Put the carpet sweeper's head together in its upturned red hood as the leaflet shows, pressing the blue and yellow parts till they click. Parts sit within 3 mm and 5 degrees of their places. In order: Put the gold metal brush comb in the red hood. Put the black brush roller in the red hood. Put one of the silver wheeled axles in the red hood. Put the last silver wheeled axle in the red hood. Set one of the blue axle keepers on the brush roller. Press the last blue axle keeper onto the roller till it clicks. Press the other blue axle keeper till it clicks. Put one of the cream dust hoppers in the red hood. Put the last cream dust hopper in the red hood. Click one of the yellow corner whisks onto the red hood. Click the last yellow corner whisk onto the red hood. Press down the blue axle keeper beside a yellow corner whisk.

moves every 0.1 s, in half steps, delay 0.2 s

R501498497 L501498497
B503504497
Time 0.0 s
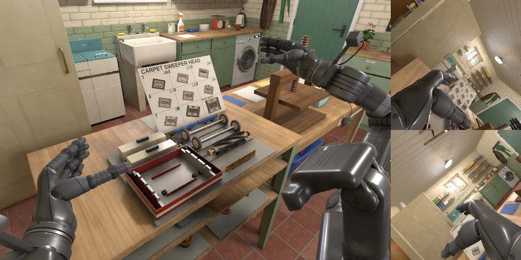C533 R554537416402497521521475595096t515488623i521606624m504606625r487607622l472604602e658584406 L464566333554491584584502446096t515512623i521394624m504394625r487393622l472396602e477642248

B510515489
B520529480
B527538474
B528539473
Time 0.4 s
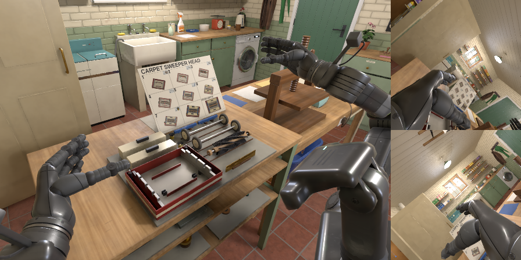C533 R554537416403496523523476594096t515488623i521606624m504606625r487607622l472604602e657584405 L462565334556491583583502444096t515512623i521394624m504394625r487393622l472396602e474642249

B522533478
B512519487
hold
hold
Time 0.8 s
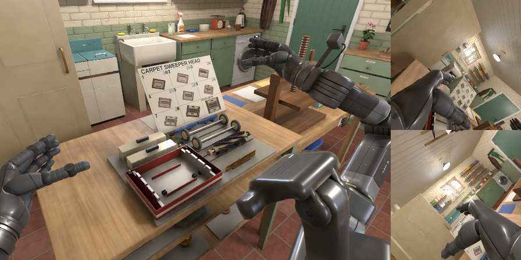C533 R542537410404498529529475592096t515488623i521606624m504606625r487607622l472604602e648584393 L445567335561490579579501439096t515512623i521394624m504394625r487393622l472396602e454642251

hold
hold
hold
hold
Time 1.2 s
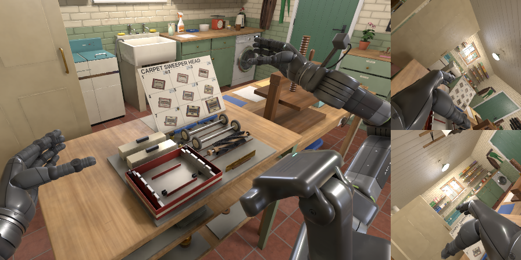C533 R546537411405497529529475592096t515488623i521606624m504606625r487607622l472604602e648584392 L448565336562491578579502438096t515512623i521394624m504394625r487393622l472396602e453642251

hold
hold
hold
hold
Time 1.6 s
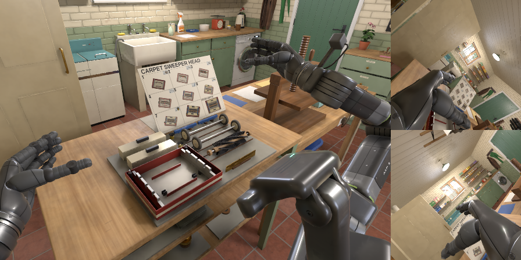C533 R544537411404497529529475592096t515488623i521606624m504606625r487607622l472604602e648584392 L447566336561491578579502438096t515512623i521394624m504394625r487393622l472396602e453642251

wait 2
Ri501500500r500489501l500498501
Ri502500500m501500500r500458494l502476507
Ri502500500m502500500r502437467l506446496
Rm502500500r503451448l507440468
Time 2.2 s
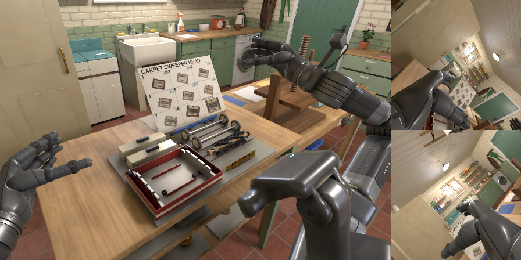C533 R544537411404497529529475592096t515488623i522605624m504606625r487598622l472602604e648584392 L447566336561491578579502438096t515512623i521394624m504394625r487393622l472396602e453642251

Rl505464455
Rl501490466
Rl500501485
Ri500498501r500501495
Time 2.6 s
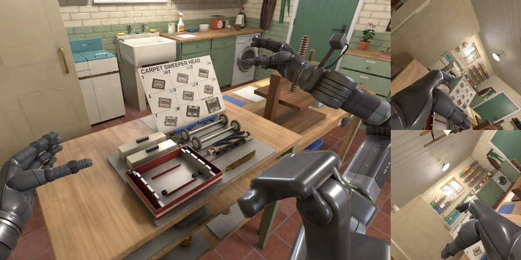C533 R544537411404497529529475592096t515488623i523606624m506606625r490539572l479538569e648584392 L447566336561491578579502438096t515512623i521394624m504394625r487393622l472396602e453642251

Rt500506501i500491501m500494500l500501497
Rt500511501i500486501m500488500
R501496497t500512501i501488500m500488500
Rt500513500i501490500m500488500
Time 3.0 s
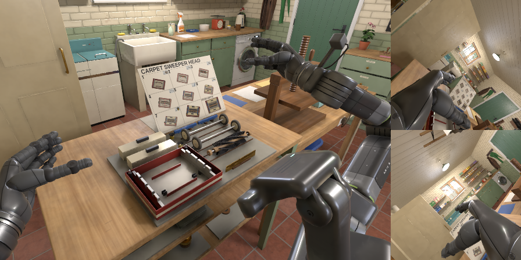C533 R544537411404497529529475592094t515492624i523598626m506602625r490540566l478539560e648584392 L447566336561491578579502438096t515512623i521394624m504394625r487393622l472396602e453642251

Rt500512500i500489500m500488500
Rt500513500i500489500m500488500
Rt500512500i500489500m500488500
Rt500511500i500488500m500488500
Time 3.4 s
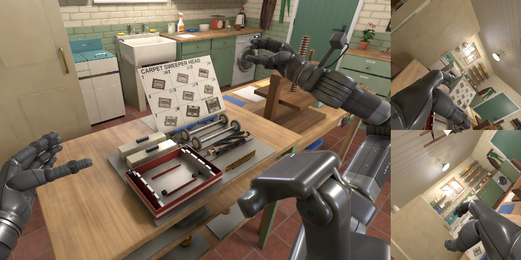C533 R544536411404497529529475592061t515508624i524583626m506586625r490540566l478539559e648583392 L447566336561491578579502438096t515512623i521394624m504394625r487393622l472396602e453642251

Rt500510500i500487500m500488500
Rt500509500i500494500m500489500
Rt500508500i500496500m500495500
Rt500503500m500497500
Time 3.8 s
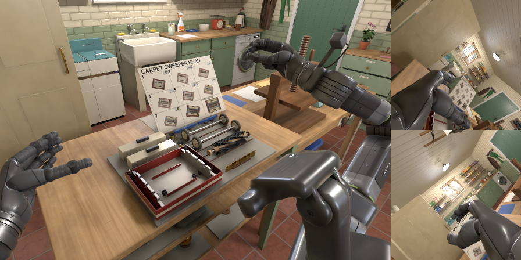C533 R544536411404497529529475592032t515522624i524568626m506570625r490540566l478539559e648583392 L447566336561491578579502438096t515512623i521394624m504394625r487393622l472396602e453642251

Rt500499500
Rt500504499i500497499m500496499r500500499
Rt500502500i500499500m500499500r499500500
Rt500504499i500498499m500498499r500500499
Rt500500501i500501500m500501500r500500501
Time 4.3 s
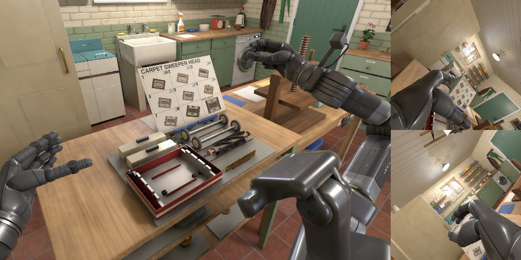C533 R544536411404497529529475592021t515528624i524564625m506564625r490540566l478539559e648583392 L447566336561491578579502438096t515512623i521394624m504394625r487393622l472396602e453642251

hold
Rt500499500
hold
hold
R503496497
R505496496
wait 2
R501498497
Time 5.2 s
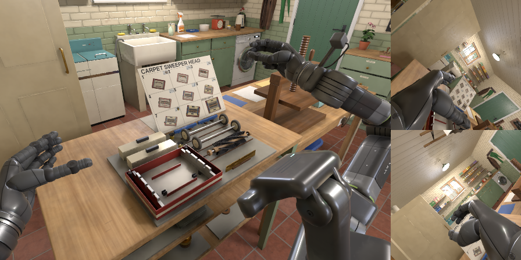C533 R544536411404497529529475592022t515528624i524565625m506565625r490540567l478539559e648583392 L447566336561491578579502438096t515512623i521394624m504394625r487393622l472396602e453642251

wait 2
R501498497498498501500
R501500496496496501500
R498504494492492503500e504504501
R495508491489486506500
R493510487484480508500e510510499
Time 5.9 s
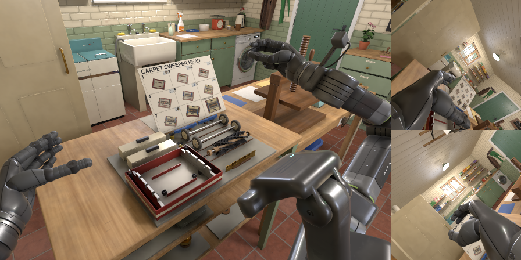C533 R544536410404497528528476593022t515528624i524565625m506565625r490540567l478539559e648584392 L447566336561491578579502438096t515512623i521394624m504394625r487393622l472396602e453642251

R494512483478476510500e512514498
R494510479472472512500e516516497
R494510472469466515500e515520501
R495508468464460519500e518524502
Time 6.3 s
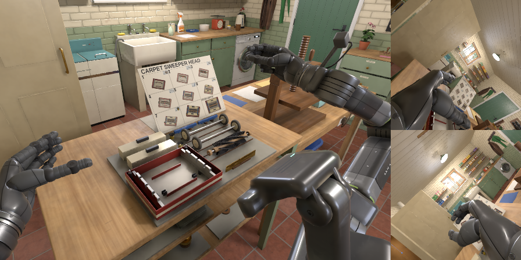C533 R543538408402495517518487598022t515528624i524565625m506565625r490540567l478539559e650586392 L447566336561491578579502438096t515512623i521394624m504394625r487393622l472396602e453642251

R497506461459456523500e518526502
R501500455454452525500e517530505
R506490451449448529500e517532505
R515480448444444533500e515534505
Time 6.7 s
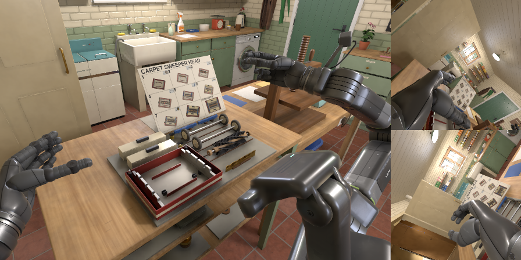C533 R541540401402483495493511599022t515528624i524565625m506565625r490540567l478539559e653590392 L447566336561491578579502438096t515512623i521394624m504394625r487393622l472396602e453642251

R525470446437440537500e515538507
R534460447434438541500e514540510
R545450452429434545500e510542511
R557442463424432548500e508542512
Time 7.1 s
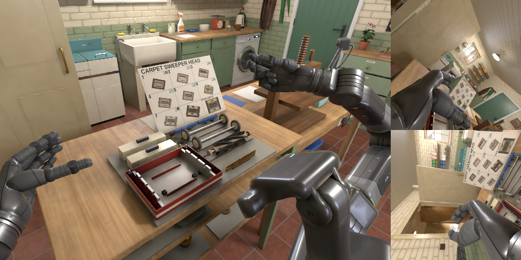C533 R544536391414457472454539580022t515528624i524565625m506565625r490540567l478539559e656596393 L447566336561491578579502438096t515512623i521394624m504394625r487393622l472396602e453642251

R570434477420430550500e505544515
R581430495416430551500e502544518
R590430515413426552500e497544522
R594438537409424554500
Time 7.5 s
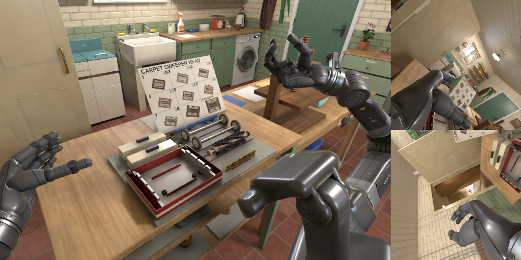C533 R555524384448419473415546527022t515528624i524565625m506565625r490540567l478539559e658604394 L447566336561491578579502438096t515512623i521394624m504394625r487393622l472396602e453642251

R594448560406424553500
R586464580404424551500e488538521
R575480596401426550500e485534522
R558500609400428548500e480532526
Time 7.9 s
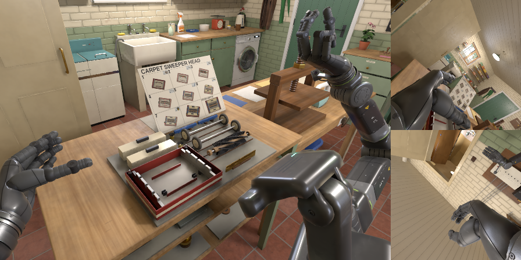C533 R574512392485402513408509462022t515528624i524565625m506565625r490540567l478539559e658612398 L447566336561491578579502438096t515512623i521394624m504394625r487393622l472396602e453642251

R541522615401432544500e481530524
R520542616400434542500e479526524
R498562609400436536500e476522523
R475576598401440531500e475514524
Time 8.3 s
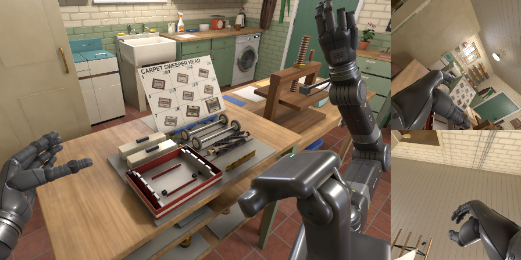C533 R587512415493427568441447438022t515528624i524565625m506565625r490540567l478539559e655619403 L447566336561491578579502439096t515512623i521394624m504394625r487393622l472396602e453642251

R459590581402444524500e473514525
R446600562403448520500e473510525
R436608540407454512500e470508523
R430610519410458504500e470502523
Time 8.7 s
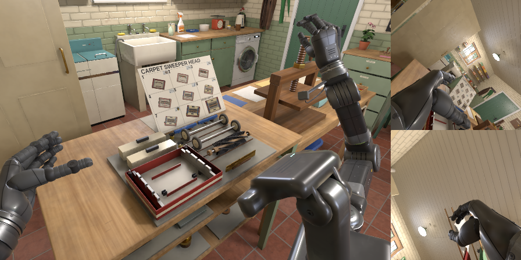C533 R582528436469480593478406472022t515528624i524565625m506565625r490540567l478539559e651622407 L447566336561491578579502439096t515512623i521394624m504394625r487393622l472396602e453642251

R430612500416462496500
R428616483420466490500
R427626473423472481500e468498522
R423640464425476469500e462496524
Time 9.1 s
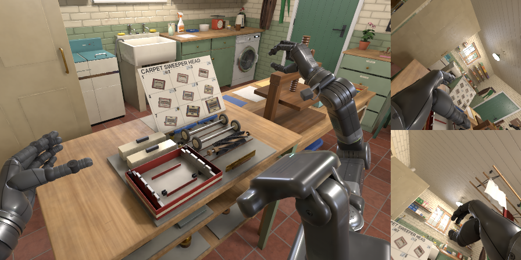C533 R568552441443531576484405526022t515528624i524565625m506565625r490540567l478539559e646623410 L447566336561491578579502439096t515512623i521394624m504394625r487393622l472396602e452642251

R429644455431480461500e463490522 Le502498499
R441640449438482456500e461492520
R461624444446486456500e466488518 Le497502503
R475608443452490455500e467488514
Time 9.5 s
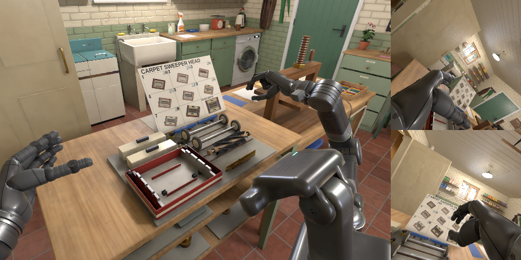C533 R554580434442571541462432563022t515528624i524565625m506565625r490540567l478539559e640622414 L447566336561491578579502438096t515512623i521394624m504394625r487393622l472396602e453642251

R490588448462494460500e472488512
R497572455468494465500e474490509
R503558461475496471500e481492507
R506542468481496475500e485494505
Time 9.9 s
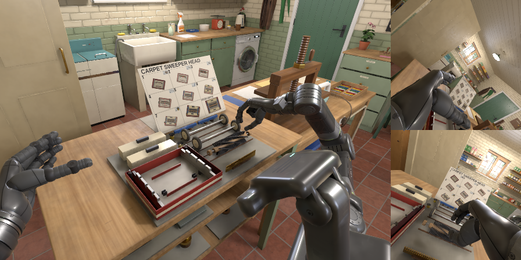C533 R549603422463592510443469576022t515528624i524565625m506565625r490540567l478539559e635620417 L447566336561491578579502439096t515512623i521394624m504394625r487393622l472396602e453642251

R506528476487498481500
R505516485492498488500
R504506492
hold
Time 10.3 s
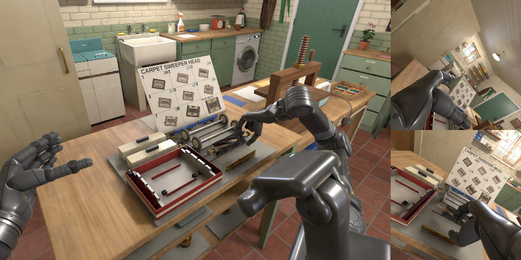C533 R550613416480598496438490578022t515528624i524565625m506565625r490540567l478539559e632619418 L447566336561491578579502438096t515512623i521394624m504394625r487393622l472396602e452642251

hold
hold
R499512498 L501498497
R497526499
R497540499
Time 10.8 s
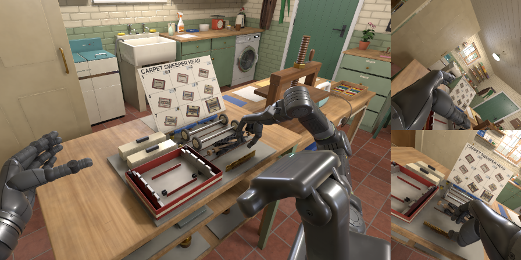C533 R550614415482598494437493578022t515528624i524565625m506565625r490540567l478539559e632619418 L447566336561491578579502438096t515512623i521394624m504394625r487393622l472396602e452642251

R497542499
R497536499500498500500
R499526498
R499514498
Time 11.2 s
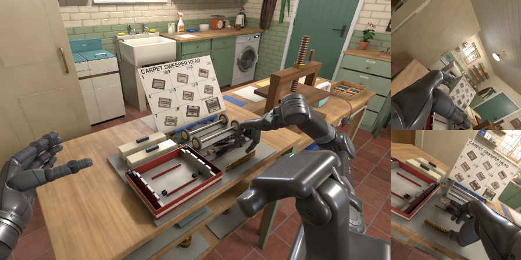C533 R550621415482598494437493577022t515528624i524565625m506565625r490540567l478539559e635621417 L447566336561491578579502438096t515512623i521394624m504394625r487393622l472396602e452642251

hold
hold
hold
hold
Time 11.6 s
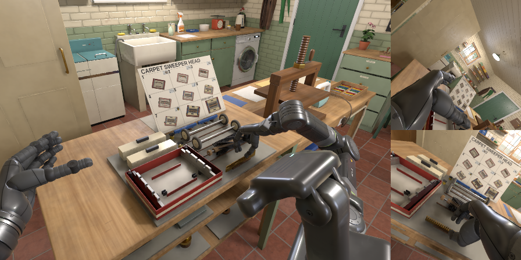C533 R549625415482598494437493577022t515528624i524565625m506565625r490540567l478539559e638623416 L447566336561491578579502438096t515512623i521394624m504394625r487393622l472396602e452642251

R501498497
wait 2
R501508497500502500500
R501518497t500502500i500498500m500498500
R499524498502502499500i500499500m500499500r500500499
R499524498t500505499i499498499m500498499r500500497l501500498
R501522497t500500501i499500500m500501500r500500499l501500500
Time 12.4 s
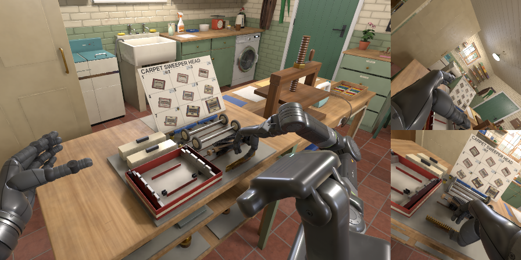C533 R549627415482598494437493577020t515529624i524564625m506564625r490540567l478539559e639623415 L447566336561491578579502438096t515512623i521394624m504394625r487393622l472396602e452642251

R501520497t500503500i500498500m500499500
R502512499t500503499m500498500r500501498l500500498
Rt500501500i501501500m500501500r500500501l500500501
Rt500503499i500499500m500499500r500500501l500500501
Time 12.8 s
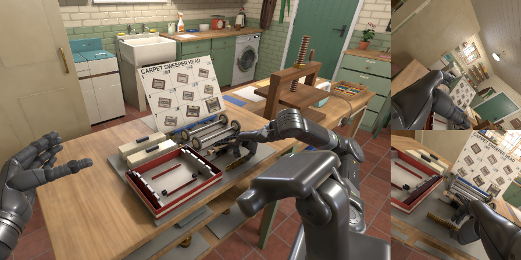C533 R549632415482598495437493578016t515532624i523563625m506563625r490540565l479539559e641624414 L447566336561491578579502438096t515512623i521394624m504394625r487393622l472396602e452642251

Rt500499501m500499501r500500502
Rt500503501i500496501m500496501
Ri500496500m500496500
Rt500505500i500495500m500495500
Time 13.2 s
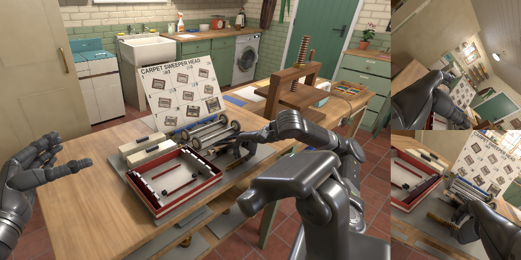C533 R549632415482598495437493578013t515534624i524561625m506562625r490540566l479539559e641624413 L447566336561491578579502438096t515512623i521394624m504394625r487393622l472396602e452642251

Rt500506500i500494500m500495500
Rt500505500i500495500m500495500
Ri500494500m500495500
Rt500504498i499497499m500499499
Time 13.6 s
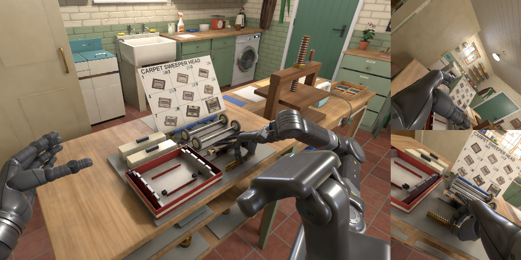C533 R549632415482598495437493578002t515539625i524556626m506556626r490540566l479539559e641624413 L447566336561491578579502438096t515512623i521394624m504394625r487393622l472396602e452642251

Rt500509497i499496498m500498498r500500498l500500498
Ri499497498r500500497
R501496497r500500497l501500497
R501484497t501507498r500500497
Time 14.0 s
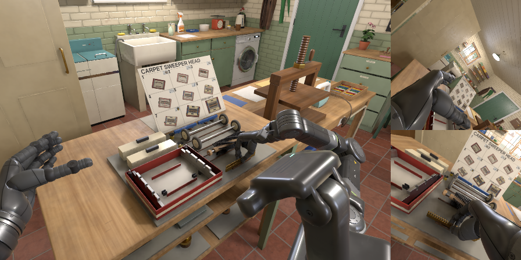C533 R549632415482598495437493578000t515539625i524554626m506555625r490540565l479539558e641624414 L447566336561491578579502438096t515512623i521394624m504394625r487393622l472396602e452642251

R501470497r500500497l501501498
R499454498
R499446498r500501498l500501498
R499444498
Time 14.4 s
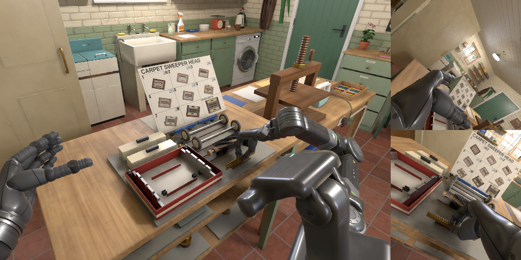C533 R549629415482598495438493578000t515540625i524555626m506555625r490540561l479540555e640624414 L447566336561491578579502438096t515512623i521394624m504394625r487393622l472396602e452642251

R501454497
R501470497
hold
hold
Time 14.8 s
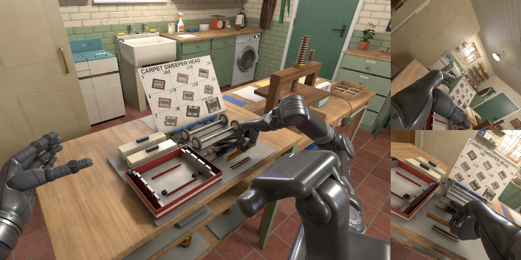C533 R549619415482598495437493578000t515540625i524555626m506555625r490541560l479541554e634621417 L447566336561491578579502438096t515512623i521394624m504394625r487393622l472396602e452642251

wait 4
R483492487
R462486476501500497500e447478519
R435480460e413462531
R416480449502502495500e390454531
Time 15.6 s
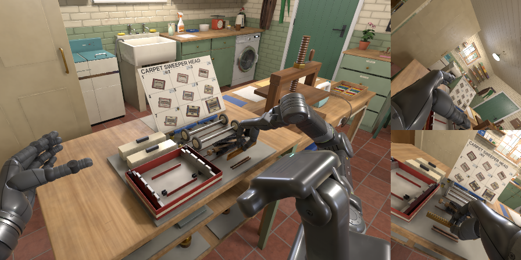C533 R549619415482598495438493578000t515540625i524555626m506555625r490541560l479541554e632621418 L447566336561491578579502438096t515512623i521394624m504394625r487393622l472396602e452642251

R398484439e367450526
R385488433503502497500e369436508 Le497500503
R379492429503500497500e378426492
R376494425503500497500e384418478
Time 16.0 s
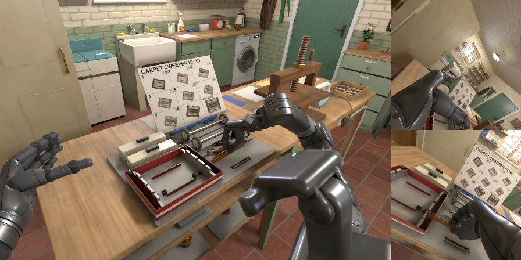C533 R533616406485599496438494578000t515540625i524555626m506555625r490541560l479541554e612612423 L447566336561491578579502439096t515512623i521394624m504394625r487393622l472396602e453642251

R378498427503500497500e382424466
R387506434e387446462
R414524448502502499500
R440544464
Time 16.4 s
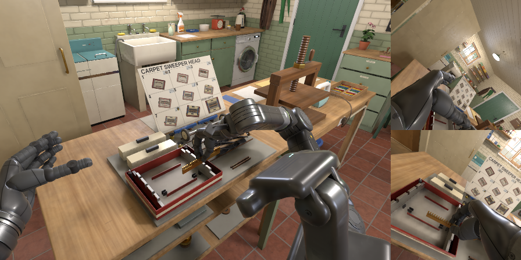C533 R509615393488599498438494578000t515540625i524555626m506555625r490541560l479541554e589597420 L447566336561491578579502438096t515512623i521394624m504394625r487393622l472396602e452642251

R468550482500500500500
R489542493
R501524497500500500500
hold
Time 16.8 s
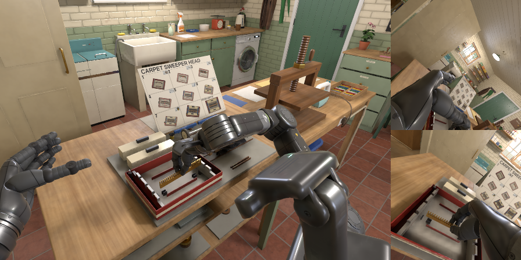C533 R495622385489599499438494579000t515540625i524555626m506555625r490541560l479541554e575596416 L447566336561491578579502439096t515512623i521394624m504394625r487393622l472396602e452642251

R502500499
Rt502507498r499501499
hold
hold
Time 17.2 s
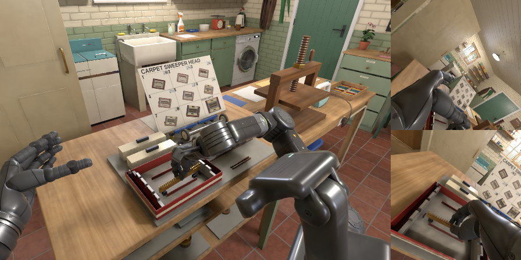C533 R495625385489599499438494579000t515540625i524555626m506555625r490541560l479541554e574597416 L447566336561491578579502438096t515512623i521394624m504394625r487393622l472396602e452642251

hold
hold
hold
R503496501
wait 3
R503502501
R503506503
R501510502
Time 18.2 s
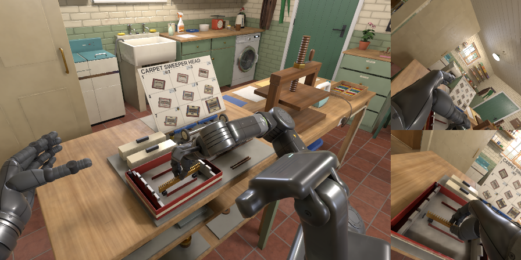C533 R495625385489599499438494579000t516540625i524555626m506555625r490542559l479541554e574597417 L447566336561491578579502438096t515512623i521394624m504394625r487393622l472396602e452642251

R500510500
R499508496499498503500
R499504496
R499502498497500503500
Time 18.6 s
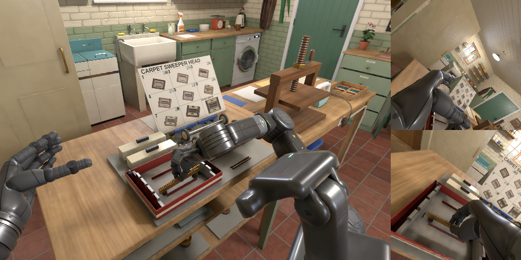C533 R495628385489599499438494579000t516540625i524555626m506555625r490542559l479541554e574598417 L447566336561491578579502438096t515512623i521394624m504394625r487393622l472396602e452642251

R502502499497500503500
R502502499497500503500
R504500501497500503500
R504500501497500503500
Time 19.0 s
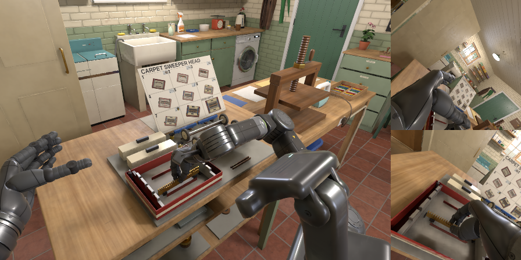C533 R495629385487599497438495578000t516540625i524555626m506555625r490542559l479541554e575599418 L447566336561491578579502438096t515512623i521394624m504394625r487393622l472396602e452642251

R504502501497500503500
R504504501
R503506501499500503500
R503504501
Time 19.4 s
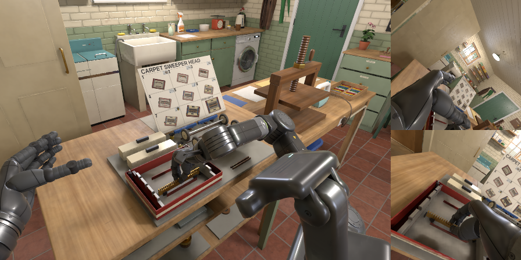C533 R495629385485599495438495578000t516540625i524555626m506555625r490542559l479541554e576601418 L447566336561491578579502438096t515512623i521394624m504394625r487393622l472396602e452642251

hold
hold
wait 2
Rt501504499i499498499m500499500
Rt501500500i500499500m500499500
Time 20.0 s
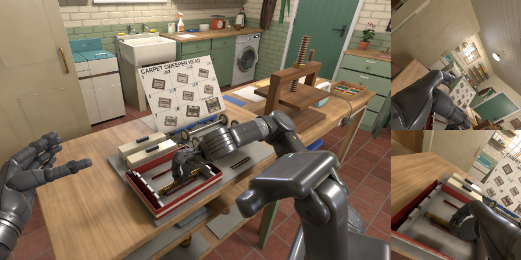C533 R495630385484599495438495578000t516540625i524555626m506555625r490542559l479541554e577602419 L447566336561491578579502438096t515512623i521394624m504394625r487393622l472396602e452642251

Rt500499500i500501500m500501500
Rt500498500i500502500m500502500
Rt500498500i500503500m500503500
Rt500497500i500503500m500503500
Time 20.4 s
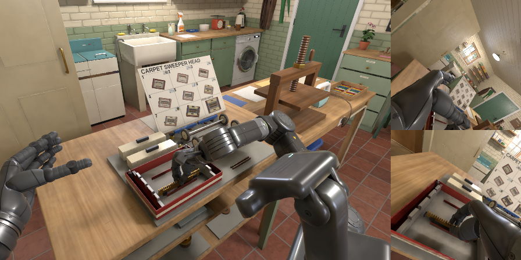C533 R495630385485599495438495578003t516538625i524556626m506556626r490542559l479541554e577602419 L447566336561491578579502438096t515512623i521394624m504394625r487393622l472396602e452642251

Rt500495500i500504500m500504500r500500502l500500502
Rt500497500m500502500r500499505l500499504
hold
Rr500499503l501499503
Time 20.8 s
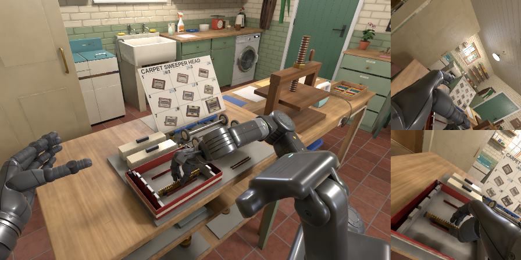C533 R495630385485599495438495578011t515534625i524560626m506560626r490542560l478541555e577602419 L447566336561491578579502438096t515512623i521394624m504394625r487393622l472396602e452642251

Rr500500502l500500502
Rt500500499i500499499r500500502l500500501
R502488499l500500501
R502472499
R504448501501500502500e506476494
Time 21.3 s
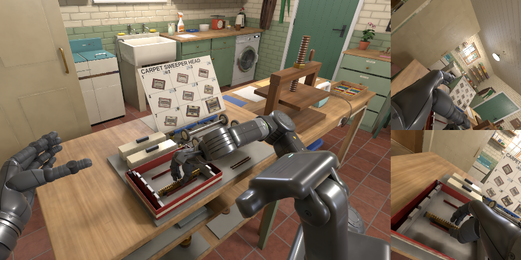C533 R495630385485599495438495578012t515533624i524560625m506561626r490541566l478540559e577602419 L447566336561491578579502438096t515512623i521394624m504394625r487393622l472396602e452642251

R508428506501500504500e509466488
R525424523502500506500t500494500i500507500m500506499
R550438552503498509500t500488500i500512500m500512499
R575464579505498513500t500484500i500516500m500516500
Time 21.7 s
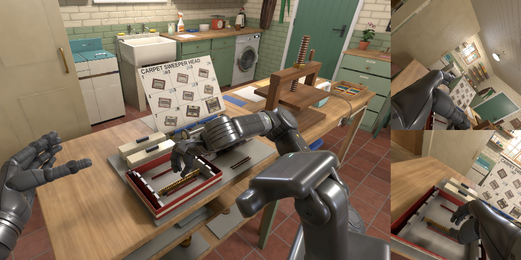C533 R496620386483598495438493578012t515533624i524560625m506561626r490541566l478539560e578597418 L447566336561491578579502438096t515512623i521394624m504394625r487393622l472396602e452642251

R587484596505498515500t500483500i500517500m500517500
R593498599507498514500t500482500i500517500m500517500e635558522
R594500602507498514500t500486500i500513500m500513500e641562509
R595498600508498516500m500507500e642562494
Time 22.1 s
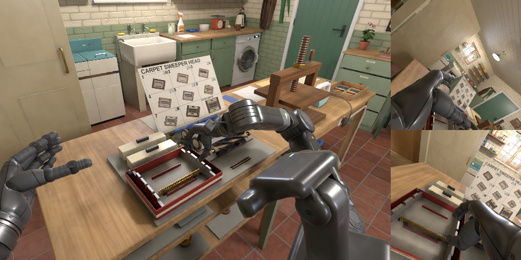C533 R509614401475597498438486577051t515514624i524580625m506581625r490541566l478539560e594601422 L447566336561491578579502438096t515512623i521394624m504394625r487393622l472396602e453642251

R593500599505498515500
R590500597505498515500
R591500599507498514500
R583506589507498514500
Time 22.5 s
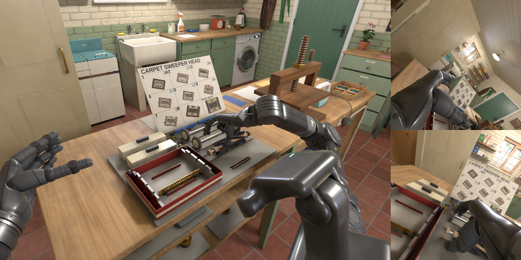C533 R526614421465594502439476575072t515503624i524590625m506590625r490541566l478539560e621613421 L447566336561491578579502438096t515512623i521394624m504394625r487393622l472396602e452642251

R568514571507498513500
R547524549503500509500
R526532525502500506500
R509526507
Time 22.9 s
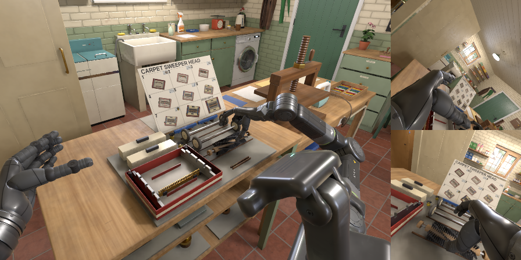C533 R541616437457590505440467573072t515503624i524590625m506590625r490541566l478539560e641624414 L448566336561491578579502438096t515512623i521394624m504394625r487393622l472396602e452642251

R502514499
hold
hold
hold
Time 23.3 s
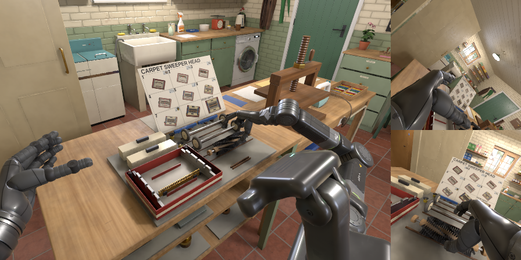C533 R543621440455589505441466573072t515503624i524590625m506590625r490541566l478539560e647627410 L447566336561491578579502439096t515512623i521394624m504394625r487393622l472396602e452642251

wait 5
R499496496
hold
hold
hold
R501506497
R501516496
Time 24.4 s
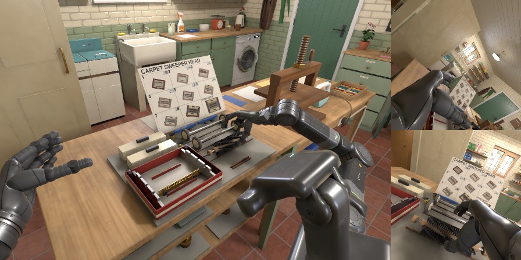C533 R543621439455589505441466573072t515503624i524590625m506590625r490541566l478539560e646627410 L447566336561491578579502438096t515512623i521394624m504394625r487393622l472396602e452642251

R501524496
R499524498502500499500t500503500i500497500m500497500
R499522498t500506500m500498500
R499520498t500503500m500498500
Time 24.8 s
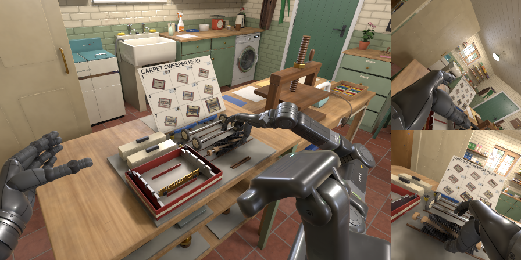C533 R543624439456589505441466573072t515503624i524590625m506590625r490541566l478539560e648627409 L447566336561491578579502438096t515512623i521394624m504394625r487393622l472396602e452642251

R501520497
R501516497
R501510497
hold
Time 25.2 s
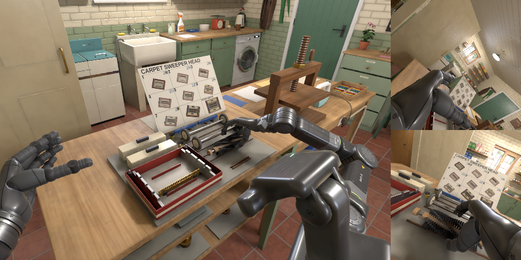C533 R543629439456589506441466573065t515507624i524587625m506588625r490541566l478539560e649628408 L447566336561491578579502438096t515512623i521394624m504394625r487393622l472396602e452642251

hold
Rt500503500i500496500m500497500
Rt500509500i500491500m500492500
Rt500512500i500487500m500488500
Rt500501500i500499500m500496500
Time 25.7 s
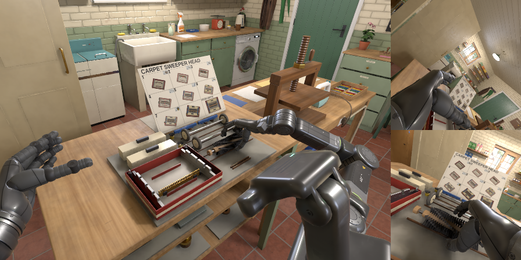C533 R543630439456589506441466573064t515507624i524586625m506587625r490541566l478539560e650628407 L447566336561491578579502438096t515512623i521394624m504394625r487393622l472396602e452642251

Rt500503500i499499500r500500499l501500499
Rt500509499i499497500m500499499r500500497l501500497
R501496497t500514499i499493500m500495499
R501484497r500500497l501500497
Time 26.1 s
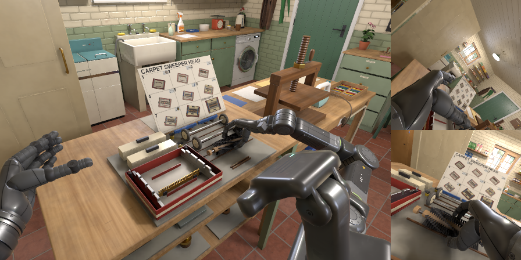C533 R543630439456589506441466573051t515513624i524580625m506580625r490541566l478539559e650628407 L447566336561491578579502438096t515512623i521394624m504394625r487393622l472396602e452642251

R501468497t501513498i500492499m500493499r500500497
R499450498t501513498i500491499l500500498
R501440497r500500497l500500498
R501438497i499492499l500500498
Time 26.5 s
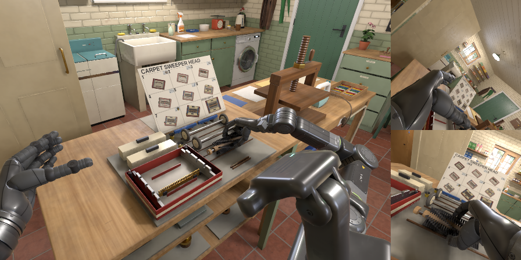C533 R543628439456589506441466573048t515516624i524578626m507579625r490540562l479539556e649628408 L447566336561491578579502438096t515512623i521394624m504394625r487393622l472396602e452642251

R501448497i499493499r500501497l500501498
R501468497
hold
Rt502514498r500501498l500501498
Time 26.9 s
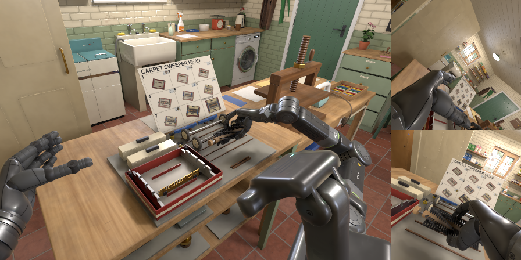C533 R543617439456589506441466573047t515516624i524578626m507579625r490540559l479540553e645626411 L447566336561491578579502438096t515512623i521394624m504394625r487393622l472396602e452642251

hold
hold
Rr500502499
hold
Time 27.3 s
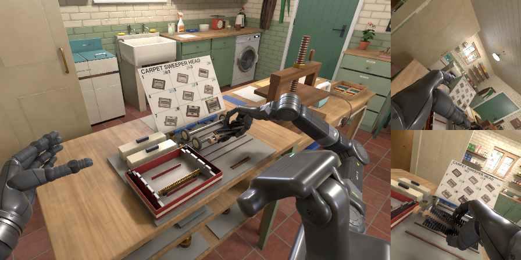C533 R543616439456589506441466573047t515516624i524578626m507578625r490542556l478541551e644625412 L447566336561491578579502438096t515512623i521394624m504394625r487393622l472396602e452642251

hold
R486492484497500497500
R468486469492498494500
R445480452486498490500
R432478439482500485500e410454540
R417480428481500481500e395440540 Le502498499
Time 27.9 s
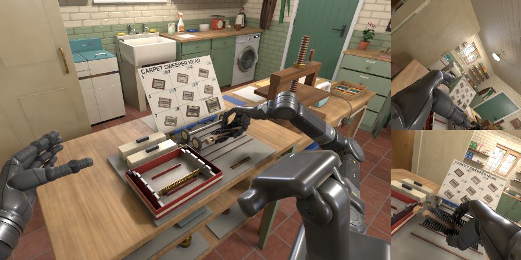C533 R539615436458591502439470574047t515516624i524578626m507578625r490544555l478541551e641624414 L447566336561491578579502439096t515512623i521394624m504394625r487393622l472396602e452642251

R410482420479500482500
R403490413478500480500
R398492411479500482500
R396496405479500482500e369444502
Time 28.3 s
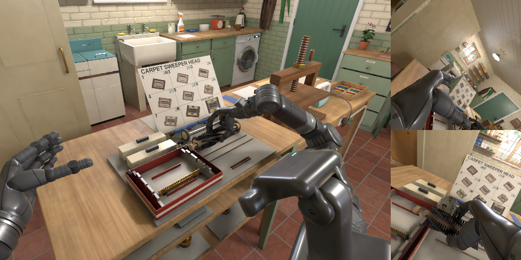C533 R523612422468594489437487577047t515516624i524578626m507578625r490544555l478541551e622614421 L447566336561491578579502439096t515512623i521394624m504394625r487393622l472396602e453642251

R396498405477500483500e367448490
R400500410477500483500e376452480
R407504418479500484500
R428522434485500486500
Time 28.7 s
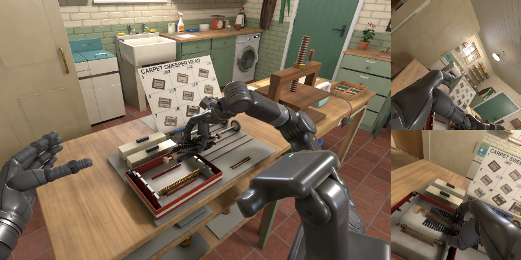C533 R503612404480595475437507577047t515516624i524578626m507578625r490544555l478541551e597603422 L447566336561491578579502439096t515512623i521394624m504394625r487393622l472396602e452642251

R449538452488500490500
R474546475492500494500
R490538491
R501524497498500501500
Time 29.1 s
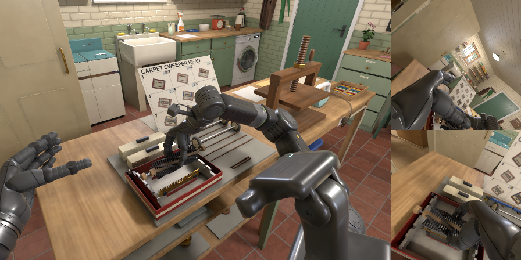C533 R490617392489593465438521576047t516516624i524578626m507578625r490544555l478541551e578599419 L447566336561491578579502438096t515512623i521394624m504394625r487393622l472396602e453642251

hold
hold
hold
hold
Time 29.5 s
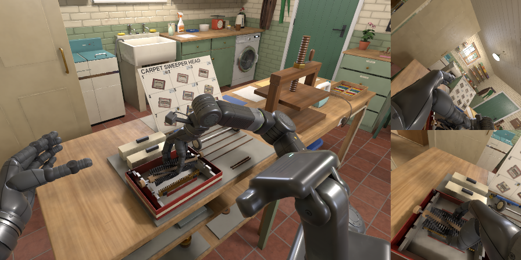C533 R489621391489593464438522575047t515516624i524578626m507578625r490544555l478541551e577602419 L447566336561491578579502438096t515512623i521394624m504394625r487393622l472396602e453642251

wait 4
R503496501
hold
hold
R504498499
hold
hold
R502500499
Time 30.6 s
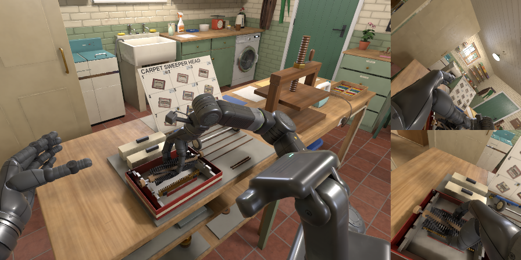C533 R489621391489593464438522575047t515516624i524578626m507578625r490544555l478541551e578602419 L447566336561491578579502438096t515512623i521394624m504394625r487393622l472396602e453642251

R500504500498498501500
R500510500
R502512499
R502514499
R502514499
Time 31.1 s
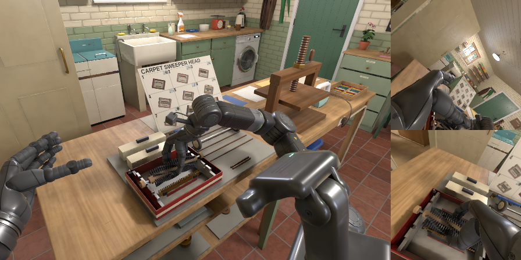C533 R489623391489592463437523575047t516516624i524578626m507578625r490544555l478541551e578603420 L447566336561491578579502438096t515512623i521394624m504394625r487393622l472396602e453642251

R502516499
R502514499
R502508499
hold
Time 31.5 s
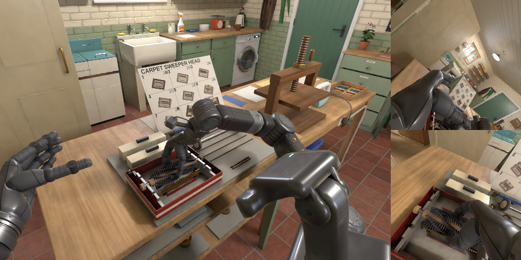C533 R489626391490592463437523575047t516516624i524578626m507578625r490544555l478541551e578605420 L447566336561491578579502438096t515512623i521394624m504394625r487393622l472396602e453642251

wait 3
Rt501507500i500496500m500497500
Rt499500500i500500501m500499500
Rt500499500i500501500m500501500
Rt500499500i500501500m500502500
Rt500498500i500502500m500502500
Rt500497500i500503500m500503500
Rt500495500i500506500m500505500r500498504l500499503
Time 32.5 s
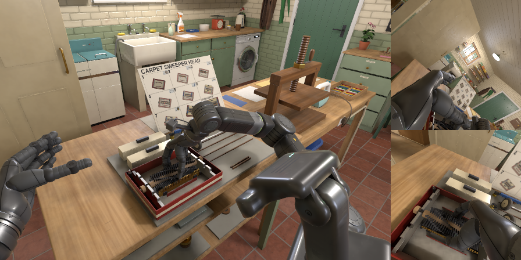C533 R489627392489592463437523575051t516514625i524579626m507580625r490544555l478541551e578605421 L447566336561491578579502438096t515512623i521394624m504394625r487393622l472396602e453642251

Ri500505499
Rr500498507l501498506
Rr500500504l501499504
Rr500500504l500500502
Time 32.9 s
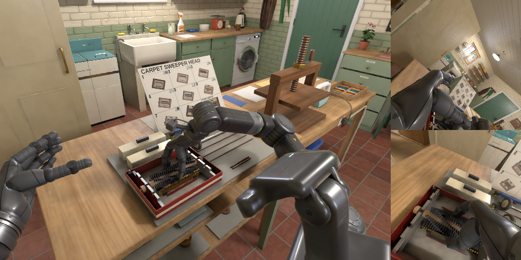C533 R489627391490592463437523575060t515509625i524585626m507585625r490542559l478540553e578605421 L447566336561491578579502438096t515512623i521394624m504394625r487393622l472396602e453642251

Rl500500502
Rr500500502
hold
R502488499r500499501l501500502
R504472499502500499500
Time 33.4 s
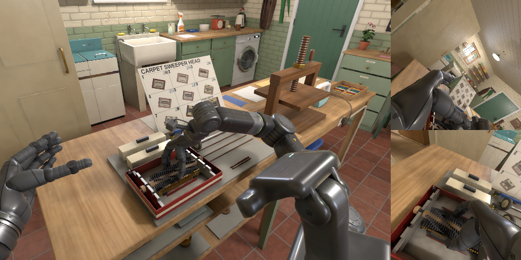C533 R489627391490592463437523575062t515508625i524586625m507585625r490541564l478539558e578605421 L447566336561491578579502438096t515512623i521394624m504394625r487393622l472396602e453642251

R508450506505500502500t500504500i500494500m500494500r500499501l500500501
R514432516512500504500t500510500i500488500m500489500e505468490
R531436540519502506500t499511500i500488500m500488500e528470496
R552454568529502509500t499510500i500488500m500488500e558486507
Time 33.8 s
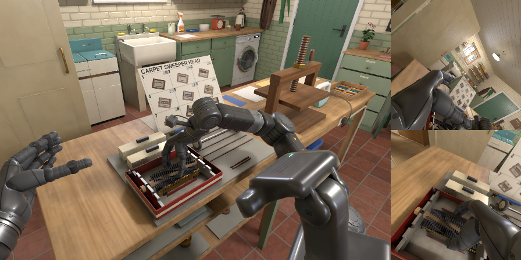C533 R490623392489593464437522575060t516509625i524584625m507584625r490540566l479539560e578603420 L447566336561491578579502438096t515512623i521394624m504394625r487393622l472396602e453642251

R570478594536504511500t500510500i500490500e583510517
R578490606538504512500t500509500i500495500m500495500e594526520
R579498608538504512500t500504500i500497500m500496500e597534516
R578500606538504512500t500502499m499498500e601538511
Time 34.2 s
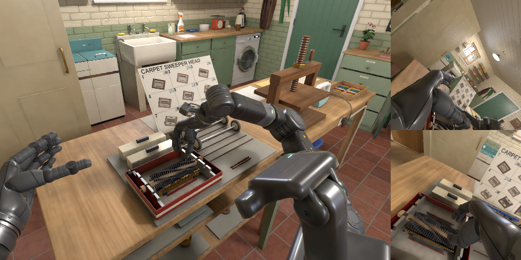C533 R498614404484597481438505578031t515522625i524568625m507569625r490540566l478539560e588600421 L447566336561491578579502438096t515512623i521394624m504394625r487393622l472396602e452642251

R578500606540502511500t500506498i499496499m499496499r500500499l500500499
R578502606539504509500t500501500i500499500m500499500r499500500l501500500
R576500605538504510500i500501500
R574500601538504510500r500500501
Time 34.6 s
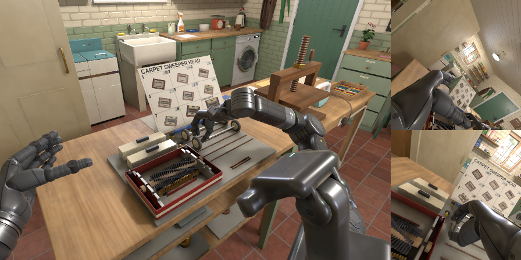C533 R513614426476597506440480578021t515528624i524565625m506565625r490540566l478539560e608607423 L447566336561491578579502438096t515512623i521394624m504394625r487393622l472396602e453642251

R566510589534502511500m500501500
R553524570529502509500
R536538547522502507500
R518538521514502504500
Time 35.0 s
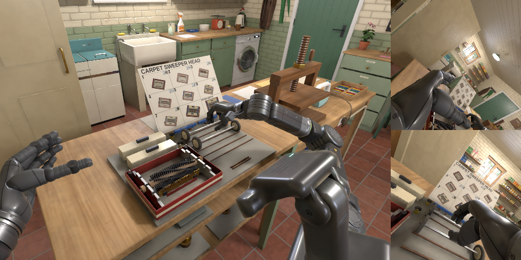C533 R526614447470590530444458571022t515528625i524566625m506565625r490540566l479539560e625617421 L447566336561491578579502438096t515512623i521394624m504394625r487393622l472396602e452642251

R506530506
hold
hold
hold
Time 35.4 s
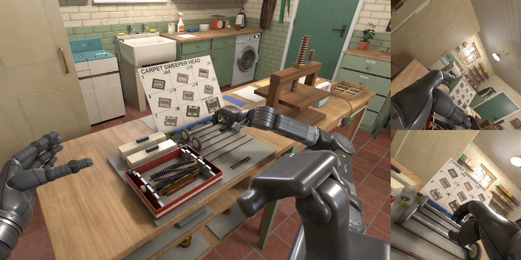C533 R531622454468586540446449567023t515528625i524566625m506565625r490540566l479539560e634623418 L447566336561491578579502439096t515512623i521394624m504394625r487393622l472396602e452642251

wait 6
R499498496
hold
hold
hold
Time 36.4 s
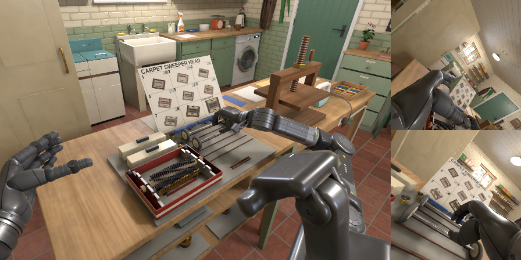C533 R531622454468586540446449567023t515528625i524566625m506565625r490540566l479539560e634623418 L447566336561491578579502438096t515512623i521394624m504394625r487393622l472396602e452642251

R501508497
R499520498t500503500i500498500m500497500
R499528498t500504499i499500500m500499499
R499526498t501507499i500498500m500497499r500500498l500500498
R501522497503500501500t500500499i500500501m500501500r499500500l499500500
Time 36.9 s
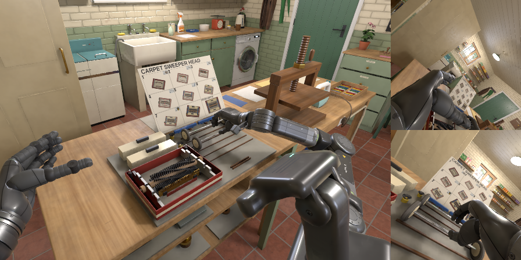C533 R530624454468586540446449567021t515528625i524565625m506565625r490540566l479539560e634623417 L447566336561491578579502438096t515512623i521394624m504394625r487393622l472396602e452642251

R501520497t500503499i500499500m500498500r500500499l500500499
R501512497t500498501i500498500m500499501r500500501l500500501
Rt500501500m500499500l501500500
Rt500503499i500497499m500499499r500501498l500501498
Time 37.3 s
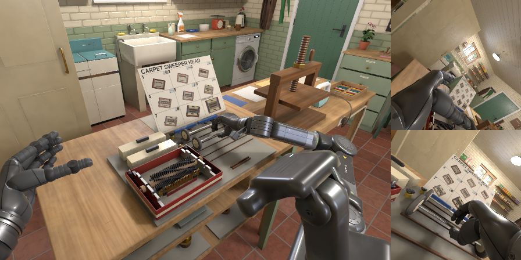C533 R530629454467585541446448566016t515532623i523564626m506563625r490540565l478539559e636624417 L447566336561491578579502438096t515512623i521394624m504394625r487393622l472396602e452642251

R501498497t500501500i500498500m500497500r500501500l501500500
Rt500502501i500496500m500496501r500500501l500500501
hold
Rt500503500i500495500m500495500
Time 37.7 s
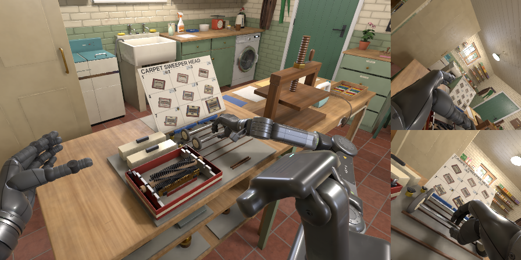C533 R530630454467585540446448566011t515534624i523561625m506560625r490541565l479539559e636624417 L447566336561491578579502438096t515512623i521394624m504394625r487393622l472396602e452642251

Rt500504500i500496500m500494500
Rt500504500i500495500m500494500
Rt500499500i500495500m500499499
Rt500502499i500499499m500497498
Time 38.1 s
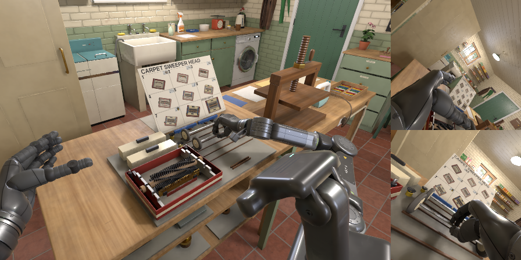C533 R530630454467585540446448566004t515537625i524556625m506555626r490540566l478539560e636624417 L447566336561491578579502438096t515512623i521394624m504394625r487393622l472396602e452642251

Rt500507498i499498499m499495498r500500498l501500498
Rm500496499r500500497
R501494497r500500497l501500497
R501482497m500496498r500500497
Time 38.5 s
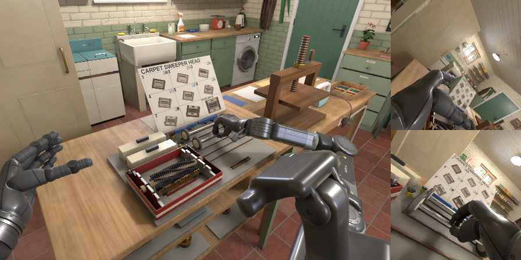C533 R530630454467585540446448566002t515537624i524555625m506554626r490540565l479539559e636624417 L447566336561491578579502438096t515512623i521394624m504394625r487393622l472396602e452642251

R501464497i500497499r500500497l500500498
R501444497l500500498
R501430497
R499430496r500501498l500501498e480480509
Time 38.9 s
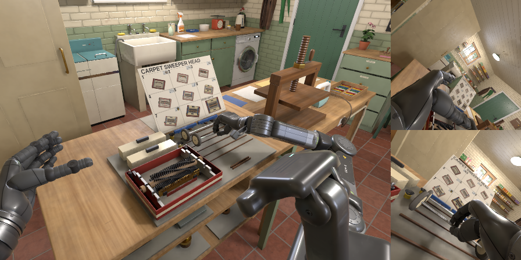C533 R530627454467586540446448566002t515537625i524555626m507554626r490540561l479539556e635624417 L447566336561491578579502438096t515512623i521394624m504394625r487393622l472396602e452642251

R499442498e482480509
R501464497e487486505
Re492496503
hold
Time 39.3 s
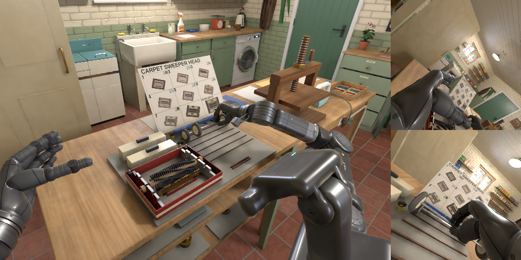C533 R530615454467585540446448566002t515537625i524555626m507554626r490541559l479540554e632621418 L447566336561491578579502438096t515512623i521394624m504394625r487393622l472396602e453641251

hold
hold
hold
R501496497
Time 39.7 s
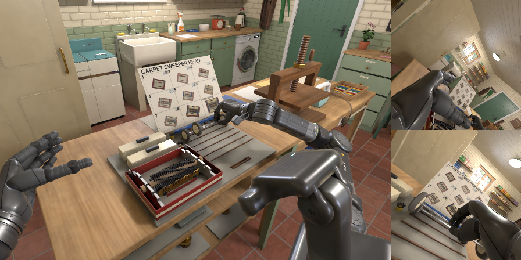C533 R530614454467585540446448566002t515537625i524554626m507554626r490541559l479540553e631620419 L447566336561491578579502438096t515512623i521394624m504394625r487393622l472396602e453642251

hold
hold
R493492481
R484488461500498500500
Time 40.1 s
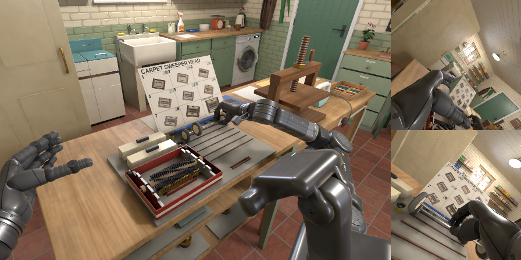C533 R530614454467585540446448566002t515537625i524554626m507554626r490541559l479540553e631620419 L447566336561491578579502438096t515512623i521394624m504394625r487393622l472396602e453642251

R471480436
R464480424e456472514 Le499500503
R458478411501498497500e443464514
R455482404e434458513
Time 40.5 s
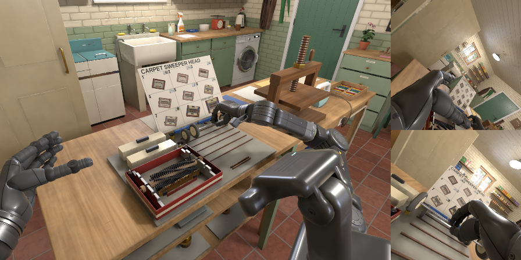C533 R527612446467585540446448566002t515537625i524554626m507554626r490541559l479540553e628619420 L447566336561491578579502438096t515512623i521394624m504394625r487393622l472396602e453642251

R451486392t501506498m499498499r499501500e422456513
R448490383e410450509
R447494381e399446502
R444500380501498497500
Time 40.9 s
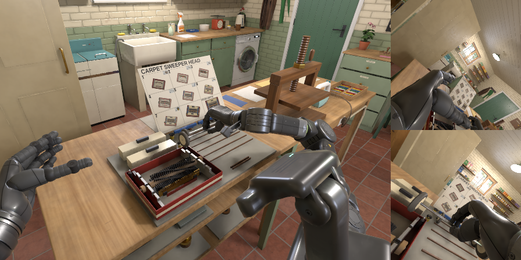C533 R517610427468586540445448565002t515537625i524554626m506554626r490541559l479540553e616611422 L447566336561491578579502439096t515512623i521394624m504394625r487393622l472396602e452642251

R442498380
R444500380e379446475
R448500383500498500500e390436461
R451504392e411424447
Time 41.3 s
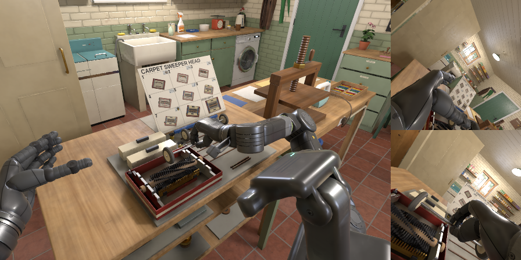C533 R506610404468586541444448564002t516537624i524554626m506554626r490542559l478540553e596601422 L447566336561491578579502438096t515512623i521394624m504394625r487393622l472396602e453642251

R463518413501498497500e433434450
R475534441e455456463
R489542468e475476477
R496538489e488492491
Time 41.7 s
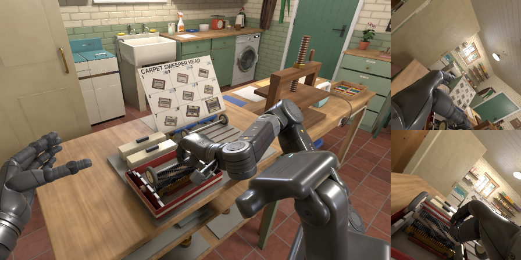C533 R497612385468586541443448564002t516537624i524554626m506554626r490542559l478540553e577588413 L447566336561491578579502438096t515512623i521394624m504394625r487393622l472396602e452642251

R501520497e498500501
hold
hold
hold
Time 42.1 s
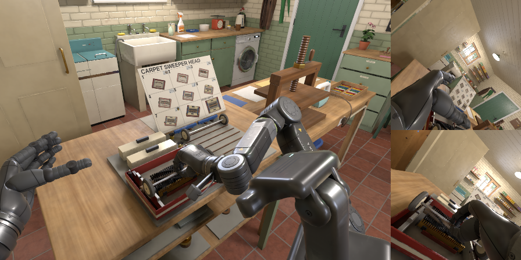C533 R496619382468586541442449564002t516537624i524554626m506554626r490542559l478540553e574585410 L447566336561491578579502438096t515512623i521394624m504394625r487393622l472396602e453642251

hold
hold
hold
hold
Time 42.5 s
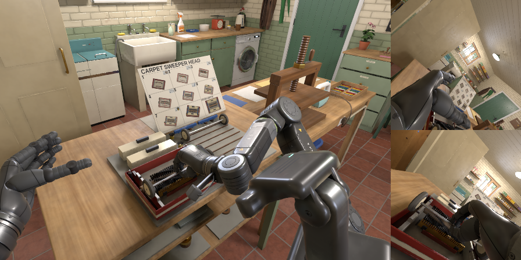C533 R496619382468586541442449563002t516537624i524554626m506554626r490542559l478540553e574585410 L447566336561491578579502438096t515512623i521394624m504394625r487393622l472396602e452642251

hold
R503500501
hold
hold
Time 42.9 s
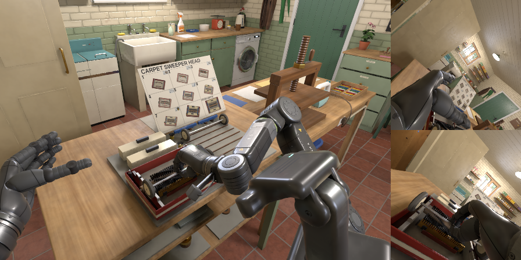C533 R496619382468586541442449563002t516537624i524554626m506554626r490542559l478540553e574585410 L447566336561491578579502438096t515512623i521394624m504394625r487393622l472396602e452642251

hold
R504500501
R503504501
R503508501
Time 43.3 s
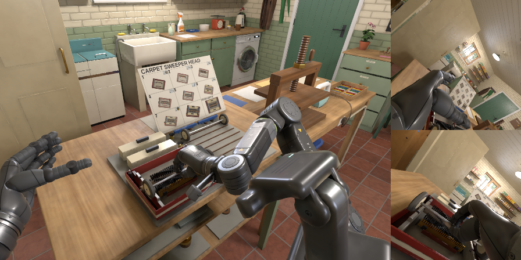C533 R496619383469586541442449564002t516537624i524554626m506554626r490542559l478540553e574585410 L447566336561491578579502438096t515512623i521394624m504394625r487393622l472396602e452642251

R503512501
R502518499
R502522499
R502520499
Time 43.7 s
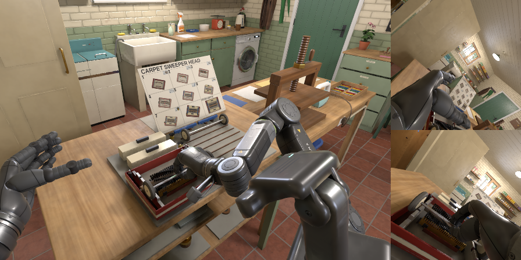C533 R496621383468586541442449563002t516537624i524554626m506554626r490542559l478540553e573586410 L447566336561491578579502438096t515512623i521394624m504394625r487393622l472396602e452642251

R502514499
R503512501
R502510499
hold
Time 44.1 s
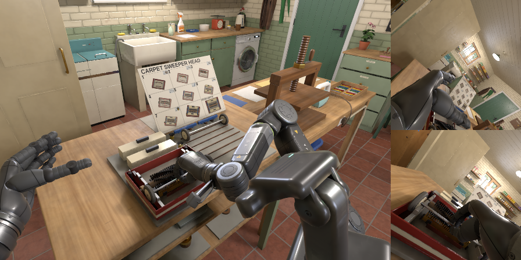C533 R496625383468586541442449563002t516537624i524554626m506554626r490542559l478540553e572588411 L447566336561491578579502438096t515512623i521394624m504394625r487393622l472396602e452642251

R502500499
hold
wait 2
Rt500503499i499498499m500499500
Rt500501500i500499500m500500501
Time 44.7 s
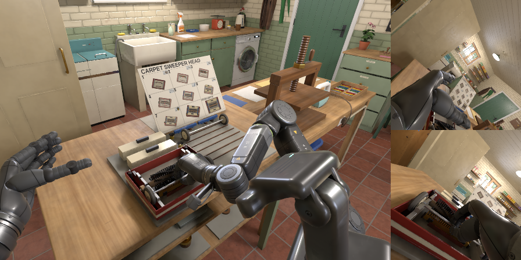C533 R496627383468586541442449563002t516537624i524554626m506554626r490542559l478540553e572589411 L447566336561491578579502438096t515512623i521394624m504394625r487393622l472396602e452642251

Rt500499500i500501500m500501500
Rt500499500i500502500m500503500
Rt500498500i500503500
Rm500503500
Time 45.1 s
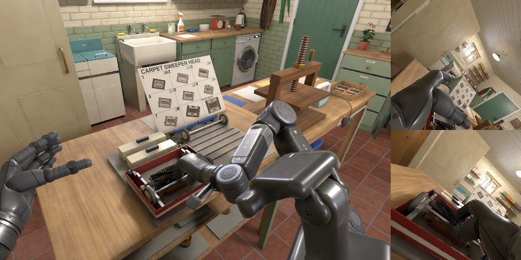C533 R496627383468586541442449563004t515535625i524555626m506554626r490542559l478540553e572589411 L447566336561491578579502439096t515512623i521394624m504394625r487393622l472396602e452642251

Rm500503500
Rt500501499i500503500
Rm500503501
Rt500501500i501503501
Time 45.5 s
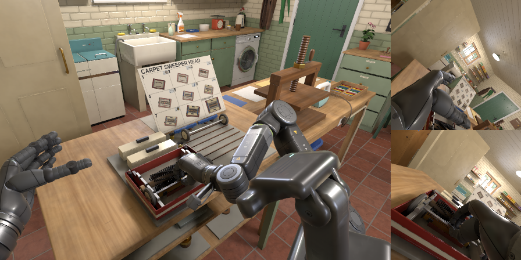C533 R496627383468586541442449563007t515533625i524556625m506556625r490542559l478540553e572589411 L447566336561491578579502438096t515512623i521394624m504394625r487393622l472396602e452642251

R503498501
R504496499
R506492498m500503502
R506486494
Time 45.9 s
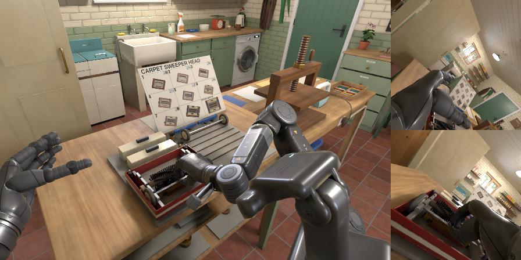C533 R496627383468586541442449563007t515534624i524557625m506556625r490542559l478540553e572589411 L447566336561491578579502438096t515512623i521394624m504394625r487393622l472396602e452642251

R507476495m500501501e508484493
R505464496m500500499r500500502l500500502
R508452512t500496500i499504500m500504499r500499504
R512444534t500494500i499506500m500507499r500499505
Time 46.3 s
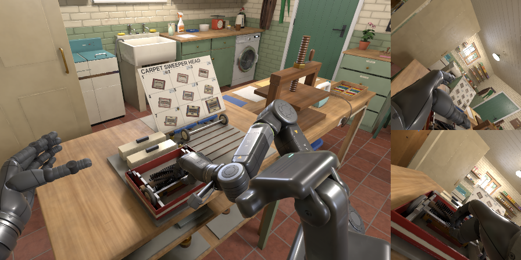C533 R497625382469586541442449564009t515535625i525559626m506559627r490542559l478540553e572587411 L447566336561491578579502438096t515512623i521394624m504394625r487393622l472396602e452642251

R520450567r500499503l500500502
R527470599499502503500r500500502e588532539
R532488620r500500502l500500502e601552545
R535496628e603558538
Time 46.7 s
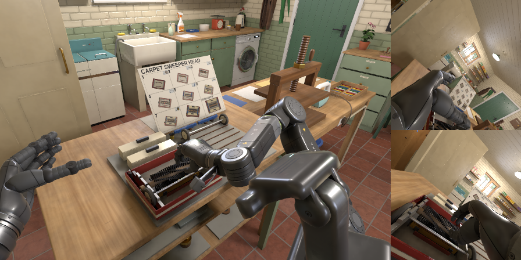C533 R498615388469586541442449563020t515530625i524564626m506565625r490540564l478540556e580586413 L447566336561491578579502438096t515512623i521394624m504394625r487393622l472396602e452642251

R536500630m501500500e600562530
R536498630501502502500l501500501e590560521
R535500628499502503500e579556512
R533498628l501499501e570552507
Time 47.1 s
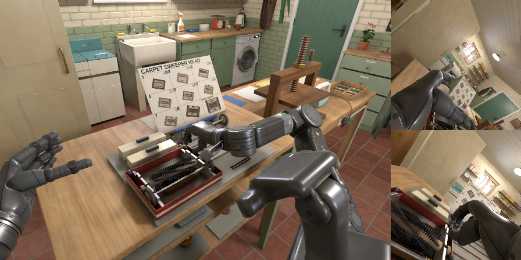C533 R504614412468586540443449564021t515529625i524565626m506566625r490540566l478540558e600596420 L447566336561491578579502438096t515512623i521394624m504394625r487393622l472396602e452642251

R534498630499502503500e565546502
R535498628e551542501
R534498626e538534499
R533498622501502502500l500500501e531524497
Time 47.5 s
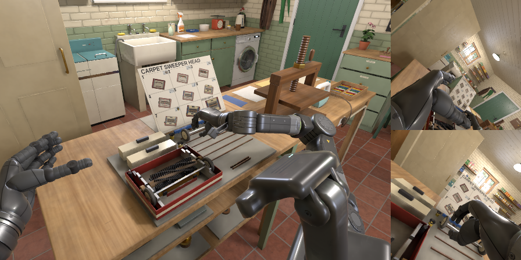C533 R511614437468586540444449565022t515529625i524565626m507566625r490540566l479540559e615606422 L447566336561491578579502439096t515512623i521394624m504394625r487393622l472396602e452642251

R530508608
R524522585501502502500
R515534554
R507538525
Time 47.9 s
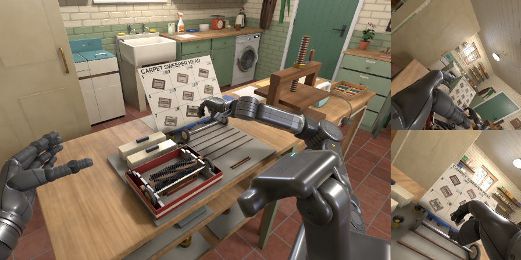C533 R517615461468586540445449566022t515529625i524565626m507566625r490540566l478539560e621612421 L447566336561491578579502439096t515512623i521394624m504394625r487393622l472396602e453642251

R502528506
R501514497
R501500497
hold
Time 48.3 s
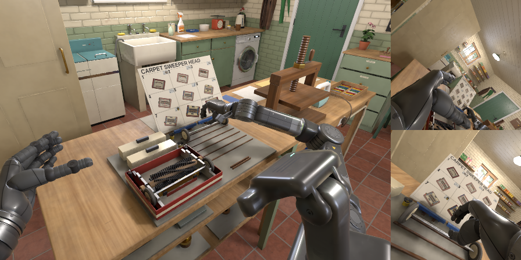C533 R519622468468586540446449566022t515529625i524565626m507566625r490540566l478539560e624615421 L447566336561491578579502438096t515512623i521394624m504394625r487393622l472396602e453642251

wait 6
R501496496
hold
hold
hold
R499508498
R499520496t500503500i500497500m500497500
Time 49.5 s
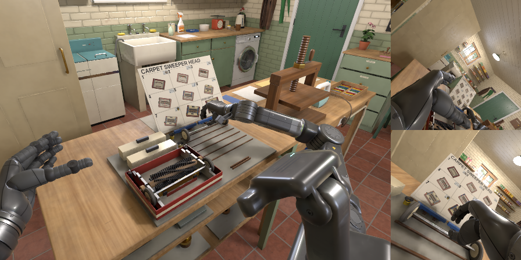C533 R519622468468586540446448566022t515529625i524565626m507566625r490540566l478539560e624615421 L447566336561491578579502438096t515512623i521394624m504394625r487393622l472396602e453642251

R499528496498500501500t500505499i500496499m500498499l501500499
R499526498t500502500i500498500m500498500l501500500
R500522500m500499500
R501520497
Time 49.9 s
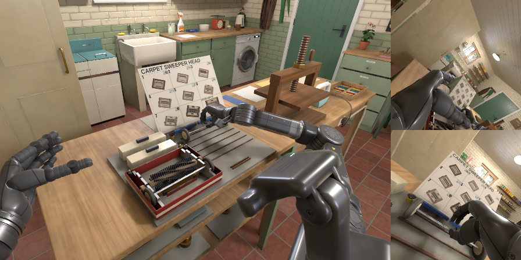C533 R518626468467586540446449567016t515532624i524562625m507563625r490540566l479539559e624616421 L447566336561491578579502438096t515512623i521394624m504394625r487393622l472396602e453642251

R501512497
Ri500500499
hold
Rt500503500i500496500m500497500
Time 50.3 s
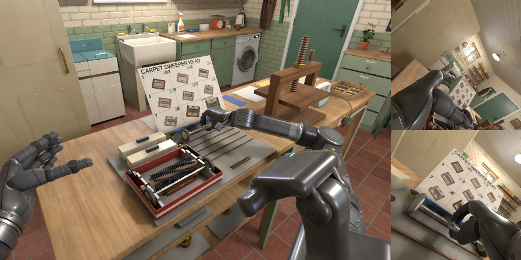C533 R518630468467586539446449567016t515531625i524562626m507563625r490540566l479539560e625618421 L447566336561491578579502438096t515512623i521394624m504394625r487393622l472396602e453642251

Rt500506500m500495500
Ri500495500m500495500
Rt500505500i500494500m500495500
Rt500505500i500494500m500495500
Rt500500499i500494500m500495500
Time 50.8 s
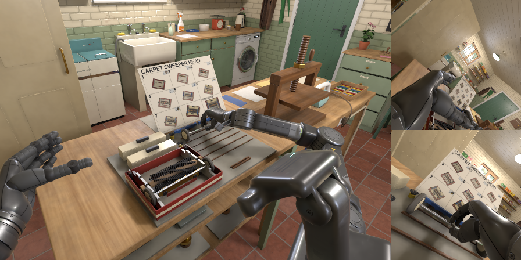C533 R518630468467586539446449567007t515536625i524558626m507558625r490540566l479539560e625618421 L447566336561491578579502438096t515512623i521394624m504394625r487393622l472396602e453642251

Rt500503499i500497499m500499499
Rt500508497i499496498m499498498r500500498l500500499
R501496497t501510497r500500497l500500497
R501482496t501509498r500500497
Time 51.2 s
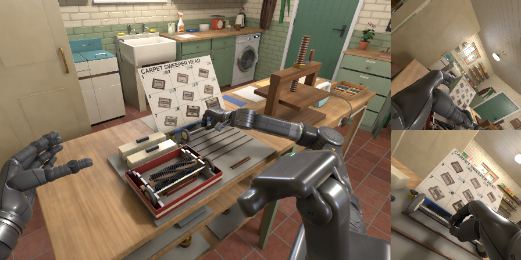C533 R518630468467586539446449567003t515536625i524554626m507554626r490540566l479539560e625618421 L447566336561491578579502438096t515512623i521394624m504394625r487393622l472396602e453642251

R501464496t501507498r500500497l500500498
R501442497r500500497l500500498
R501432497m500497499l500501498e483474500
R501430497e483470500
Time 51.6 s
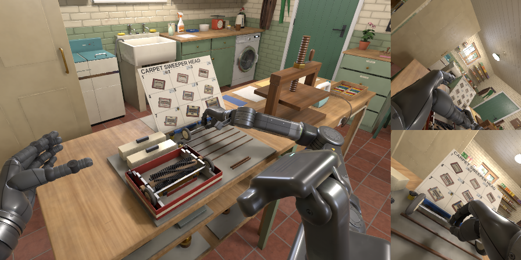C533 R518628468467586539446449567002t515538625i524554626m506556625r490540563l479540557e624617421 L447566336561491578579502438096t515512623i521394624m504394625r487393622l472396602e453642251

R501440497r500501498l500501498
R501464497
hold
hold
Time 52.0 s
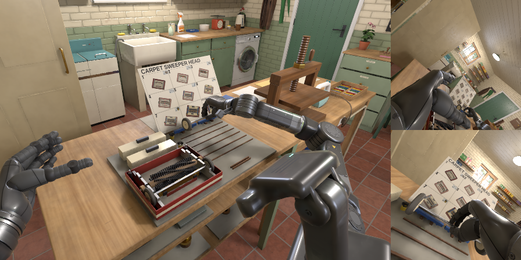C533 R518616468467586539446449567002t515537625i524554626m506555625r490540560l478541554e622613421 L447566336561491578579502438096t515512623i521394624m504394625r487393622l472396602e452642251

R501496497
hold
hold
hold
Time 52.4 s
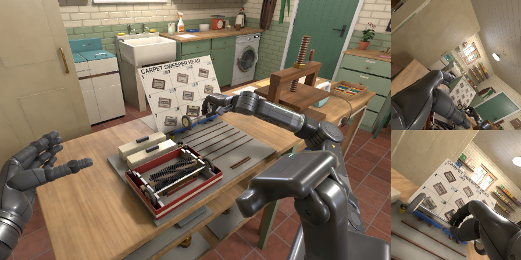C533 R518614468467586539446449567002t515537625i524554626m506555625r490541559l478541553e622612421 L447566336561491578579502438096t515512623i521394624m504394625r487393622l472396602e452642251

R491492482495500493500
R481486464487500488500
R467478442481500481500
R460478429475502477500
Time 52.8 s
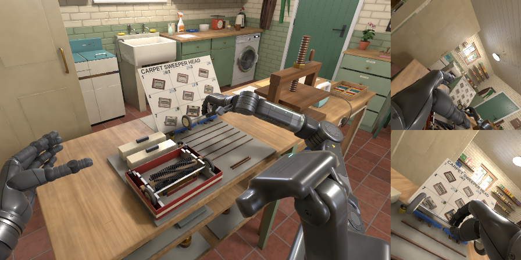C533 R518614468468587539446450567002t515537625i524554626m506555625r490541559l478541553e621612421 L447566336561491578579502438096t515512623i521394624m504394625r487393622l472396602e452642251

R453478415471502472500
R448480408468502471500e405436489
R443484399468500469500e398436481
R440488392465500468500e388436472
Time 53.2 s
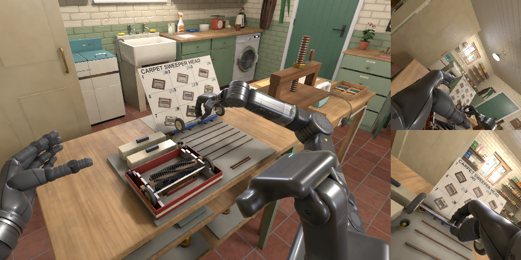C533 R511611455482595524440470574002t515538625i524554626m506555625r490541559l478541553e609603421 L447566336561491578579502439096t515512623i521394624m504394625r487393622l472396602e452642251

R438496386465502468500e384446465
R436498387465502468500e381454458
R436498387465502468500
R437498389465500468500
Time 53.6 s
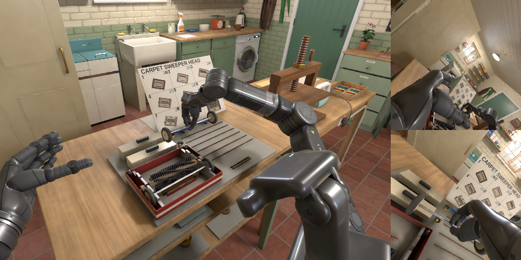C533 R501610434502600502438500578002t515538624i524554626m506555625r490541559l478541553e589591417 L447566336561491578579502438096t515512623i521394624m504394625r487393622l472396602e452642251

R440502392468500469500
R445508401471500472500
R457522422475502477500
R472538446479502484500e443516471
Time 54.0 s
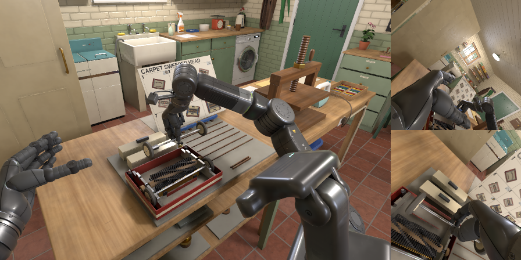C533 R489610412524595479442531575002t515538624i524554626m506555625r490541559l478541553e566586407 L447566336561491578579502438096t515512623i521394624m504394625r487393622l472396602e453642251

R488544472488500490500
R496538489494500494500
R501520497
R502506499498500501500
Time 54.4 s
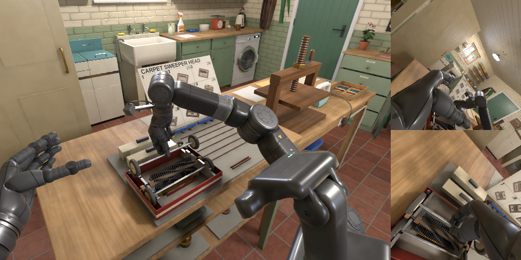C533 R482616399535587466447548570002t515538624i524554626m506555625r490541559l478541553e554588401 L447566336561491578579502438096t515512623i521394624m504394625r487393622l472396602e452642251

hold
hold
hold
hold
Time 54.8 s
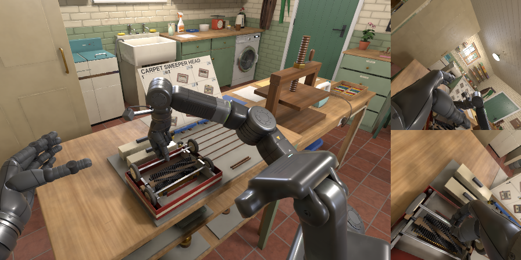C533 R482619399536586465448550569002t515538624i524554626m506555625r490541559l478541553e553589401 L447566336561491578579502438096t515512623i521394624m504394625r487393622l472396602e452642251

R504498501
hold
hold
hold
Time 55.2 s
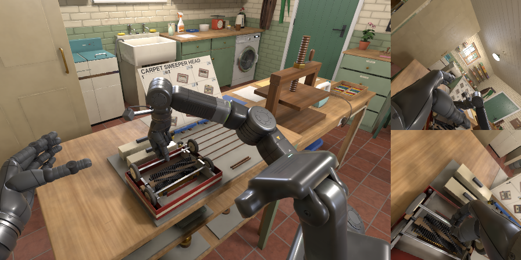C533 R482619399536586465447550569002t515538624i524554626m506555625r490541559l478541553e553589401 L447566336561491578579502439096t515512623i521394624m504394625r487393622l472396602e452642251

hold
hold
R505498502
hold
hold
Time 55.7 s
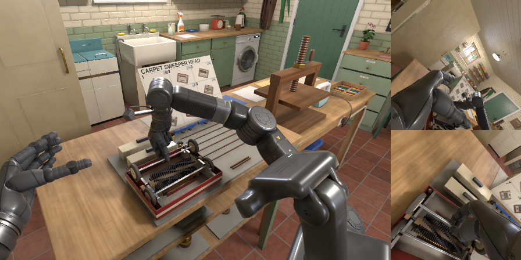C533 R482619399536586465447550569002t515538624i524554626m506555625r490541559l478541553e553589401 L447566336561491578579502438096t515512623i521394624m504394625r487393622l472396602e452642251

hold
R502502499502500499500
R503504501
R503508501501500497500
R503508501501500497500
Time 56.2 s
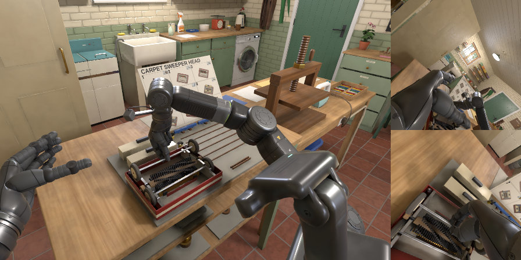C533 R482620399536587465448550569002t515538624i524554626m506555625r490541559l478541553e554590402 L447566336561491578579502438096t515512623i521394624m504394625r487393622l472396602e452642251

R504516499
R504522499
R504524501
R503518501
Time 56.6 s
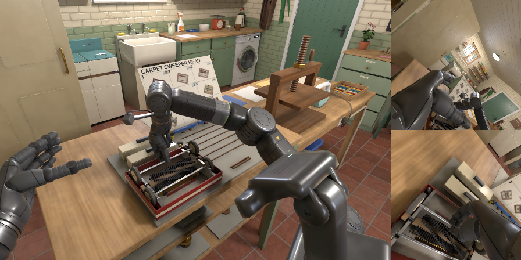C533 R482622399537586466448550570002t515538624i524554626m506555625r490541559l478541553e553590402 L447566336561491578579502438096t515512623i521394624m504394625r487393622l472396602e452642251

R502514499
R502510499
R504506499
Ri498495498m500496498r500501500l501500500
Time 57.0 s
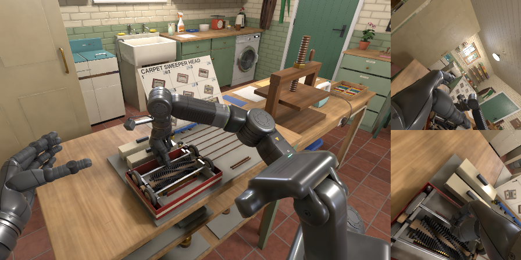C533 R482626399537586466448550570002t515538624i524554626m506556625r490541559l478541553e554593404 L447566336561491578579502438096t515512623i521394624m504394625r487393622l472396602e452642251

hold
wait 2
Rt501503499i500498499m500498499
Rt500499500i501500500m499500500
Ri500501500m500501500
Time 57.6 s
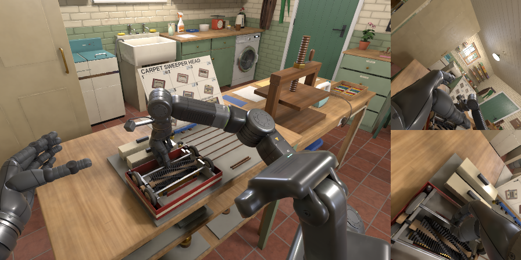C533 R482627399537586466448550570001t515538624i523554626m507556625r490542559l479541553e554593404 L447566336561491578579502438096t515512623i521394624m504394625r487393622l472396602e452642251

Rt500498500i499501500m500501500
Rt500497500i499502499m500502499
hold
Rt500496501m500501500
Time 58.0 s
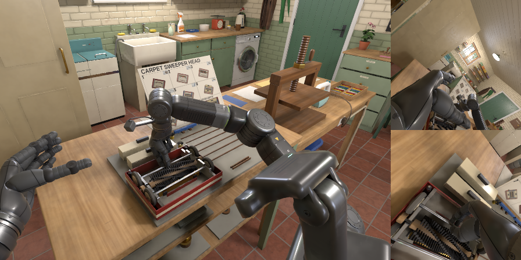C533 R482627399537586466448550570004t515538624i524557626m507558626r490542559l479541553e554593404 L447566336561491578579502438096t515512623i521394624m504394625r487393622l472396602e452642251

R502498499t500496501
R502496499t500495501
R502494499i500500501
R501490502t500495501
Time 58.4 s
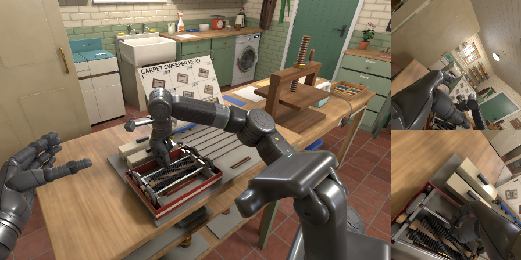C533 R482627399537586466448550570006t515538624i523558625m506559625r490542559l479541553e554593404 L447566336561491578579502439096t515512623i521394624m504394625r487393622l472396602e452642251

R497486503
R498476505
R499464504503500501500t500501501i500501500r500499502l500499501
R509452514504500505500t500496500i500507500m500505500r500500503l500499504
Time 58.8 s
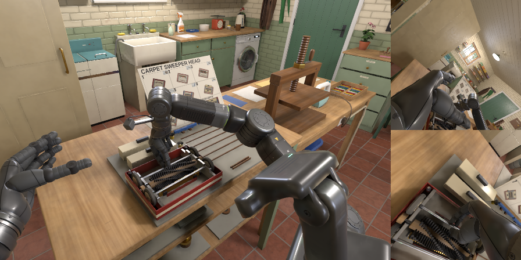C533 R482626400537586466448550570010t515533624i523558626m507559625r490542559l479541553e553593403 L447566336561491578579502438096t515512623i521394624m504394625r487393622l472396602e452642251

R520442531508500510500t500495500i500508500m500507500r500500503l500499504e516470497
R533448563511500513500r500500503l500499504e539478514
R546466592516500515500e558490532
R556488614517500517500r500500502e570506547
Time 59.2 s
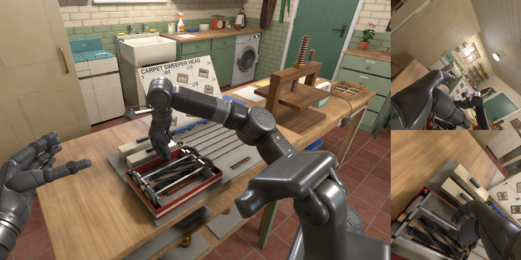C533 R482618402535588468447547571018t515530625i523563626m507563625r490541562l478540557e554589402 L447566336561491578579502438096t515512623i521394624m504394625r487393622l472396602e452642251

R559496623517500519500r500500502e578514551
R558498622517498517500e575516543
R559496619517498519500r500499501l501500501
R560498621519500519500
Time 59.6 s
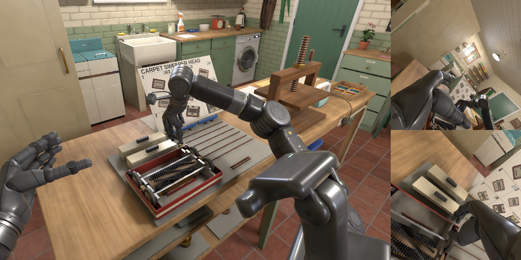C533 R491614423525594478442533575023t515528625i523566626m507566626r490541565l478539559e568588409 L447566336561491578579502438096t515512623i521394624m504394625r487393622l472396602e452642251

R560498621519500519500
R558500620519500517500
R558498620517498519500e556522520
R558498622517500519500
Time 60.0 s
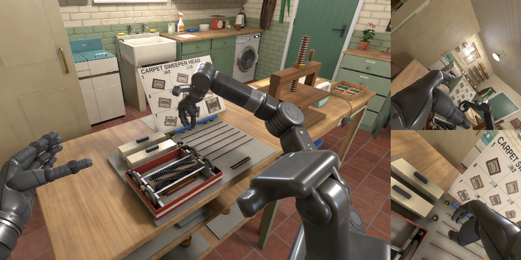C533 R502614447513599490439516577023t515528625i523566626m507566626r490540566l479539560e582593417 L447566336561491578579502439096t515512623i521394624m504394625r487393622l472396602e453642251

R559496619517498519500
R557500618519500519500
R554504608519500517500
R545518590515500514500
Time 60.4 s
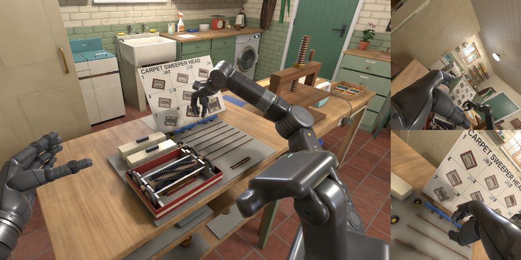C533 R513614471501600501437500578023t515528625i523566626m507566626r490540566l479539560e592598420 L447566336561491578579502439096t515512623i521394624m504394625r487393622l472396602e452642251

R533536563513500512500e531528510
R519548536510500509500
R509544514
R503528503
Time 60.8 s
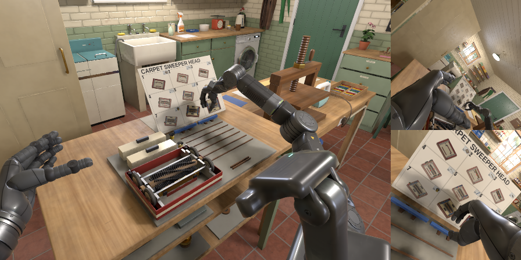C533 R521618490492599511438486577023t515528625i523566626m507566626r490540566l479539560e599604423 L447566336561491578579502439096t515512623i521394624m504394625r487393622l472396602e452642251

R499512498
hold
R501498496
hold
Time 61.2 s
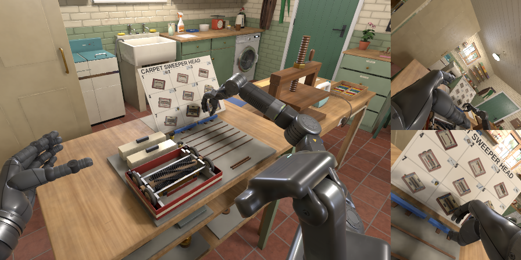C533 R522625493489599513438483577023t515528625i523566626m507566626r490540566l479539560e602607423 L447566336561491578579502438096t515512623i521394624m504394625r487393622l472396602e452642251

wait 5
R498496494
hold
hold
hold
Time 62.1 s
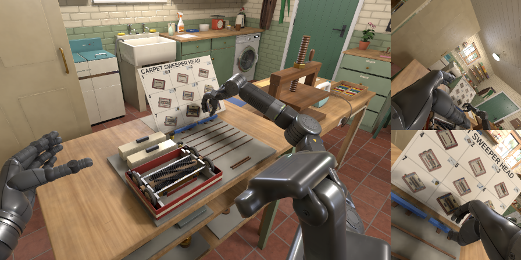C533 R522625492489599513438483577023t515528625i523566626m507566626r490540566l479539560e603607423 L447566336561491578579502438096t515512623i521394624m504394625r487393622l472396602e452642251

R499508498501500502500
R499518498t500503500i500497500m500497500
R499526498t501506499i500496499m500497499l500500499
R499524498500498500500t500502500i500498500m500498500l500500499
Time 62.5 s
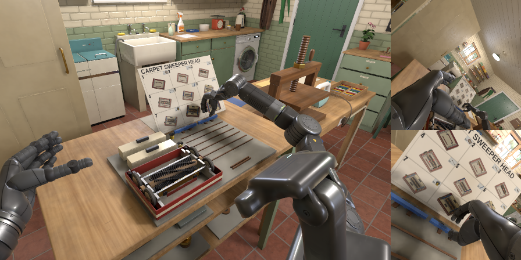C533 R521626492489598513438482577023t515528625i523566626m507566626r490540566l479539560e603607423 L447566336561491578579502438096t515512623i521394624m504394625r487393622l472396602e452642251

R499524498l499500500
R501522497l500500501
hold
hold
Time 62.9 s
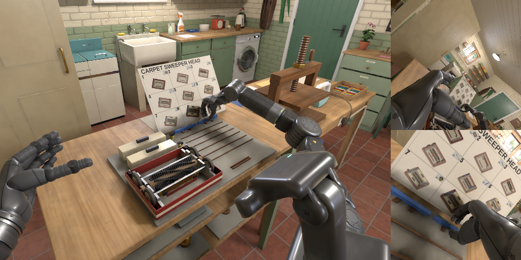C533 R521631492489598513437483576018t515531625i523563626m507564625r490540566l478539559e604610424 L447566336561491578579502438096t515512623i521394624m504394625r487393622l472396602e452642251

hold
Rt500504500i500495500m500497500
R501498497t500506500i500493500m500495500
Rt500506500i500493500m500494500
Rt500506499i500492499m500494499
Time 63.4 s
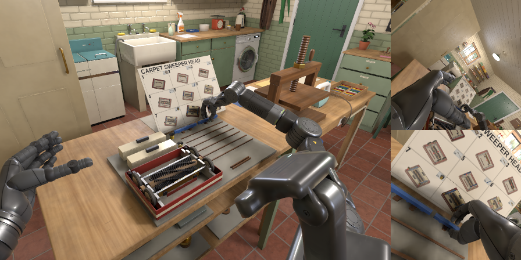C533 R521632492489598513438483576014t515532625i523561626m507562626r490540566l479539560e605611424 L447566336561491578579502438096t515512623i521394624m504394625r487393622l472396602e452642251

Rt500501500i500497499m500494500
Rt500506498i499496498m500498499l500500499
Rt501515495i499493497m499496497r500500498l500500498
Rt503522491i498490496m499493495r500500497l501500497
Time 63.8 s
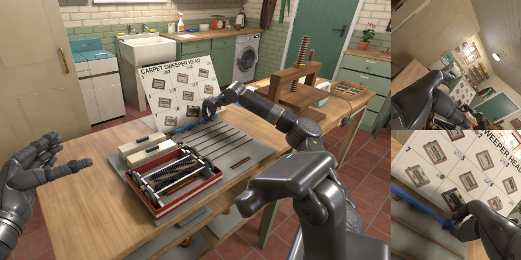C533 R521632492489598513438482576007t515534625i524556626m507556626r490540566l479539560e605611424 L447566336561491578579502438096t515512623i521394624m504394625r487393622l472396602e452642251

R499494498t503522491i498489496m499491495r500500497
R501482497t503521492r500500497l501501497
R501464497i497489496r500500497
R501444496r500500497l500500498
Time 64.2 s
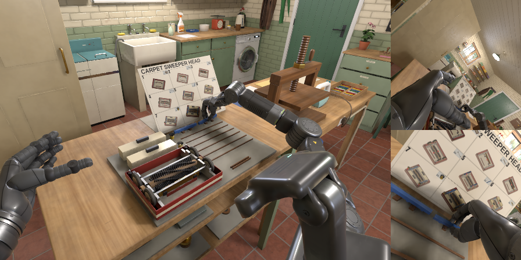C533 R521632492489598513438483576004t515537624i525555626m506557625r490540563l479539557e605611424 L447566336561491578579502438096t515512623i521394624m504394625r487393622l472396602e452642251

R501434496r500500497l500500498
R501434496
R501444497r500501498l500501498
R501464497e483480495
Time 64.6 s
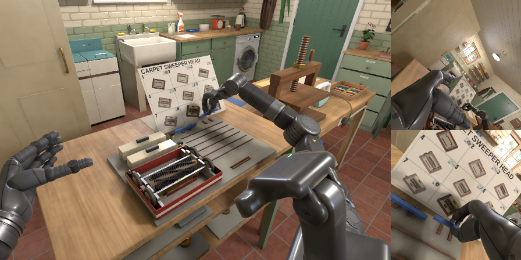C533 R521623492488598513438482576004t515537624i524555626m506557625r490540559l479540554e602608424 L447566336561491578579502438096t515512623i521394624m504394625r487393622l472396602e452642251

R501484497e492488496
Rr499501499l500501499
hold
hold
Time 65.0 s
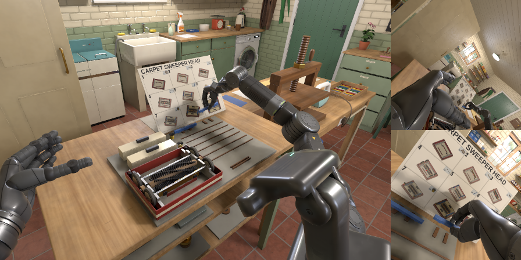C533 R522617492488598513438482576004t515537624i524555626m506557625r491541558l479541552e600604423 L448565336561491578579502438096t515512623i521394624m504394625r487393622l472396602e453641251

Rr500501499l500501499
hold
hold
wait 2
R493494479500492500500
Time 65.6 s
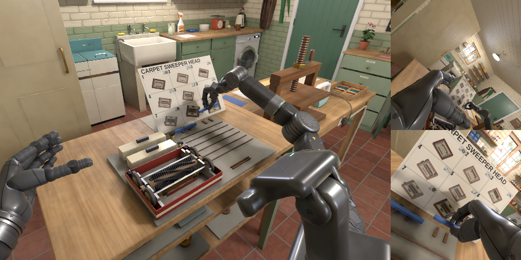C533 R521617492489598513438482576004t515537624i524555626m506557625r490542556l478542551e600604423 L447566336561491578579502438096t515512623i521394624m504394625r487393622l472396602e453642251

R483490457499482498500
R471486430499472496500
R465484413499464496500
R461484402499460496500e500496500
R459484398499458496500e497494499
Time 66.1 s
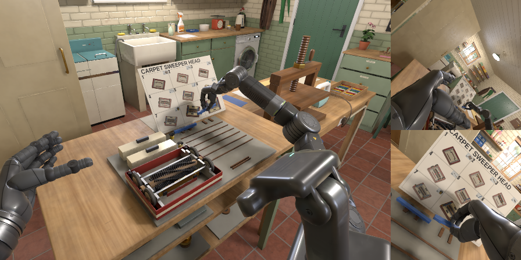C533 R518616486488599512430484570004t515537624i524555626m506557625r490542556l478542551e601604423 L447566336561491578579502438096t515512623i521394624m504394625r487393622l472396602e453642251

R455484393498456494500e487492498
R455486391498456494500e482494498
R450492384498456494500e476496498
R447496375496456495500e471494497
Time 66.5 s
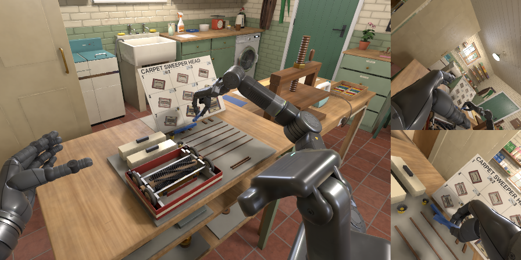C533 R510613466489599508413486548004t515537624i524555626m506557625r490542556l478542551e601603422 L447566336561491578579502438096t515512623i521394624m504394625r487393622l472396602e453641251

R445496369497456497500e465492498
R445494369497456497500e462490494
R447496368499456496500e449486493
R445500369498456494500e442490491
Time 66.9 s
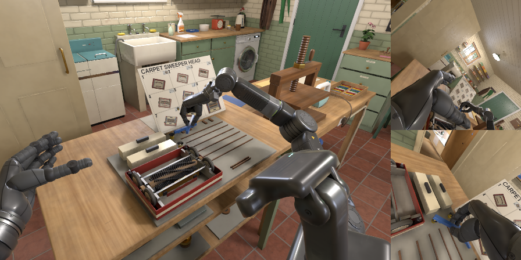C533 R500613443491599504403490521004t515537624i524555626m506557625r490542556l478542551e596602422 L447566336561491578579502438096t515512623i521394624m504394625r487393622l472396602e453642251

R445498369498456494500e434488487
R445498369496456495500e428488483
R445500369496456495500e424488478
R445500371496458495500
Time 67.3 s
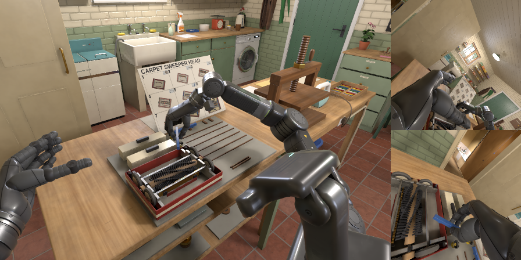C533 R489613418493600500401493492004t515537624i524555626m506557625r490542556l478542551e587599420 L447566336561491578579502439096t515512623i521394624m504394625r487393622l472396602e453641251

R446496373499458496500
R449500374499458496500
R454506389497462497500
R464514411497466497500e431504467
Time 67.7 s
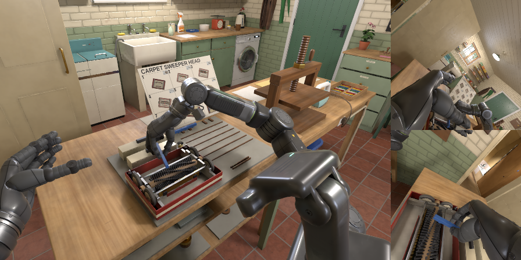C533 R478613393498600497407497464004t515537624i524555626m506557625r490542556l478542551e571597416 L447566336561491578579502438096t515512623i521394624m504394625r487393622l472396602e453642251

R479524448499476498500
R491530476500484500500t504521492i498488495m500492497r500501500
R500522494
R504508499498498501500
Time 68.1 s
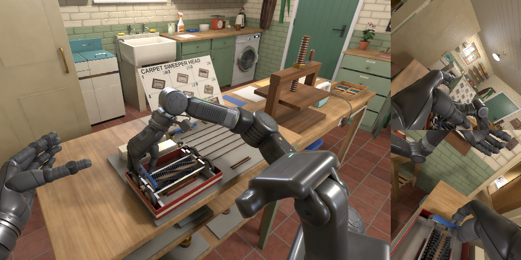C533 R471616375501600496418498443004t515537624i524555626m506557625r490542556l478542551e558598409 L447566336561491578579502438096t515512623i521394624m504394625r487393622l472396602e452642251

hold
hold
hold
hold
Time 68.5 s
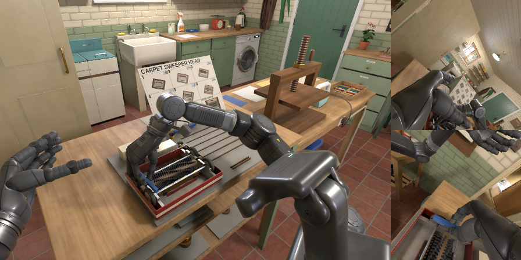C533 R470619374501600496420498441004t515537624i525555626m507557625r490543556l478542551e558600410 L447566336561491578579502438096t515512623i521394624m504394625r487393622l472396602e452642251

hold
hold
hold
R503500503
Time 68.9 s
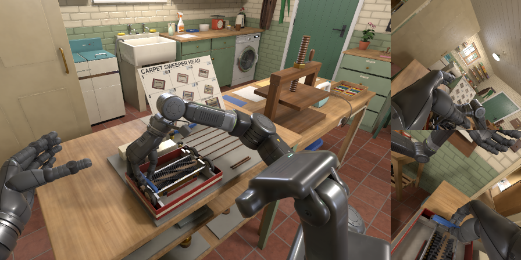C533 R470619374501600496419498441004t515537624i525555626m507557625r490543556l478542551e558600410 L447566336561491578579502439096t515512623i521394624m504394625r487393622l472396602e452642251

hold
hold
hold
R504498501t505521492
R504500501
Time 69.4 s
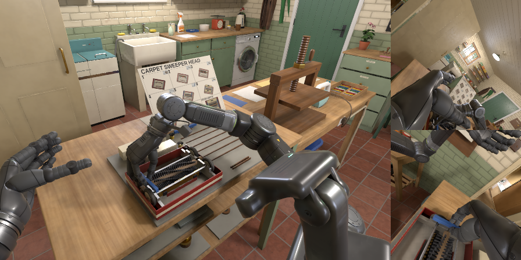C533 R470619374501600496419498441004t515537624i525555626m507557625r490543556l478542551e558600410 L447566336561491578579502439096t515512623i521394624m504394625r487393622l472396602e452642251

R504502501503502501500
R503502501
R504502501503504501500
R504502501
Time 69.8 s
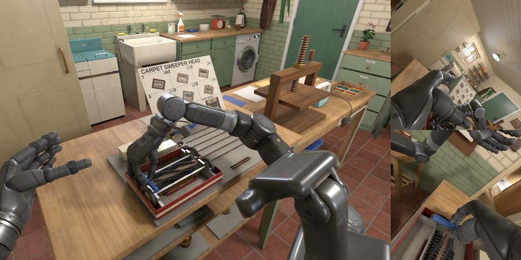C533 R471620375501600496419498441004t516537624i525555626m507557625r490543556l478542551e558600410 L447566336561491578579502438096t515512623i521394624m504394625r487393622l472396602e452642251

R504506501
R503508501503502501500
R503512501
R503512501t503516495i497491497m499493497
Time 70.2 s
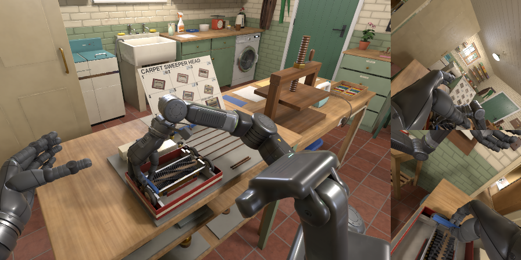C533 R471620375500600497418498442004t516537624i525555626m507557625r490543556l478542551e559600411 L447566336561491578579502438096t515512623i521394624m504394625r487393622l472396602e452642251

Rt501506498i499497499m500498499
R502502499t500499500i500501500m500501500
Rt500499500
Rt500498500i500502500m500502500
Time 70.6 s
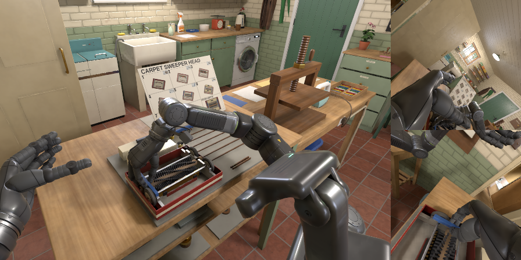C533 R471623375500600498418499443005t516536625i525555626m507557625r490543556l478542551e559601412 L447566336561491578579502439096t515512623i521394624m504394625r487393622l472396602e452642251

Rt500498500i500502500m500503500
Rt500495500i500507500m500505500r500499501l500499501
Rt500494500r500500503l501498504
Rt500494500i499504500m499502500r500499504l500499503
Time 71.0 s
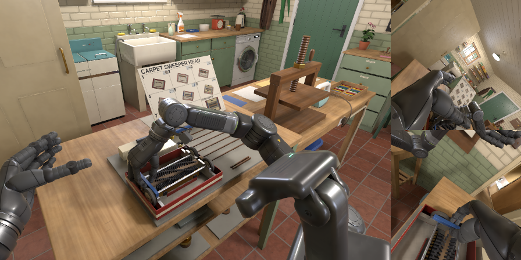C533 R471623375500600498418499443009t515534625i525557626m507560625r490543556l478542551e559601412 L447566336561491578579502439096t515512623i521394624m504394625r487393622l472396602e452642251

Rt500494500r500498507l501498505
Rl500500503
Rt499494501r500499505l500500503
R503496501r500500502l500500502
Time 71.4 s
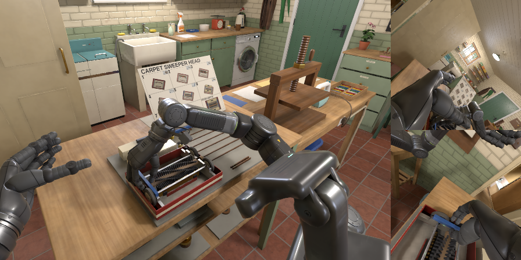C533 R470623375500600498418499443016t515532624i524563626m506563625r490541561l478540555e559601411 L447566336561491578579502438096t515512623i521394624m504394625r487393622l472396602e452642251

R502496499t499494501
R502494499t499494501r500500501
R503486501l500499501
R505476502500500500500
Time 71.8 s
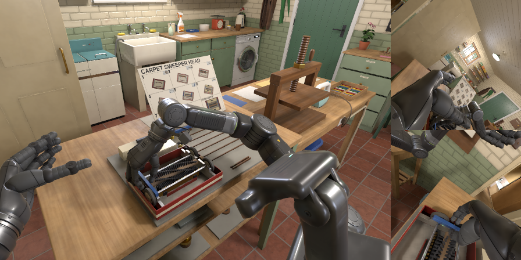C533 R470623374500600498418499443018t515530624i524563626m506563625r490540565l478540558e559601411 L447566336561491578579502439096t515512623i521394624m504394625r487393622l472396602e452642251

R508472506504496494500l501500501
R511476507509492488500
R512484510515488484500t500502500
R515492514519488481500t501504500
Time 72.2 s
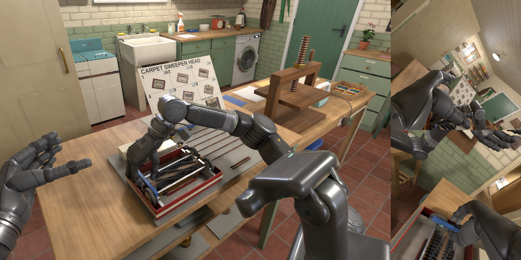C533 R471620375501600499418500443022t514526624i524563626m506563625r490540566l478539559e558599410 L447566336561491578579502438096t515512623i521394624m504394625r487393622l472396602e452642251

R515500512515490484500t501504500e481480477
R511506507509494490500
R505510502
R504512499
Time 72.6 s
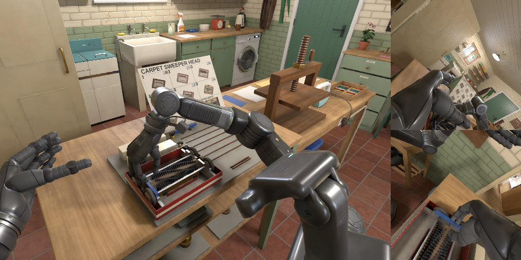C533 R473618377512599510424516437019t515529625i524563626m506563625r490540566l479539560e554595406 L447566336561491578579502438096t515512623i521394624m504394625r487393622l472396602e453642251

R502508499
Ri500502500
hold
Ri500504501
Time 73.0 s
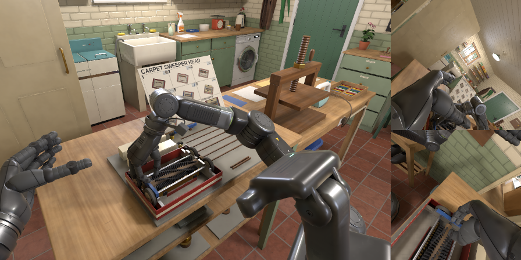C533 R474619377513598511425517437017t515530625i523561625m506563625r490540566l479539560e554595405 L447566336561491578579502439096t515512623i521394624m504394625r487393622l472396602e453642251

hold
Ri501505502m500502501
hold
Ri501506502
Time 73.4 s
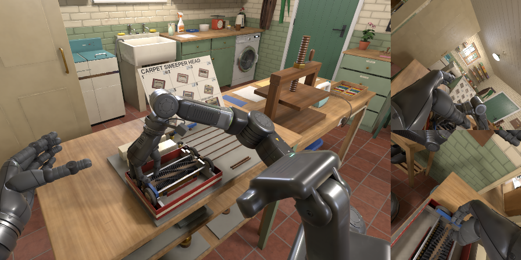C533 R474620377513598511425517437017t515530625i523561625m506562625r490540566l479539560e554595405 L447566336561491578579502438096t515512623i521394624m504394625r487393622l472396602e453642251

Ri501506501
R503506501
R503508501500498500500i501507501
hold
R503510501i501507502m500502501
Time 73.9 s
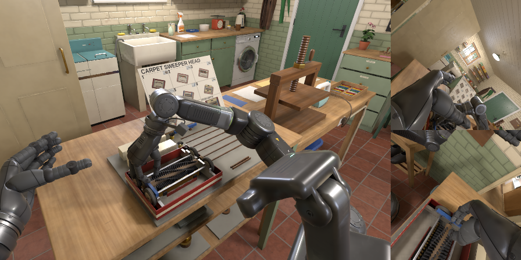C533 R474619377513599511425517437017t515530625i523562625m506563625r490540566l479539560e554595405 L447566336561491578579502438096t515512623i521394624m504394625r487393622l472396602e453642251

R503512501
R503514501
R503518501i501508502
R503520501m501503501
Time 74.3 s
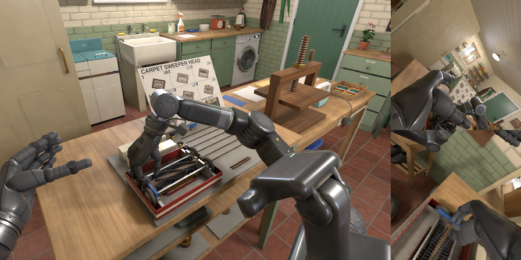C533 R474620378512599511425517436017t515530625i523562625m506563625r490540566l479539560e554596406 L447566336561491578579502438096t515512623i521394624m504394625r487393622l472396602e453642251

Ri502509503
R501520502i502510503
R501516502i502511503m500504502
R503508501i502512503m500505502
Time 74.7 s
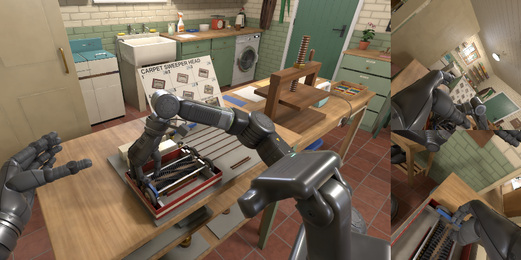C533 R474620377512599511425516436016t515530625i523561624m506562625r490540566l479539560e554596406 L447566336561491578579502438096t515512623i521394624m504394625r487393622l472396602e453642251

R503504501
R503504501i502513503
hold
hold
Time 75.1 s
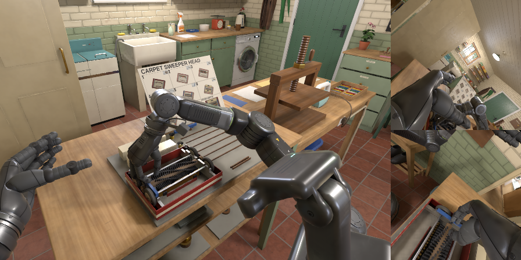C533 R474620378512599511425516436018t515530625i524562625m507564625r490540566l479539560e554596406 L447566336561491578579502438096t515512623i521394624m504394625r487393622l472396602e453642251

hold
hold
R500502500m500501501
R501494502t500498500i502513501m500503500
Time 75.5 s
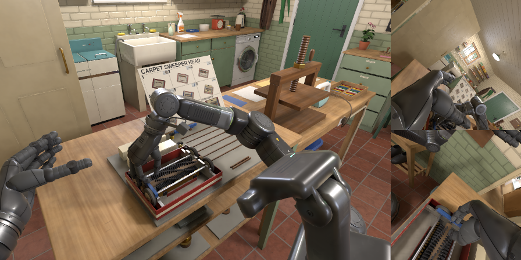C533 R474619378512599511425517436019t515530625i524564626m507565626r490540566l479539560e554596406 L447566336561491578579502438096t515512623i521394624m504394625r487393622l472396602e453642251

R502480506502508499500i502513501
R507470514501518504500t500498500m500501499
R515468543501530508500i499497499m500499499
R523480577501540510500i498491499e552490528
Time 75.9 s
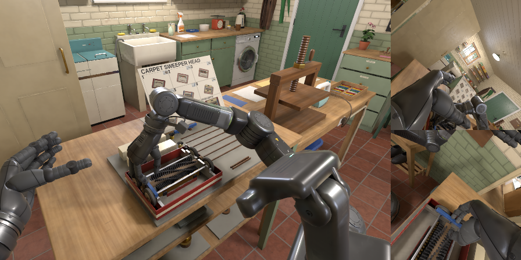C533 R473618378513599511424517437027t515528625i525574627m507568626r490540566l479539560e554595405 L447566336561491578579502439096t515512623i521394624m504394625r487393622l472396602e453642251

R530492608500550513500i498491499
R532498625501558515500
R536500636502562516500
R536498638502562516500e571508532
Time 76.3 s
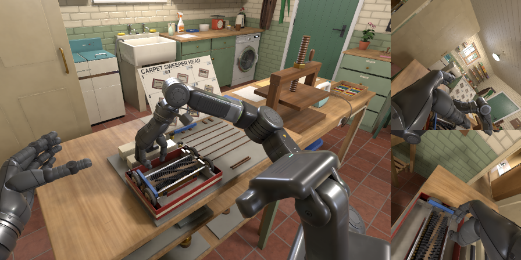C533 R477614391510599509410513458025t515528625i524568626m507567625r490540566l479539560e563593410 L447566336561491578579502439096t515512623i521394624m504394625r487393622l472396602e453642251

R536498638502562516500e566508525
R536498636502562516500e554506519
R536502636503562514500e546512515
R534500637503562514500e536508511
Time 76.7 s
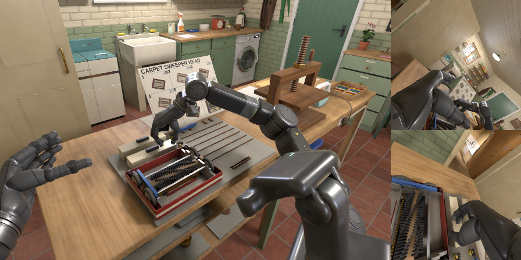C533 R483614417502600507400502498024t515528625i523567626m507567625r490540566l479539560e578595417 L447565336561491578579502438096t515512623i521394624m504394625r487393622l472396602e453641251

R535500634501562515500e526508508
R534500632502562516500e517508507
R533500628503560516500e508510506
R530504619503556514500e503506501
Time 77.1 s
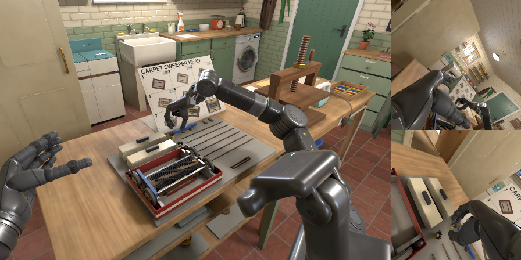C533 R489614444496600508408493539024t515528625i523567626m507567625r490540566l479539560e586596419 L447566336561491578579502439096t515512623i521394624m504394625r487393622l472396602e453642251

R524526591501546510500
R516544562503536508500
R507550531502522506500
R504544511501512504500
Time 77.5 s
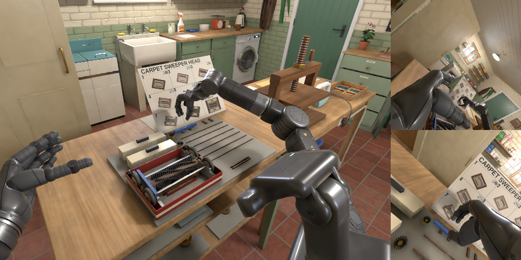C533 R495616467490599511429485569024t515528625i523567626m507567625r490540566l479539560e588598420 L447566336561491578579502438096t515512623i521394624m504394625r487393622l472396602e453642251

R502524499
hold
hold
hold
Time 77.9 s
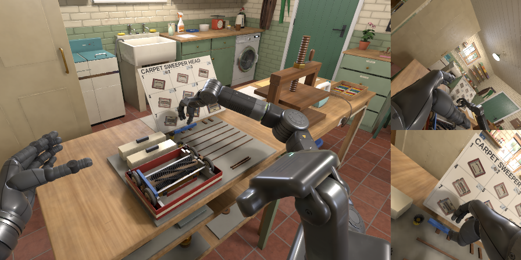C533 R496625471489599513438483576024t515528625i523567626m507567625r490540566l479539560e590602421 L447566336561491578579502438096t515512623i521394624m504394625r487393622l472396602e453642251

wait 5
R501496497
hold
R501496496
hold
hold
hold
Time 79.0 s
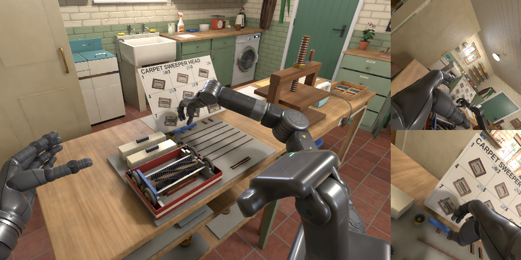C533 R496625471489599513438483576024t515528625i523567626m507567625r490540566l479539560e590602421 L447566336561491578579502438096t515512623i521394624m504394625r487393622l472396602e453642251

R500510500502500499500
R500520500t500503500i500497500m500498501
R500528500t500503499i500497499m500499500r500500499
R500526500500502500500t501509498i500494499m499496499r500500498l500500498
R502524499t500501500i500498500m500498500r499500500l500499500
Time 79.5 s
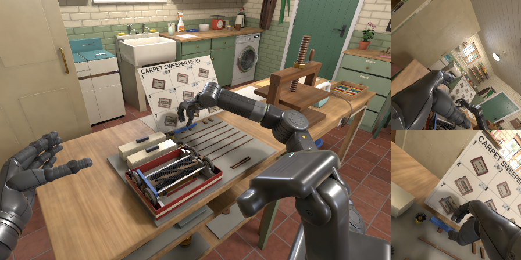C533 R496627471489598514438482576021t515529625i523565626m507566626r490540566l479539560e590602422 L447566336561491578579502438096t515512623i521394624m504394625r487393622l472396602e453642251

R502522499t500505499i500497499m500496499r500500499l500500499
R501512497t499496501i500502500m500500501r500500501l500500501
hold
R501498497
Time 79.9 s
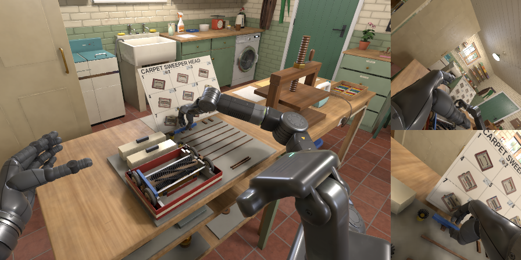C533 R496632471489598514438483577012t515534623i523561625m506562625r490540565l479539559e590604422 L447566336561491578579502438096t515512623i521394624m504394625r487393622l472396602e453642251

Rt500502501i500499501m500497500
Rt500505500i500496500m500494499
Rt500506500i500495500
Rt500506500i500494500m500495500
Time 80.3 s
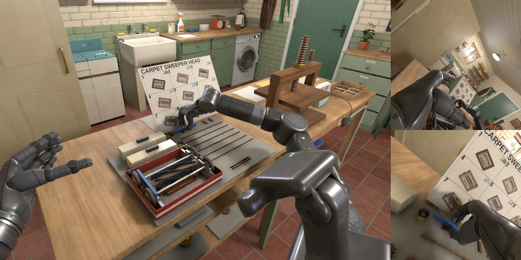C533 R495633471489598514438483577015t515532625i523563626m506562626r490540566l479539560e591605423 L447566336561491578579502438096t515512623i521394624m504394625r487393622l472396602e453642251

Rt500505500i500495500m500496500
Rt500502499i500499499m500500499
Rt501509496i499496498m500497498r500500499l500500499
Rt502517493i499493497m500494496r500500497l500500497
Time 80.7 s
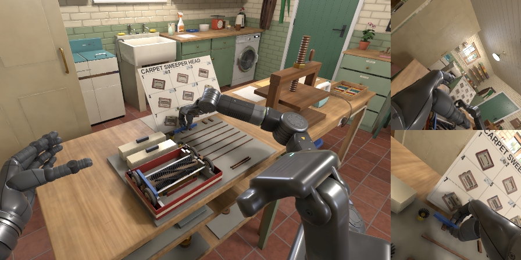C533 R495633471489598514438483577007t515536625i524558626m506557626r490540566l479539560e591605423 L447566336561491578579502438096t515512623i521394624m504394625r487393622l472396602e453642251

R501494497t502520492i498491497m499491496l501500497
R501482497r500500497
R501466497r500500497l501501498
R501446497r500500497l500500498e486476490
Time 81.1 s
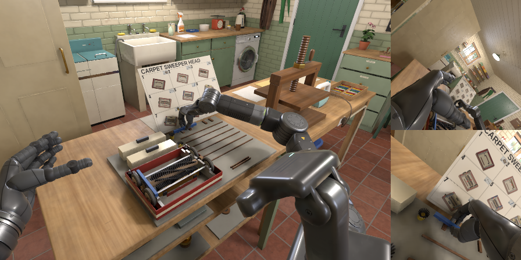C533 R495633471489598514438483577004t515538624i523557625m506557625r490540563l479539557e591605423 L447566336561491578579502438096t515512623i521394624m504394625r487393622l472396602e453642251

R501434497i499491496r500500497l500500498e483468487
R502432499r500500497l500500498
R501446497
R501466497r500501498l500501498
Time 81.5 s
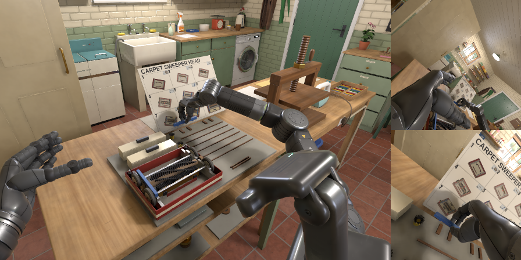C533 R495623471489598514438483577004t515538624i523557625m506557625r490540560l479540554e589601421 L447566336561491578579502438096t515512623i521394624m504394625r487393622l472396602e452642251

hold
hold
Ri498491497r499501499l500501499
hold
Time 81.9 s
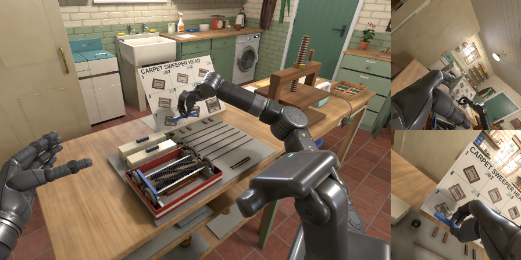C533 R495617471489598514438483577004t515538624i524557625m506557625r490541558l478541552e587598420 L447566336561491578579502439096t515512623i521394624m504394625r487393622l472396602e452642251

hold
Rt502518493r500501499
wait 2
R505494485500488500500
R509490471500476500500
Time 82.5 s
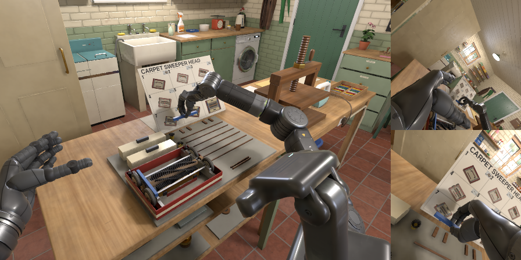C533 R495617471489598514438483577004t515538624i523557625m506557625r490542556l478542551e587598420 L447566336561491578579502438096t515512623i521394624m504394625r487393622l472396602e452642251

R514486455501462502500
R516484443501454502500
R516484433500448500500
R517486428500444500500
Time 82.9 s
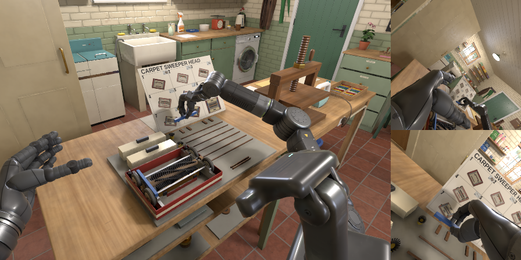C533 R496616467487598513428482568004t515538624i523557625m506557625r490542556l478542551e591599421 L447566336561491578579502438096t515512623i521394624m504394625r487393622l472396602e452642251

R519488417498438501500e532516506
R523490409498434501500e527514505
R524492400498430501500e525516504
R524496396500428500500
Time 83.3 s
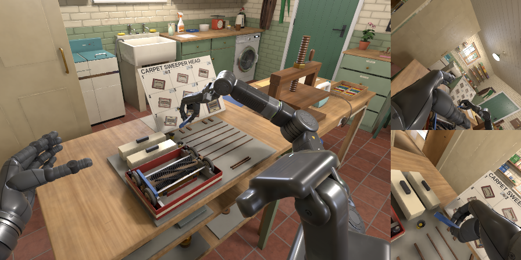C533 R499614453483598508409482537004t515538624i523557625m506557625r490542556l478542551e599603422 L447566336561491578579502438096t515512623i521394624m504394625r487393622l472396602e452642251

R525498391498426501500
R524500389498426501500
R525500391498428501500
R524502394499430498500e485506501
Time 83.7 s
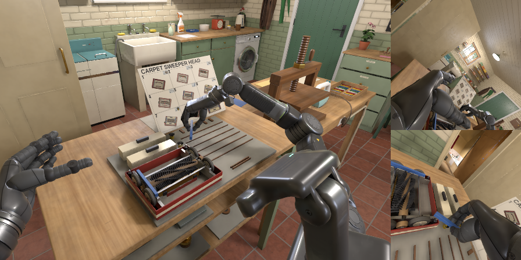C533 R504613433481598499402481492004t515538624i523557625m506557625r490542556l478542551e603606423 L447566336561491578579502438096t515512623i521394624m504394625r487393622l472396602e453642251

R520506408499438498500
R515514423497446499500
R510524450498462501500
R506532475498474501500
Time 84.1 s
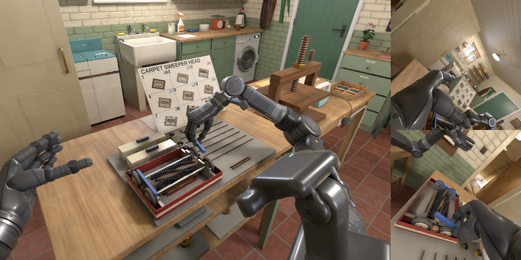C533 R508614414484598492416482450004t515538624i523557625m506557625r490542556l478542551e602608424 L447566336561491578579502438096t515512623i521394624m504394625r487393622l472396602e453642251

R503522490
hold
R501500497499500498500
hold
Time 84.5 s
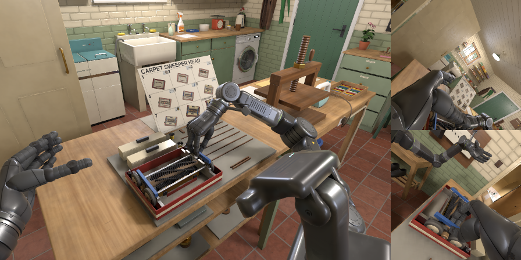C533 R509619407485598487427481434004t515538624i523557625m506557625r490542556l478542551e600611424 L447566336561491578579502438096t515512623i521394624m504394625r487393622l472396602e453642251

hold
hold
hold
R502500499
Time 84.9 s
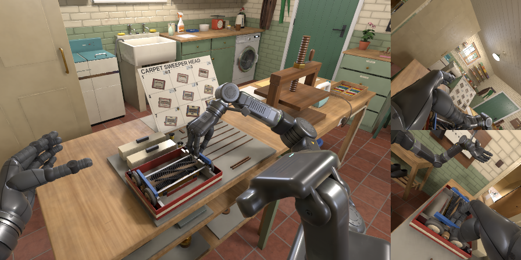C533 R509619407486598487427481434004t515538624i523557625m506557625r490542556l478542551e600611424 L447566336561491578579502438096t515512623i521394624m504394625r487393622l472396602e453642251

R502502499
R500508500502500499500
R499510498
R501512497
R501510497t501513496i499493498m500493497r500501500
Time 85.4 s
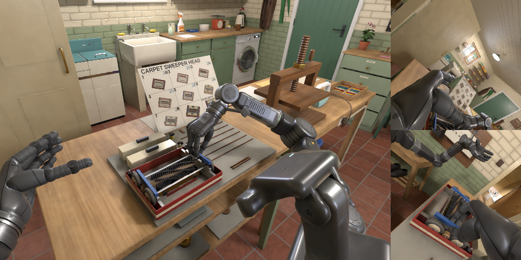C533 R509621407486598488427482434004t515538624i523557625m506557625r490542556l478542551e600611424 L447566336561491578579502438096t515512623i521394624m504394625r487393622l472396602e453642251

R502506499t500505499i500498499m500498499
R502502499t500499500i500501500m500501500r500499500
Ri500502500m500502500r500499500
Rt500498499i500502500m500502500
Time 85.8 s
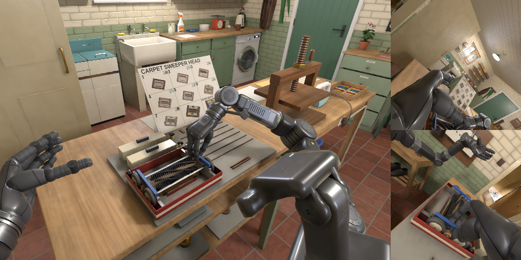C533 R509623407486598488427482434006t515537624i523558625m506557625r490543556l478542551e601612425 L447566336561491578579502438096t515512623i521394624m504394625r487393622l472396602e453642251

Rt500498500i500502500m500503500
Rt500496500i500503500m500505501
Rt500496500i500502500
Rt500495500m500505501
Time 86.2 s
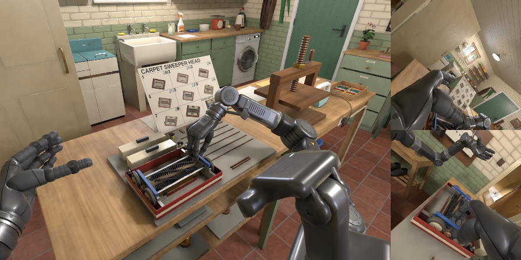C533 R509623407486598488427482434009t515535624i523561625m506558624r490542556l478542551e601612425 L447566336561491578579502438096t515512623i521394624m504394625r487393622l472396602e453642251

hold
Rm500504501
R502498499t500500501
R504498499
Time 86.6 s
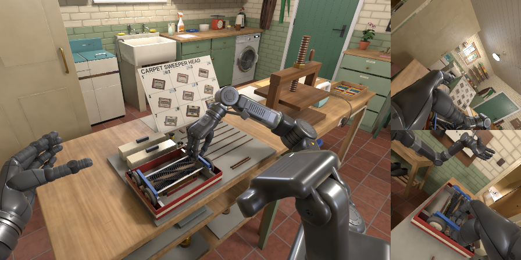C533 R509623407486598488427482434016t515531623i523562625m506562624r490542556l478542551e601612425 L447566336561491578579502438096t515512623i521394624m504394625r487393622l472396602e453642251

R504496499t500502500
R504494499m499502501
R502484499
R502476499501502502500m500499500
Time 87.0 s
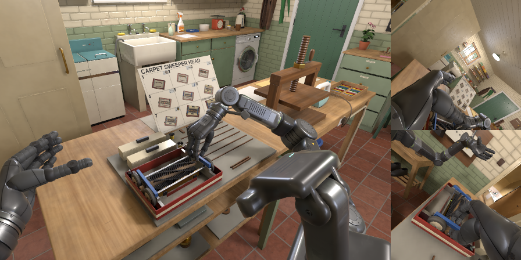C533 R510623408486598488427482434016t515532624i523562625m505564625r490542556l478542551e601613425 L447566336561491578579502438096t515512623i521394624m504394625r487393622l472396602e453642251

R508476504499506503500t500499500r500499502l500499503
R516484509499510503500t500498500i500501500r500499506
R516496509498510501500m501499500l501497504
R511506507498506501500m501500500l501499504e515498499
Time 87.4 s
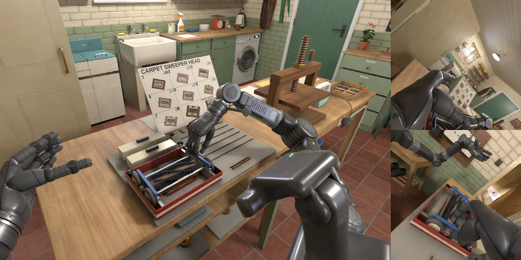C533 R510619408485598488426481436016t515532624i523562625m505564625r490541558l478541553e601612424 L447566336561491578579502438096t515512623i521394624m504394625r487393622l472396602e453642251

R505514502r500500502l501499504e515502499
R502514499501502502500r500500502e504504501
Rr500500502l500500502e501510502
Rr500500502
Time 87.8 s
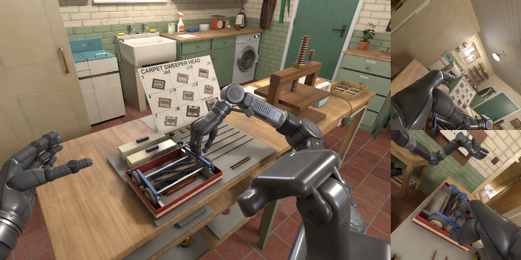C533 R512621410484598487423479439017t515531624i524563625m506563625r490540563l479539558e605612424 L447566336561491578579502438096t515512623i521394624m504394625r487393622l472396602e453642251

R500506500r500500502
hold
hold
Rm500501501
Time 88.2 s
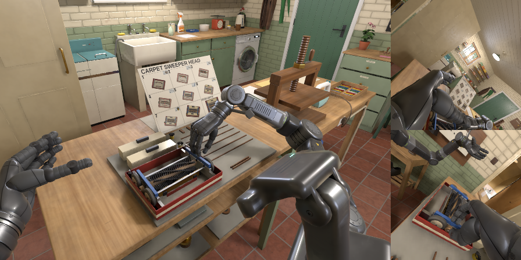C533 R512621409483598488423479440017t515531624i524563625m506563625r490540566l479539559e605613424 L447566336561491578579502438096t515512623i521394624m504394625r487393622l472396602e453642251

R502506499499502498500
R502508499499508498500i500501501
R501508497501510497500
hold
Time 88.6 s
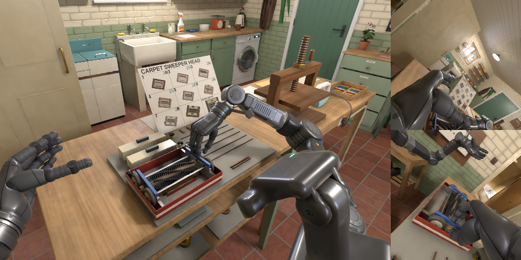C533 R512621409483598487423479440017t515531624i524563625m506563625r490540566l479539559e605613424 L447566336561491578579502438096t515512623i521394624m504394625r487393622l472396602e453642251

Rm500501501
Ri501501500
Rm500501502
R502508499
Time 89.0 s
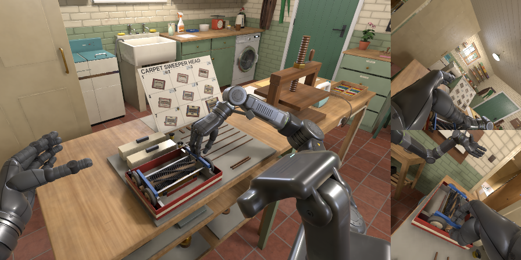C533 R512621409483598488420479443017t515531624i524563626m506563625r490540566l479539559e607613424 L447566336561491578579502438096t515512623i521394624m504394625r487393622l472396602e453642251

hold
Ri500501500
hold
hold
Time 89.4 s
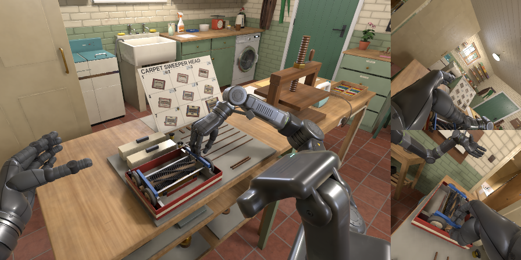C533 R512621409482598488420479443017t515531624i524563625m506563625r490540566l479539559e607613424 L447566336561491578579502438096t515512623i521394624m504394625r487393622l472396602e453642251

hold
hold
R501510497m500502501
R501512497
R502516499i499500500
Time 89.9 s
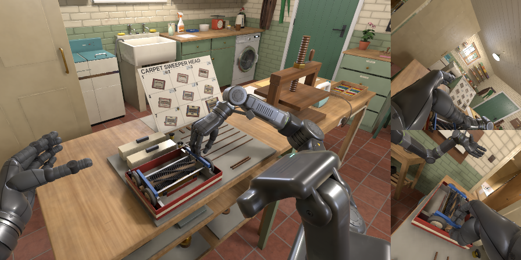C533 R512621409482598488420479443017t515531624i524563625m506563625r490540566l479539559e607613424 L447566336561491578579502438096t515512623i521394624m504394625r487393622l472396602e452642251

R502518499m501502502
R500520500
R500520500
R500522500501500496500
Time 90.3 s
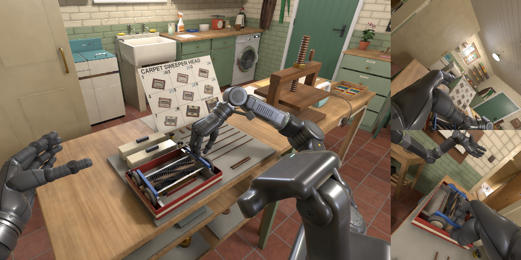C533 R512621409482598488420478443018t515531624i523564625m506563625r490540566l479539559e607613424 L447566336561491578579502438096t515512623i521394624m504394625r487393622l472396602e453642251

R502520499m500503502
R502512499i500500501
R502506499
R499504498
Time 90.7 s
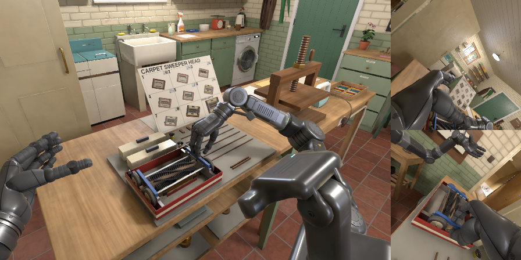C533 R512621409481597488420478444017t515531624i523563625m506563625r490540566l479539559e607614424 L447566336561491578579502439096t515512623i521394624m504394625r487393622l472396602e453642251

R499504498501500497500m500503502
hold
hold
hold
R499498498
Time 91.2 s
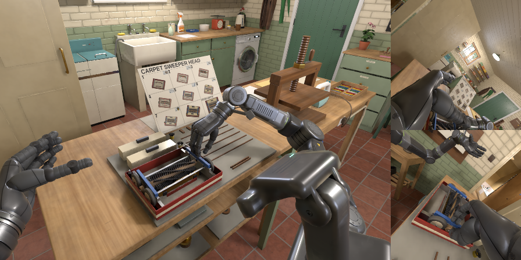C533 R512621409482598488420479444017t515531624i523563626m506563626r490540566l479539559e607613424 L447566336561491578579502438096t515512623i521394624m504394625r487393622l472396602e452642251

R499490498i501500499
R496478495501500497500
R489468487503500497500m500500499e478474499
R468470469506500494500m500498498
R443480448510498488500i499500500
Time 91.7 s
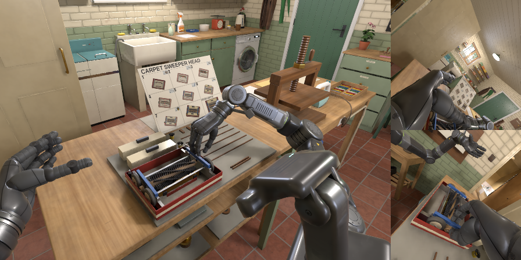C533 R512619409483598488420480444019t515531624i524563625m506566627r490540566l479539559e606612424 L447566336561491578579502439096t515512623i521394624m504394625r487393622l472396602e452642251

R423490432513498483500
R414492427514498480500m500499500e391448475
R413492423515498482500e390446465
R413492423515496482500e388446453
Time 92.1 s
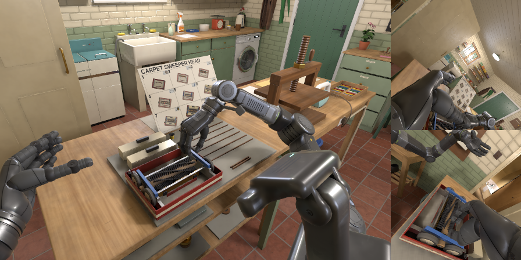C533 R503615401491599494419489442018t515531624i524563625m506564625r490540566l479539559e593605423 L447566336561491578579502439096t515512623i521394624m504394625r487393622l472396602e453642251

R414496425515496482500
R415496428515498482500
R427498437512498485500
R443502448510498488500
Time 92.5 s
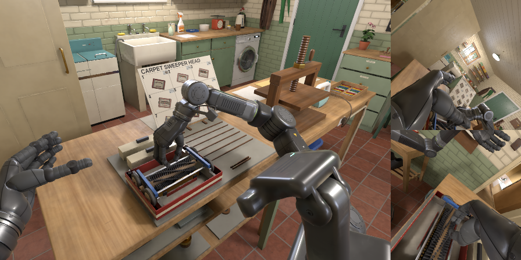C533 R486614387504600503420505440017t515531624i523563625m506563625r490540566l479539559e572595415 L447566336561491578579502438096t515512623i521394624m504394625r487393622l472396602e453642251

R468512469
R483520483503500497500
R497516497
hold
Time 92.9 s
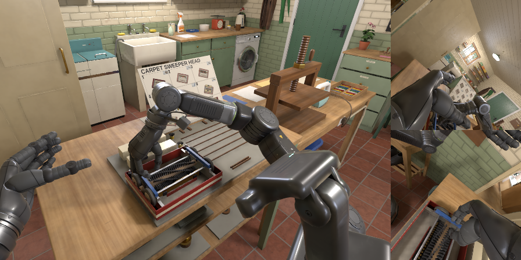C533 R474615377513599510422517440017t515531624i523563625m506563625r490540566l479539559e556591404 L447566336561491578579502438096t515512623i521394624m504394625r487393622l472396602e453642251

hold
hold
hold
hold
hold
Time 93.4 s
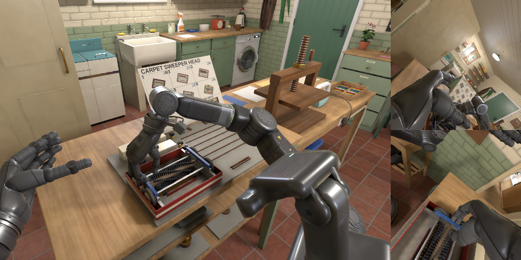C533 R473617377514599510422517440017t515531624i523563625m506563625r490540566l479539559e555592404 L447566336561491578579502438096t515512623i521394624m504394625r487393622l472396602e453642251

hold
hold
R504500501
R505500502
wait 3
R503502501
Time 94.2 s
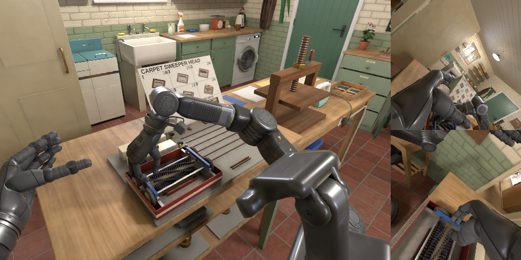C533 R473618377514599510422517440017t515531624i523563625m506563625r490540566l479539559e555592404 L447566336561491578579502438096t515512623i521394624m504394625r487393622l472396602e453642251

R503506503
R503508503e503500501
R503508503
R503506501
R502506499500498500500
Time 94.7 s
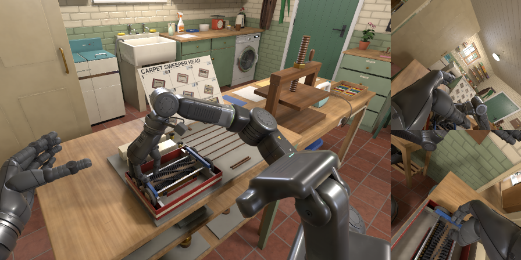C533 R473619378514599510422517440017t515531624i523563625m506563625r490540566l479539559e556592405 L447566336561491578579502438096t515512623i521394624m504394625r487393622l472396602e453642251

R503508501
R503510501502496499500i501501501
R503512501
R503516501i501503502
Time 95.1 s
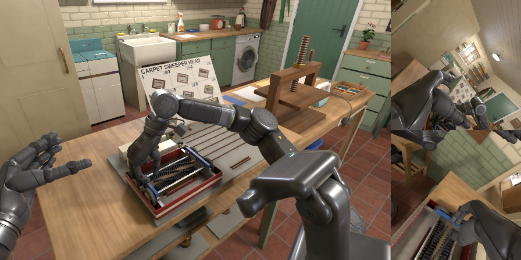C533 R473619378513599510422517439016t515531624i523562625m506562625r490540566l479539559e556592405 L447566336561491578579502439096t515512623i521394624m504394625r487393622l472396602e453642251

R504518501m500502501
R505522502i501506502
R505526502i501507502m500503501
R505528502i501508502
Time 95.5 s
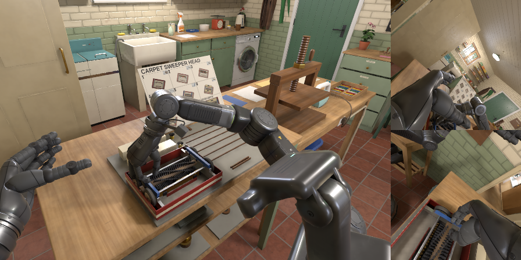C533 R473620377512599511423516439014t515531624i523559624m506562625r490540566l479539559e556592405 L447566336561491578579502439096t515512623i521394624m504394625r487393622l472396602e453642251

R506528504i502510503m500505502
Ri502511503
Ri502512504m501506503
Ri503513504m501507503
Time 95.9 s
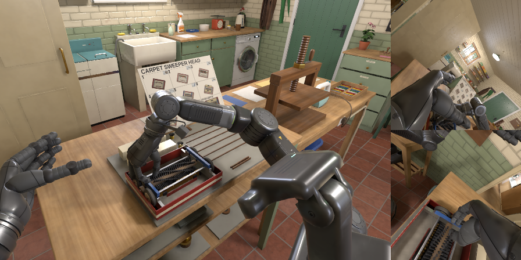C533 R473620377511599510423515439013t515531624i523558624m506561624r490540566l479539559e556593406 L447566336561491578579502439096t515512623i521394624m504394625r487393622l472396602e453642251

R506518504i503514504
R506510504i503515504m501507503
R505504502i503515503
R503500501i503514502m500505502
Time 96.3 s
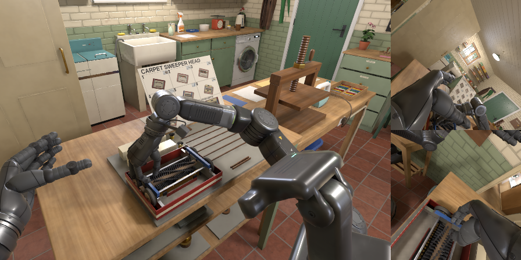C533 R473620377511599510423515439015t515531624i523559625m506562625r490540566l479539559e556593406 L447566336561491578579502438096t515512623i521394624m504394625r487393622l472396602e453642251

R502498499i502513501
R502498499
R504498499m500501500
Rt500500501i501504501
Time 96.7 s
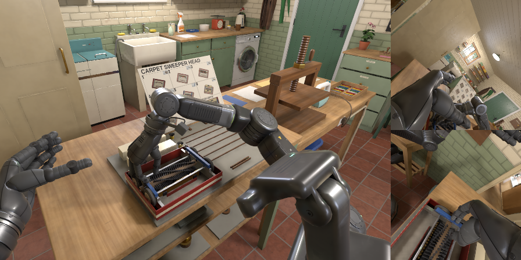C533 R473619378513599511423517439021t515531624i525567626m507566627r490540566l479539559e555592405 L447566336561491578579502438096t515512623i521394624m504394625r487393622l472396602e453642251

Ri499495500m500498499
Ri498490499m500498499
Ri498491499m500497499
Ri499494499
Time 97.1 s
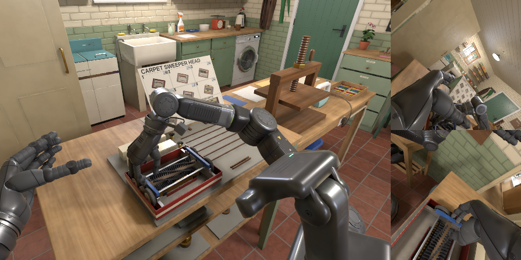C533 R473619378513598511423518438024t515530625i526573627m507567626r490540566l479539559e555592405 L447566336561491578579502439096t515512623i521394624m504394625r487393622l472396602e453642251

hold
Ri499494499
Ri499494498
Ri499494498
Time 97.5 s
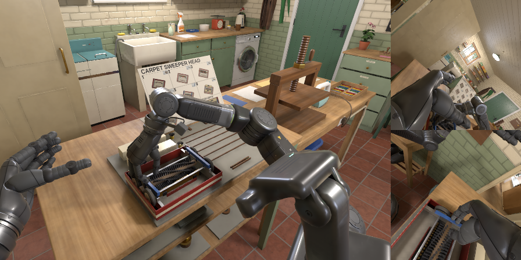C533 R473619377513598511423518438020t515531625i524567627m507564625r490540566l479539559e555592405 L447566336561491578579502439096t515512623i521394624m504394625r487393622l472396602e453642251

Ri499493498
hold
R503494503500502500500t500498500i500495498m500501500
R503486503500508500500
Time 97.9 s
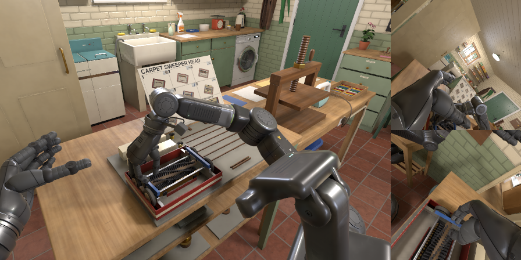C533 R473619377513598511423517438019t515531625i524566626m507564625r490540566l479539559e555592405 L447566336561491578579502439096t515512623i521394624m504394625r487393622l472396602e453642251

R503482501501516502500
R501486497499526504500i500503501
R501492497499538504500e517480500
R499496498499548504500i500504501
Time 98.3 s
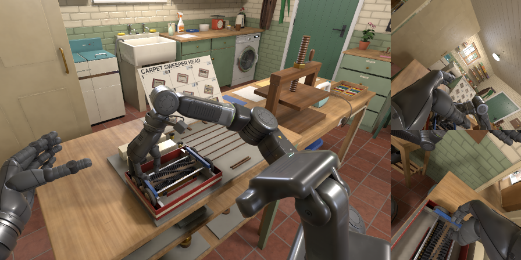C533 R473617378514598511420517442019t515529625i524561624m507565625r490540566l479539559e556591404 L447566336561491578579502438096t515512623i521394624m504394625r487393622l472396602e453642251

R499496498499554504500
R499496498500558506500i500501500
R499498498500560506500
R499498498502558506500e514468485
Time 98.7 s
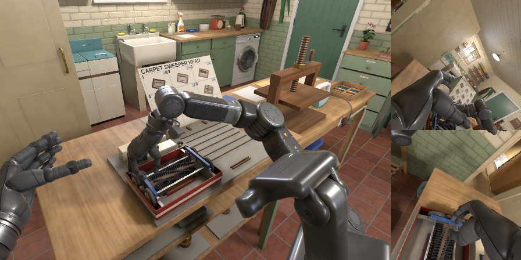C533 R473616377514599506406515468021t515529625i524565625m507565626r490540566l479539559e560587404 L447566336561491578579502438096t515512623i521394624m504394625r487393622l472396602e452642251

R499498496500558506500
R501496496500558506500
R501498497500558506500
R499498498499558504500e497466467
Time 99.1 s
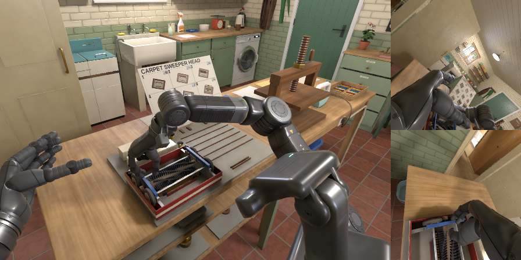C533 R472616377511599502401511507021t515529625i524565625m507565626r490540566l479539559e563581402 L447566336561491578579502438096t515512623i521394624m504394625r487393622l472396602e453642251

R499498498499558504500
R501498496499558504500
R501500497502552506500
R499500498501544504500
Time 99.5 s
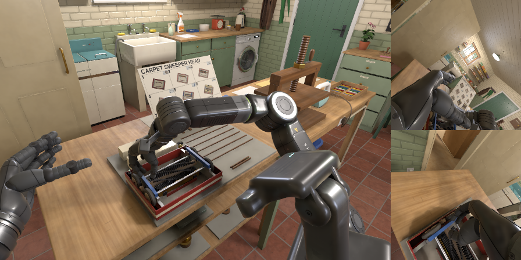C533 R471616376508600498411508544021t515529625i524565625m507565626r490540566l479539559e563574396 L447566336561491578579502438096t515512623i521394624m504394625r487393622l472396602e453642251

R502504499501532504500
R502508499501522502500
R503510501501512502500
R503506501
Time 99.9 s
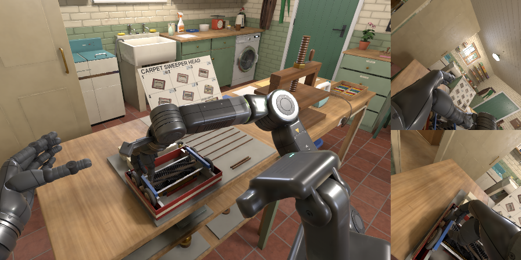C533 R471616375504600496428505569021t515529625i524565625m507565626r490540566l479539559e561571391 L447566336561491578579502438096t515512623i521394624m504394625r487393622l472396602e453642251

hold
hold
hold
hold
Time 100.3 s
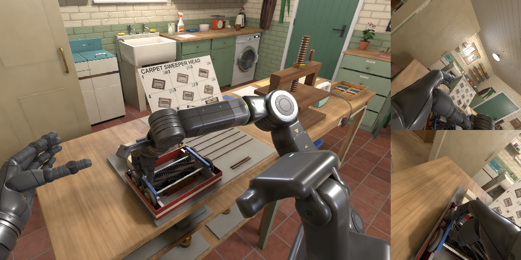C533 R471618375503600497432505573021t515529625i524565625m507565626r490540566l479539559e560571390 L447566336561491578579502438096t515512623i521394624m504394625r487393622l472396602e453642251

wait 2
R502500499498508501500
R499504498497514499500
R499506498499516498500
R500506500500512500500
R503504501e490510501
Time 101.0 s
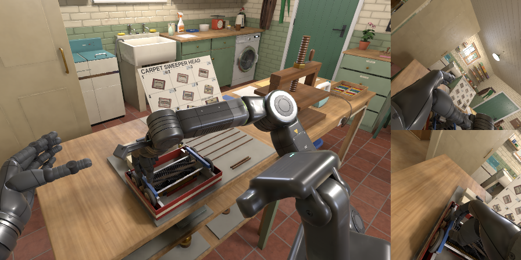C533 R471619375504600495436506576021t515529625i524565625m507565626r490540566l479539559e560571390 L447566336561491578579502438096t515512623i521394624m504394625r487393622l472396602e453642251

R504504501500504500500e490514508
R504504499e490514508
R502504499500500500500m500501500
R502506499500498500500
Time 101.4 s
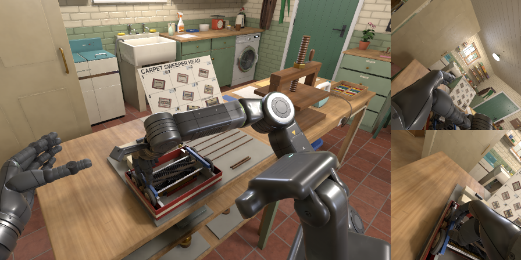C533 R470620375503600495440506580021t515529625i524565625m507565625r490540566l479539559e558572389 L447566336561491578579502439096t515512623i521394624m504394625r487393622l472396602e452642251

R504508501500496500500t501499499
R504510501
R504514501
R502514499
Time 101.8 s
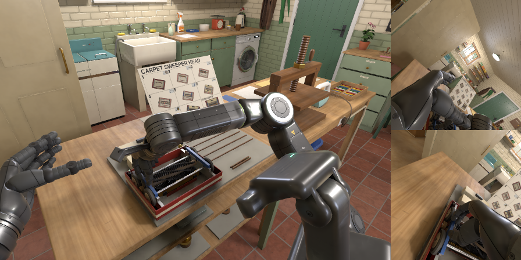C533 R470620375503600496439505579022t515528624i524565625m507564624r490540566l479539559e558573390 L447566336561491578579502439096t515512623i521394624m504394625r487393622l472396602e453642251

R502516499t500502500i500499500
Rt501507499i499497499m500498500r500500498l500500499
Rt501512497i499494498m500496499r500500497l501500497
Rt501513497r500500497
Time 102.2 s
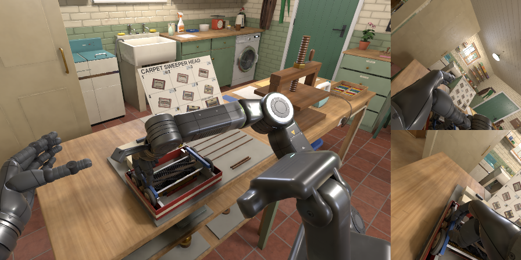C533 R470620375503600496438505579022t515528624i524565625m506564624r490540566l479539559e558573390 L447566336561491578579502438096t515512623i521394624m504394625r487393622l472396602e453642251

Rr500500497l501501497
Rt502509498r500500497
Rt501496501i501506502m500505502r500500502l500500502
Rt501496502r500499503l500500502
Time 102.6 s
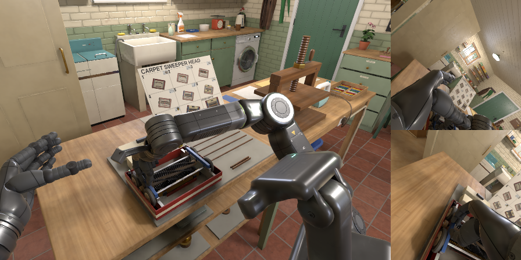C533 R471621374503600495438506578013t514532623i523559623m506560623r490540562l479540556e557573390 L447566335561491578579502439096t515512623i521394624m504394625r487393622l472396602e453642251

Rt501496502m500505503
Rt501497502m500505503r500500502l500500502
Rm500506503
hold
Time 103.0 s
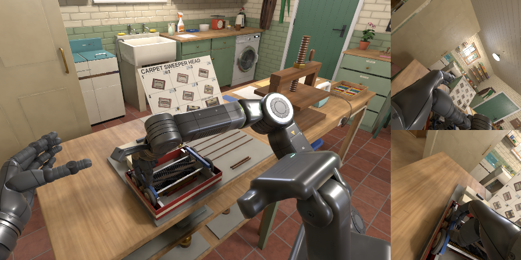C533 R470620375503600495438506578020t515529624i524565625m506562624r490540565l479540558e557573391 L447566336561491578579502438096t515512623i521394624m504394625r487393622l472396602e453642251

R503516501m500507503
R503520501t501497500m500508503
R503522501
Rt502496500m500509503
R503518501
R503510501m500510504
R503502501t502497501m500511504
R504494501
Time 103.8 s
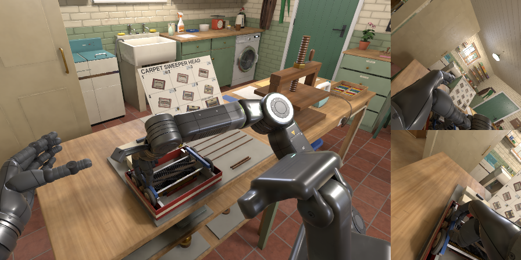C533 R470621375503600495438505578020t514528624i524565625m506562624r490540566l479540559e557573391 L447566336561491578579502439096t515512623i521394624m504394625r487393622l472396602e453642251

R504486499t500503501i500495500m500500503
R501478497503500501500t499506500m500497501
R497478492506498506500t499507500i500495500m500493499e494500496
R493484487510498509500t500506500i500495500m500492499e492504496
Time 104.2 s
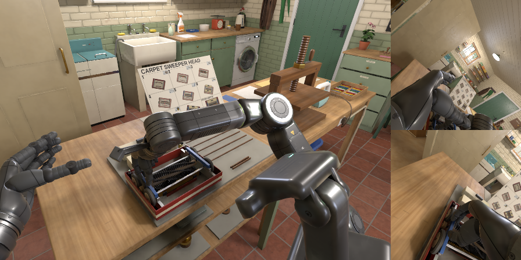C533 R470619375504600496438506578021t516528625i524563625m506566627r490540566l479540559e557573390 L447566336561491578579502438096t515512623i521394624m504394625r487393622l472396602e452642251

R492496484512498510500t500505500i500495500e489508498
R490502484512498510500t500506500i500495500m500494500e485506495
R490502483513498512500t500506500i500494500m500494500e485506495
R490500483513500512500t500506500i500494500m500494500e485506493
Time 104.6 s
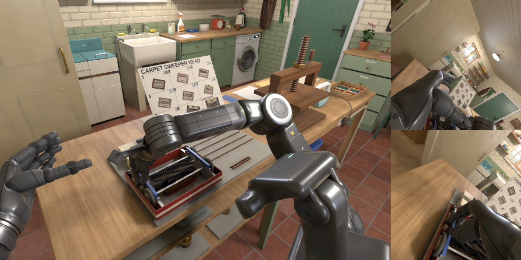C533 R468617373498600502437497578006t515536625i524557626m506557626r490540566l479540559e556573389 L447566336561491578579502439096t515512623i521394624m504394625r487393622l472396602e452642251

R490502483515500512500t500505498i499497499m500497498e483510493
R488502485515498512500t501513495i498494497m500494496r500501498l500500499e481510494
R490504484512498510500t502520492i497491496m499491495r500500497l500500497e481510494
R491500486512498510500t501511496i499494498m500495498r500500497l501500497e483510495
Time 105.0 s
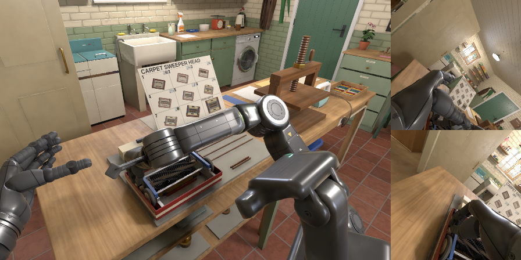C533 R465617370490599512438485577000t515542624i524551625m506551625r490540566l479540559e554574388 L447566336561491578579502439096t515512623i521394624m504394625r487393622l472396602e452642251

R496500489509500507500t500503499i500498499m500498500r500500497e486510496
R498500494r500500497l500500498
Rt500503499i500498500m499499500r500501498
Rl500501499
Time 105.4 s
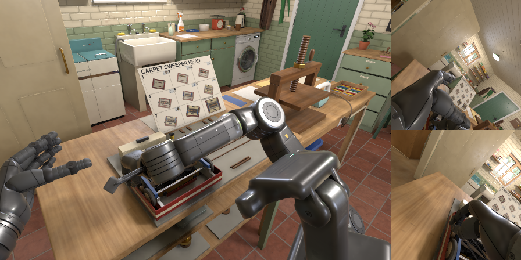C533 R463618368485597519438476575000t515543624i524551625m506550625r490540562l479540556e551575387 L447566336561491578579502438096t515512623i521394624m504394625r487393622l472396602e452642251

hold
Rm500498499
Ri499498499m501498499
hold
Ri499498499
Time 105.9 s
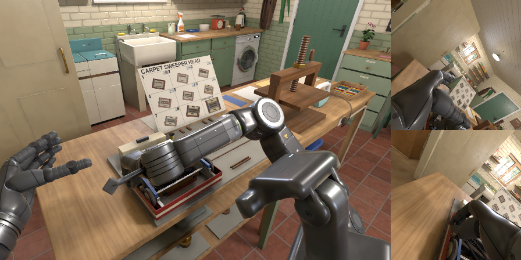C533 R463618367484597519438476575000t515543624i524551626m506550625r491541560l479541554e551576387 L447566336561491578579502438096t515512623i521394624m504394625r487393622l472396602e452642251

Rt500504499
hold
R503500501
R504508501
R505520502m499499499
R505526502
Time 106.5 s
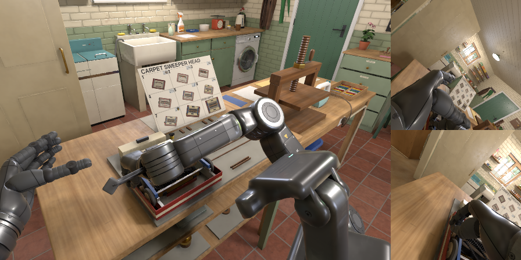C533 R463618367484597519438476575000t515542624i524551626m507550625r491541560l479541554e551576387 L447566336561491578579502438096t515512623i521394624m504394625r487393622l472396602e453642251

R506526504
R506522504
R508518504
R508510504
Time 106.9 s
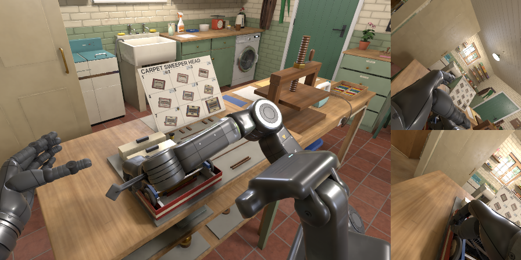C533 R463623368484597519438476575000t515543624i524551626m506551625r491541560l479541554e550577388 L447566336561491578579502438096t515512623i521394624m504394625r487393622l472396602e452642251

R508502506m500498499
R508500506
R508498506
hold
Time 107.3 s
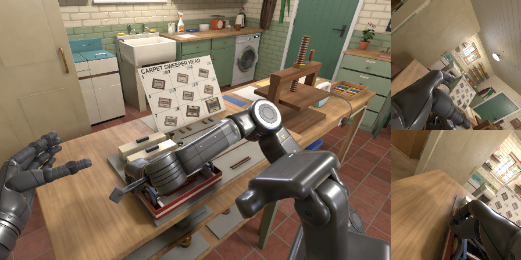C533 R464625369484597519438476575000t515543624i524551626m506551625r491541560l479541554e551578389 L447566336561491578579502438096t515512623i521394624m504394625r487393622l472396602e452642251

hold
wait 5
R499496498
R499492496
R498482494
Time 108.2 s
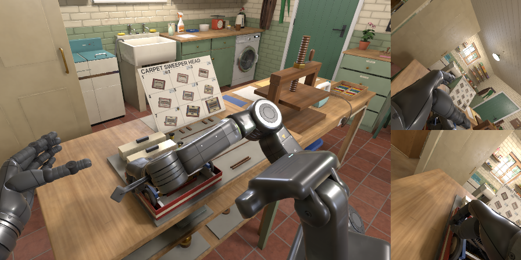C533 R465625369484597519438476575000t516543624i524551626m506551625r491541560l479541554e551578390 L447566336561491578579502439096t515512623i521394624m504394625r487393622l472396602e452642251

R499470498e502488489
R501458504
R503452514498498501500
R506458547494498500500t500499500i500502500m501503500r499500502l500499501
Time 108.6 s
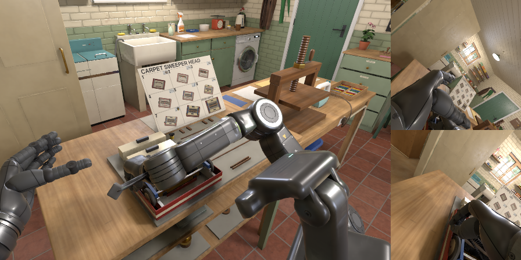C533 R464621369485597519438476575000t515543624i524551626m506551625r491541560l479541554e551577389 L447566336561491578579502438096t515512623i521394624m504394625r487393622l472396602e452642251

R508466582488500502500t500490500i501508500m501511501l500500502
R513484619484500503500t500484500i500512500m500514500l500500503e547526566
R513492638482498504500i500514500m500513500r500500502e553534572
R514498648482498504500i499509500r500500502l500500502e553542570
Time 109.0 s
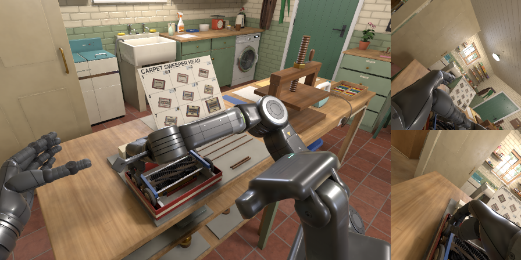C533 R465614379484598514438479576004t515538624i524556625m507558625r490541562l478540556e556577393 L447566336561491578579502439096t515512623i521394624m504394625r487393622l472396602e452642251

R513498644484498503500r500500502e542544559
R512500629486500503500r500500502e533538544
R509500609488500502500l500499501
R508508576490500501500
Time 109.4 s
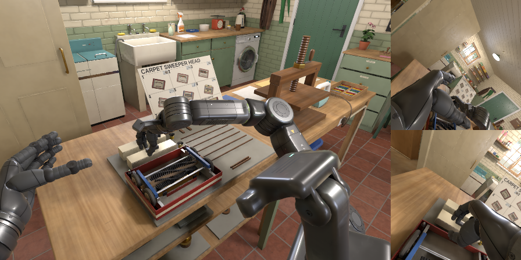C533 R467614406482598502437487577025t515527624i523567625m506567625r490541564l478540558e566584406 L447566336561491578579502439096t515512623i521394624m504394625r487393622l472396602e453642251

R506512547494500502500r500499501l501499501
R505510520496500501500
R502502506
hold
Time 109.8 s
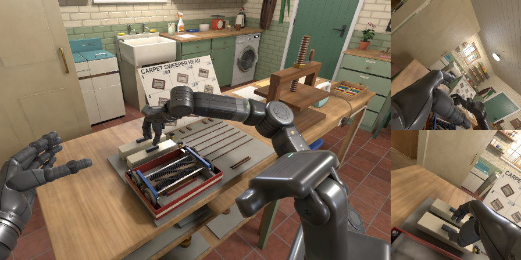C533 R468616420481598496437491577026t515526624i523567625m506568625r490540566l478539560e570589411 L447566336561491578579502439096t515512623i521394624m504394625r487393622l472396602e452642251

hold
hold
hold
hold
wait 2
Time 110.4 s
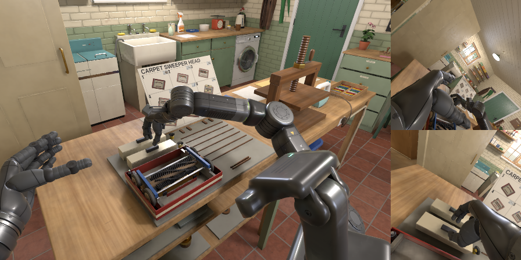C533 R468616420481598496437491577026t515526624i523567625m506568625r490540566l479539560e570590411 L447566336561491578579502438096t515512623i521394624m504394625r487393622l472396602e452642251

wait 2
R501510497
R501522497t500502500i500497500m500498500
R502530499i500498500m500499500
R501528502t500507498i500496499m500497499r500500498l500500498
R502524499t499500500i500499500m500500501r500501500l500500499
R502520499t500503500i500498500m500498500r500500499
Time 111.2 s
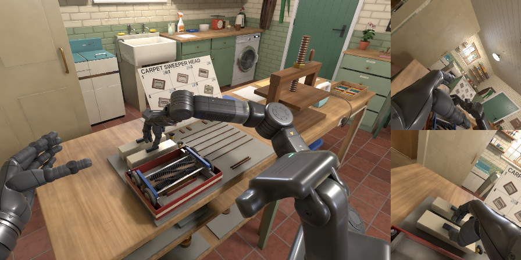C533 R467620420481598496437491577023t515528624i523565625m506566625r490540566l479539560e570591412 L447566336561491578579502438096t515512623i521394624m504394625r487393622l472396602e452642251

R502512499t500498501i500501500r500500501l500500501
Rt500501500i500499500
Rt500499500i500501500
Rt500501500i500498500m500498500
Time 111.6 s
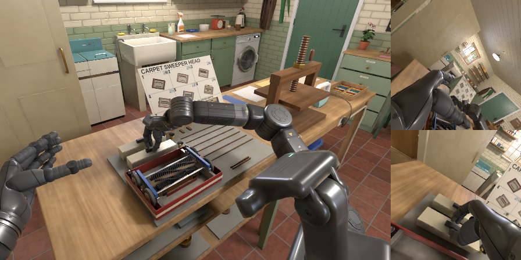C533 R467624420481598496437491577018t515531624i523563625m506565625r490540565l479539559e570593413 L447566336561491578579502438096t515512623i521394624m504394625r487393622l472396602e452642251

Rt500503500i500496500m500496500
hold
Rt500503500i500496500m500496500
Rt500503500i500495500m500496500
Rt500503500i500495500m500496500
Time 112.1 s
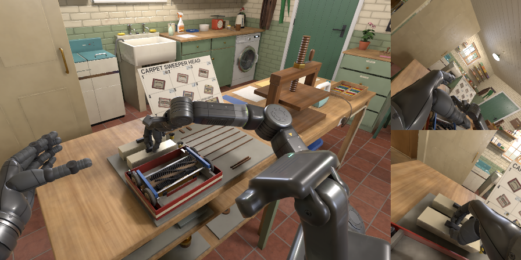C533 R467624420481598495437491577013t515533624i523560625m506561625r490540566l478539559e570593413 L447566336561491578579502438096t515512623i521394624m504394625r487393622l472396602e452642251

Rt500499500i500499500m499500500
Rt500504499i500498499m500499499
Rt501509497i499497498m500497498r500500497l501501498
Rt501512496i499495498m500495498
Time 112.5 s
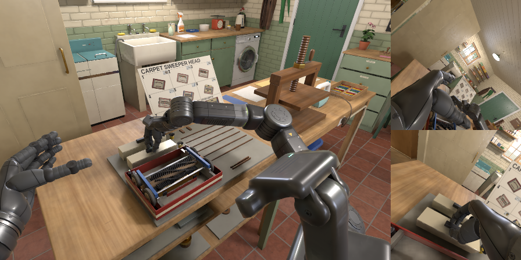C533 R467624420481598495437491577010t515533624i524558626m506558625r490540566l478539559e570593413 L447566336561491578579502438096t515512623i521394624m504394625r487393622l472396602e452642251

Rr500500497l501500497
R504486499t501510497i499494498r500500497l501500498
R504472499l500500498
R502454499r500500497l500500498
R502444499l500500498e492476484
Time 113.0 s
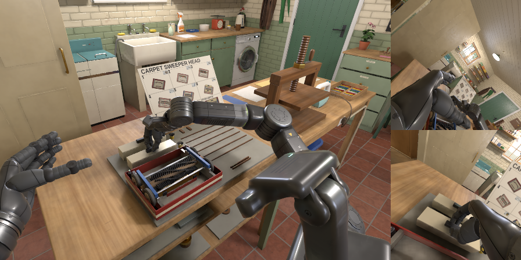C533 R467624420481598495437492577008t515535624i524558625m506558625r490540562l479540556e570593413 L447566336561491578579502438096t515512623i521394624m504394625r487393622l472396602e452642251

R502436499r500501497l500501498
R504436499
R502446499r500501498l500501498
R502454499
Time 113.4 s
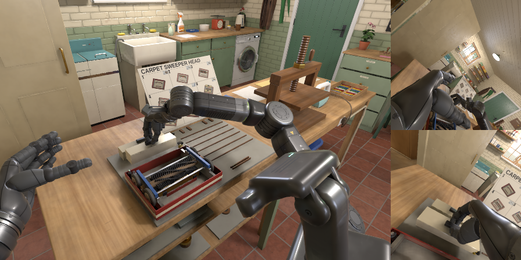C533 R467615420481598496437491577008t515535624i524558625m506558625r490540559l479540554e570589411 L447566336561491578579502438096t515512623i521394624m504394625r487393622l472396602e453642251

R502472499
Rr500501499l500501499
hold
hold
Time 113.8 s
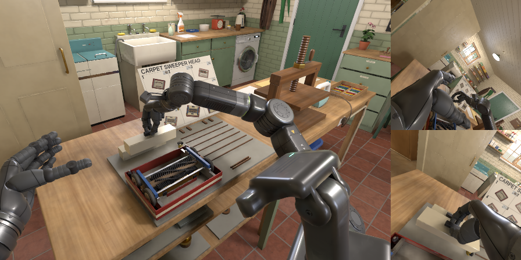C533 R467606420481598495437492577008t515535624i524557625m506558625r490541557l478541552e568586408 L447566336561491578579502439096t515512623i521394624m504394625r487393622l472396602e453642251

Rr499501499
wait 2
R515494482502500499500
R530490464
R549486440502500499500e535482502
R562486425501500497500e540476500
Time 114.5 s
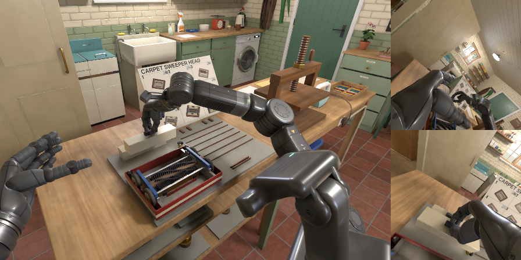C533 R468606419481598496437491577008t515535624i524558625m506558625r490543556l478542551e568586408 L447566336561491578579502438096t515512623i521394624m504394625r487393622l472396602e453642251

R573490406503500497500e544474497
R581492395e543474495
R587498388501500496500e537482497
R586498391501500496500e522492501
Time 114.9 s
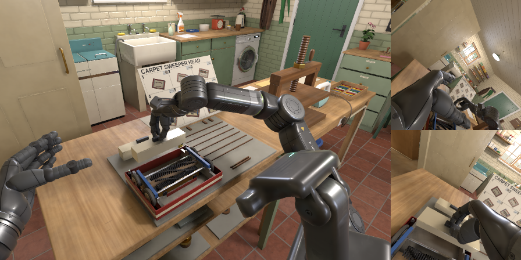C533 R478604406482598498437490577008t515535624i524557625m506558625r490543556l478542551e577582409 L447566336561491578579502438096t515512623i521394624m504394625r487393622l472396602e453642251

R578500402
R565502420501500496500
R546510443501500496500
R527518467
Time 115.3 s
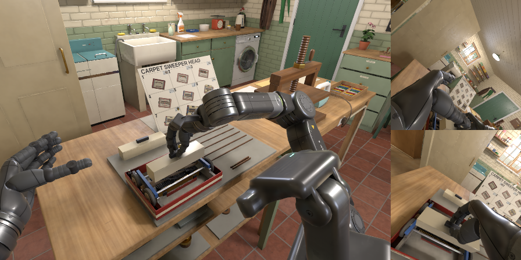C533 R494604385483599499437490577008t515535624i524557625m506558625r490543556l478542551e583579408 L447566336561491578579502438096t515512623i521394624m504394625r487393622l472396602e453642251

R512516485
hold
hold
hold
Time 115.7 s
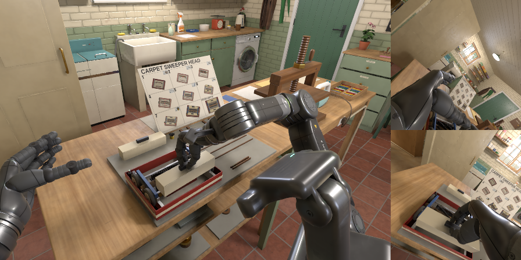C533 R500607377485599500437491577008t515535624i524557625m506558625r490543556l478542551e583578408 L447566336561491578579502438096t515512623i521394624m504394625r487393622l472396602e453642251

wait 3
R502502499
R503504501
R501508502
R501508502
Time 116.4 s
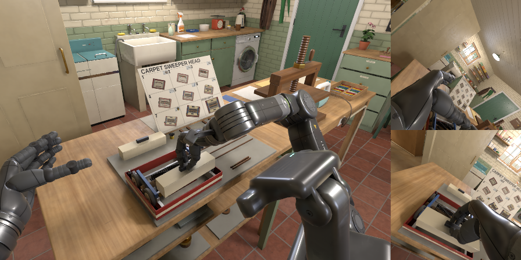C533 R500607377485599499437491577008t515535624i524557625m506558625r490543556l478542551e583578408 L447566336561491578579502438096t515512623i521394624m504394625r487393622l472396602e453642251

R500510500
R501510497
R502508499499500503500
R504504499497500503500
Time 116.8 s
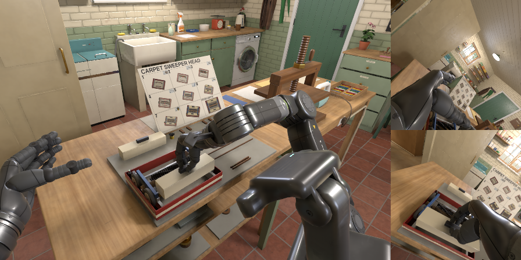C533 R500610377485599499437491577008t515535624i524557625m506558625r490543556l478542551e583579408 L447566336561491578579502438096t515512623i521394624m504394625r487393622l472396602e453642251

R505502502496500506500
R505502502
R505506502497500503500
R503508501
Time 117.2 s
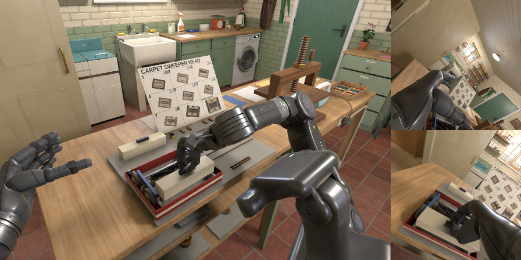C533 R500611377483598498437491577008t515535624i524557625m506558625r490543556l478542551e584580409 L447566336561491578579502438096t515512623i521394624m504394625r487393622l472396602e453642251

hold
hold
hold
hold
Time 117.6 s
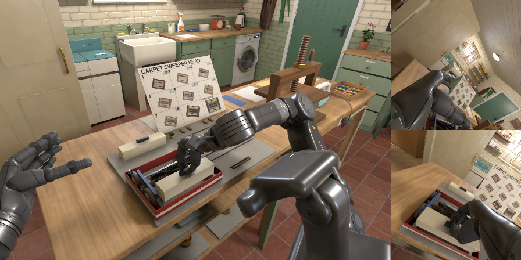C533 R500612378482598497437491578008t515535624i524557625m506558625r490543556l478542551e584581410 L447566336561491578579502438096t515512623i521394624m504394625r487393622l472396602e453642251

hold
R504500499501500502500
R504506501
R504516501501500502500e505504502
R504524501
R504530499
R504532499
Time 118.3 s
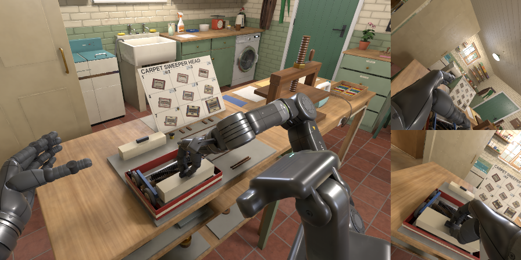C533 R500615378481598497438490577008t515535624i524557625m506558625r490543556l478542551e585582411 L447566336561491578579502438096t515512623i521394624m504394625r487393622l472396602e453642251

R504532499
R504530499
R504518499
hold
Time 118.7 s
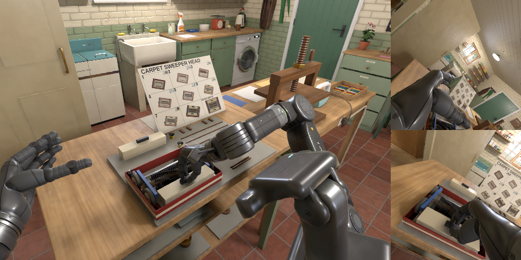C533 R501621378481598497438490578008t515535624i524557625m506558625r490543556l478542551e585584412 L447566336561491578579502438096t515512623i521394624m504394625r487393622l472396602e452642251

hold
hold
R502498499
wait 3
Rt502507498i499496499
Rt501502499i500499499m500499499
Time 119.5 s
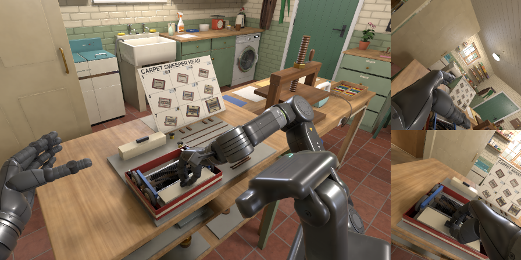C533 R501623377481598497438490578008t515535624i524557625m506558625r490543556l478542551e585585413 L447566336561491578579502438096t515512623i521394624m504394625r487393622l472396602e452642251

Rt500499500i500501500m500501500
Rt500499500m500502500
Rt500499500i500502500m500502500
Rt500498500i500503500m500503500
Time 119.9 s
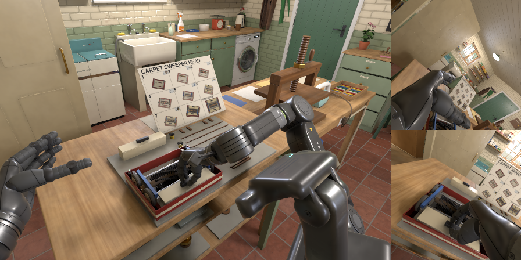C533 R501623377481598497438490578010t515533624i524559625m506559625r490543556l478542551e585585413 L447566336561491578579502438096t515512623i521394624m504394625r487393622l472396602e452642251

Rm500502500
Ri500503500m500502500r500499502l500499501
Rm500502500r501497503l501498505
Rr500498506l500499503
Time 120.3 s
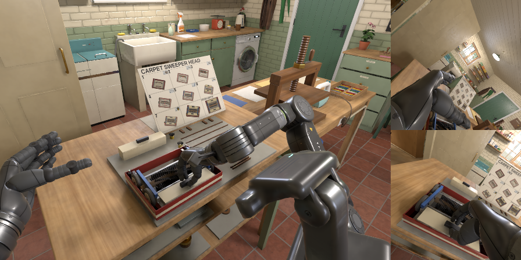C533 R501623377481598497438490578015t515531624i524562625m506562625r490543556l478542551e585585413 L447566336561491578579502438096t515512623i521394624m504394625r487393622l472396602e452642251

Rr500499504l501499505
Rt500499500l501499504
R502494499r500500502
R501480502r500500502l500500502
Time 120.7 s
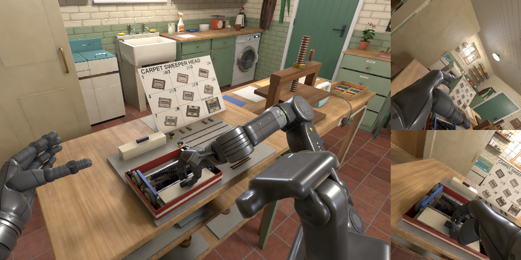C533 R501623377481598497438490578017t515531624i524563625m506563625r490540562l478540556e585585413 L447566336561491578579502438096t515512623i521394624m504394625r487393622l472396602e452642251

R496462506t500496500i500504500m500504500r500500502l500500501
R482452526r500500502
R464452547r500500502e495496498
R442470576e486508503
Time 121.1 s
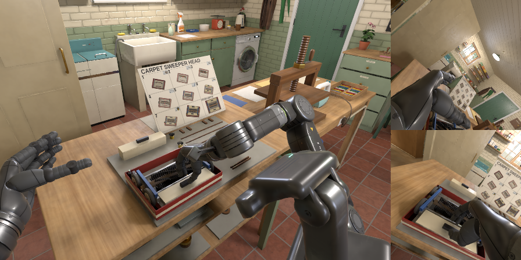C533 R500619378481598497438490578022t515529624i524565625m506565625r490540564l478539559e585584412 L447566336561491578579502438096t515512623i521394624m504394625r487393622l472396602e452642251

R427486594e477518506
R417498608e465528508
R416500609e459526504
R414498609501500502500e451522499
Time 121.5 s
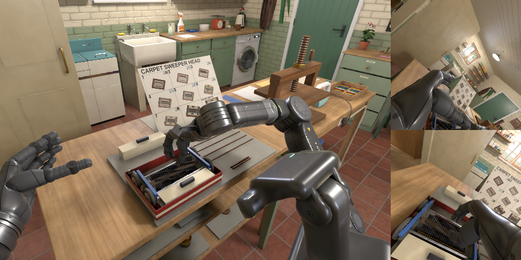C533 R488614393482598497437491577025t515527624i524567625m506567625r490540566l478539559e582585412 L447566336561491578579502439096t515512623i521394624m504394625r487393622l472396602e453642251

R416500609e442522493
R417498606e434522487
R420500603501500502500e426526482
R429498591e427520475
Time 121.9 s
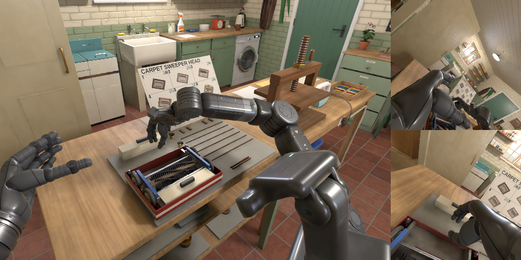C533 R472614414482598496437491577025t515527624i524567625m506567625r490540566l478539559e573589412 L447566336561491578579502439096t515512623i521394624m504394625r487393622l472396602e453642251

R440500577e430520472
R459506553e448518478
R475512532e464516487
R490510514501500502500e483510493
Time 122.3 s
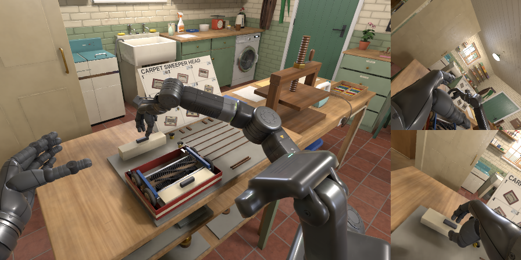C533 R458614431482598496437492577025t515527624i524567625m506567625r490540566l478539559e560593408 L447566336561491578579502439096t515512623i521394624m504394625r487393622l472396602e452642251

hold
hold
hold
hold
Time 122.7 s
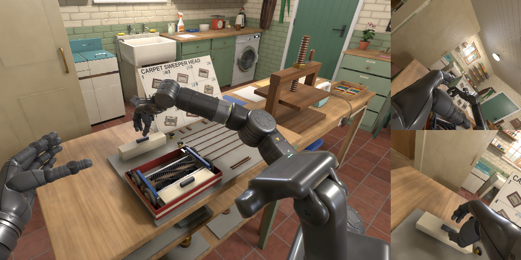C533 R456616434482598496437491577025t515527624i524567625m506567625r490540566l478539559e556595406 L447566336561491578579502439096t515512623i521394624m504394625r487393622l472396602e452642251

hold
hold
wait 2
R502510499
R503522501t500501500i500498500m500498500
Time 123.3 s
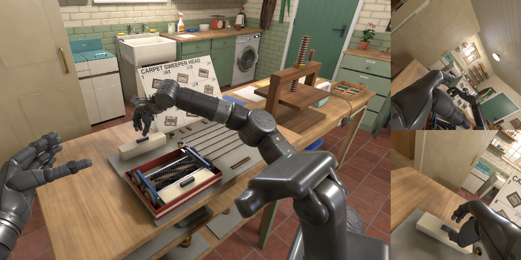C533 R456616434481598496437491577025t515527624i524567625m506567625r490540566l478539559e556594406 L447566336561491578579502438096t515512623i521394624m504394625r487393622l472396602e452642251

R503532501498500501500t500502500i500499500m500499500
R503530501t500506499i499497499m500498499r500501498l501500499
R502526499t500499500i500501500m500501500r500500501l500500501
R504522499t500502500i500499500m500499500r500500501l500499500
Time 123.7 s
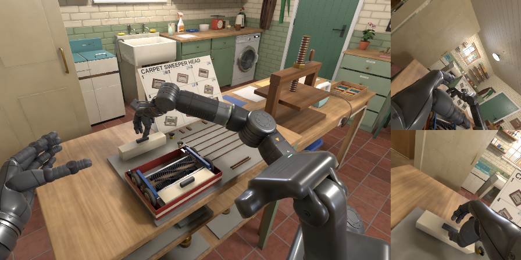C533 R456620435481598496437491577023t515528624i524566625m506566625r490540566l478539559e557596408 L447566336561491578579502438096t515512623i521394624m504394625r487393622l472396602e452642251

R504512499t500499501i500500501m500500501l500500501
Rt500501500
R502500499t500505499i500497499m500497499r500500498l501500499
Rt500507499i500496499m500496499r500500497l501500497
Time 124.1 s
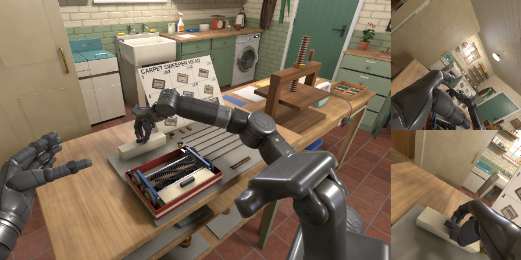C533 R456625435481598495437492577020t515530624i524565625m506566625r490540566l478539559e558598409 L447566336561491578579502438096t515512623i521394624m504394625r487393622l472396602e452642251

Rt501509498i500496499m500495499r500500497
Ri499497499m500497499r500500497l501500497
Rt500506498i499496499m500497499r500500497
R502494499r500500497l500500498
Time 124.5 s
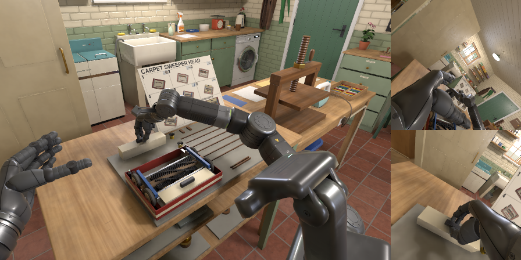C533 R456625435481598495437492577010t516536623i524562625m506562624r490540563l479539557e558598409 L447566336561491578579502438096t515512623i521394624m504394625r487393622l472396602e452642251

R502486499r500500497l500500498
R504472499m499497499l500500498
R504456499r500501497l500501498
R504442499l500501498
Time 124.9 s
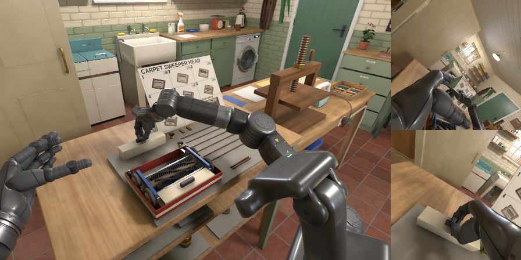C533 R455624435481598495437492577009t515537623i523561624m507561624r490540560l479539554e557598409 L447566336561491578579502438096t515512623i521394624m504394625r487393622l472396602e452642251

R504438499
R501438497r499501499l500501499
R502444499
R501454497r500502499l500501499
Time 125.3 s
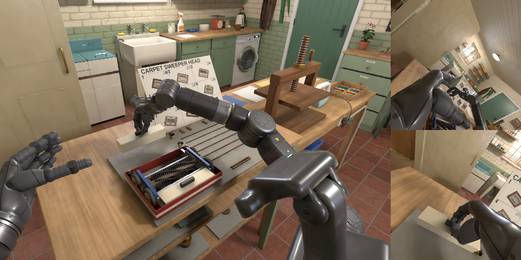C533 R456615435481598495437492577008t515537623i523561624m506561624r490540557l479540552e555595406 L447566336561491578579502438096t515512623i521394624m504394625r487393622l472396602e452642251

R504472499
hold
hold
hold
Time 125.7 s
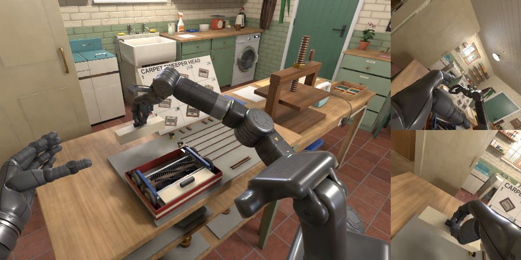C533 R455606434481598495437492577008t515537623i523561624m506561624r490542556l478542551e552592402 L447566336561491578579502439096t515512623i521394624m504394625r487393622l472396602e452642251

hold
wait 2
R515494484e515488505
R530490466e536484517
R549484442502500499500
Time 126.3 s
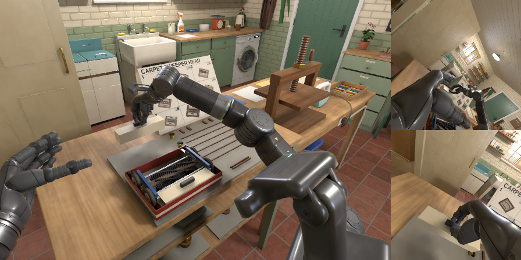C533 R455606435481598495437492577008t515537623i523561624m506561624r490542556l478542551e552591402 L447566336561491578579502438096t515512623i521394624m504394625r487393622l472396602e452642251

R561486427501498497500
R572490411501498497500
R578494402501498497500e565482521
R573498408e554484515
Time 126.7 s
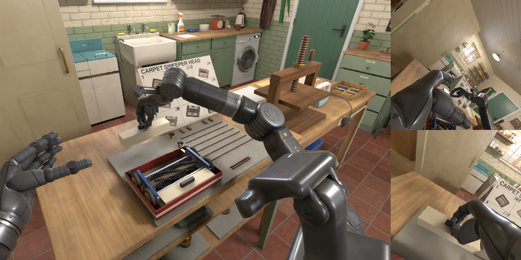C533 R463604425481598496437491577008t515537623i523561624m506560624r490543556l478542551e562588406 L447566336561491578579502438096t515512623i521394624m504394625r487393622l472396602e452642251

R562500423499498496500e539486507
R543512447e524496506
R523518470
R510516488
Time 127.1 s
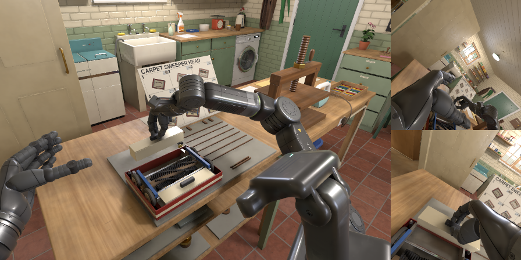C533 R476604408482598497436491576008t515537623i523561624m506560624r490543556l478542551e574585410 L447566336561491578579502438096t515512623i521394624m504394625r487393622l472396602e453642251

R505506496
hold
hold
hold
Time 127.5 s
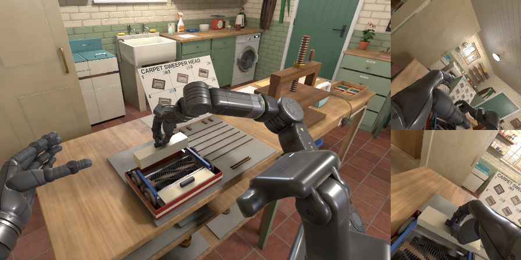C533 R479607404483599496436492576008t515537623i523561624m506560624r490543556l478542551e576585411 L447566336561491578579502438096t515512623i521394624m504394625r487393622l472396602e453642251

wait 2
R502502499
R500506500502500499500
R500510500
R502512499
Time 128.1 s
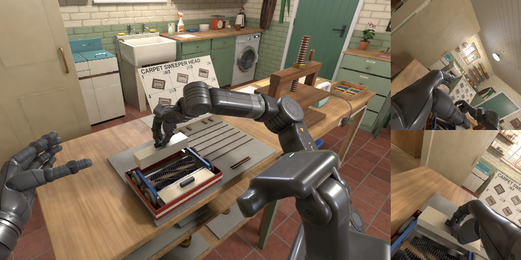C533 R479608404484599496436492576008t515537623i523561624m506560624r490543556l478542551e576585411 L447566336561491578579502438096t515512623i521394624m504394625r487393622l472396602e453642251

R502510499499500503500
R503508501
R503504501497500503500
R504504501495500504500
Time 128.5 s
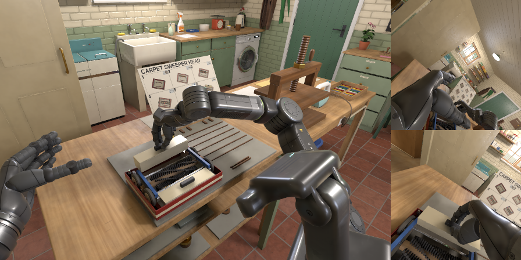C533 R479610404483599497436492576008t515537623i523561624m506560624r490543556l478542551e576586411 L447566336561491578579502438096t515512623i521394624m504394625r487393622l472396602e453642251

R506506500
R506510500497500503500i500496499
hold
hold
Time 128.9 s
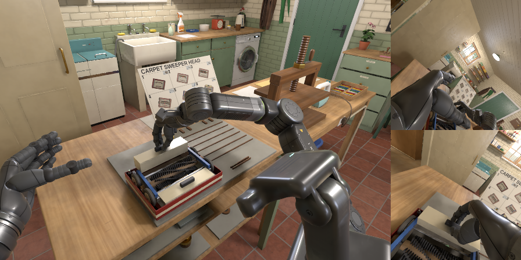C533 R479612404481598494436492576008t515537623i523561624m506560624r490543556l478542551e577588413 L447566336561491578579502438096t515512623i521394624m504394625r487393622l472396602e453642251

Rt500506498
hold
hold
hold
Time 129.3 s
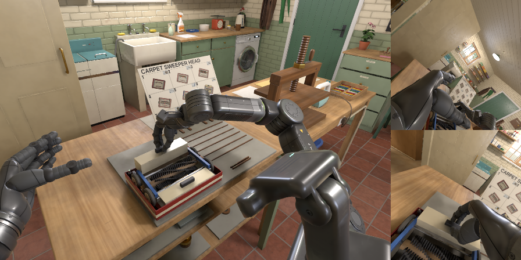C533 R479613404481598494436492576008t515537623i523560624m506561624r490543556l478542551e578588413 L447566336561491578579502438096t515512623i521394624m504394625r487393622l472396602e453642251

R503500501
R503502501500502500500
R503506501500504500500
R502514499
R499524498
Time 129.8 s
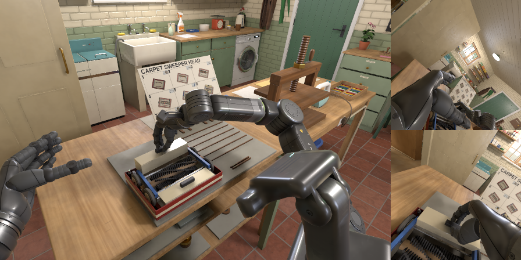C533 R479613404481598494437492577008t515537623i523560624m506561624r490543556l478542551e578588413 L447566336561491578579502438096t515512623i521394624m504394625r487393622l472396602e453642251

R500532500
R503536503
R506536504e505512507
R506532504
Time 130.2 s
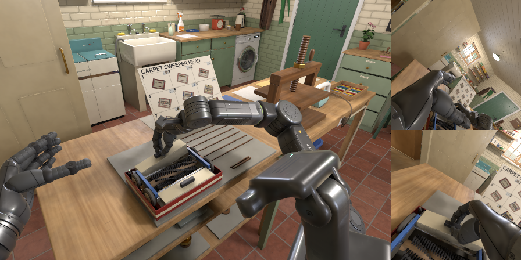C533 R478618404481598494437492577008t515537623i524560625m506561624r490543556l478542551e577590414 L447566336561491578579502439096t515512623i521394624m504394625r487393622l472396602e453642251

R504534505
hold
hold
hold
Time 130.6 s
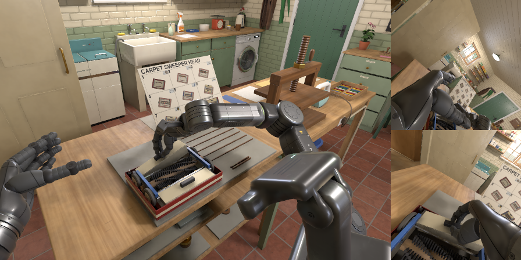C533 R479619404479598495437490577008t516538622i524561625m506561623r490543556l478542551e578591415 L447566335561491578579502439096t515512623i521394624m504394625r487393622l472396602e453642251

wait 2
R504520505
R504506505
R506492504501500496500
R507478502
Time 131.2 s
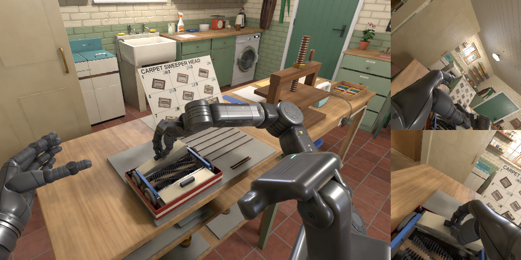C533 R479619404479598495437491577008t516538622i524561625m506561623r490543556l478542551e578591415 L447566336561491578579502438096t515512623i521394624m504394625r487393622l472396602e452642251

R508466499503500497500
R508458497
R505458496501498497500
R501462497501498497500t501507498i499498499m500497499
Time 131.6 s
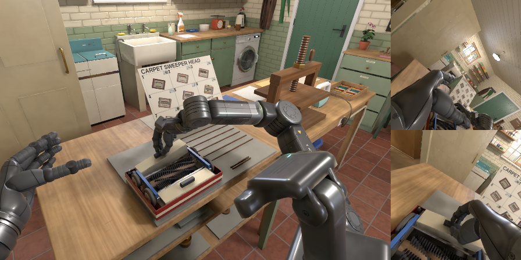C533 R479616404482598495437492577008t515537622i524560625m506561624r490543556l478542551e577589414 L447566336561491578579502438096t515512623i521394624m504394625r487393622l472396602e452642251

R501464497
R501468497502498499500e493482487
R504478499
hold
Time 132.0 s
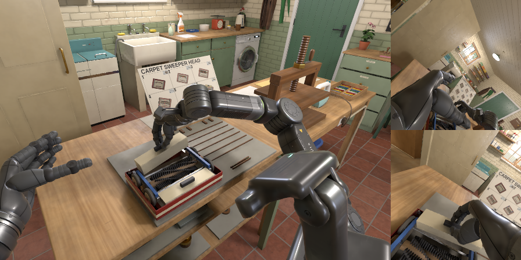C533 R479609404483599496436492576008t515537622i523561624m506561624r490543556l478542551e576586411 L447566336561491578579502439096t515512623i521394624m504394625r487393622l472396602e452642251

hold
hold
hold
hold
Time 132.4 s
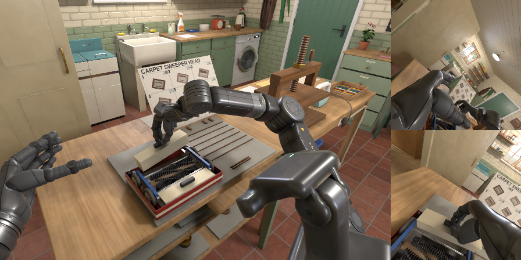C533 R479606404483599496435492576008t516537622i523561624m506561624r490543556l478542551e576584410 L447566336561491578579502438096t515512623i521394624m504394625r487393622l472396602e453642251

hold
R503500501499502504500
R503502503498502507500
R506502504497502510500
R505502502497500510500i500497500m500496499
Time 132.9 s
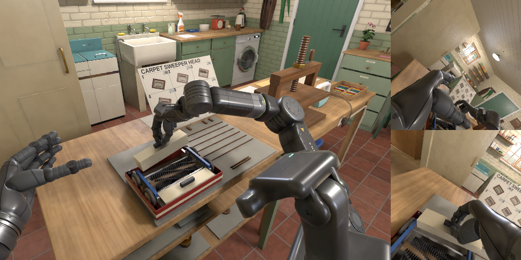C533 R479606404482598496436491576008t516537622i523561624m506561624r490543556l478542551e576585411 L447566336561491578579502438096t515512623i521394624m504394625r487393622l472396602e452642251

R505502502497500510500
R505502502497500510500
R505502502497500510500
R505502502496502508500i500496499m500495498
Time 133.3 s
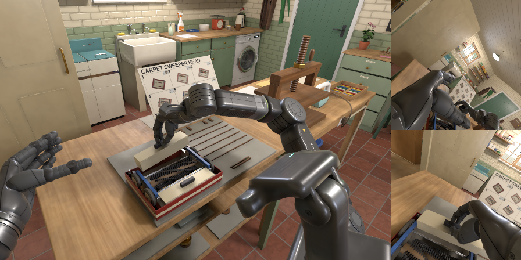C533 R480607404476597495437489577008t516537623i523561625m506560624r490543556l478542551e579587413 L447566336561491578579502438096t515512623i521394624m504394625r487393622l472396602e452642251

hold
R503498501499500503500
hold
hold
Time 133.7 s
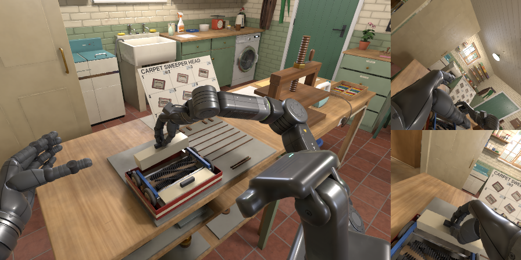C533 R480608405472596493438487578008t516537623i524560625m506560624r490543556l478542551e581588414 L447566336561491578579502438096t515512623i521394624m504394625r487393622l472396602e452642251

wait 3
R504498499501500502500
hold
R504500499501500504500
hold
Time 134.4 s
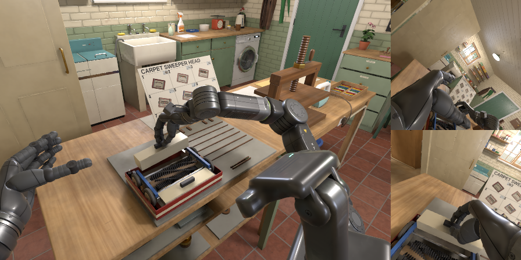C533 R480608405471595493438487577008t516537623i524560625m506560624r490543556l478542551e582589414 L447566336561491578579502438096t515512623i521394624m504394625r487393622l472396602e452642251

hold
R504500499499498503500
R504500499499498504500
R504502499
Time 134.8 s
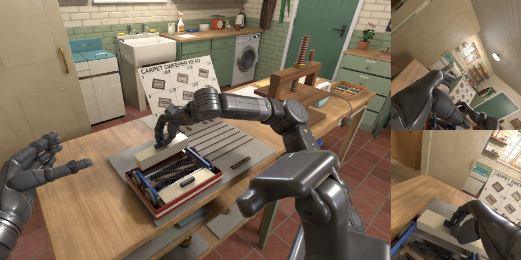C533 R480608405470595493438486577008t516537623i524560625m506560624r490543556l478542551e582589415 L447566336561491578579502438096t515512623i521394624m504394625r487393622l472396602e452642251

R502504499501500504500
R501508497
R502508499499500503500
R502506499497500503500
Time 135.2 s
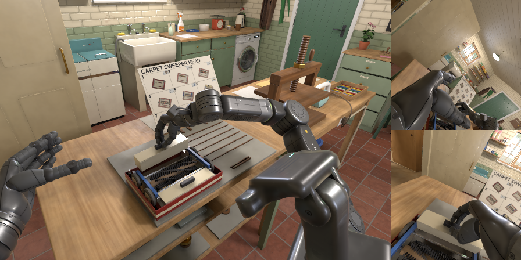C533 R480609405467594493438484577008t516537623i524560625m506560624r490543556l478542551e584590416 L447566336561491578579502438096t515512623i521394624m504394625r487393622l472396602e453642251

R504504501496500506500
R504504501
R507506502497500503500
R504508501
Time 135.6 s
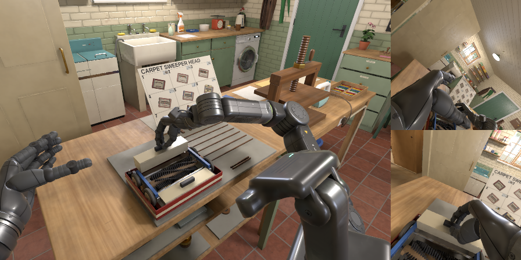C533 R480611405465593491438484577008t516537623i524560625m506560624r490543556l478542551e584592417 L447566336561491578579502438096t515512623i521394624m504394625r487393622l472396602e452642251

hold
hold
hold
hold
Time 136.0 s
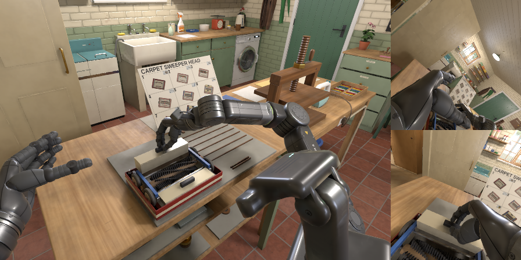C533 R481612405464593491438484577008t516537623i524560625m506560624r490543556l478542551e586593417 L447566336561491578579502438096t515512623i521394624m504394625r487393622l472396602e452642251

Ri499497499m500495497
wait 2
R502500499501500502500
R502502499
R502508499499500503500
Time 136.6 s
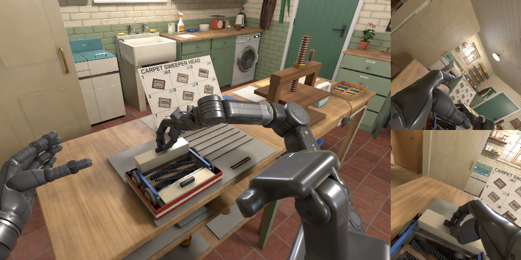C533 R481612405464593491438484577008t516537623i523560625m506559623r490543556l478542551e586593417 L447566336561491578579502438096t515512623i521394624m504394625r487393622l472396602e453642251

R502514499
R502522499
R502526499
R502528499e501508504
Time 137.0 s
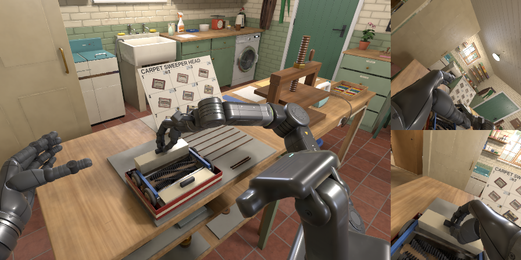C533 R480614405463592490438484577008t516537623i523560625m506559623r490543556l478542551e586594418 L447566336561491578579502438096t515512623i521394624m504394625r487393622l472396602e453642251

R500528500e501508504
R500524500e501508504
R502522499
R502514499
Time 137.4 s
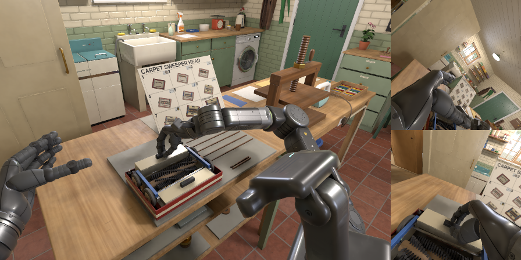C533 R480620405463592490438484577008t516537623i523560625m506559623r490543556l478542551e587596419 L447566336561491578579502438096t515512623i521394624m504394625r487393622l472396602e453642251

hold
hold
hold
hold
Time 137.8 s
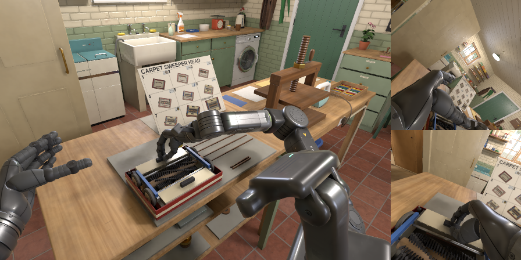C533 R480623405463592490438484577008t516537623i523560625m506559623r490543556l478542551e587597419 L447566336561491578579502438096t515512623i521394624m504394625r487393622l472396602e453642251

Rt500504499i500499500m500498499
Rt501500500i500499500m500499500
Rt500499500i500501500m500501500
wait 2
R502496499
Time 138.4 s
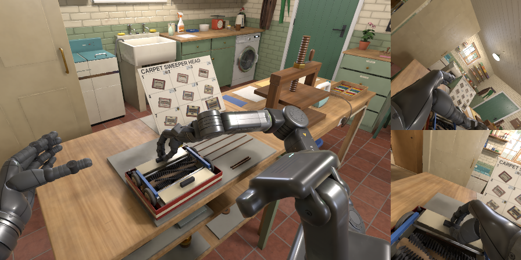C533 R480623405463592490438484577010t516535623i523561625m506560624r490543556l478542551e587597419 L447566336561491578579502438096t515512623i521394624m504394625r487393622l472396602e453642251

R503486501500498500500
R501470504502496499500
R503456520505490496500t500494500i500506500m500505500r500500501l500500501
R503452545509478490500t499488501i500510500m500510501r500500503l500499504
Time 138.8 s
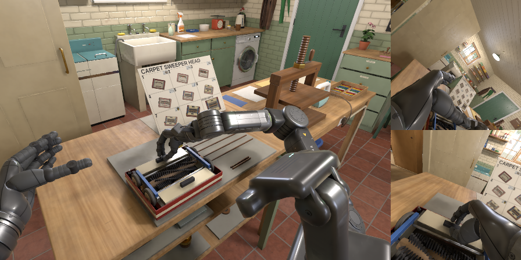C533 R480623405463592490438484577011t516535623i523561625m506561624r490543556l478542551e587597419 L447566336561491578579502438096t515512623i521394624m504394625r487393622l472396602e453642251

R504460582512468487500t499489501i500509500r500499503l500499503
R501478610515458484500t499492501m500506501r500498507l501498505
R502494631519454483500l500500503e489520506
R504498637521450482500r499500504l500500503e471516502
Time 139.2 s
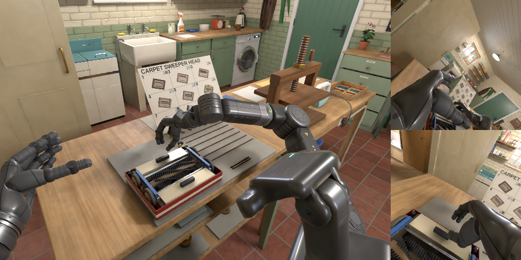C533 R481614413469595490428484567029t515525624i523570625m506569624r490542559l478541554e588596419 L447566336561491578579502439096t515512623i521394624m504394625r487393622l472396602e453642251

R505500634521452482500r500500502l500500502e452512496
R504504624519454483500r500500502e432510488
R503520597516462486500
R503542569513472489500l501500501
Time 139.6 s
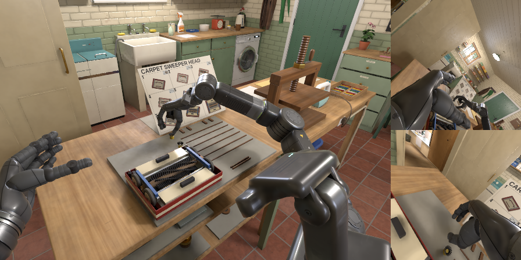C533 R481614439484599494409488540035t515522624i523572625m506572625r490541565l478540558e583600420 L447566336561491578579502439096t515512623i521394624m504394625r487393622l472396602e453642251

R503552537511482494500
R503548516
R503530503l500499501
R504514499500500500500
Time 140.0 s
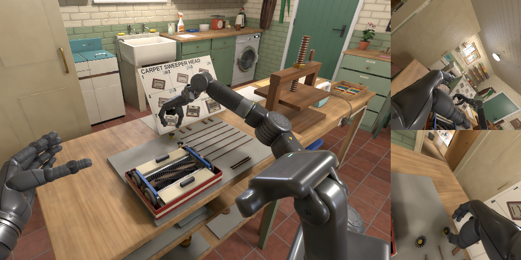C533 R482621454493600500402493519035t515522624i523572625m506572625r490541566l479540559e574603419 L447566336561491578579502439096t515512623i521394624m504394625r487393622l472396602e452642251

hold
hold
hold
hold
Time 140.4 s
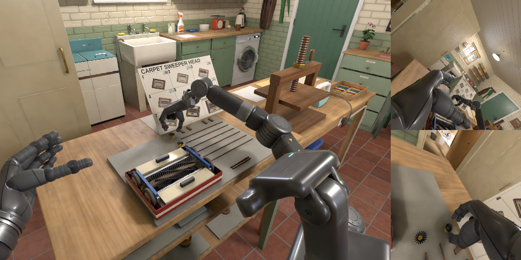C533 R482626455493600501402493518035t515522624i523572625m506572625r490540566l479539560e575605420 L447566336561491578579502439096t515512623i521394624m504394625r487393622l472396602e453642251

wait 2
R501510497502500499500
R501520497t500502500i500499500m500499500
R501528497t501505500l500500499
R502526499t500501500
R501524497500498500500t500504499i500498500m500498500
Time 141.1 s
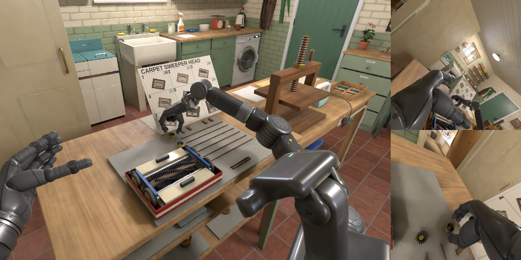C533 R482628455493600502402493518033t515523624i523571625m506571625r490540566l479539560e576606420 L447566336561491578579502438096t515512623i521394624m504394625r487393622l472396602e452642251

R501520497t500498500i500499500m500500501l501500500
R501512497
hold
hold
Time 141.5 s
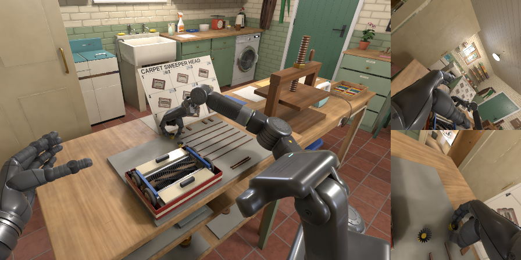C533 R482633455493600502402493517030t515525624i523570625m506570625r490540566l479539559e577609421 L447566336561491578579502438096t515512623i521394624m504394625r487393622l472396602e452642251

Rt500502500i500498500m500496499
Rt500504500i500496500m500494499
Rt500504500
Rt500504500i500496500m500496500
Rt500504500i500496500m500496500
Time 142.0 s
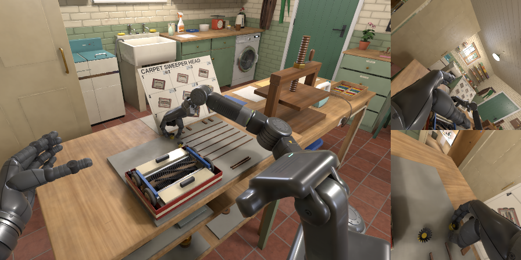C533 R482634455493600502402493517027t515525624i523568625m506567625r490540566l479539559e577610421 L447566336561491578579502438096t515512623i521394624m504394625r487393622l472396602e452642251

Rt500504500i500496500m500496500
Rt500504500i500496500m500496500
Rt500504500i500496500m500496500
Rt500499500i500496500m500501500
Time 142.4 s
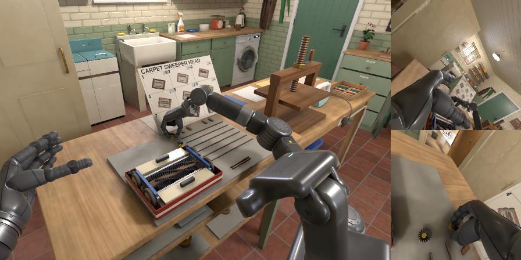C533 R482634455493600502402493517017t515530624i523563625m506562625r490540566l479539559e577610421 L447566336561491578579502438096t515512623i521394624m504394625r487393622l472396602e452642251

Rt500501500i501500500m500499500
Rt500509498i500498499m500496499r500500499
Rt501516495i499495498m500493497r500500497l500500497
R501496497t501512496m500494497
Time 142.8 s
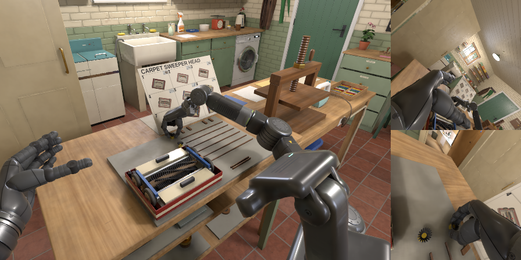C533 R482634455493600502402493517015t515530625i524560626m506561625r490540566l479539559e577610421 L447566336561491578579502438096t515512623i521394624m504394625r487393622l472396602e452642251

R501482497t501511496i499494498m499493497r500500497l501500497
R501466497r500500497l501501497e482476492
R501444497t500512496i499494498r500500497
R501432497r500500497l500500498
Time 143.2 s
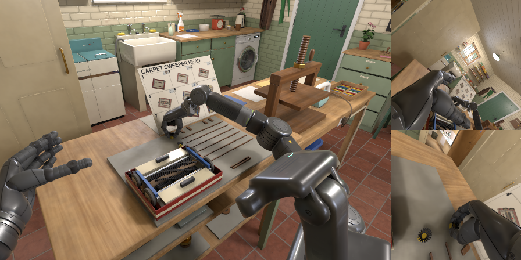C533 R482633455493600502402493517010t516534624i524559625m506560625r490540563l479539556e577609421 L447566336561491578579502438096t515512623i521394624m504394625r487393622l472396602e452642251

R503434497i499493498r500500497l500500498
R501446497t500513496m500493497
R502464499r500501498
Rt500514496l500501499
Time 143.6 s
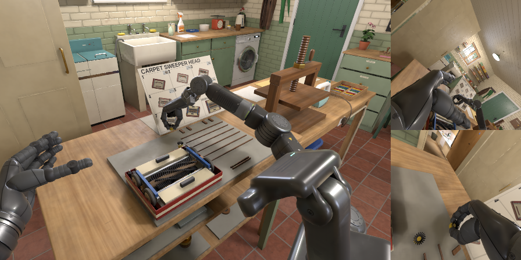C533 R482622455493600502402493517009t516534623i524559625m506559625r490540559l479540553e573603418 L447566336561491578579502438096t515512623i521394624m504394625r487393622l472396602e453642251

hold
Rt501514495i498493497r499501499l500501499
Rt501515495m500492497l500501499
Rr499501499
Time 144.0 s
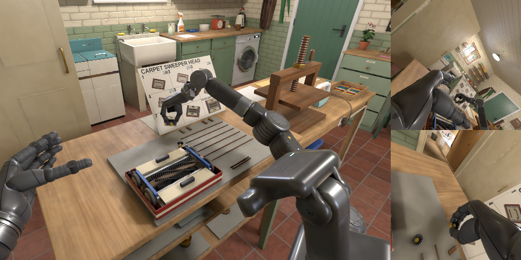C533 R482618455493600502402493517009t515534624i524558625m506559625r491541557l479540552e572601417 L447566336561491578579502438096t515512623i521394624m504394625r487393622l472396602e453642251

Ri498492497r500501499
Rt501516494m500492496
Rr500501499
Rm500491496
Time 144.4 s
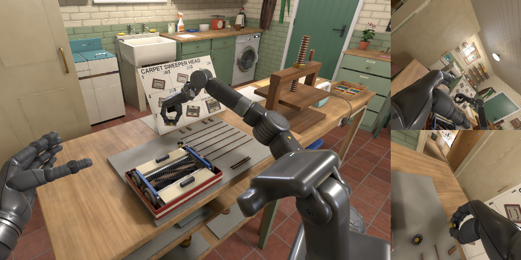C533 R482618455493600502402493517009t515535624i524558625m506559625r490542556l478541551e572601417 L447566336561491578579502438096t515512623i521394624m504394625r487393622l472396602e453642251

hold
R506494492500496500500
R511490483502486499500
R518484468502474499500
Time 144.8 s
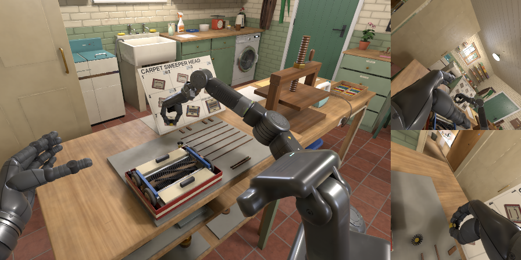C533 R482618455493600502402493517009t516535624i523558625m506559625r490543556l478541551e572601417 L447566336561491578579502438096t515512623i521394624m504394625r487393622l472396602e453642251

R527480456502462499500
R535480443503452501500
R541486430504442501500
R546492422504438501500e528510513
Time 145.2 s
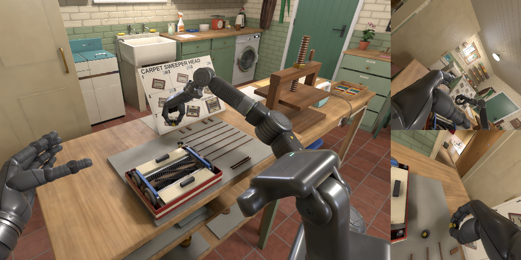C533 R485615449493600502400493498009t516535624i523558625m506559625r490543556l478541551e574601418 L447566336561491578579502438096t515512623i521394624m504394625r487393622l472396602e453642251

R549496417504434501500e529510511
R546502422504440501500
R541506430502446499500
R529516449502460499500t500516494
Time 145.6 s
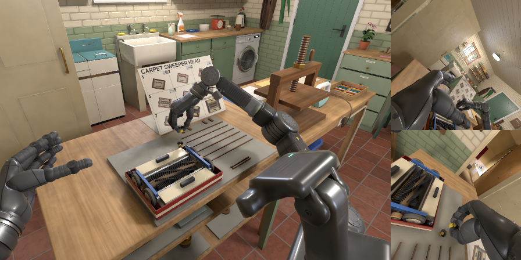C533 R494614434492600503410494458009t516535624i523558625m506559625r490543556l478541551e581603420 L447566336561491578579502438096t515512623i521394624m504394625r487393622l472396602e452642251

R516526469500472500500
R508528487499486498500
R504514494499494498500
hold
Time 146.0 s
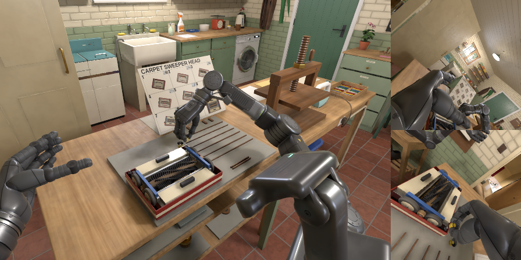C533 R498618426491600502423494437009t515535624i523558625m506559625r490543556l478541551e584607422 L447566336561491578579502438096t515512623i521394624m504394625r487393622l472396602e452642251

hold
R502498499
hold
hold
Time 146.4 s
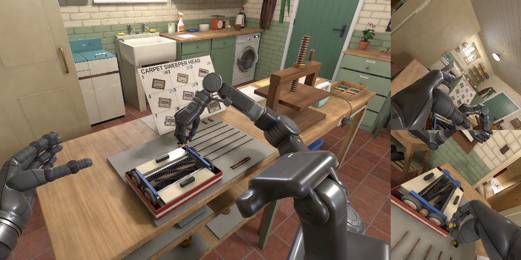C533 R499619425492600502424495436009t515535623i523558625m506559625r490543556l478541551e584608422 L447566336561491578579502438096t515512623i521394624m504394625r487393622l472396602e452642251

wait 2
R501498497499500503500
R501500497
R502502499499500503500
R502504499499500504500t499516494
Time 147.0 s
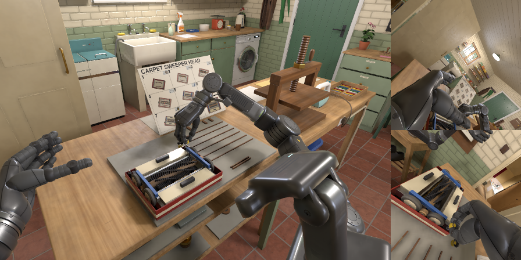C533 R499619425491600502424494436009t515535623i523558625m506559625r490543556l478541551e584608423 L447566336561491578579502438096t515512623i521394624m504394625r487393622l472396602e452642251

R500504500
R500506500
R502508499501500502500
R502512499
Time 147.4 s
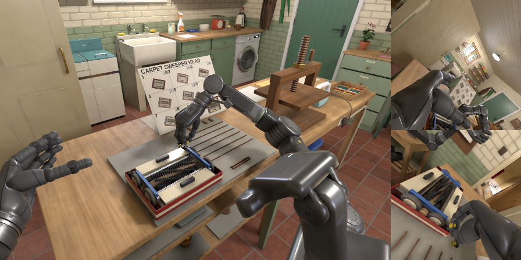C533 R499620426489599501424492436009t515535623i523558625m506559625r490543556l478541551e585609423 L447566336561491578579502438096t515512623i521394624m504394625r487393622l472396602e452642251

R502512499
R501512497
R501516497
R500518500
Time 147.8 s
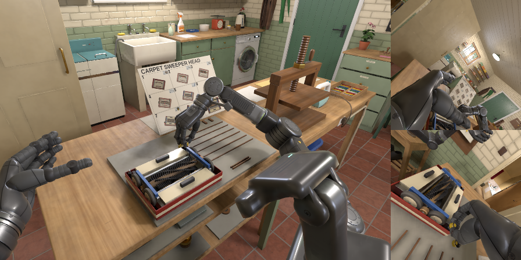C533 R498622426488599501424492436008t514535623i523558625m506559625r490543556l478541551e586611424 L447566336561491578579502438096t515512623i521394624m504394625r487393622l472396602e452642251

R500520500
R500522500
R500520500
Rt503516495
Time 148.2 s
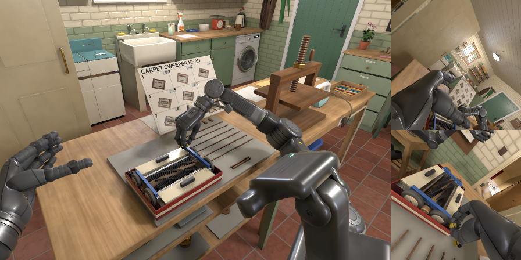C533 R499624426487599501424491436008t513535623i523558624m506559625r490543556l478541551e587612424 L447566336561491578579502438096t515512623i521394624m504394625r487393622l472396602e452642251

R502504499
R502498499
R500494500e497490497
R502490499
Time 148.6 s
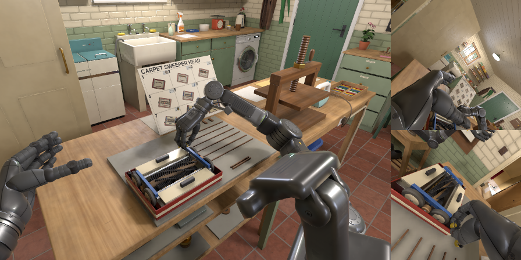C533 R499625426488599501424491436008t513535623i523557624m506558624r490543556l478541551e587612424 L447566336561491578579502438096t515512623i521394624m504394625r487393622l472396602e452642251

R502490499
hold
hold
hold
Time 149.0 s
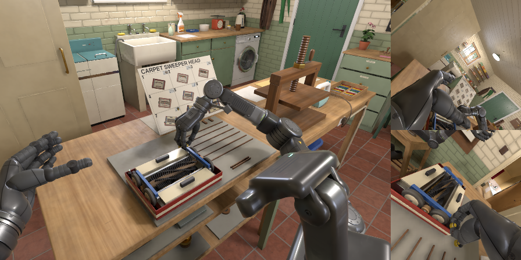C533 R498625426489599501424492436008t514535623i523558624m506559625r490543556l478541551e587611424 L447566336561491578579502438096t515512623i521394624m504394625r487393622l472396602e452642251

hold
Rt501508498i499496499m500495498
R501494497t499500500i500499500m500499500
Rt500499500i500501500m500501500
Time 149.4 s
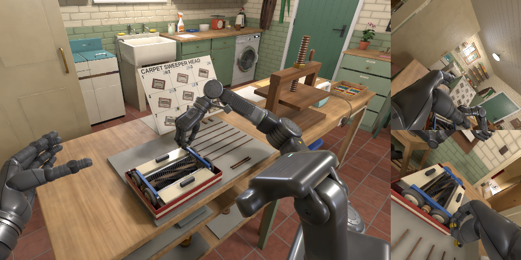C533 R498625426488599501424492436008t514535624i523558625m506559625r490543556l478541551e587611424 L447566336561491578579502439096t515512623i521394624m504394625r487393622l472396602e452642251

Rt500499500i500501500m500502500
Rt500499499i500502499m500502499
Rt500498499i500502499m500502499
R502496499t500491500i500509500m500509500r500499504l500500502
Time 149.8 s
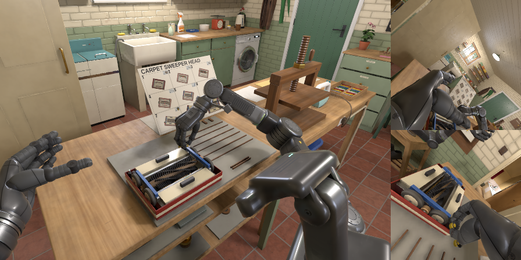C533 R498624426488599501424492436013t514533624i524560625m506561626r490543556l478541551e587611424 L447566336561491578579502438096t515512623i521394624m504394625r487393622l472396602e452642251

R504494499t501492501m500509500l500499503
R504492501i500506501m500506500r500498507l501498506
R504490499m500501500l500499503
R503478501500502500500r500501503
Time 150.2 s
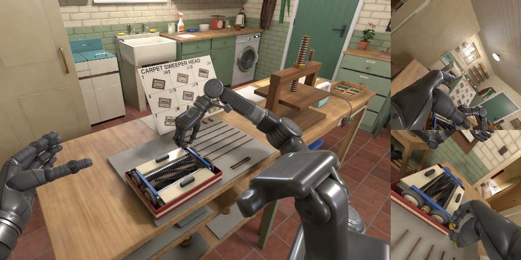C533 R499624426488599501424492436027t514526624i524568625m506569625r490542559l478541553e587611424 L447566336561491578579502438096t515512623i521394624m504394625r487393622l472396602e452642251

R500464500500508500500t500498500i500502500m500502500r500500502l500500502
R495454510497520499500t500498500i500503500r500500502
R488456521495534498500t500498500i500502500r500499502
R483468536494548496500l500500502
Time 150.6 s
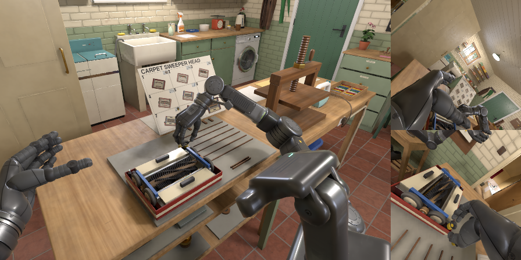C533 R499620426488599501422492437032t515523624i524570625m506570625r490541564l478540556e586609423 L447566336561491578579502438096t515512623i521394624m504394625r487393622l472396602e452642251

R479486542494554496500
R479502542495554498500l501500501e501488497
R481516536495550498500l501499501
R489532527497540497500
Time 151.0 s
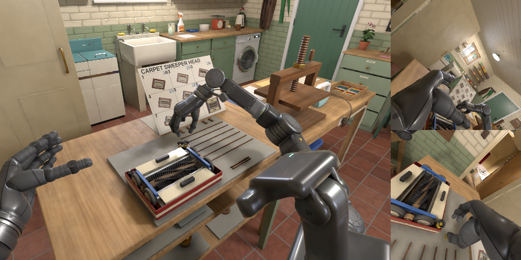C533 R496614432491600500408492462035t515522624i524572625m506572625r490540566l478540559e585605422 L447566336561491578579502438096t515512623i521394624m504394625r487393622l472396602e452642251

R492548518497528499500
R494550508500516500500
R499542503
R501520497
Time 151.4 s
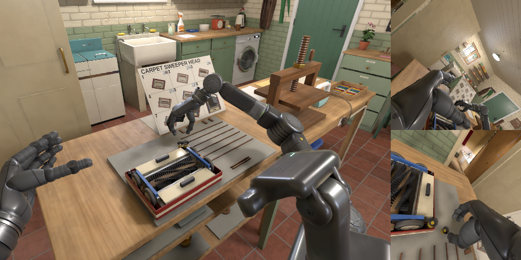C533 R493620438493600499401493489035t515522624i524572625m506572625r490540566l479539560e587606422 L447566336561491578579502438096t515512623i521394624m504394625r487393622l472396602e453642251

R503506497500500500500
hold
hold
hold
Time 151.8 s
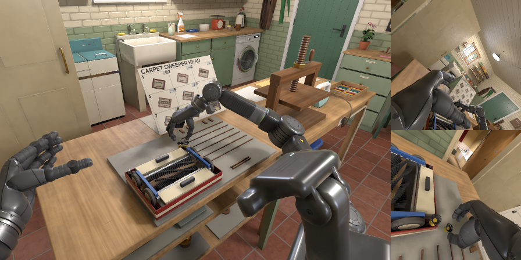C533 R492626439493600500401493492035t515522624i524572625m506572625r490540566l479539560e588609423 L447566336561491578579502438096t515512623i521394624m504394625r487393622l472396602e453642251

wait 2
R502510499
R500520500t500502500i500498500m500498500
R500528500t501504500m500499500l500500499
R501526497t500501500m500499500
R501524497
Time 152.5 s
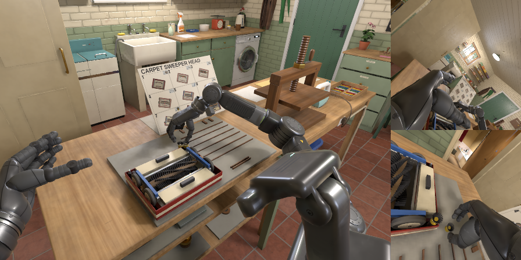C533 R492628439493600500401493492033t515523624i524571625m506571625r490540566l479539560e589610424 L447566336561491578579502438096t515512623i521394624m504394625r487393622l472396602e453642251

R502520499
R502512499
hold
R501498497
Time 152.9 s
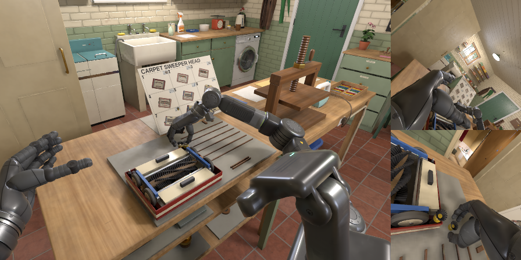C533 R492633439493600500401493492032t515523624i524570625m506571625r490540566l479539559e590612424 L447566336561491578579502438096t515512623i521394624m504394625r487393622l472396602e453642251

Rt500502500i500497500m500498500
Rt500505500i500495500m500496500
Ri500495500m500496500
Rt500505500i500495500m500496500
Rt500504500i500495500m500496500
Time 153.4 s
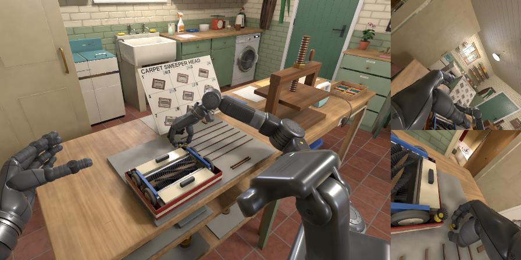C533 R492634439493600500401493492026t515526624i524566625m506568625r490540566l479539559e590613424 L447566336561491578579502438096t515512623i521394624m504394625r487393622l472396602e453642251

Rt500504500i500495500m500496500
Rt500504500i500495500m500496500
Rt500504500i500495500m500496500
Rt500500499m500496500
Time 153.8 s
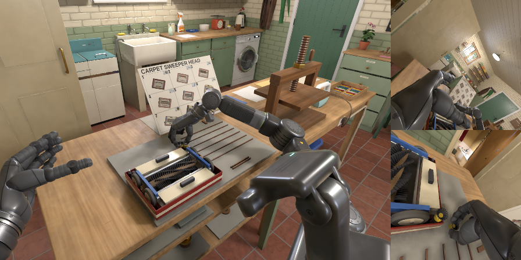C533 R492634439493600500401493492016t515531624i524561626m506563625r490540566l479539559e590613424 L447566336561491578579502438096t515512623i521394624m504394625r487393622l472396602e453642251

Rt500504499m500499500
Rt501512496i499495498m500497498r500500498l500501499
Rt502520494i498492497m500494497r500500497l501500497
R502496499t502520493i498491496m500492496r500500497l501500497
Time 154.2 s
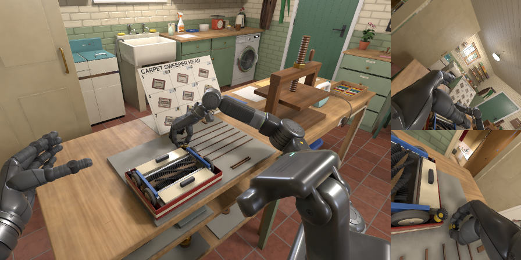C533 R492634439493600500401493492012t515532624i524558626m506561625r490540566l479539559e590613424 L447566336561491578579502438096t515512623i521394624m504394625r487393622l472396602e453642251

R502482499i498491496m499491496r500500497l501501497e497490497
R501466497t502517494m499490496r500500497l501500498e492480494
R501444497r500500497l500500498
R501432497r500500497l500500498
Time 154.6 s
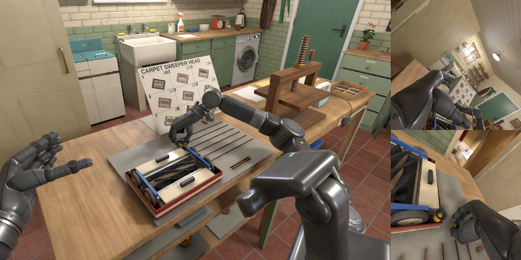C533 R492632439493600500401493492008t515535623i524557625m506561625r490540562l479540555e590612424 L447566336561491578579502438096t515512623i521394624m504394625r487393622l472396602e453642251

R501434497
R501446497r500501498l500501498
R501466497
hold
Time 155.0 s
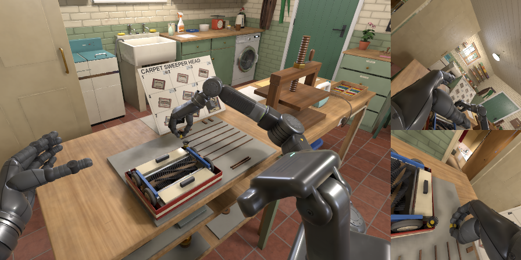C533 R492621439493600500401493492008t515535624i524556625m505561625r490540559l479540553e587607423 L447566336561491578579502438096t515512623i521394624m504394625r487393622l472396602e453642251

R502496499r499501499l500501499
hold
R501496497
Rr500501499
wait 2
R490494483501494502500
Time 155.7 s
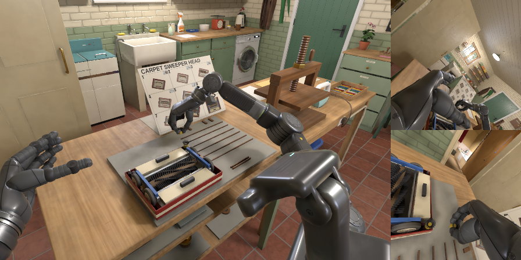C533 R492618439493600500401493492008t515535624i524556625m505561625r490542556l478541551e586605422 L447566336561491578579502438096t515512623i521394624m504394625r487393622l472396602e453642251

R476488464501486502500
R460482440502478499500e453486487
R448480427502472499500e440480481
R437482412504468499500e431480474
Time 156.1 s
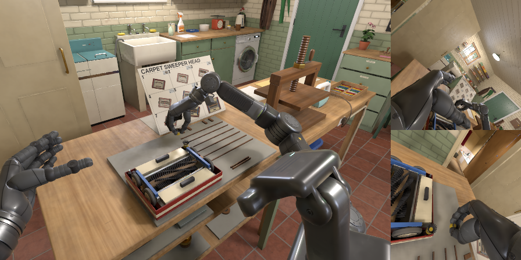C533 R489616435492600499401492486008t515535624i524556625m505561625r490542556l478541551e584605422 L447566336561491578579502438096t515512623i521394624m504394625r487393622l472396602e453642251

R432486403502466499500e419488469
R426492393502466499500e413490463
R421498390502466499500e407492454
R420498388503466501500e405490447
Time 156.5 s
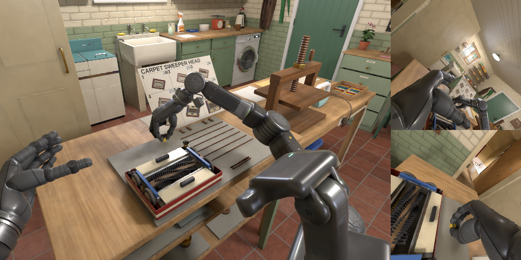C533 R477614418494600500406494465008t515535624i524556625m505561625r490542556l478541551e572601417 L447566336561491578579502439096t515512623i521394624m504394625r487393622l472396602e452642251

R426500393503466501500e404494441
R434506405503470501500e415500441
R448510425502476499500e431500444
R468522452500482500500
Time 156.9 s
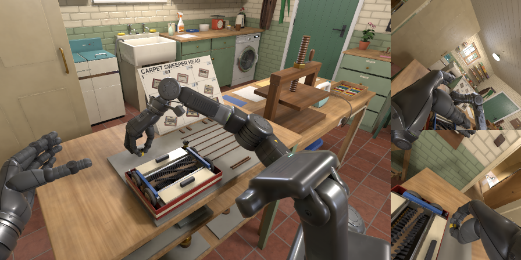C533 R461614397494600500417495445008t515535624i524556625m505561625r490542556l478541551e554599408 L447566336561491578579502438096t515512623i521394624m504394625r487393622l472396602e453642251

R487526477500490500500
R500522494501496502500
hold
hold
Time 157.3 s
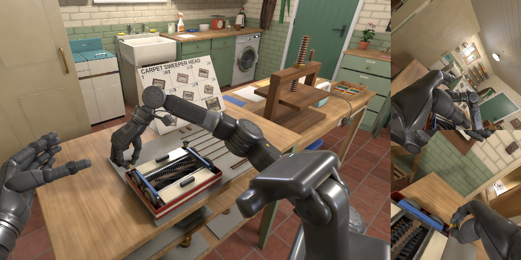C533 R455618389495600500423496436008t515535624i524556625m505561625r490542556l478541551e545600401 L447566336561491578579502438096t515512623i521394624m504394625r487393622l472396602e453642251

hold
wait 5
R504498501t501517494i498492497m500490495r500501499
hold
hold
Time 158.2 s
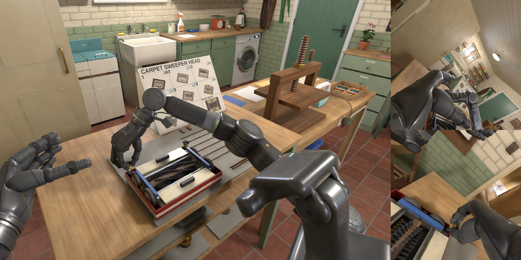C533 R455619389494600500423495436008t515535624i524556625m505561625r490542556l478541551e546601402 L447566336561491578579502438096t515512623i521394624m504394625r487393622l472396602e453642251

hold
R503500501
R503502501501498502500
R503504501
R504506501503498503500
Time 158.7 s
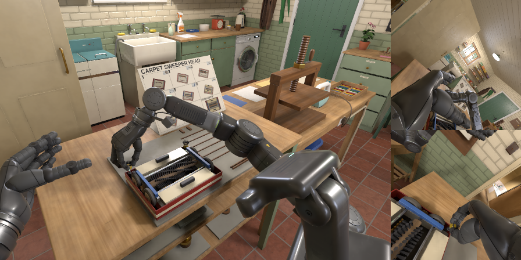C533 R455619389494600500423495436008t515535624i524556625m506560624r490543556l478541551e546601402 L447566336561491578579502438096t515512623i521394624m504394625r487393622l472396602e453642251

R504508501
R504510501
R504512501
R503514501
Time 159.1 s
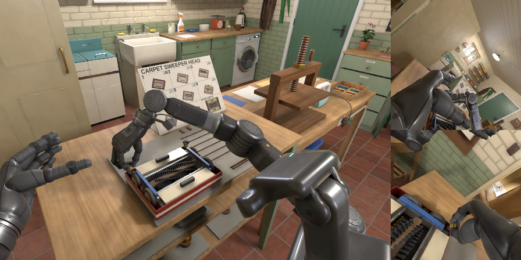C533 R455621389493600502424495435008t515535624i524556625m506560624r490543556l478541551e547602403 L447566336561491578579502438096t515512623i521394624m504394625r487393622l472396602e453642251

R503516501
R503520501
R504522501
R503522503
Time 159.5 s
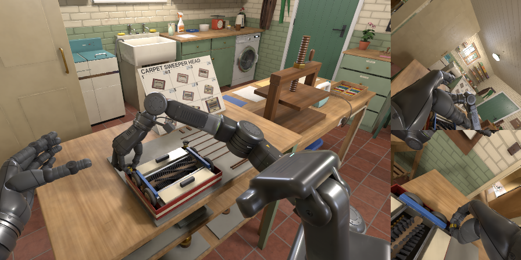C533 R455623389492600502424495435008t515535624i524556625m506560624r490543556l478541551e547604404 L447566336561491578579502439096t515512623i521394624m504394625r487393622l472396602e453642251

R503520503
hold
R503506501
R503498501
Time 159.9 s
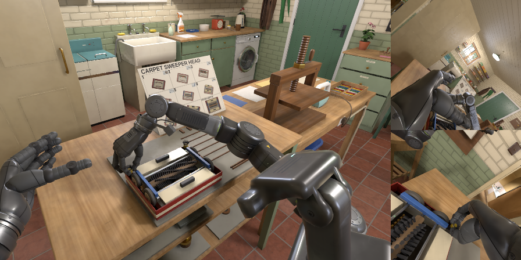C533 R455625389492600501424495435007t514535623i523556624m505560624r490543556l478541551e548605405 L447566336561491578579502439096t515512623i521394624m504394625r487393622l472396602e453642251

R503494501
R503490501
hold
Rt503515495i498493498m500492497
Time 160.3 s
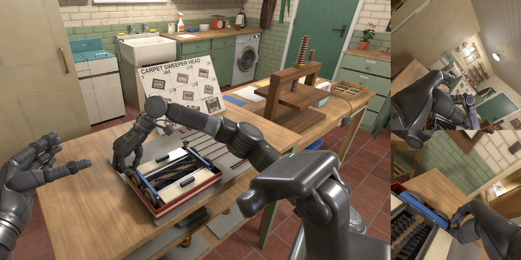C533 R455625389493600501424495435007t514535624i524556625m505560624r490543556l478541551e547605404 L447566336561491578579502438096t515512623i521394624m504394625r487393622l472396602e453642251

R504492501t503517494i498492497m500491496
Rm500490496
hold
hold
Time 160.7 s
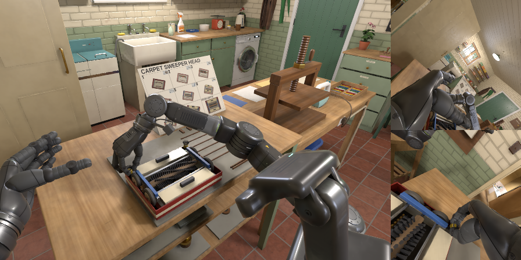C533 R455624389493600502424495435008t515535624i523556625m506561624r490543556l478541551e547604404 L447566336561491578579502438096t515512623i521394624m504394625r487393622l472396602e453642251

Rt501509498i499496499m500495498
R504496501t499500500i500500501m500500499
Rt500499500i500501500m500501500
Rt500499499i500501499m500501499
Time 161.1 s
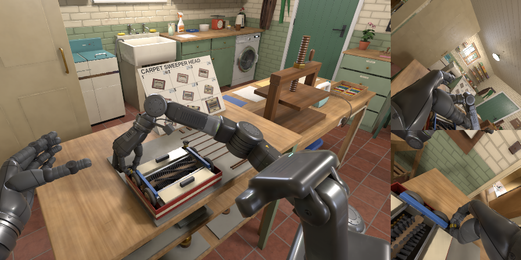C533 R455624389493600502424495435008t515535624i523556625m506561625r490543556l478541551e547604404 L447566336561491578579502438096t515512623i521394624m504394625r487393622l472396602e453642251

Rt500498499i500502499m500501499
R504498499t500498500i500502500m500502500
R504496499t500492500i500511500m500509500r500498504l500500502
R502494499t501492501i500511500m500509501l500499503
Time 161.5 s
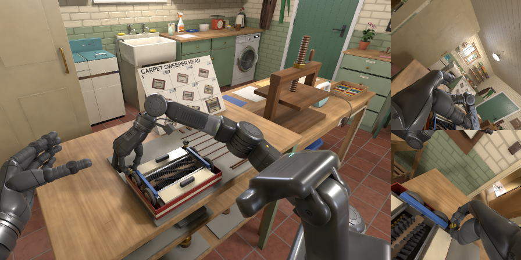C533 R455624389492600502424495435013t514533623i524559625m506563624r490543556l478541551e547604404 L447566336561491578579502439096t515512623i521394624m504394625r487393622l472396602e453642251

R501492497i500507500m500505501r500498507l501498506
R501488497m501499500
R505476496r500500504l500500503
R510462492t500504500i500498500m500497500r500500503l500500503
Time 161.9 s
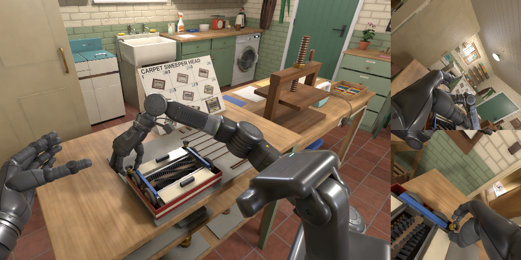C533 R455623389492600502424495435031t515525624i524570625m506572625r490541560l478540555e547604404 L447566336561491578579502438096t515512623i521394624m504394625r487393622l472396602e453642251

R531456474497502499500t500506500i500495500m500496500e518474504
R554464455495502498500m500496500
R571478443494502496500t500503500i500495500m500495500
R571494443494502496500i500499500m500499500
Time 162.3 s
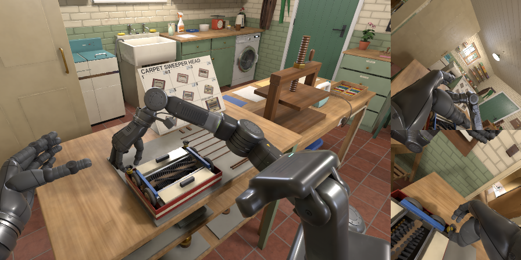C533 R456618387493600501424495436025t515527624i524567625m506568625r490540565l478539559e548601403 L447566336561491578579502438096t515512623i521394624m504394625r487393622l472396602e453642251

R554508455494502496500t501508498i499496499m500497499r500500499l500500499
R534516471t500502500i500499500m500499500r500500501l501500500
R515514488t500506498i500496499m500496499r500500499l500500499
R507506495t499498500i500501500m500500501r500500501l500500501
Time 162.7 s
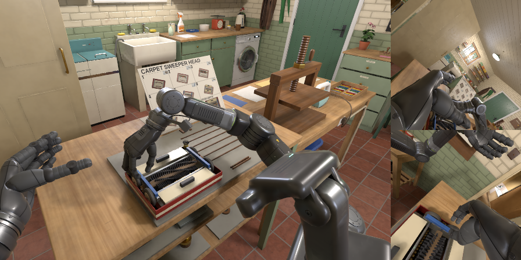C533 R469616376495600498422495437017t516532624i523563625m506564625r490540565l478539559e557600410 L447566336561491578579502438096t515512623i521394624m504394625r487393622l472396602e453642251

Rt499497501m500500501
Ri500502501
hold
Rt500499500
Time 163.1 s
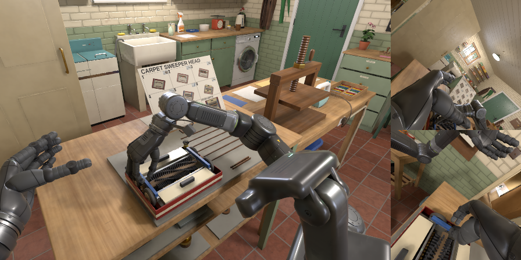C533 R470618375496600497422495437014t515533624i523562625m506563625r490540566l478539560e559601411 L447566336561491578579502438096t515512623i521394624m504394625r487393622l472396602e453642251

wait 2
R503504501
R503512501
R501518502
R501518502
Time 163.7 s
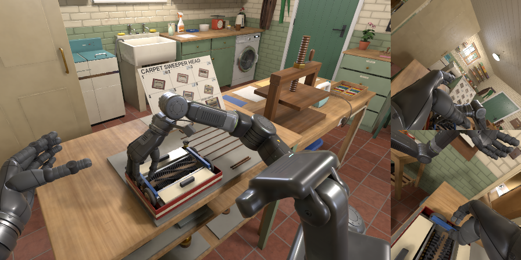C533 R470618375496600497422495437017t515531624i523563626m506563626r490540566l478539560e558601411 L447566336561491578579502438096t515512623i521394624m504394625r487393622l472396602e453642251

R501516502e503506503
R503514501498500501500
hold
hold
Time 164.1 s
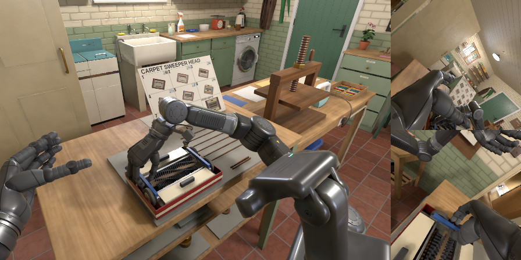C533 R470622375496600497422495437016t515532624i523563626m506563626r490540566l478539560e559603412 L447566336561491578579502438096t515512623i521394624m504394625r487393622l472396602e453642251

hold
Rt500503501i500495500m500494500
hold
R504500501500500500500t500504500i500494499m500494499
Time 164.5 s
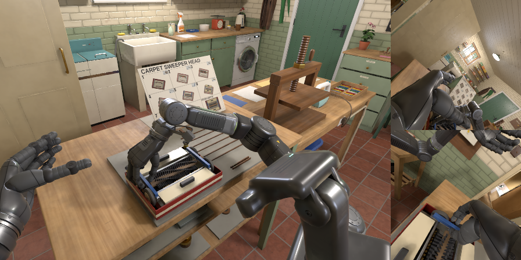C533 R470623375496600496422494437014t515533624i523563626m506563626r490540566l478539560e559604412 L447566336561491578579502439096t515512623i521394624m504394625r487393622l472396602e453642251

R502498499t500506500i500494500m500494500
Rt500502499i500499500m500498499
Rt501509497i499497498m499496497r500500499l500500499
Rt502517494i498494497m499493496r500500497l501500497
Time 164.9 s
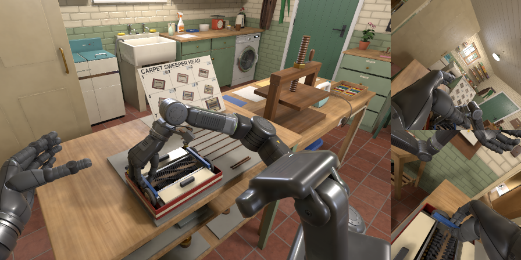C533 R470623375496600496422494437006t515535625i524557626m507557627r490540566l478539560e559604412 L447566336561491578579502438096t515512623i521394624m504394625r487393622l472396602e453642251

Rt502521491i498491496m499490495
Rt502520492r500500497l501500497
R502494499r500500497
R502492499i499491497r500500497l500500498
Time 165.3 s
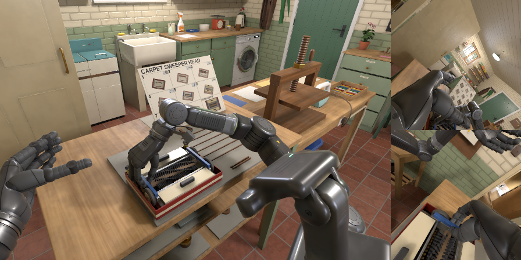C533 R470623375496600496422495437004t515537624i523557625m506557625r490540564l479539557e559604412 L447566336561491578579502438096t515512623i521394624m504394625r487393622l472396602e453642251

R502490499r500500497l500500498
hold
R504488499r500501497l500501498
R504488499
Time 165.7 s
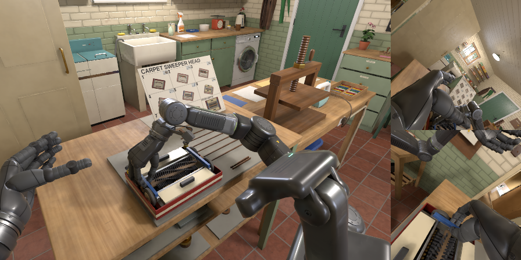C533 R470623375496600496422495437004t515537624i524557625m506557625r490540560l479540555e559604412 L447566336561491578579502438096t515512623i521394624m504394625r487393622l472396602e453642251

hold
Rr499501498l500501498
hold
hold
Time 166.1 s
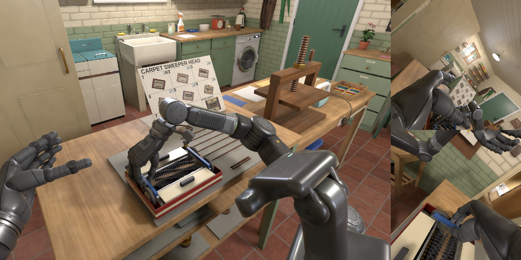C533 R470622375496600496422494437004t515537624i524556625m506556625r490541558l479541553e559603412 L447566336561491578579502438096t515512623i521394624m504394625r487393622l472396602e453642251

Rr500502499
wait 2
R502496499
R502500499t501515495i498493498m500493497
Rt500505498i499498499m500497499
R502498499t500499500i500501500m500501500
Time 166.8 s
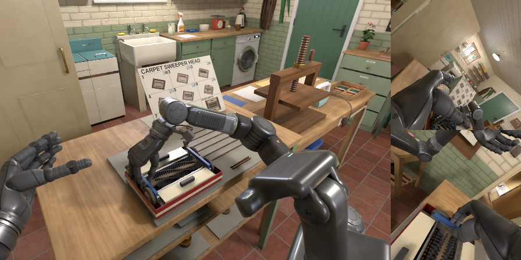C533 R470622375496600496422494437004t515537624i524556625m506556625r490543556l478541551e559603412 L447566336561491578579502438096t515512623i521394624m504394625r487393622l472396602e453642251

Rt500499500
R502498499t500499500i500502500m500502500
Rt500498500i500503500m500503500
R501498497t500497500i500503500m500503500
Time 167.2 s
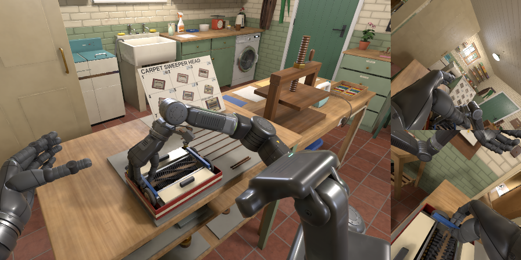C533 R470623375496600496422494437008t515535625i524558625m506558626r490543556l478541551e559604412 L447566336561491578579502439096t515512623i521394624m504394625r487393622l472396602e453642251

R501492497
R502486499r500498504l500500502
R502480499m500501500r500499503l500499503
R504474499r500498507l501498506
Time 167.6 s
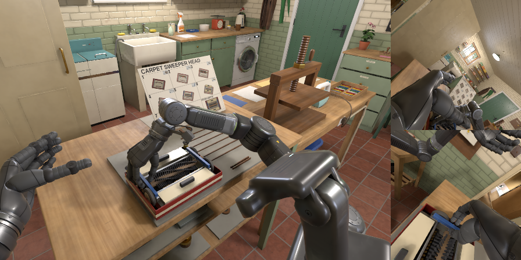C533 R470622375496600496422494437014t515532625i523561625m506561626r490543556l478541551e559603412 L447566336561491578579502438096t515512623i521394624m504394625r487393622l472396602e453642251

R506460498i500501500r500500504
R512446498t500498500i500503500m500502500r500500504l500500503
R531432493t500493500i500508500m500508500r500500502l500500502e508468493
R557428488t500487500i500513500m500513500r500500502e528464501
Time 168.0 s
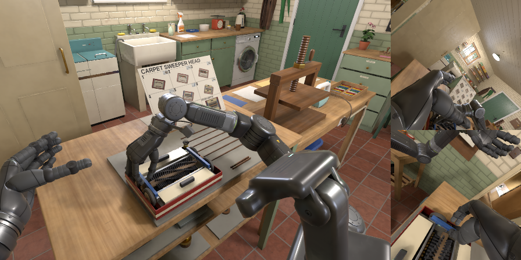C533 R470618375496600496422494437015t515532625i524561625m506562626r490541562l479539557e558601411 L447566336561491578579502438096t515512623i521394624m504394625r487393622l472396602e453642251

R587438482t501484500i500516500m500516500e552470515
R606456477t501484500i500515500m500515500r500499501l501500501e569484526
R610472476t500490500r500499501e571492528
R600478477l500500501e563496522
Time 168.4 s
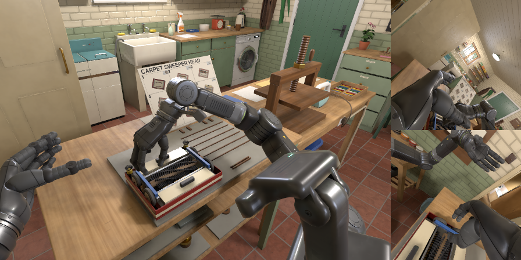C533 R479605373496600496422494437040t515519625i524575625m506575626r490541565l478539559e564595411 L447566336561491578579502438096t515512623i521394624m504394625r487393622l472396602e453642251

R579484483e550498516
R555488487
R529494492
R511496496
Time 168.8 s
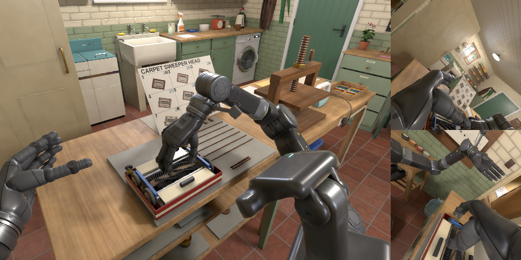C533 R498601368495600496422494437059t515510625i524584625m506584626r490540566l479539560e577594416 L447566336561491578579502438096t515512623i521394624m504394625r487393622l472396602e452642251

R504498499
hold
hold
R505500509501508502500t500503500i500497500m500497500
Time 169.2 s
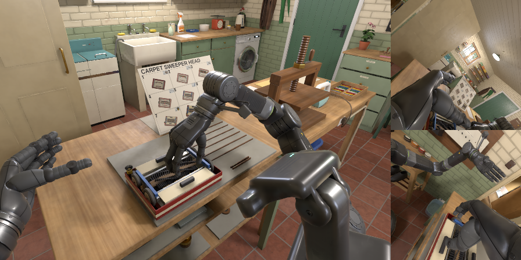C533 R501600367496600496422494437060t515509625i524584625m506584626r490540566l478539560e579594417 L447566336561491578579502438096t515512623i521394624m504394625r487393622l472396602e453642251

R509502518501518502500t500506500i500495500m500495500
R516506533501532504500i500495500m500495500
R520510544500542506500t500504500i500495500m500494500
R524514555501554508500t500504500i500495500m500494500
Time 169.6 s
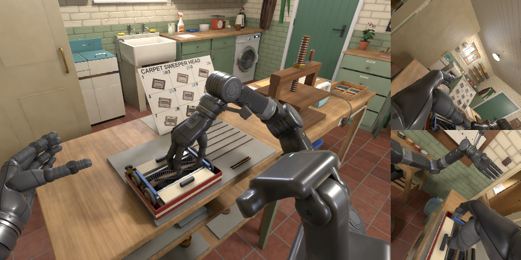C533 R502601370495600497418494443052t515513625i524580625m506581626r490540566l478539560e581594417 L447566336561491578579502438096t515512623i521394624m504394625r487393622l472396602e453642251

R527514565501562508500t500504500i500495500m500494500e574506510
R531516568501566508500t500504500i500495500m500494500e574504505
R531516568501566510500t500504500i500495500m500494500
R529518568501568510500t500505500i500495500m500494500
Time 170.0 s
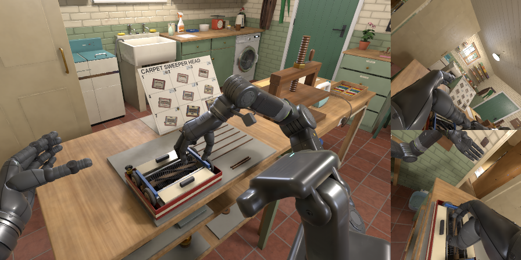C533 R506604381489599500403490476041t515518625i524574625m506573626r490540566l478539560e593596420 L447566336561491578579502438096t515512623i521394624m504394625r487393622l472396602e453642251

R529516568501568510500t500505500i500495500m500494500
R529516568501568508500t500505500i500495500m500494500
R528516566503568508500t500506500i500495500m500494500
R527516565503566508500t500506500i500495500m500494500e520498497
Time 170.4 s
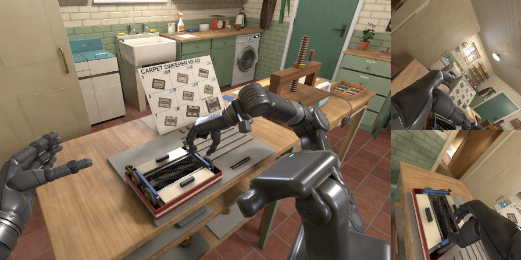C533 R512608395484599506404483521028t515524625i524568625m506566626r490540566l478539560e605597420 L447566336561491578579502438096t515512623i521394624m504394625r487393622l472396602e453642251

R527518563503564508500t500506500i500495500m500494500e516496497
R524522555503558508500t500505500i500494500m500494500
R518528545502550506500t500506500i500494500m500494500
R509532526501534504500t500506500i500494500m500494500
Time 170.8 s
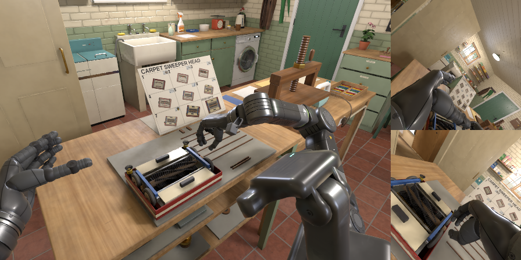C533 R517611408483598515422478559014t515531625i524561626m506558626r490540566l478539560e610598420 L447566336561491578579502438096t515512623i521394624m504394625r487393622l472396602e453642251

R505530513501522502500t500506499i500494499m500495499
R503522503t500506499i500494499
Rt500505500i500496500
Rt500504500
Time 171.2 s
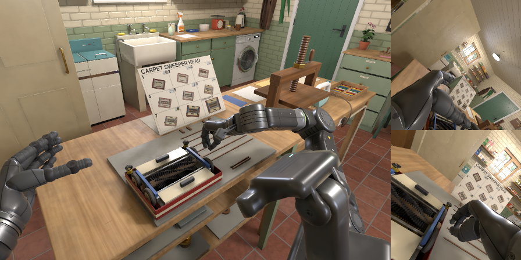C533 R518617413484597518438476574000t515538624i524554625m506551625r490540566l478539560e610599420 L447566336561491578579502438096t515512623i521394624m504394625r487393622l472396602e453642251

Rt500501500
Rt500506498i499496499m500497499r500500499l501500498
Rr500500497l501500497
Rt500504499i499498499m500498499
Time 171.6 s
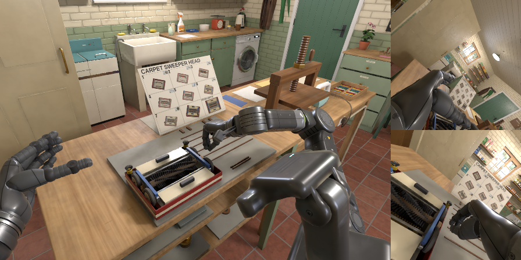C533 R519618413485597519438476575000t515541625i524551626m506551625r490540566l478539560e610599420 L447566336561491578579502438096t515512623i521394624m504394625r487393622l472396602e453642251

Rr500500497l500500498
Rr500501498l500501498
Ri500498499
hold
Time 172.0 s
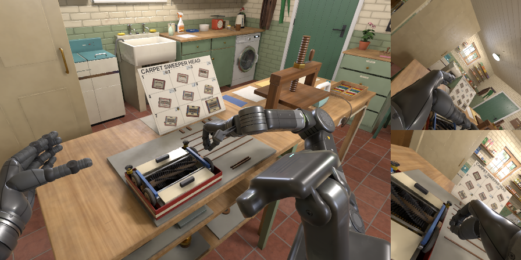C533 R519618413485597519438476575000t515541625i523551625m506550625r490541562l479540556e610599420 L447566336561491578579502438096t515512623i521394624m504394625r487393622l472396602e453642251

Rr500500499
hold
R499498496
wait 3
R501506497
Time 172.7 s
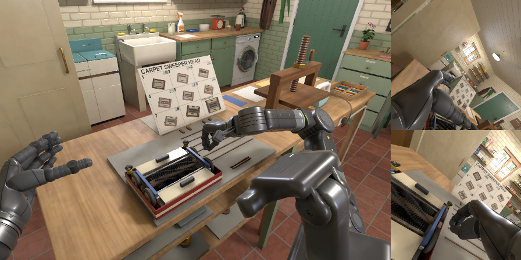C533 R518618413485597519438476575000t515541624i524551625m506550625r490541561l479540555e609599420 L447566336561491578579502439096t515512623i521394624m504394625r487393622l472396602e453642251

R499516498
R497524499
R497524499501502502500
R497522497
R496518495
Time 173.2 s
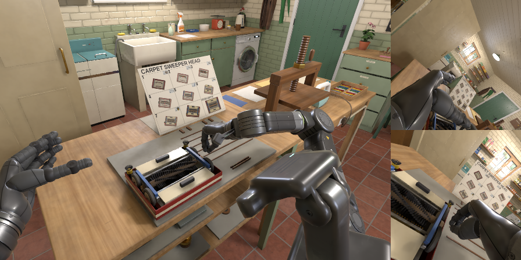C533 R518621413485597519438476575000t515541624i524551625m506550625r490541561l479540555e609600421 L447566336561491578579502438096t515512623i521394624m504394625r487393622l472396602e453642251

R496510495
R496504495
R496498495
R496498495
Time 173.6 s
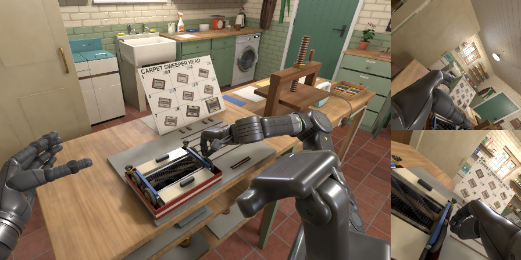C533 R517625412484597519439475575000t515541624i524551625m506550625r490541561l479540555e608601421 L447566336561491578579502438096t515512623i521394624m504394625r487393622l472396602e453642251

hold
hold
hold
hold
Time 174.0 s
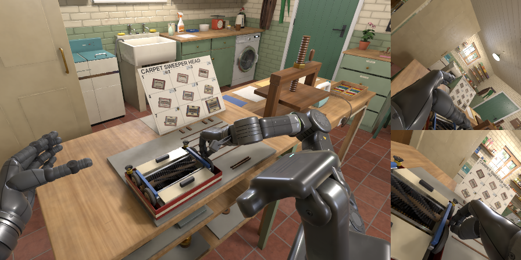C533 R516625412484597519439475575000t515541624i524550625m506550625r490541561l479540555e607601421 L447566336561491578579502438096t515512623i521394624m504394625r487393622l472396602e453642251

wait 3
R505496502
R510490505
R511474507
R511458507e508484493
R513442508
R519432510m500499499
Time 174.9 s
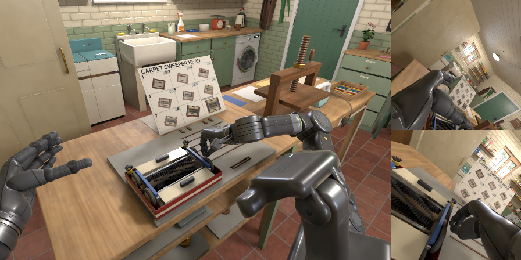C533 R517623413484597519439475575000t515541624i524551625m506550625r490541561l479540555e609601421 L447566336561491578579502438096t515512623i521394624m504394625r487393622l472396602e453642251

R529426522t500495500i501506501m500507501r500500501l500500501
R541426532t500480501i502520502m501521502r500500502l500500502
R547436536t500471501i501529502m500530501
R547444536t500474499i500524499m499522499r500500502l500500502
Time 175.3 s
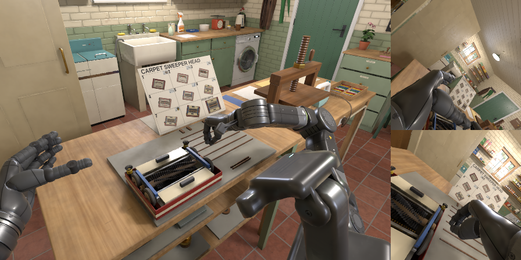C533 R520611415484597519439475575000t515541624i524552625m506552625r490541561l479540555e611598419 L447566336561491578579502438096t515512623i521394624m504394625r487393622l472396602e452642251

R538458529t500485499i498515498m499514498r500500502
R528468520r500500502e505510502
R514482510r500500502l500499501e499506503
hold
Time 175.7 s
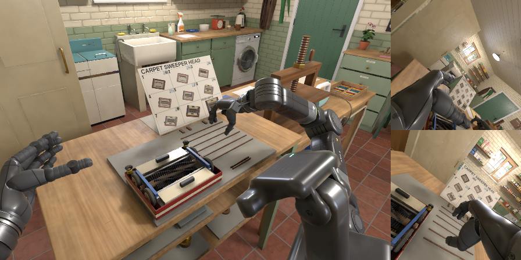C533 R529601422484597519439475575055t515511625i525581626m506581625r490541564l478540558e616599419 L447566336561491578579502438096t515512623i521394624m504394625r487393622l472396602e452642251

hold
Rl501500501
hold
hold
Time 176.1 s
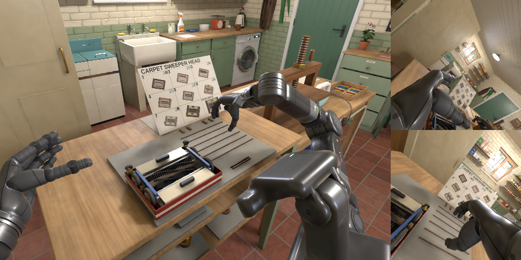C533 R530599424484597519439475575060t515509625i524584625m506584625r490541565l478539559e617600419 L447566336561491578579502438096t515512623i521394624m504394625r487393622l472396602e452642251

hold
hold
hold
hold
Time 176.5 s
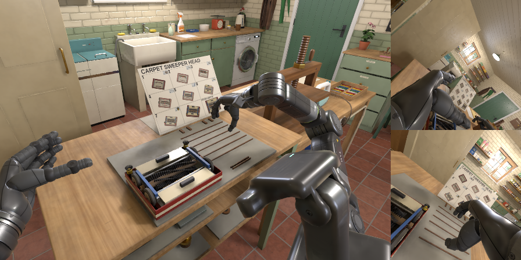C533 R530599424484597519439475575060t515509625i524584625m506584625r490541566l479539560e617600419 L447566336561491578579502438096t515512623i521394624m504394625r487393622l472396602e452642251

hold
hold
hold
hold
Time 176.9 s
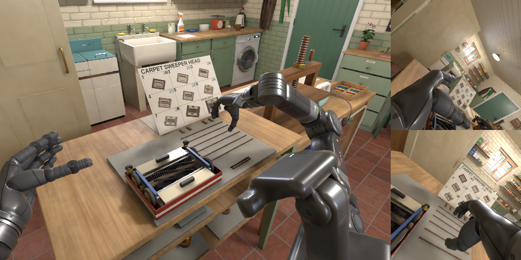C533 R530599424484597519439475575060t515509625i524584625m506584625r490541566l479539560e617600419 L447566336561491578579502438096t515512623i521394624m504394625r487393622l472396602e452642251

done
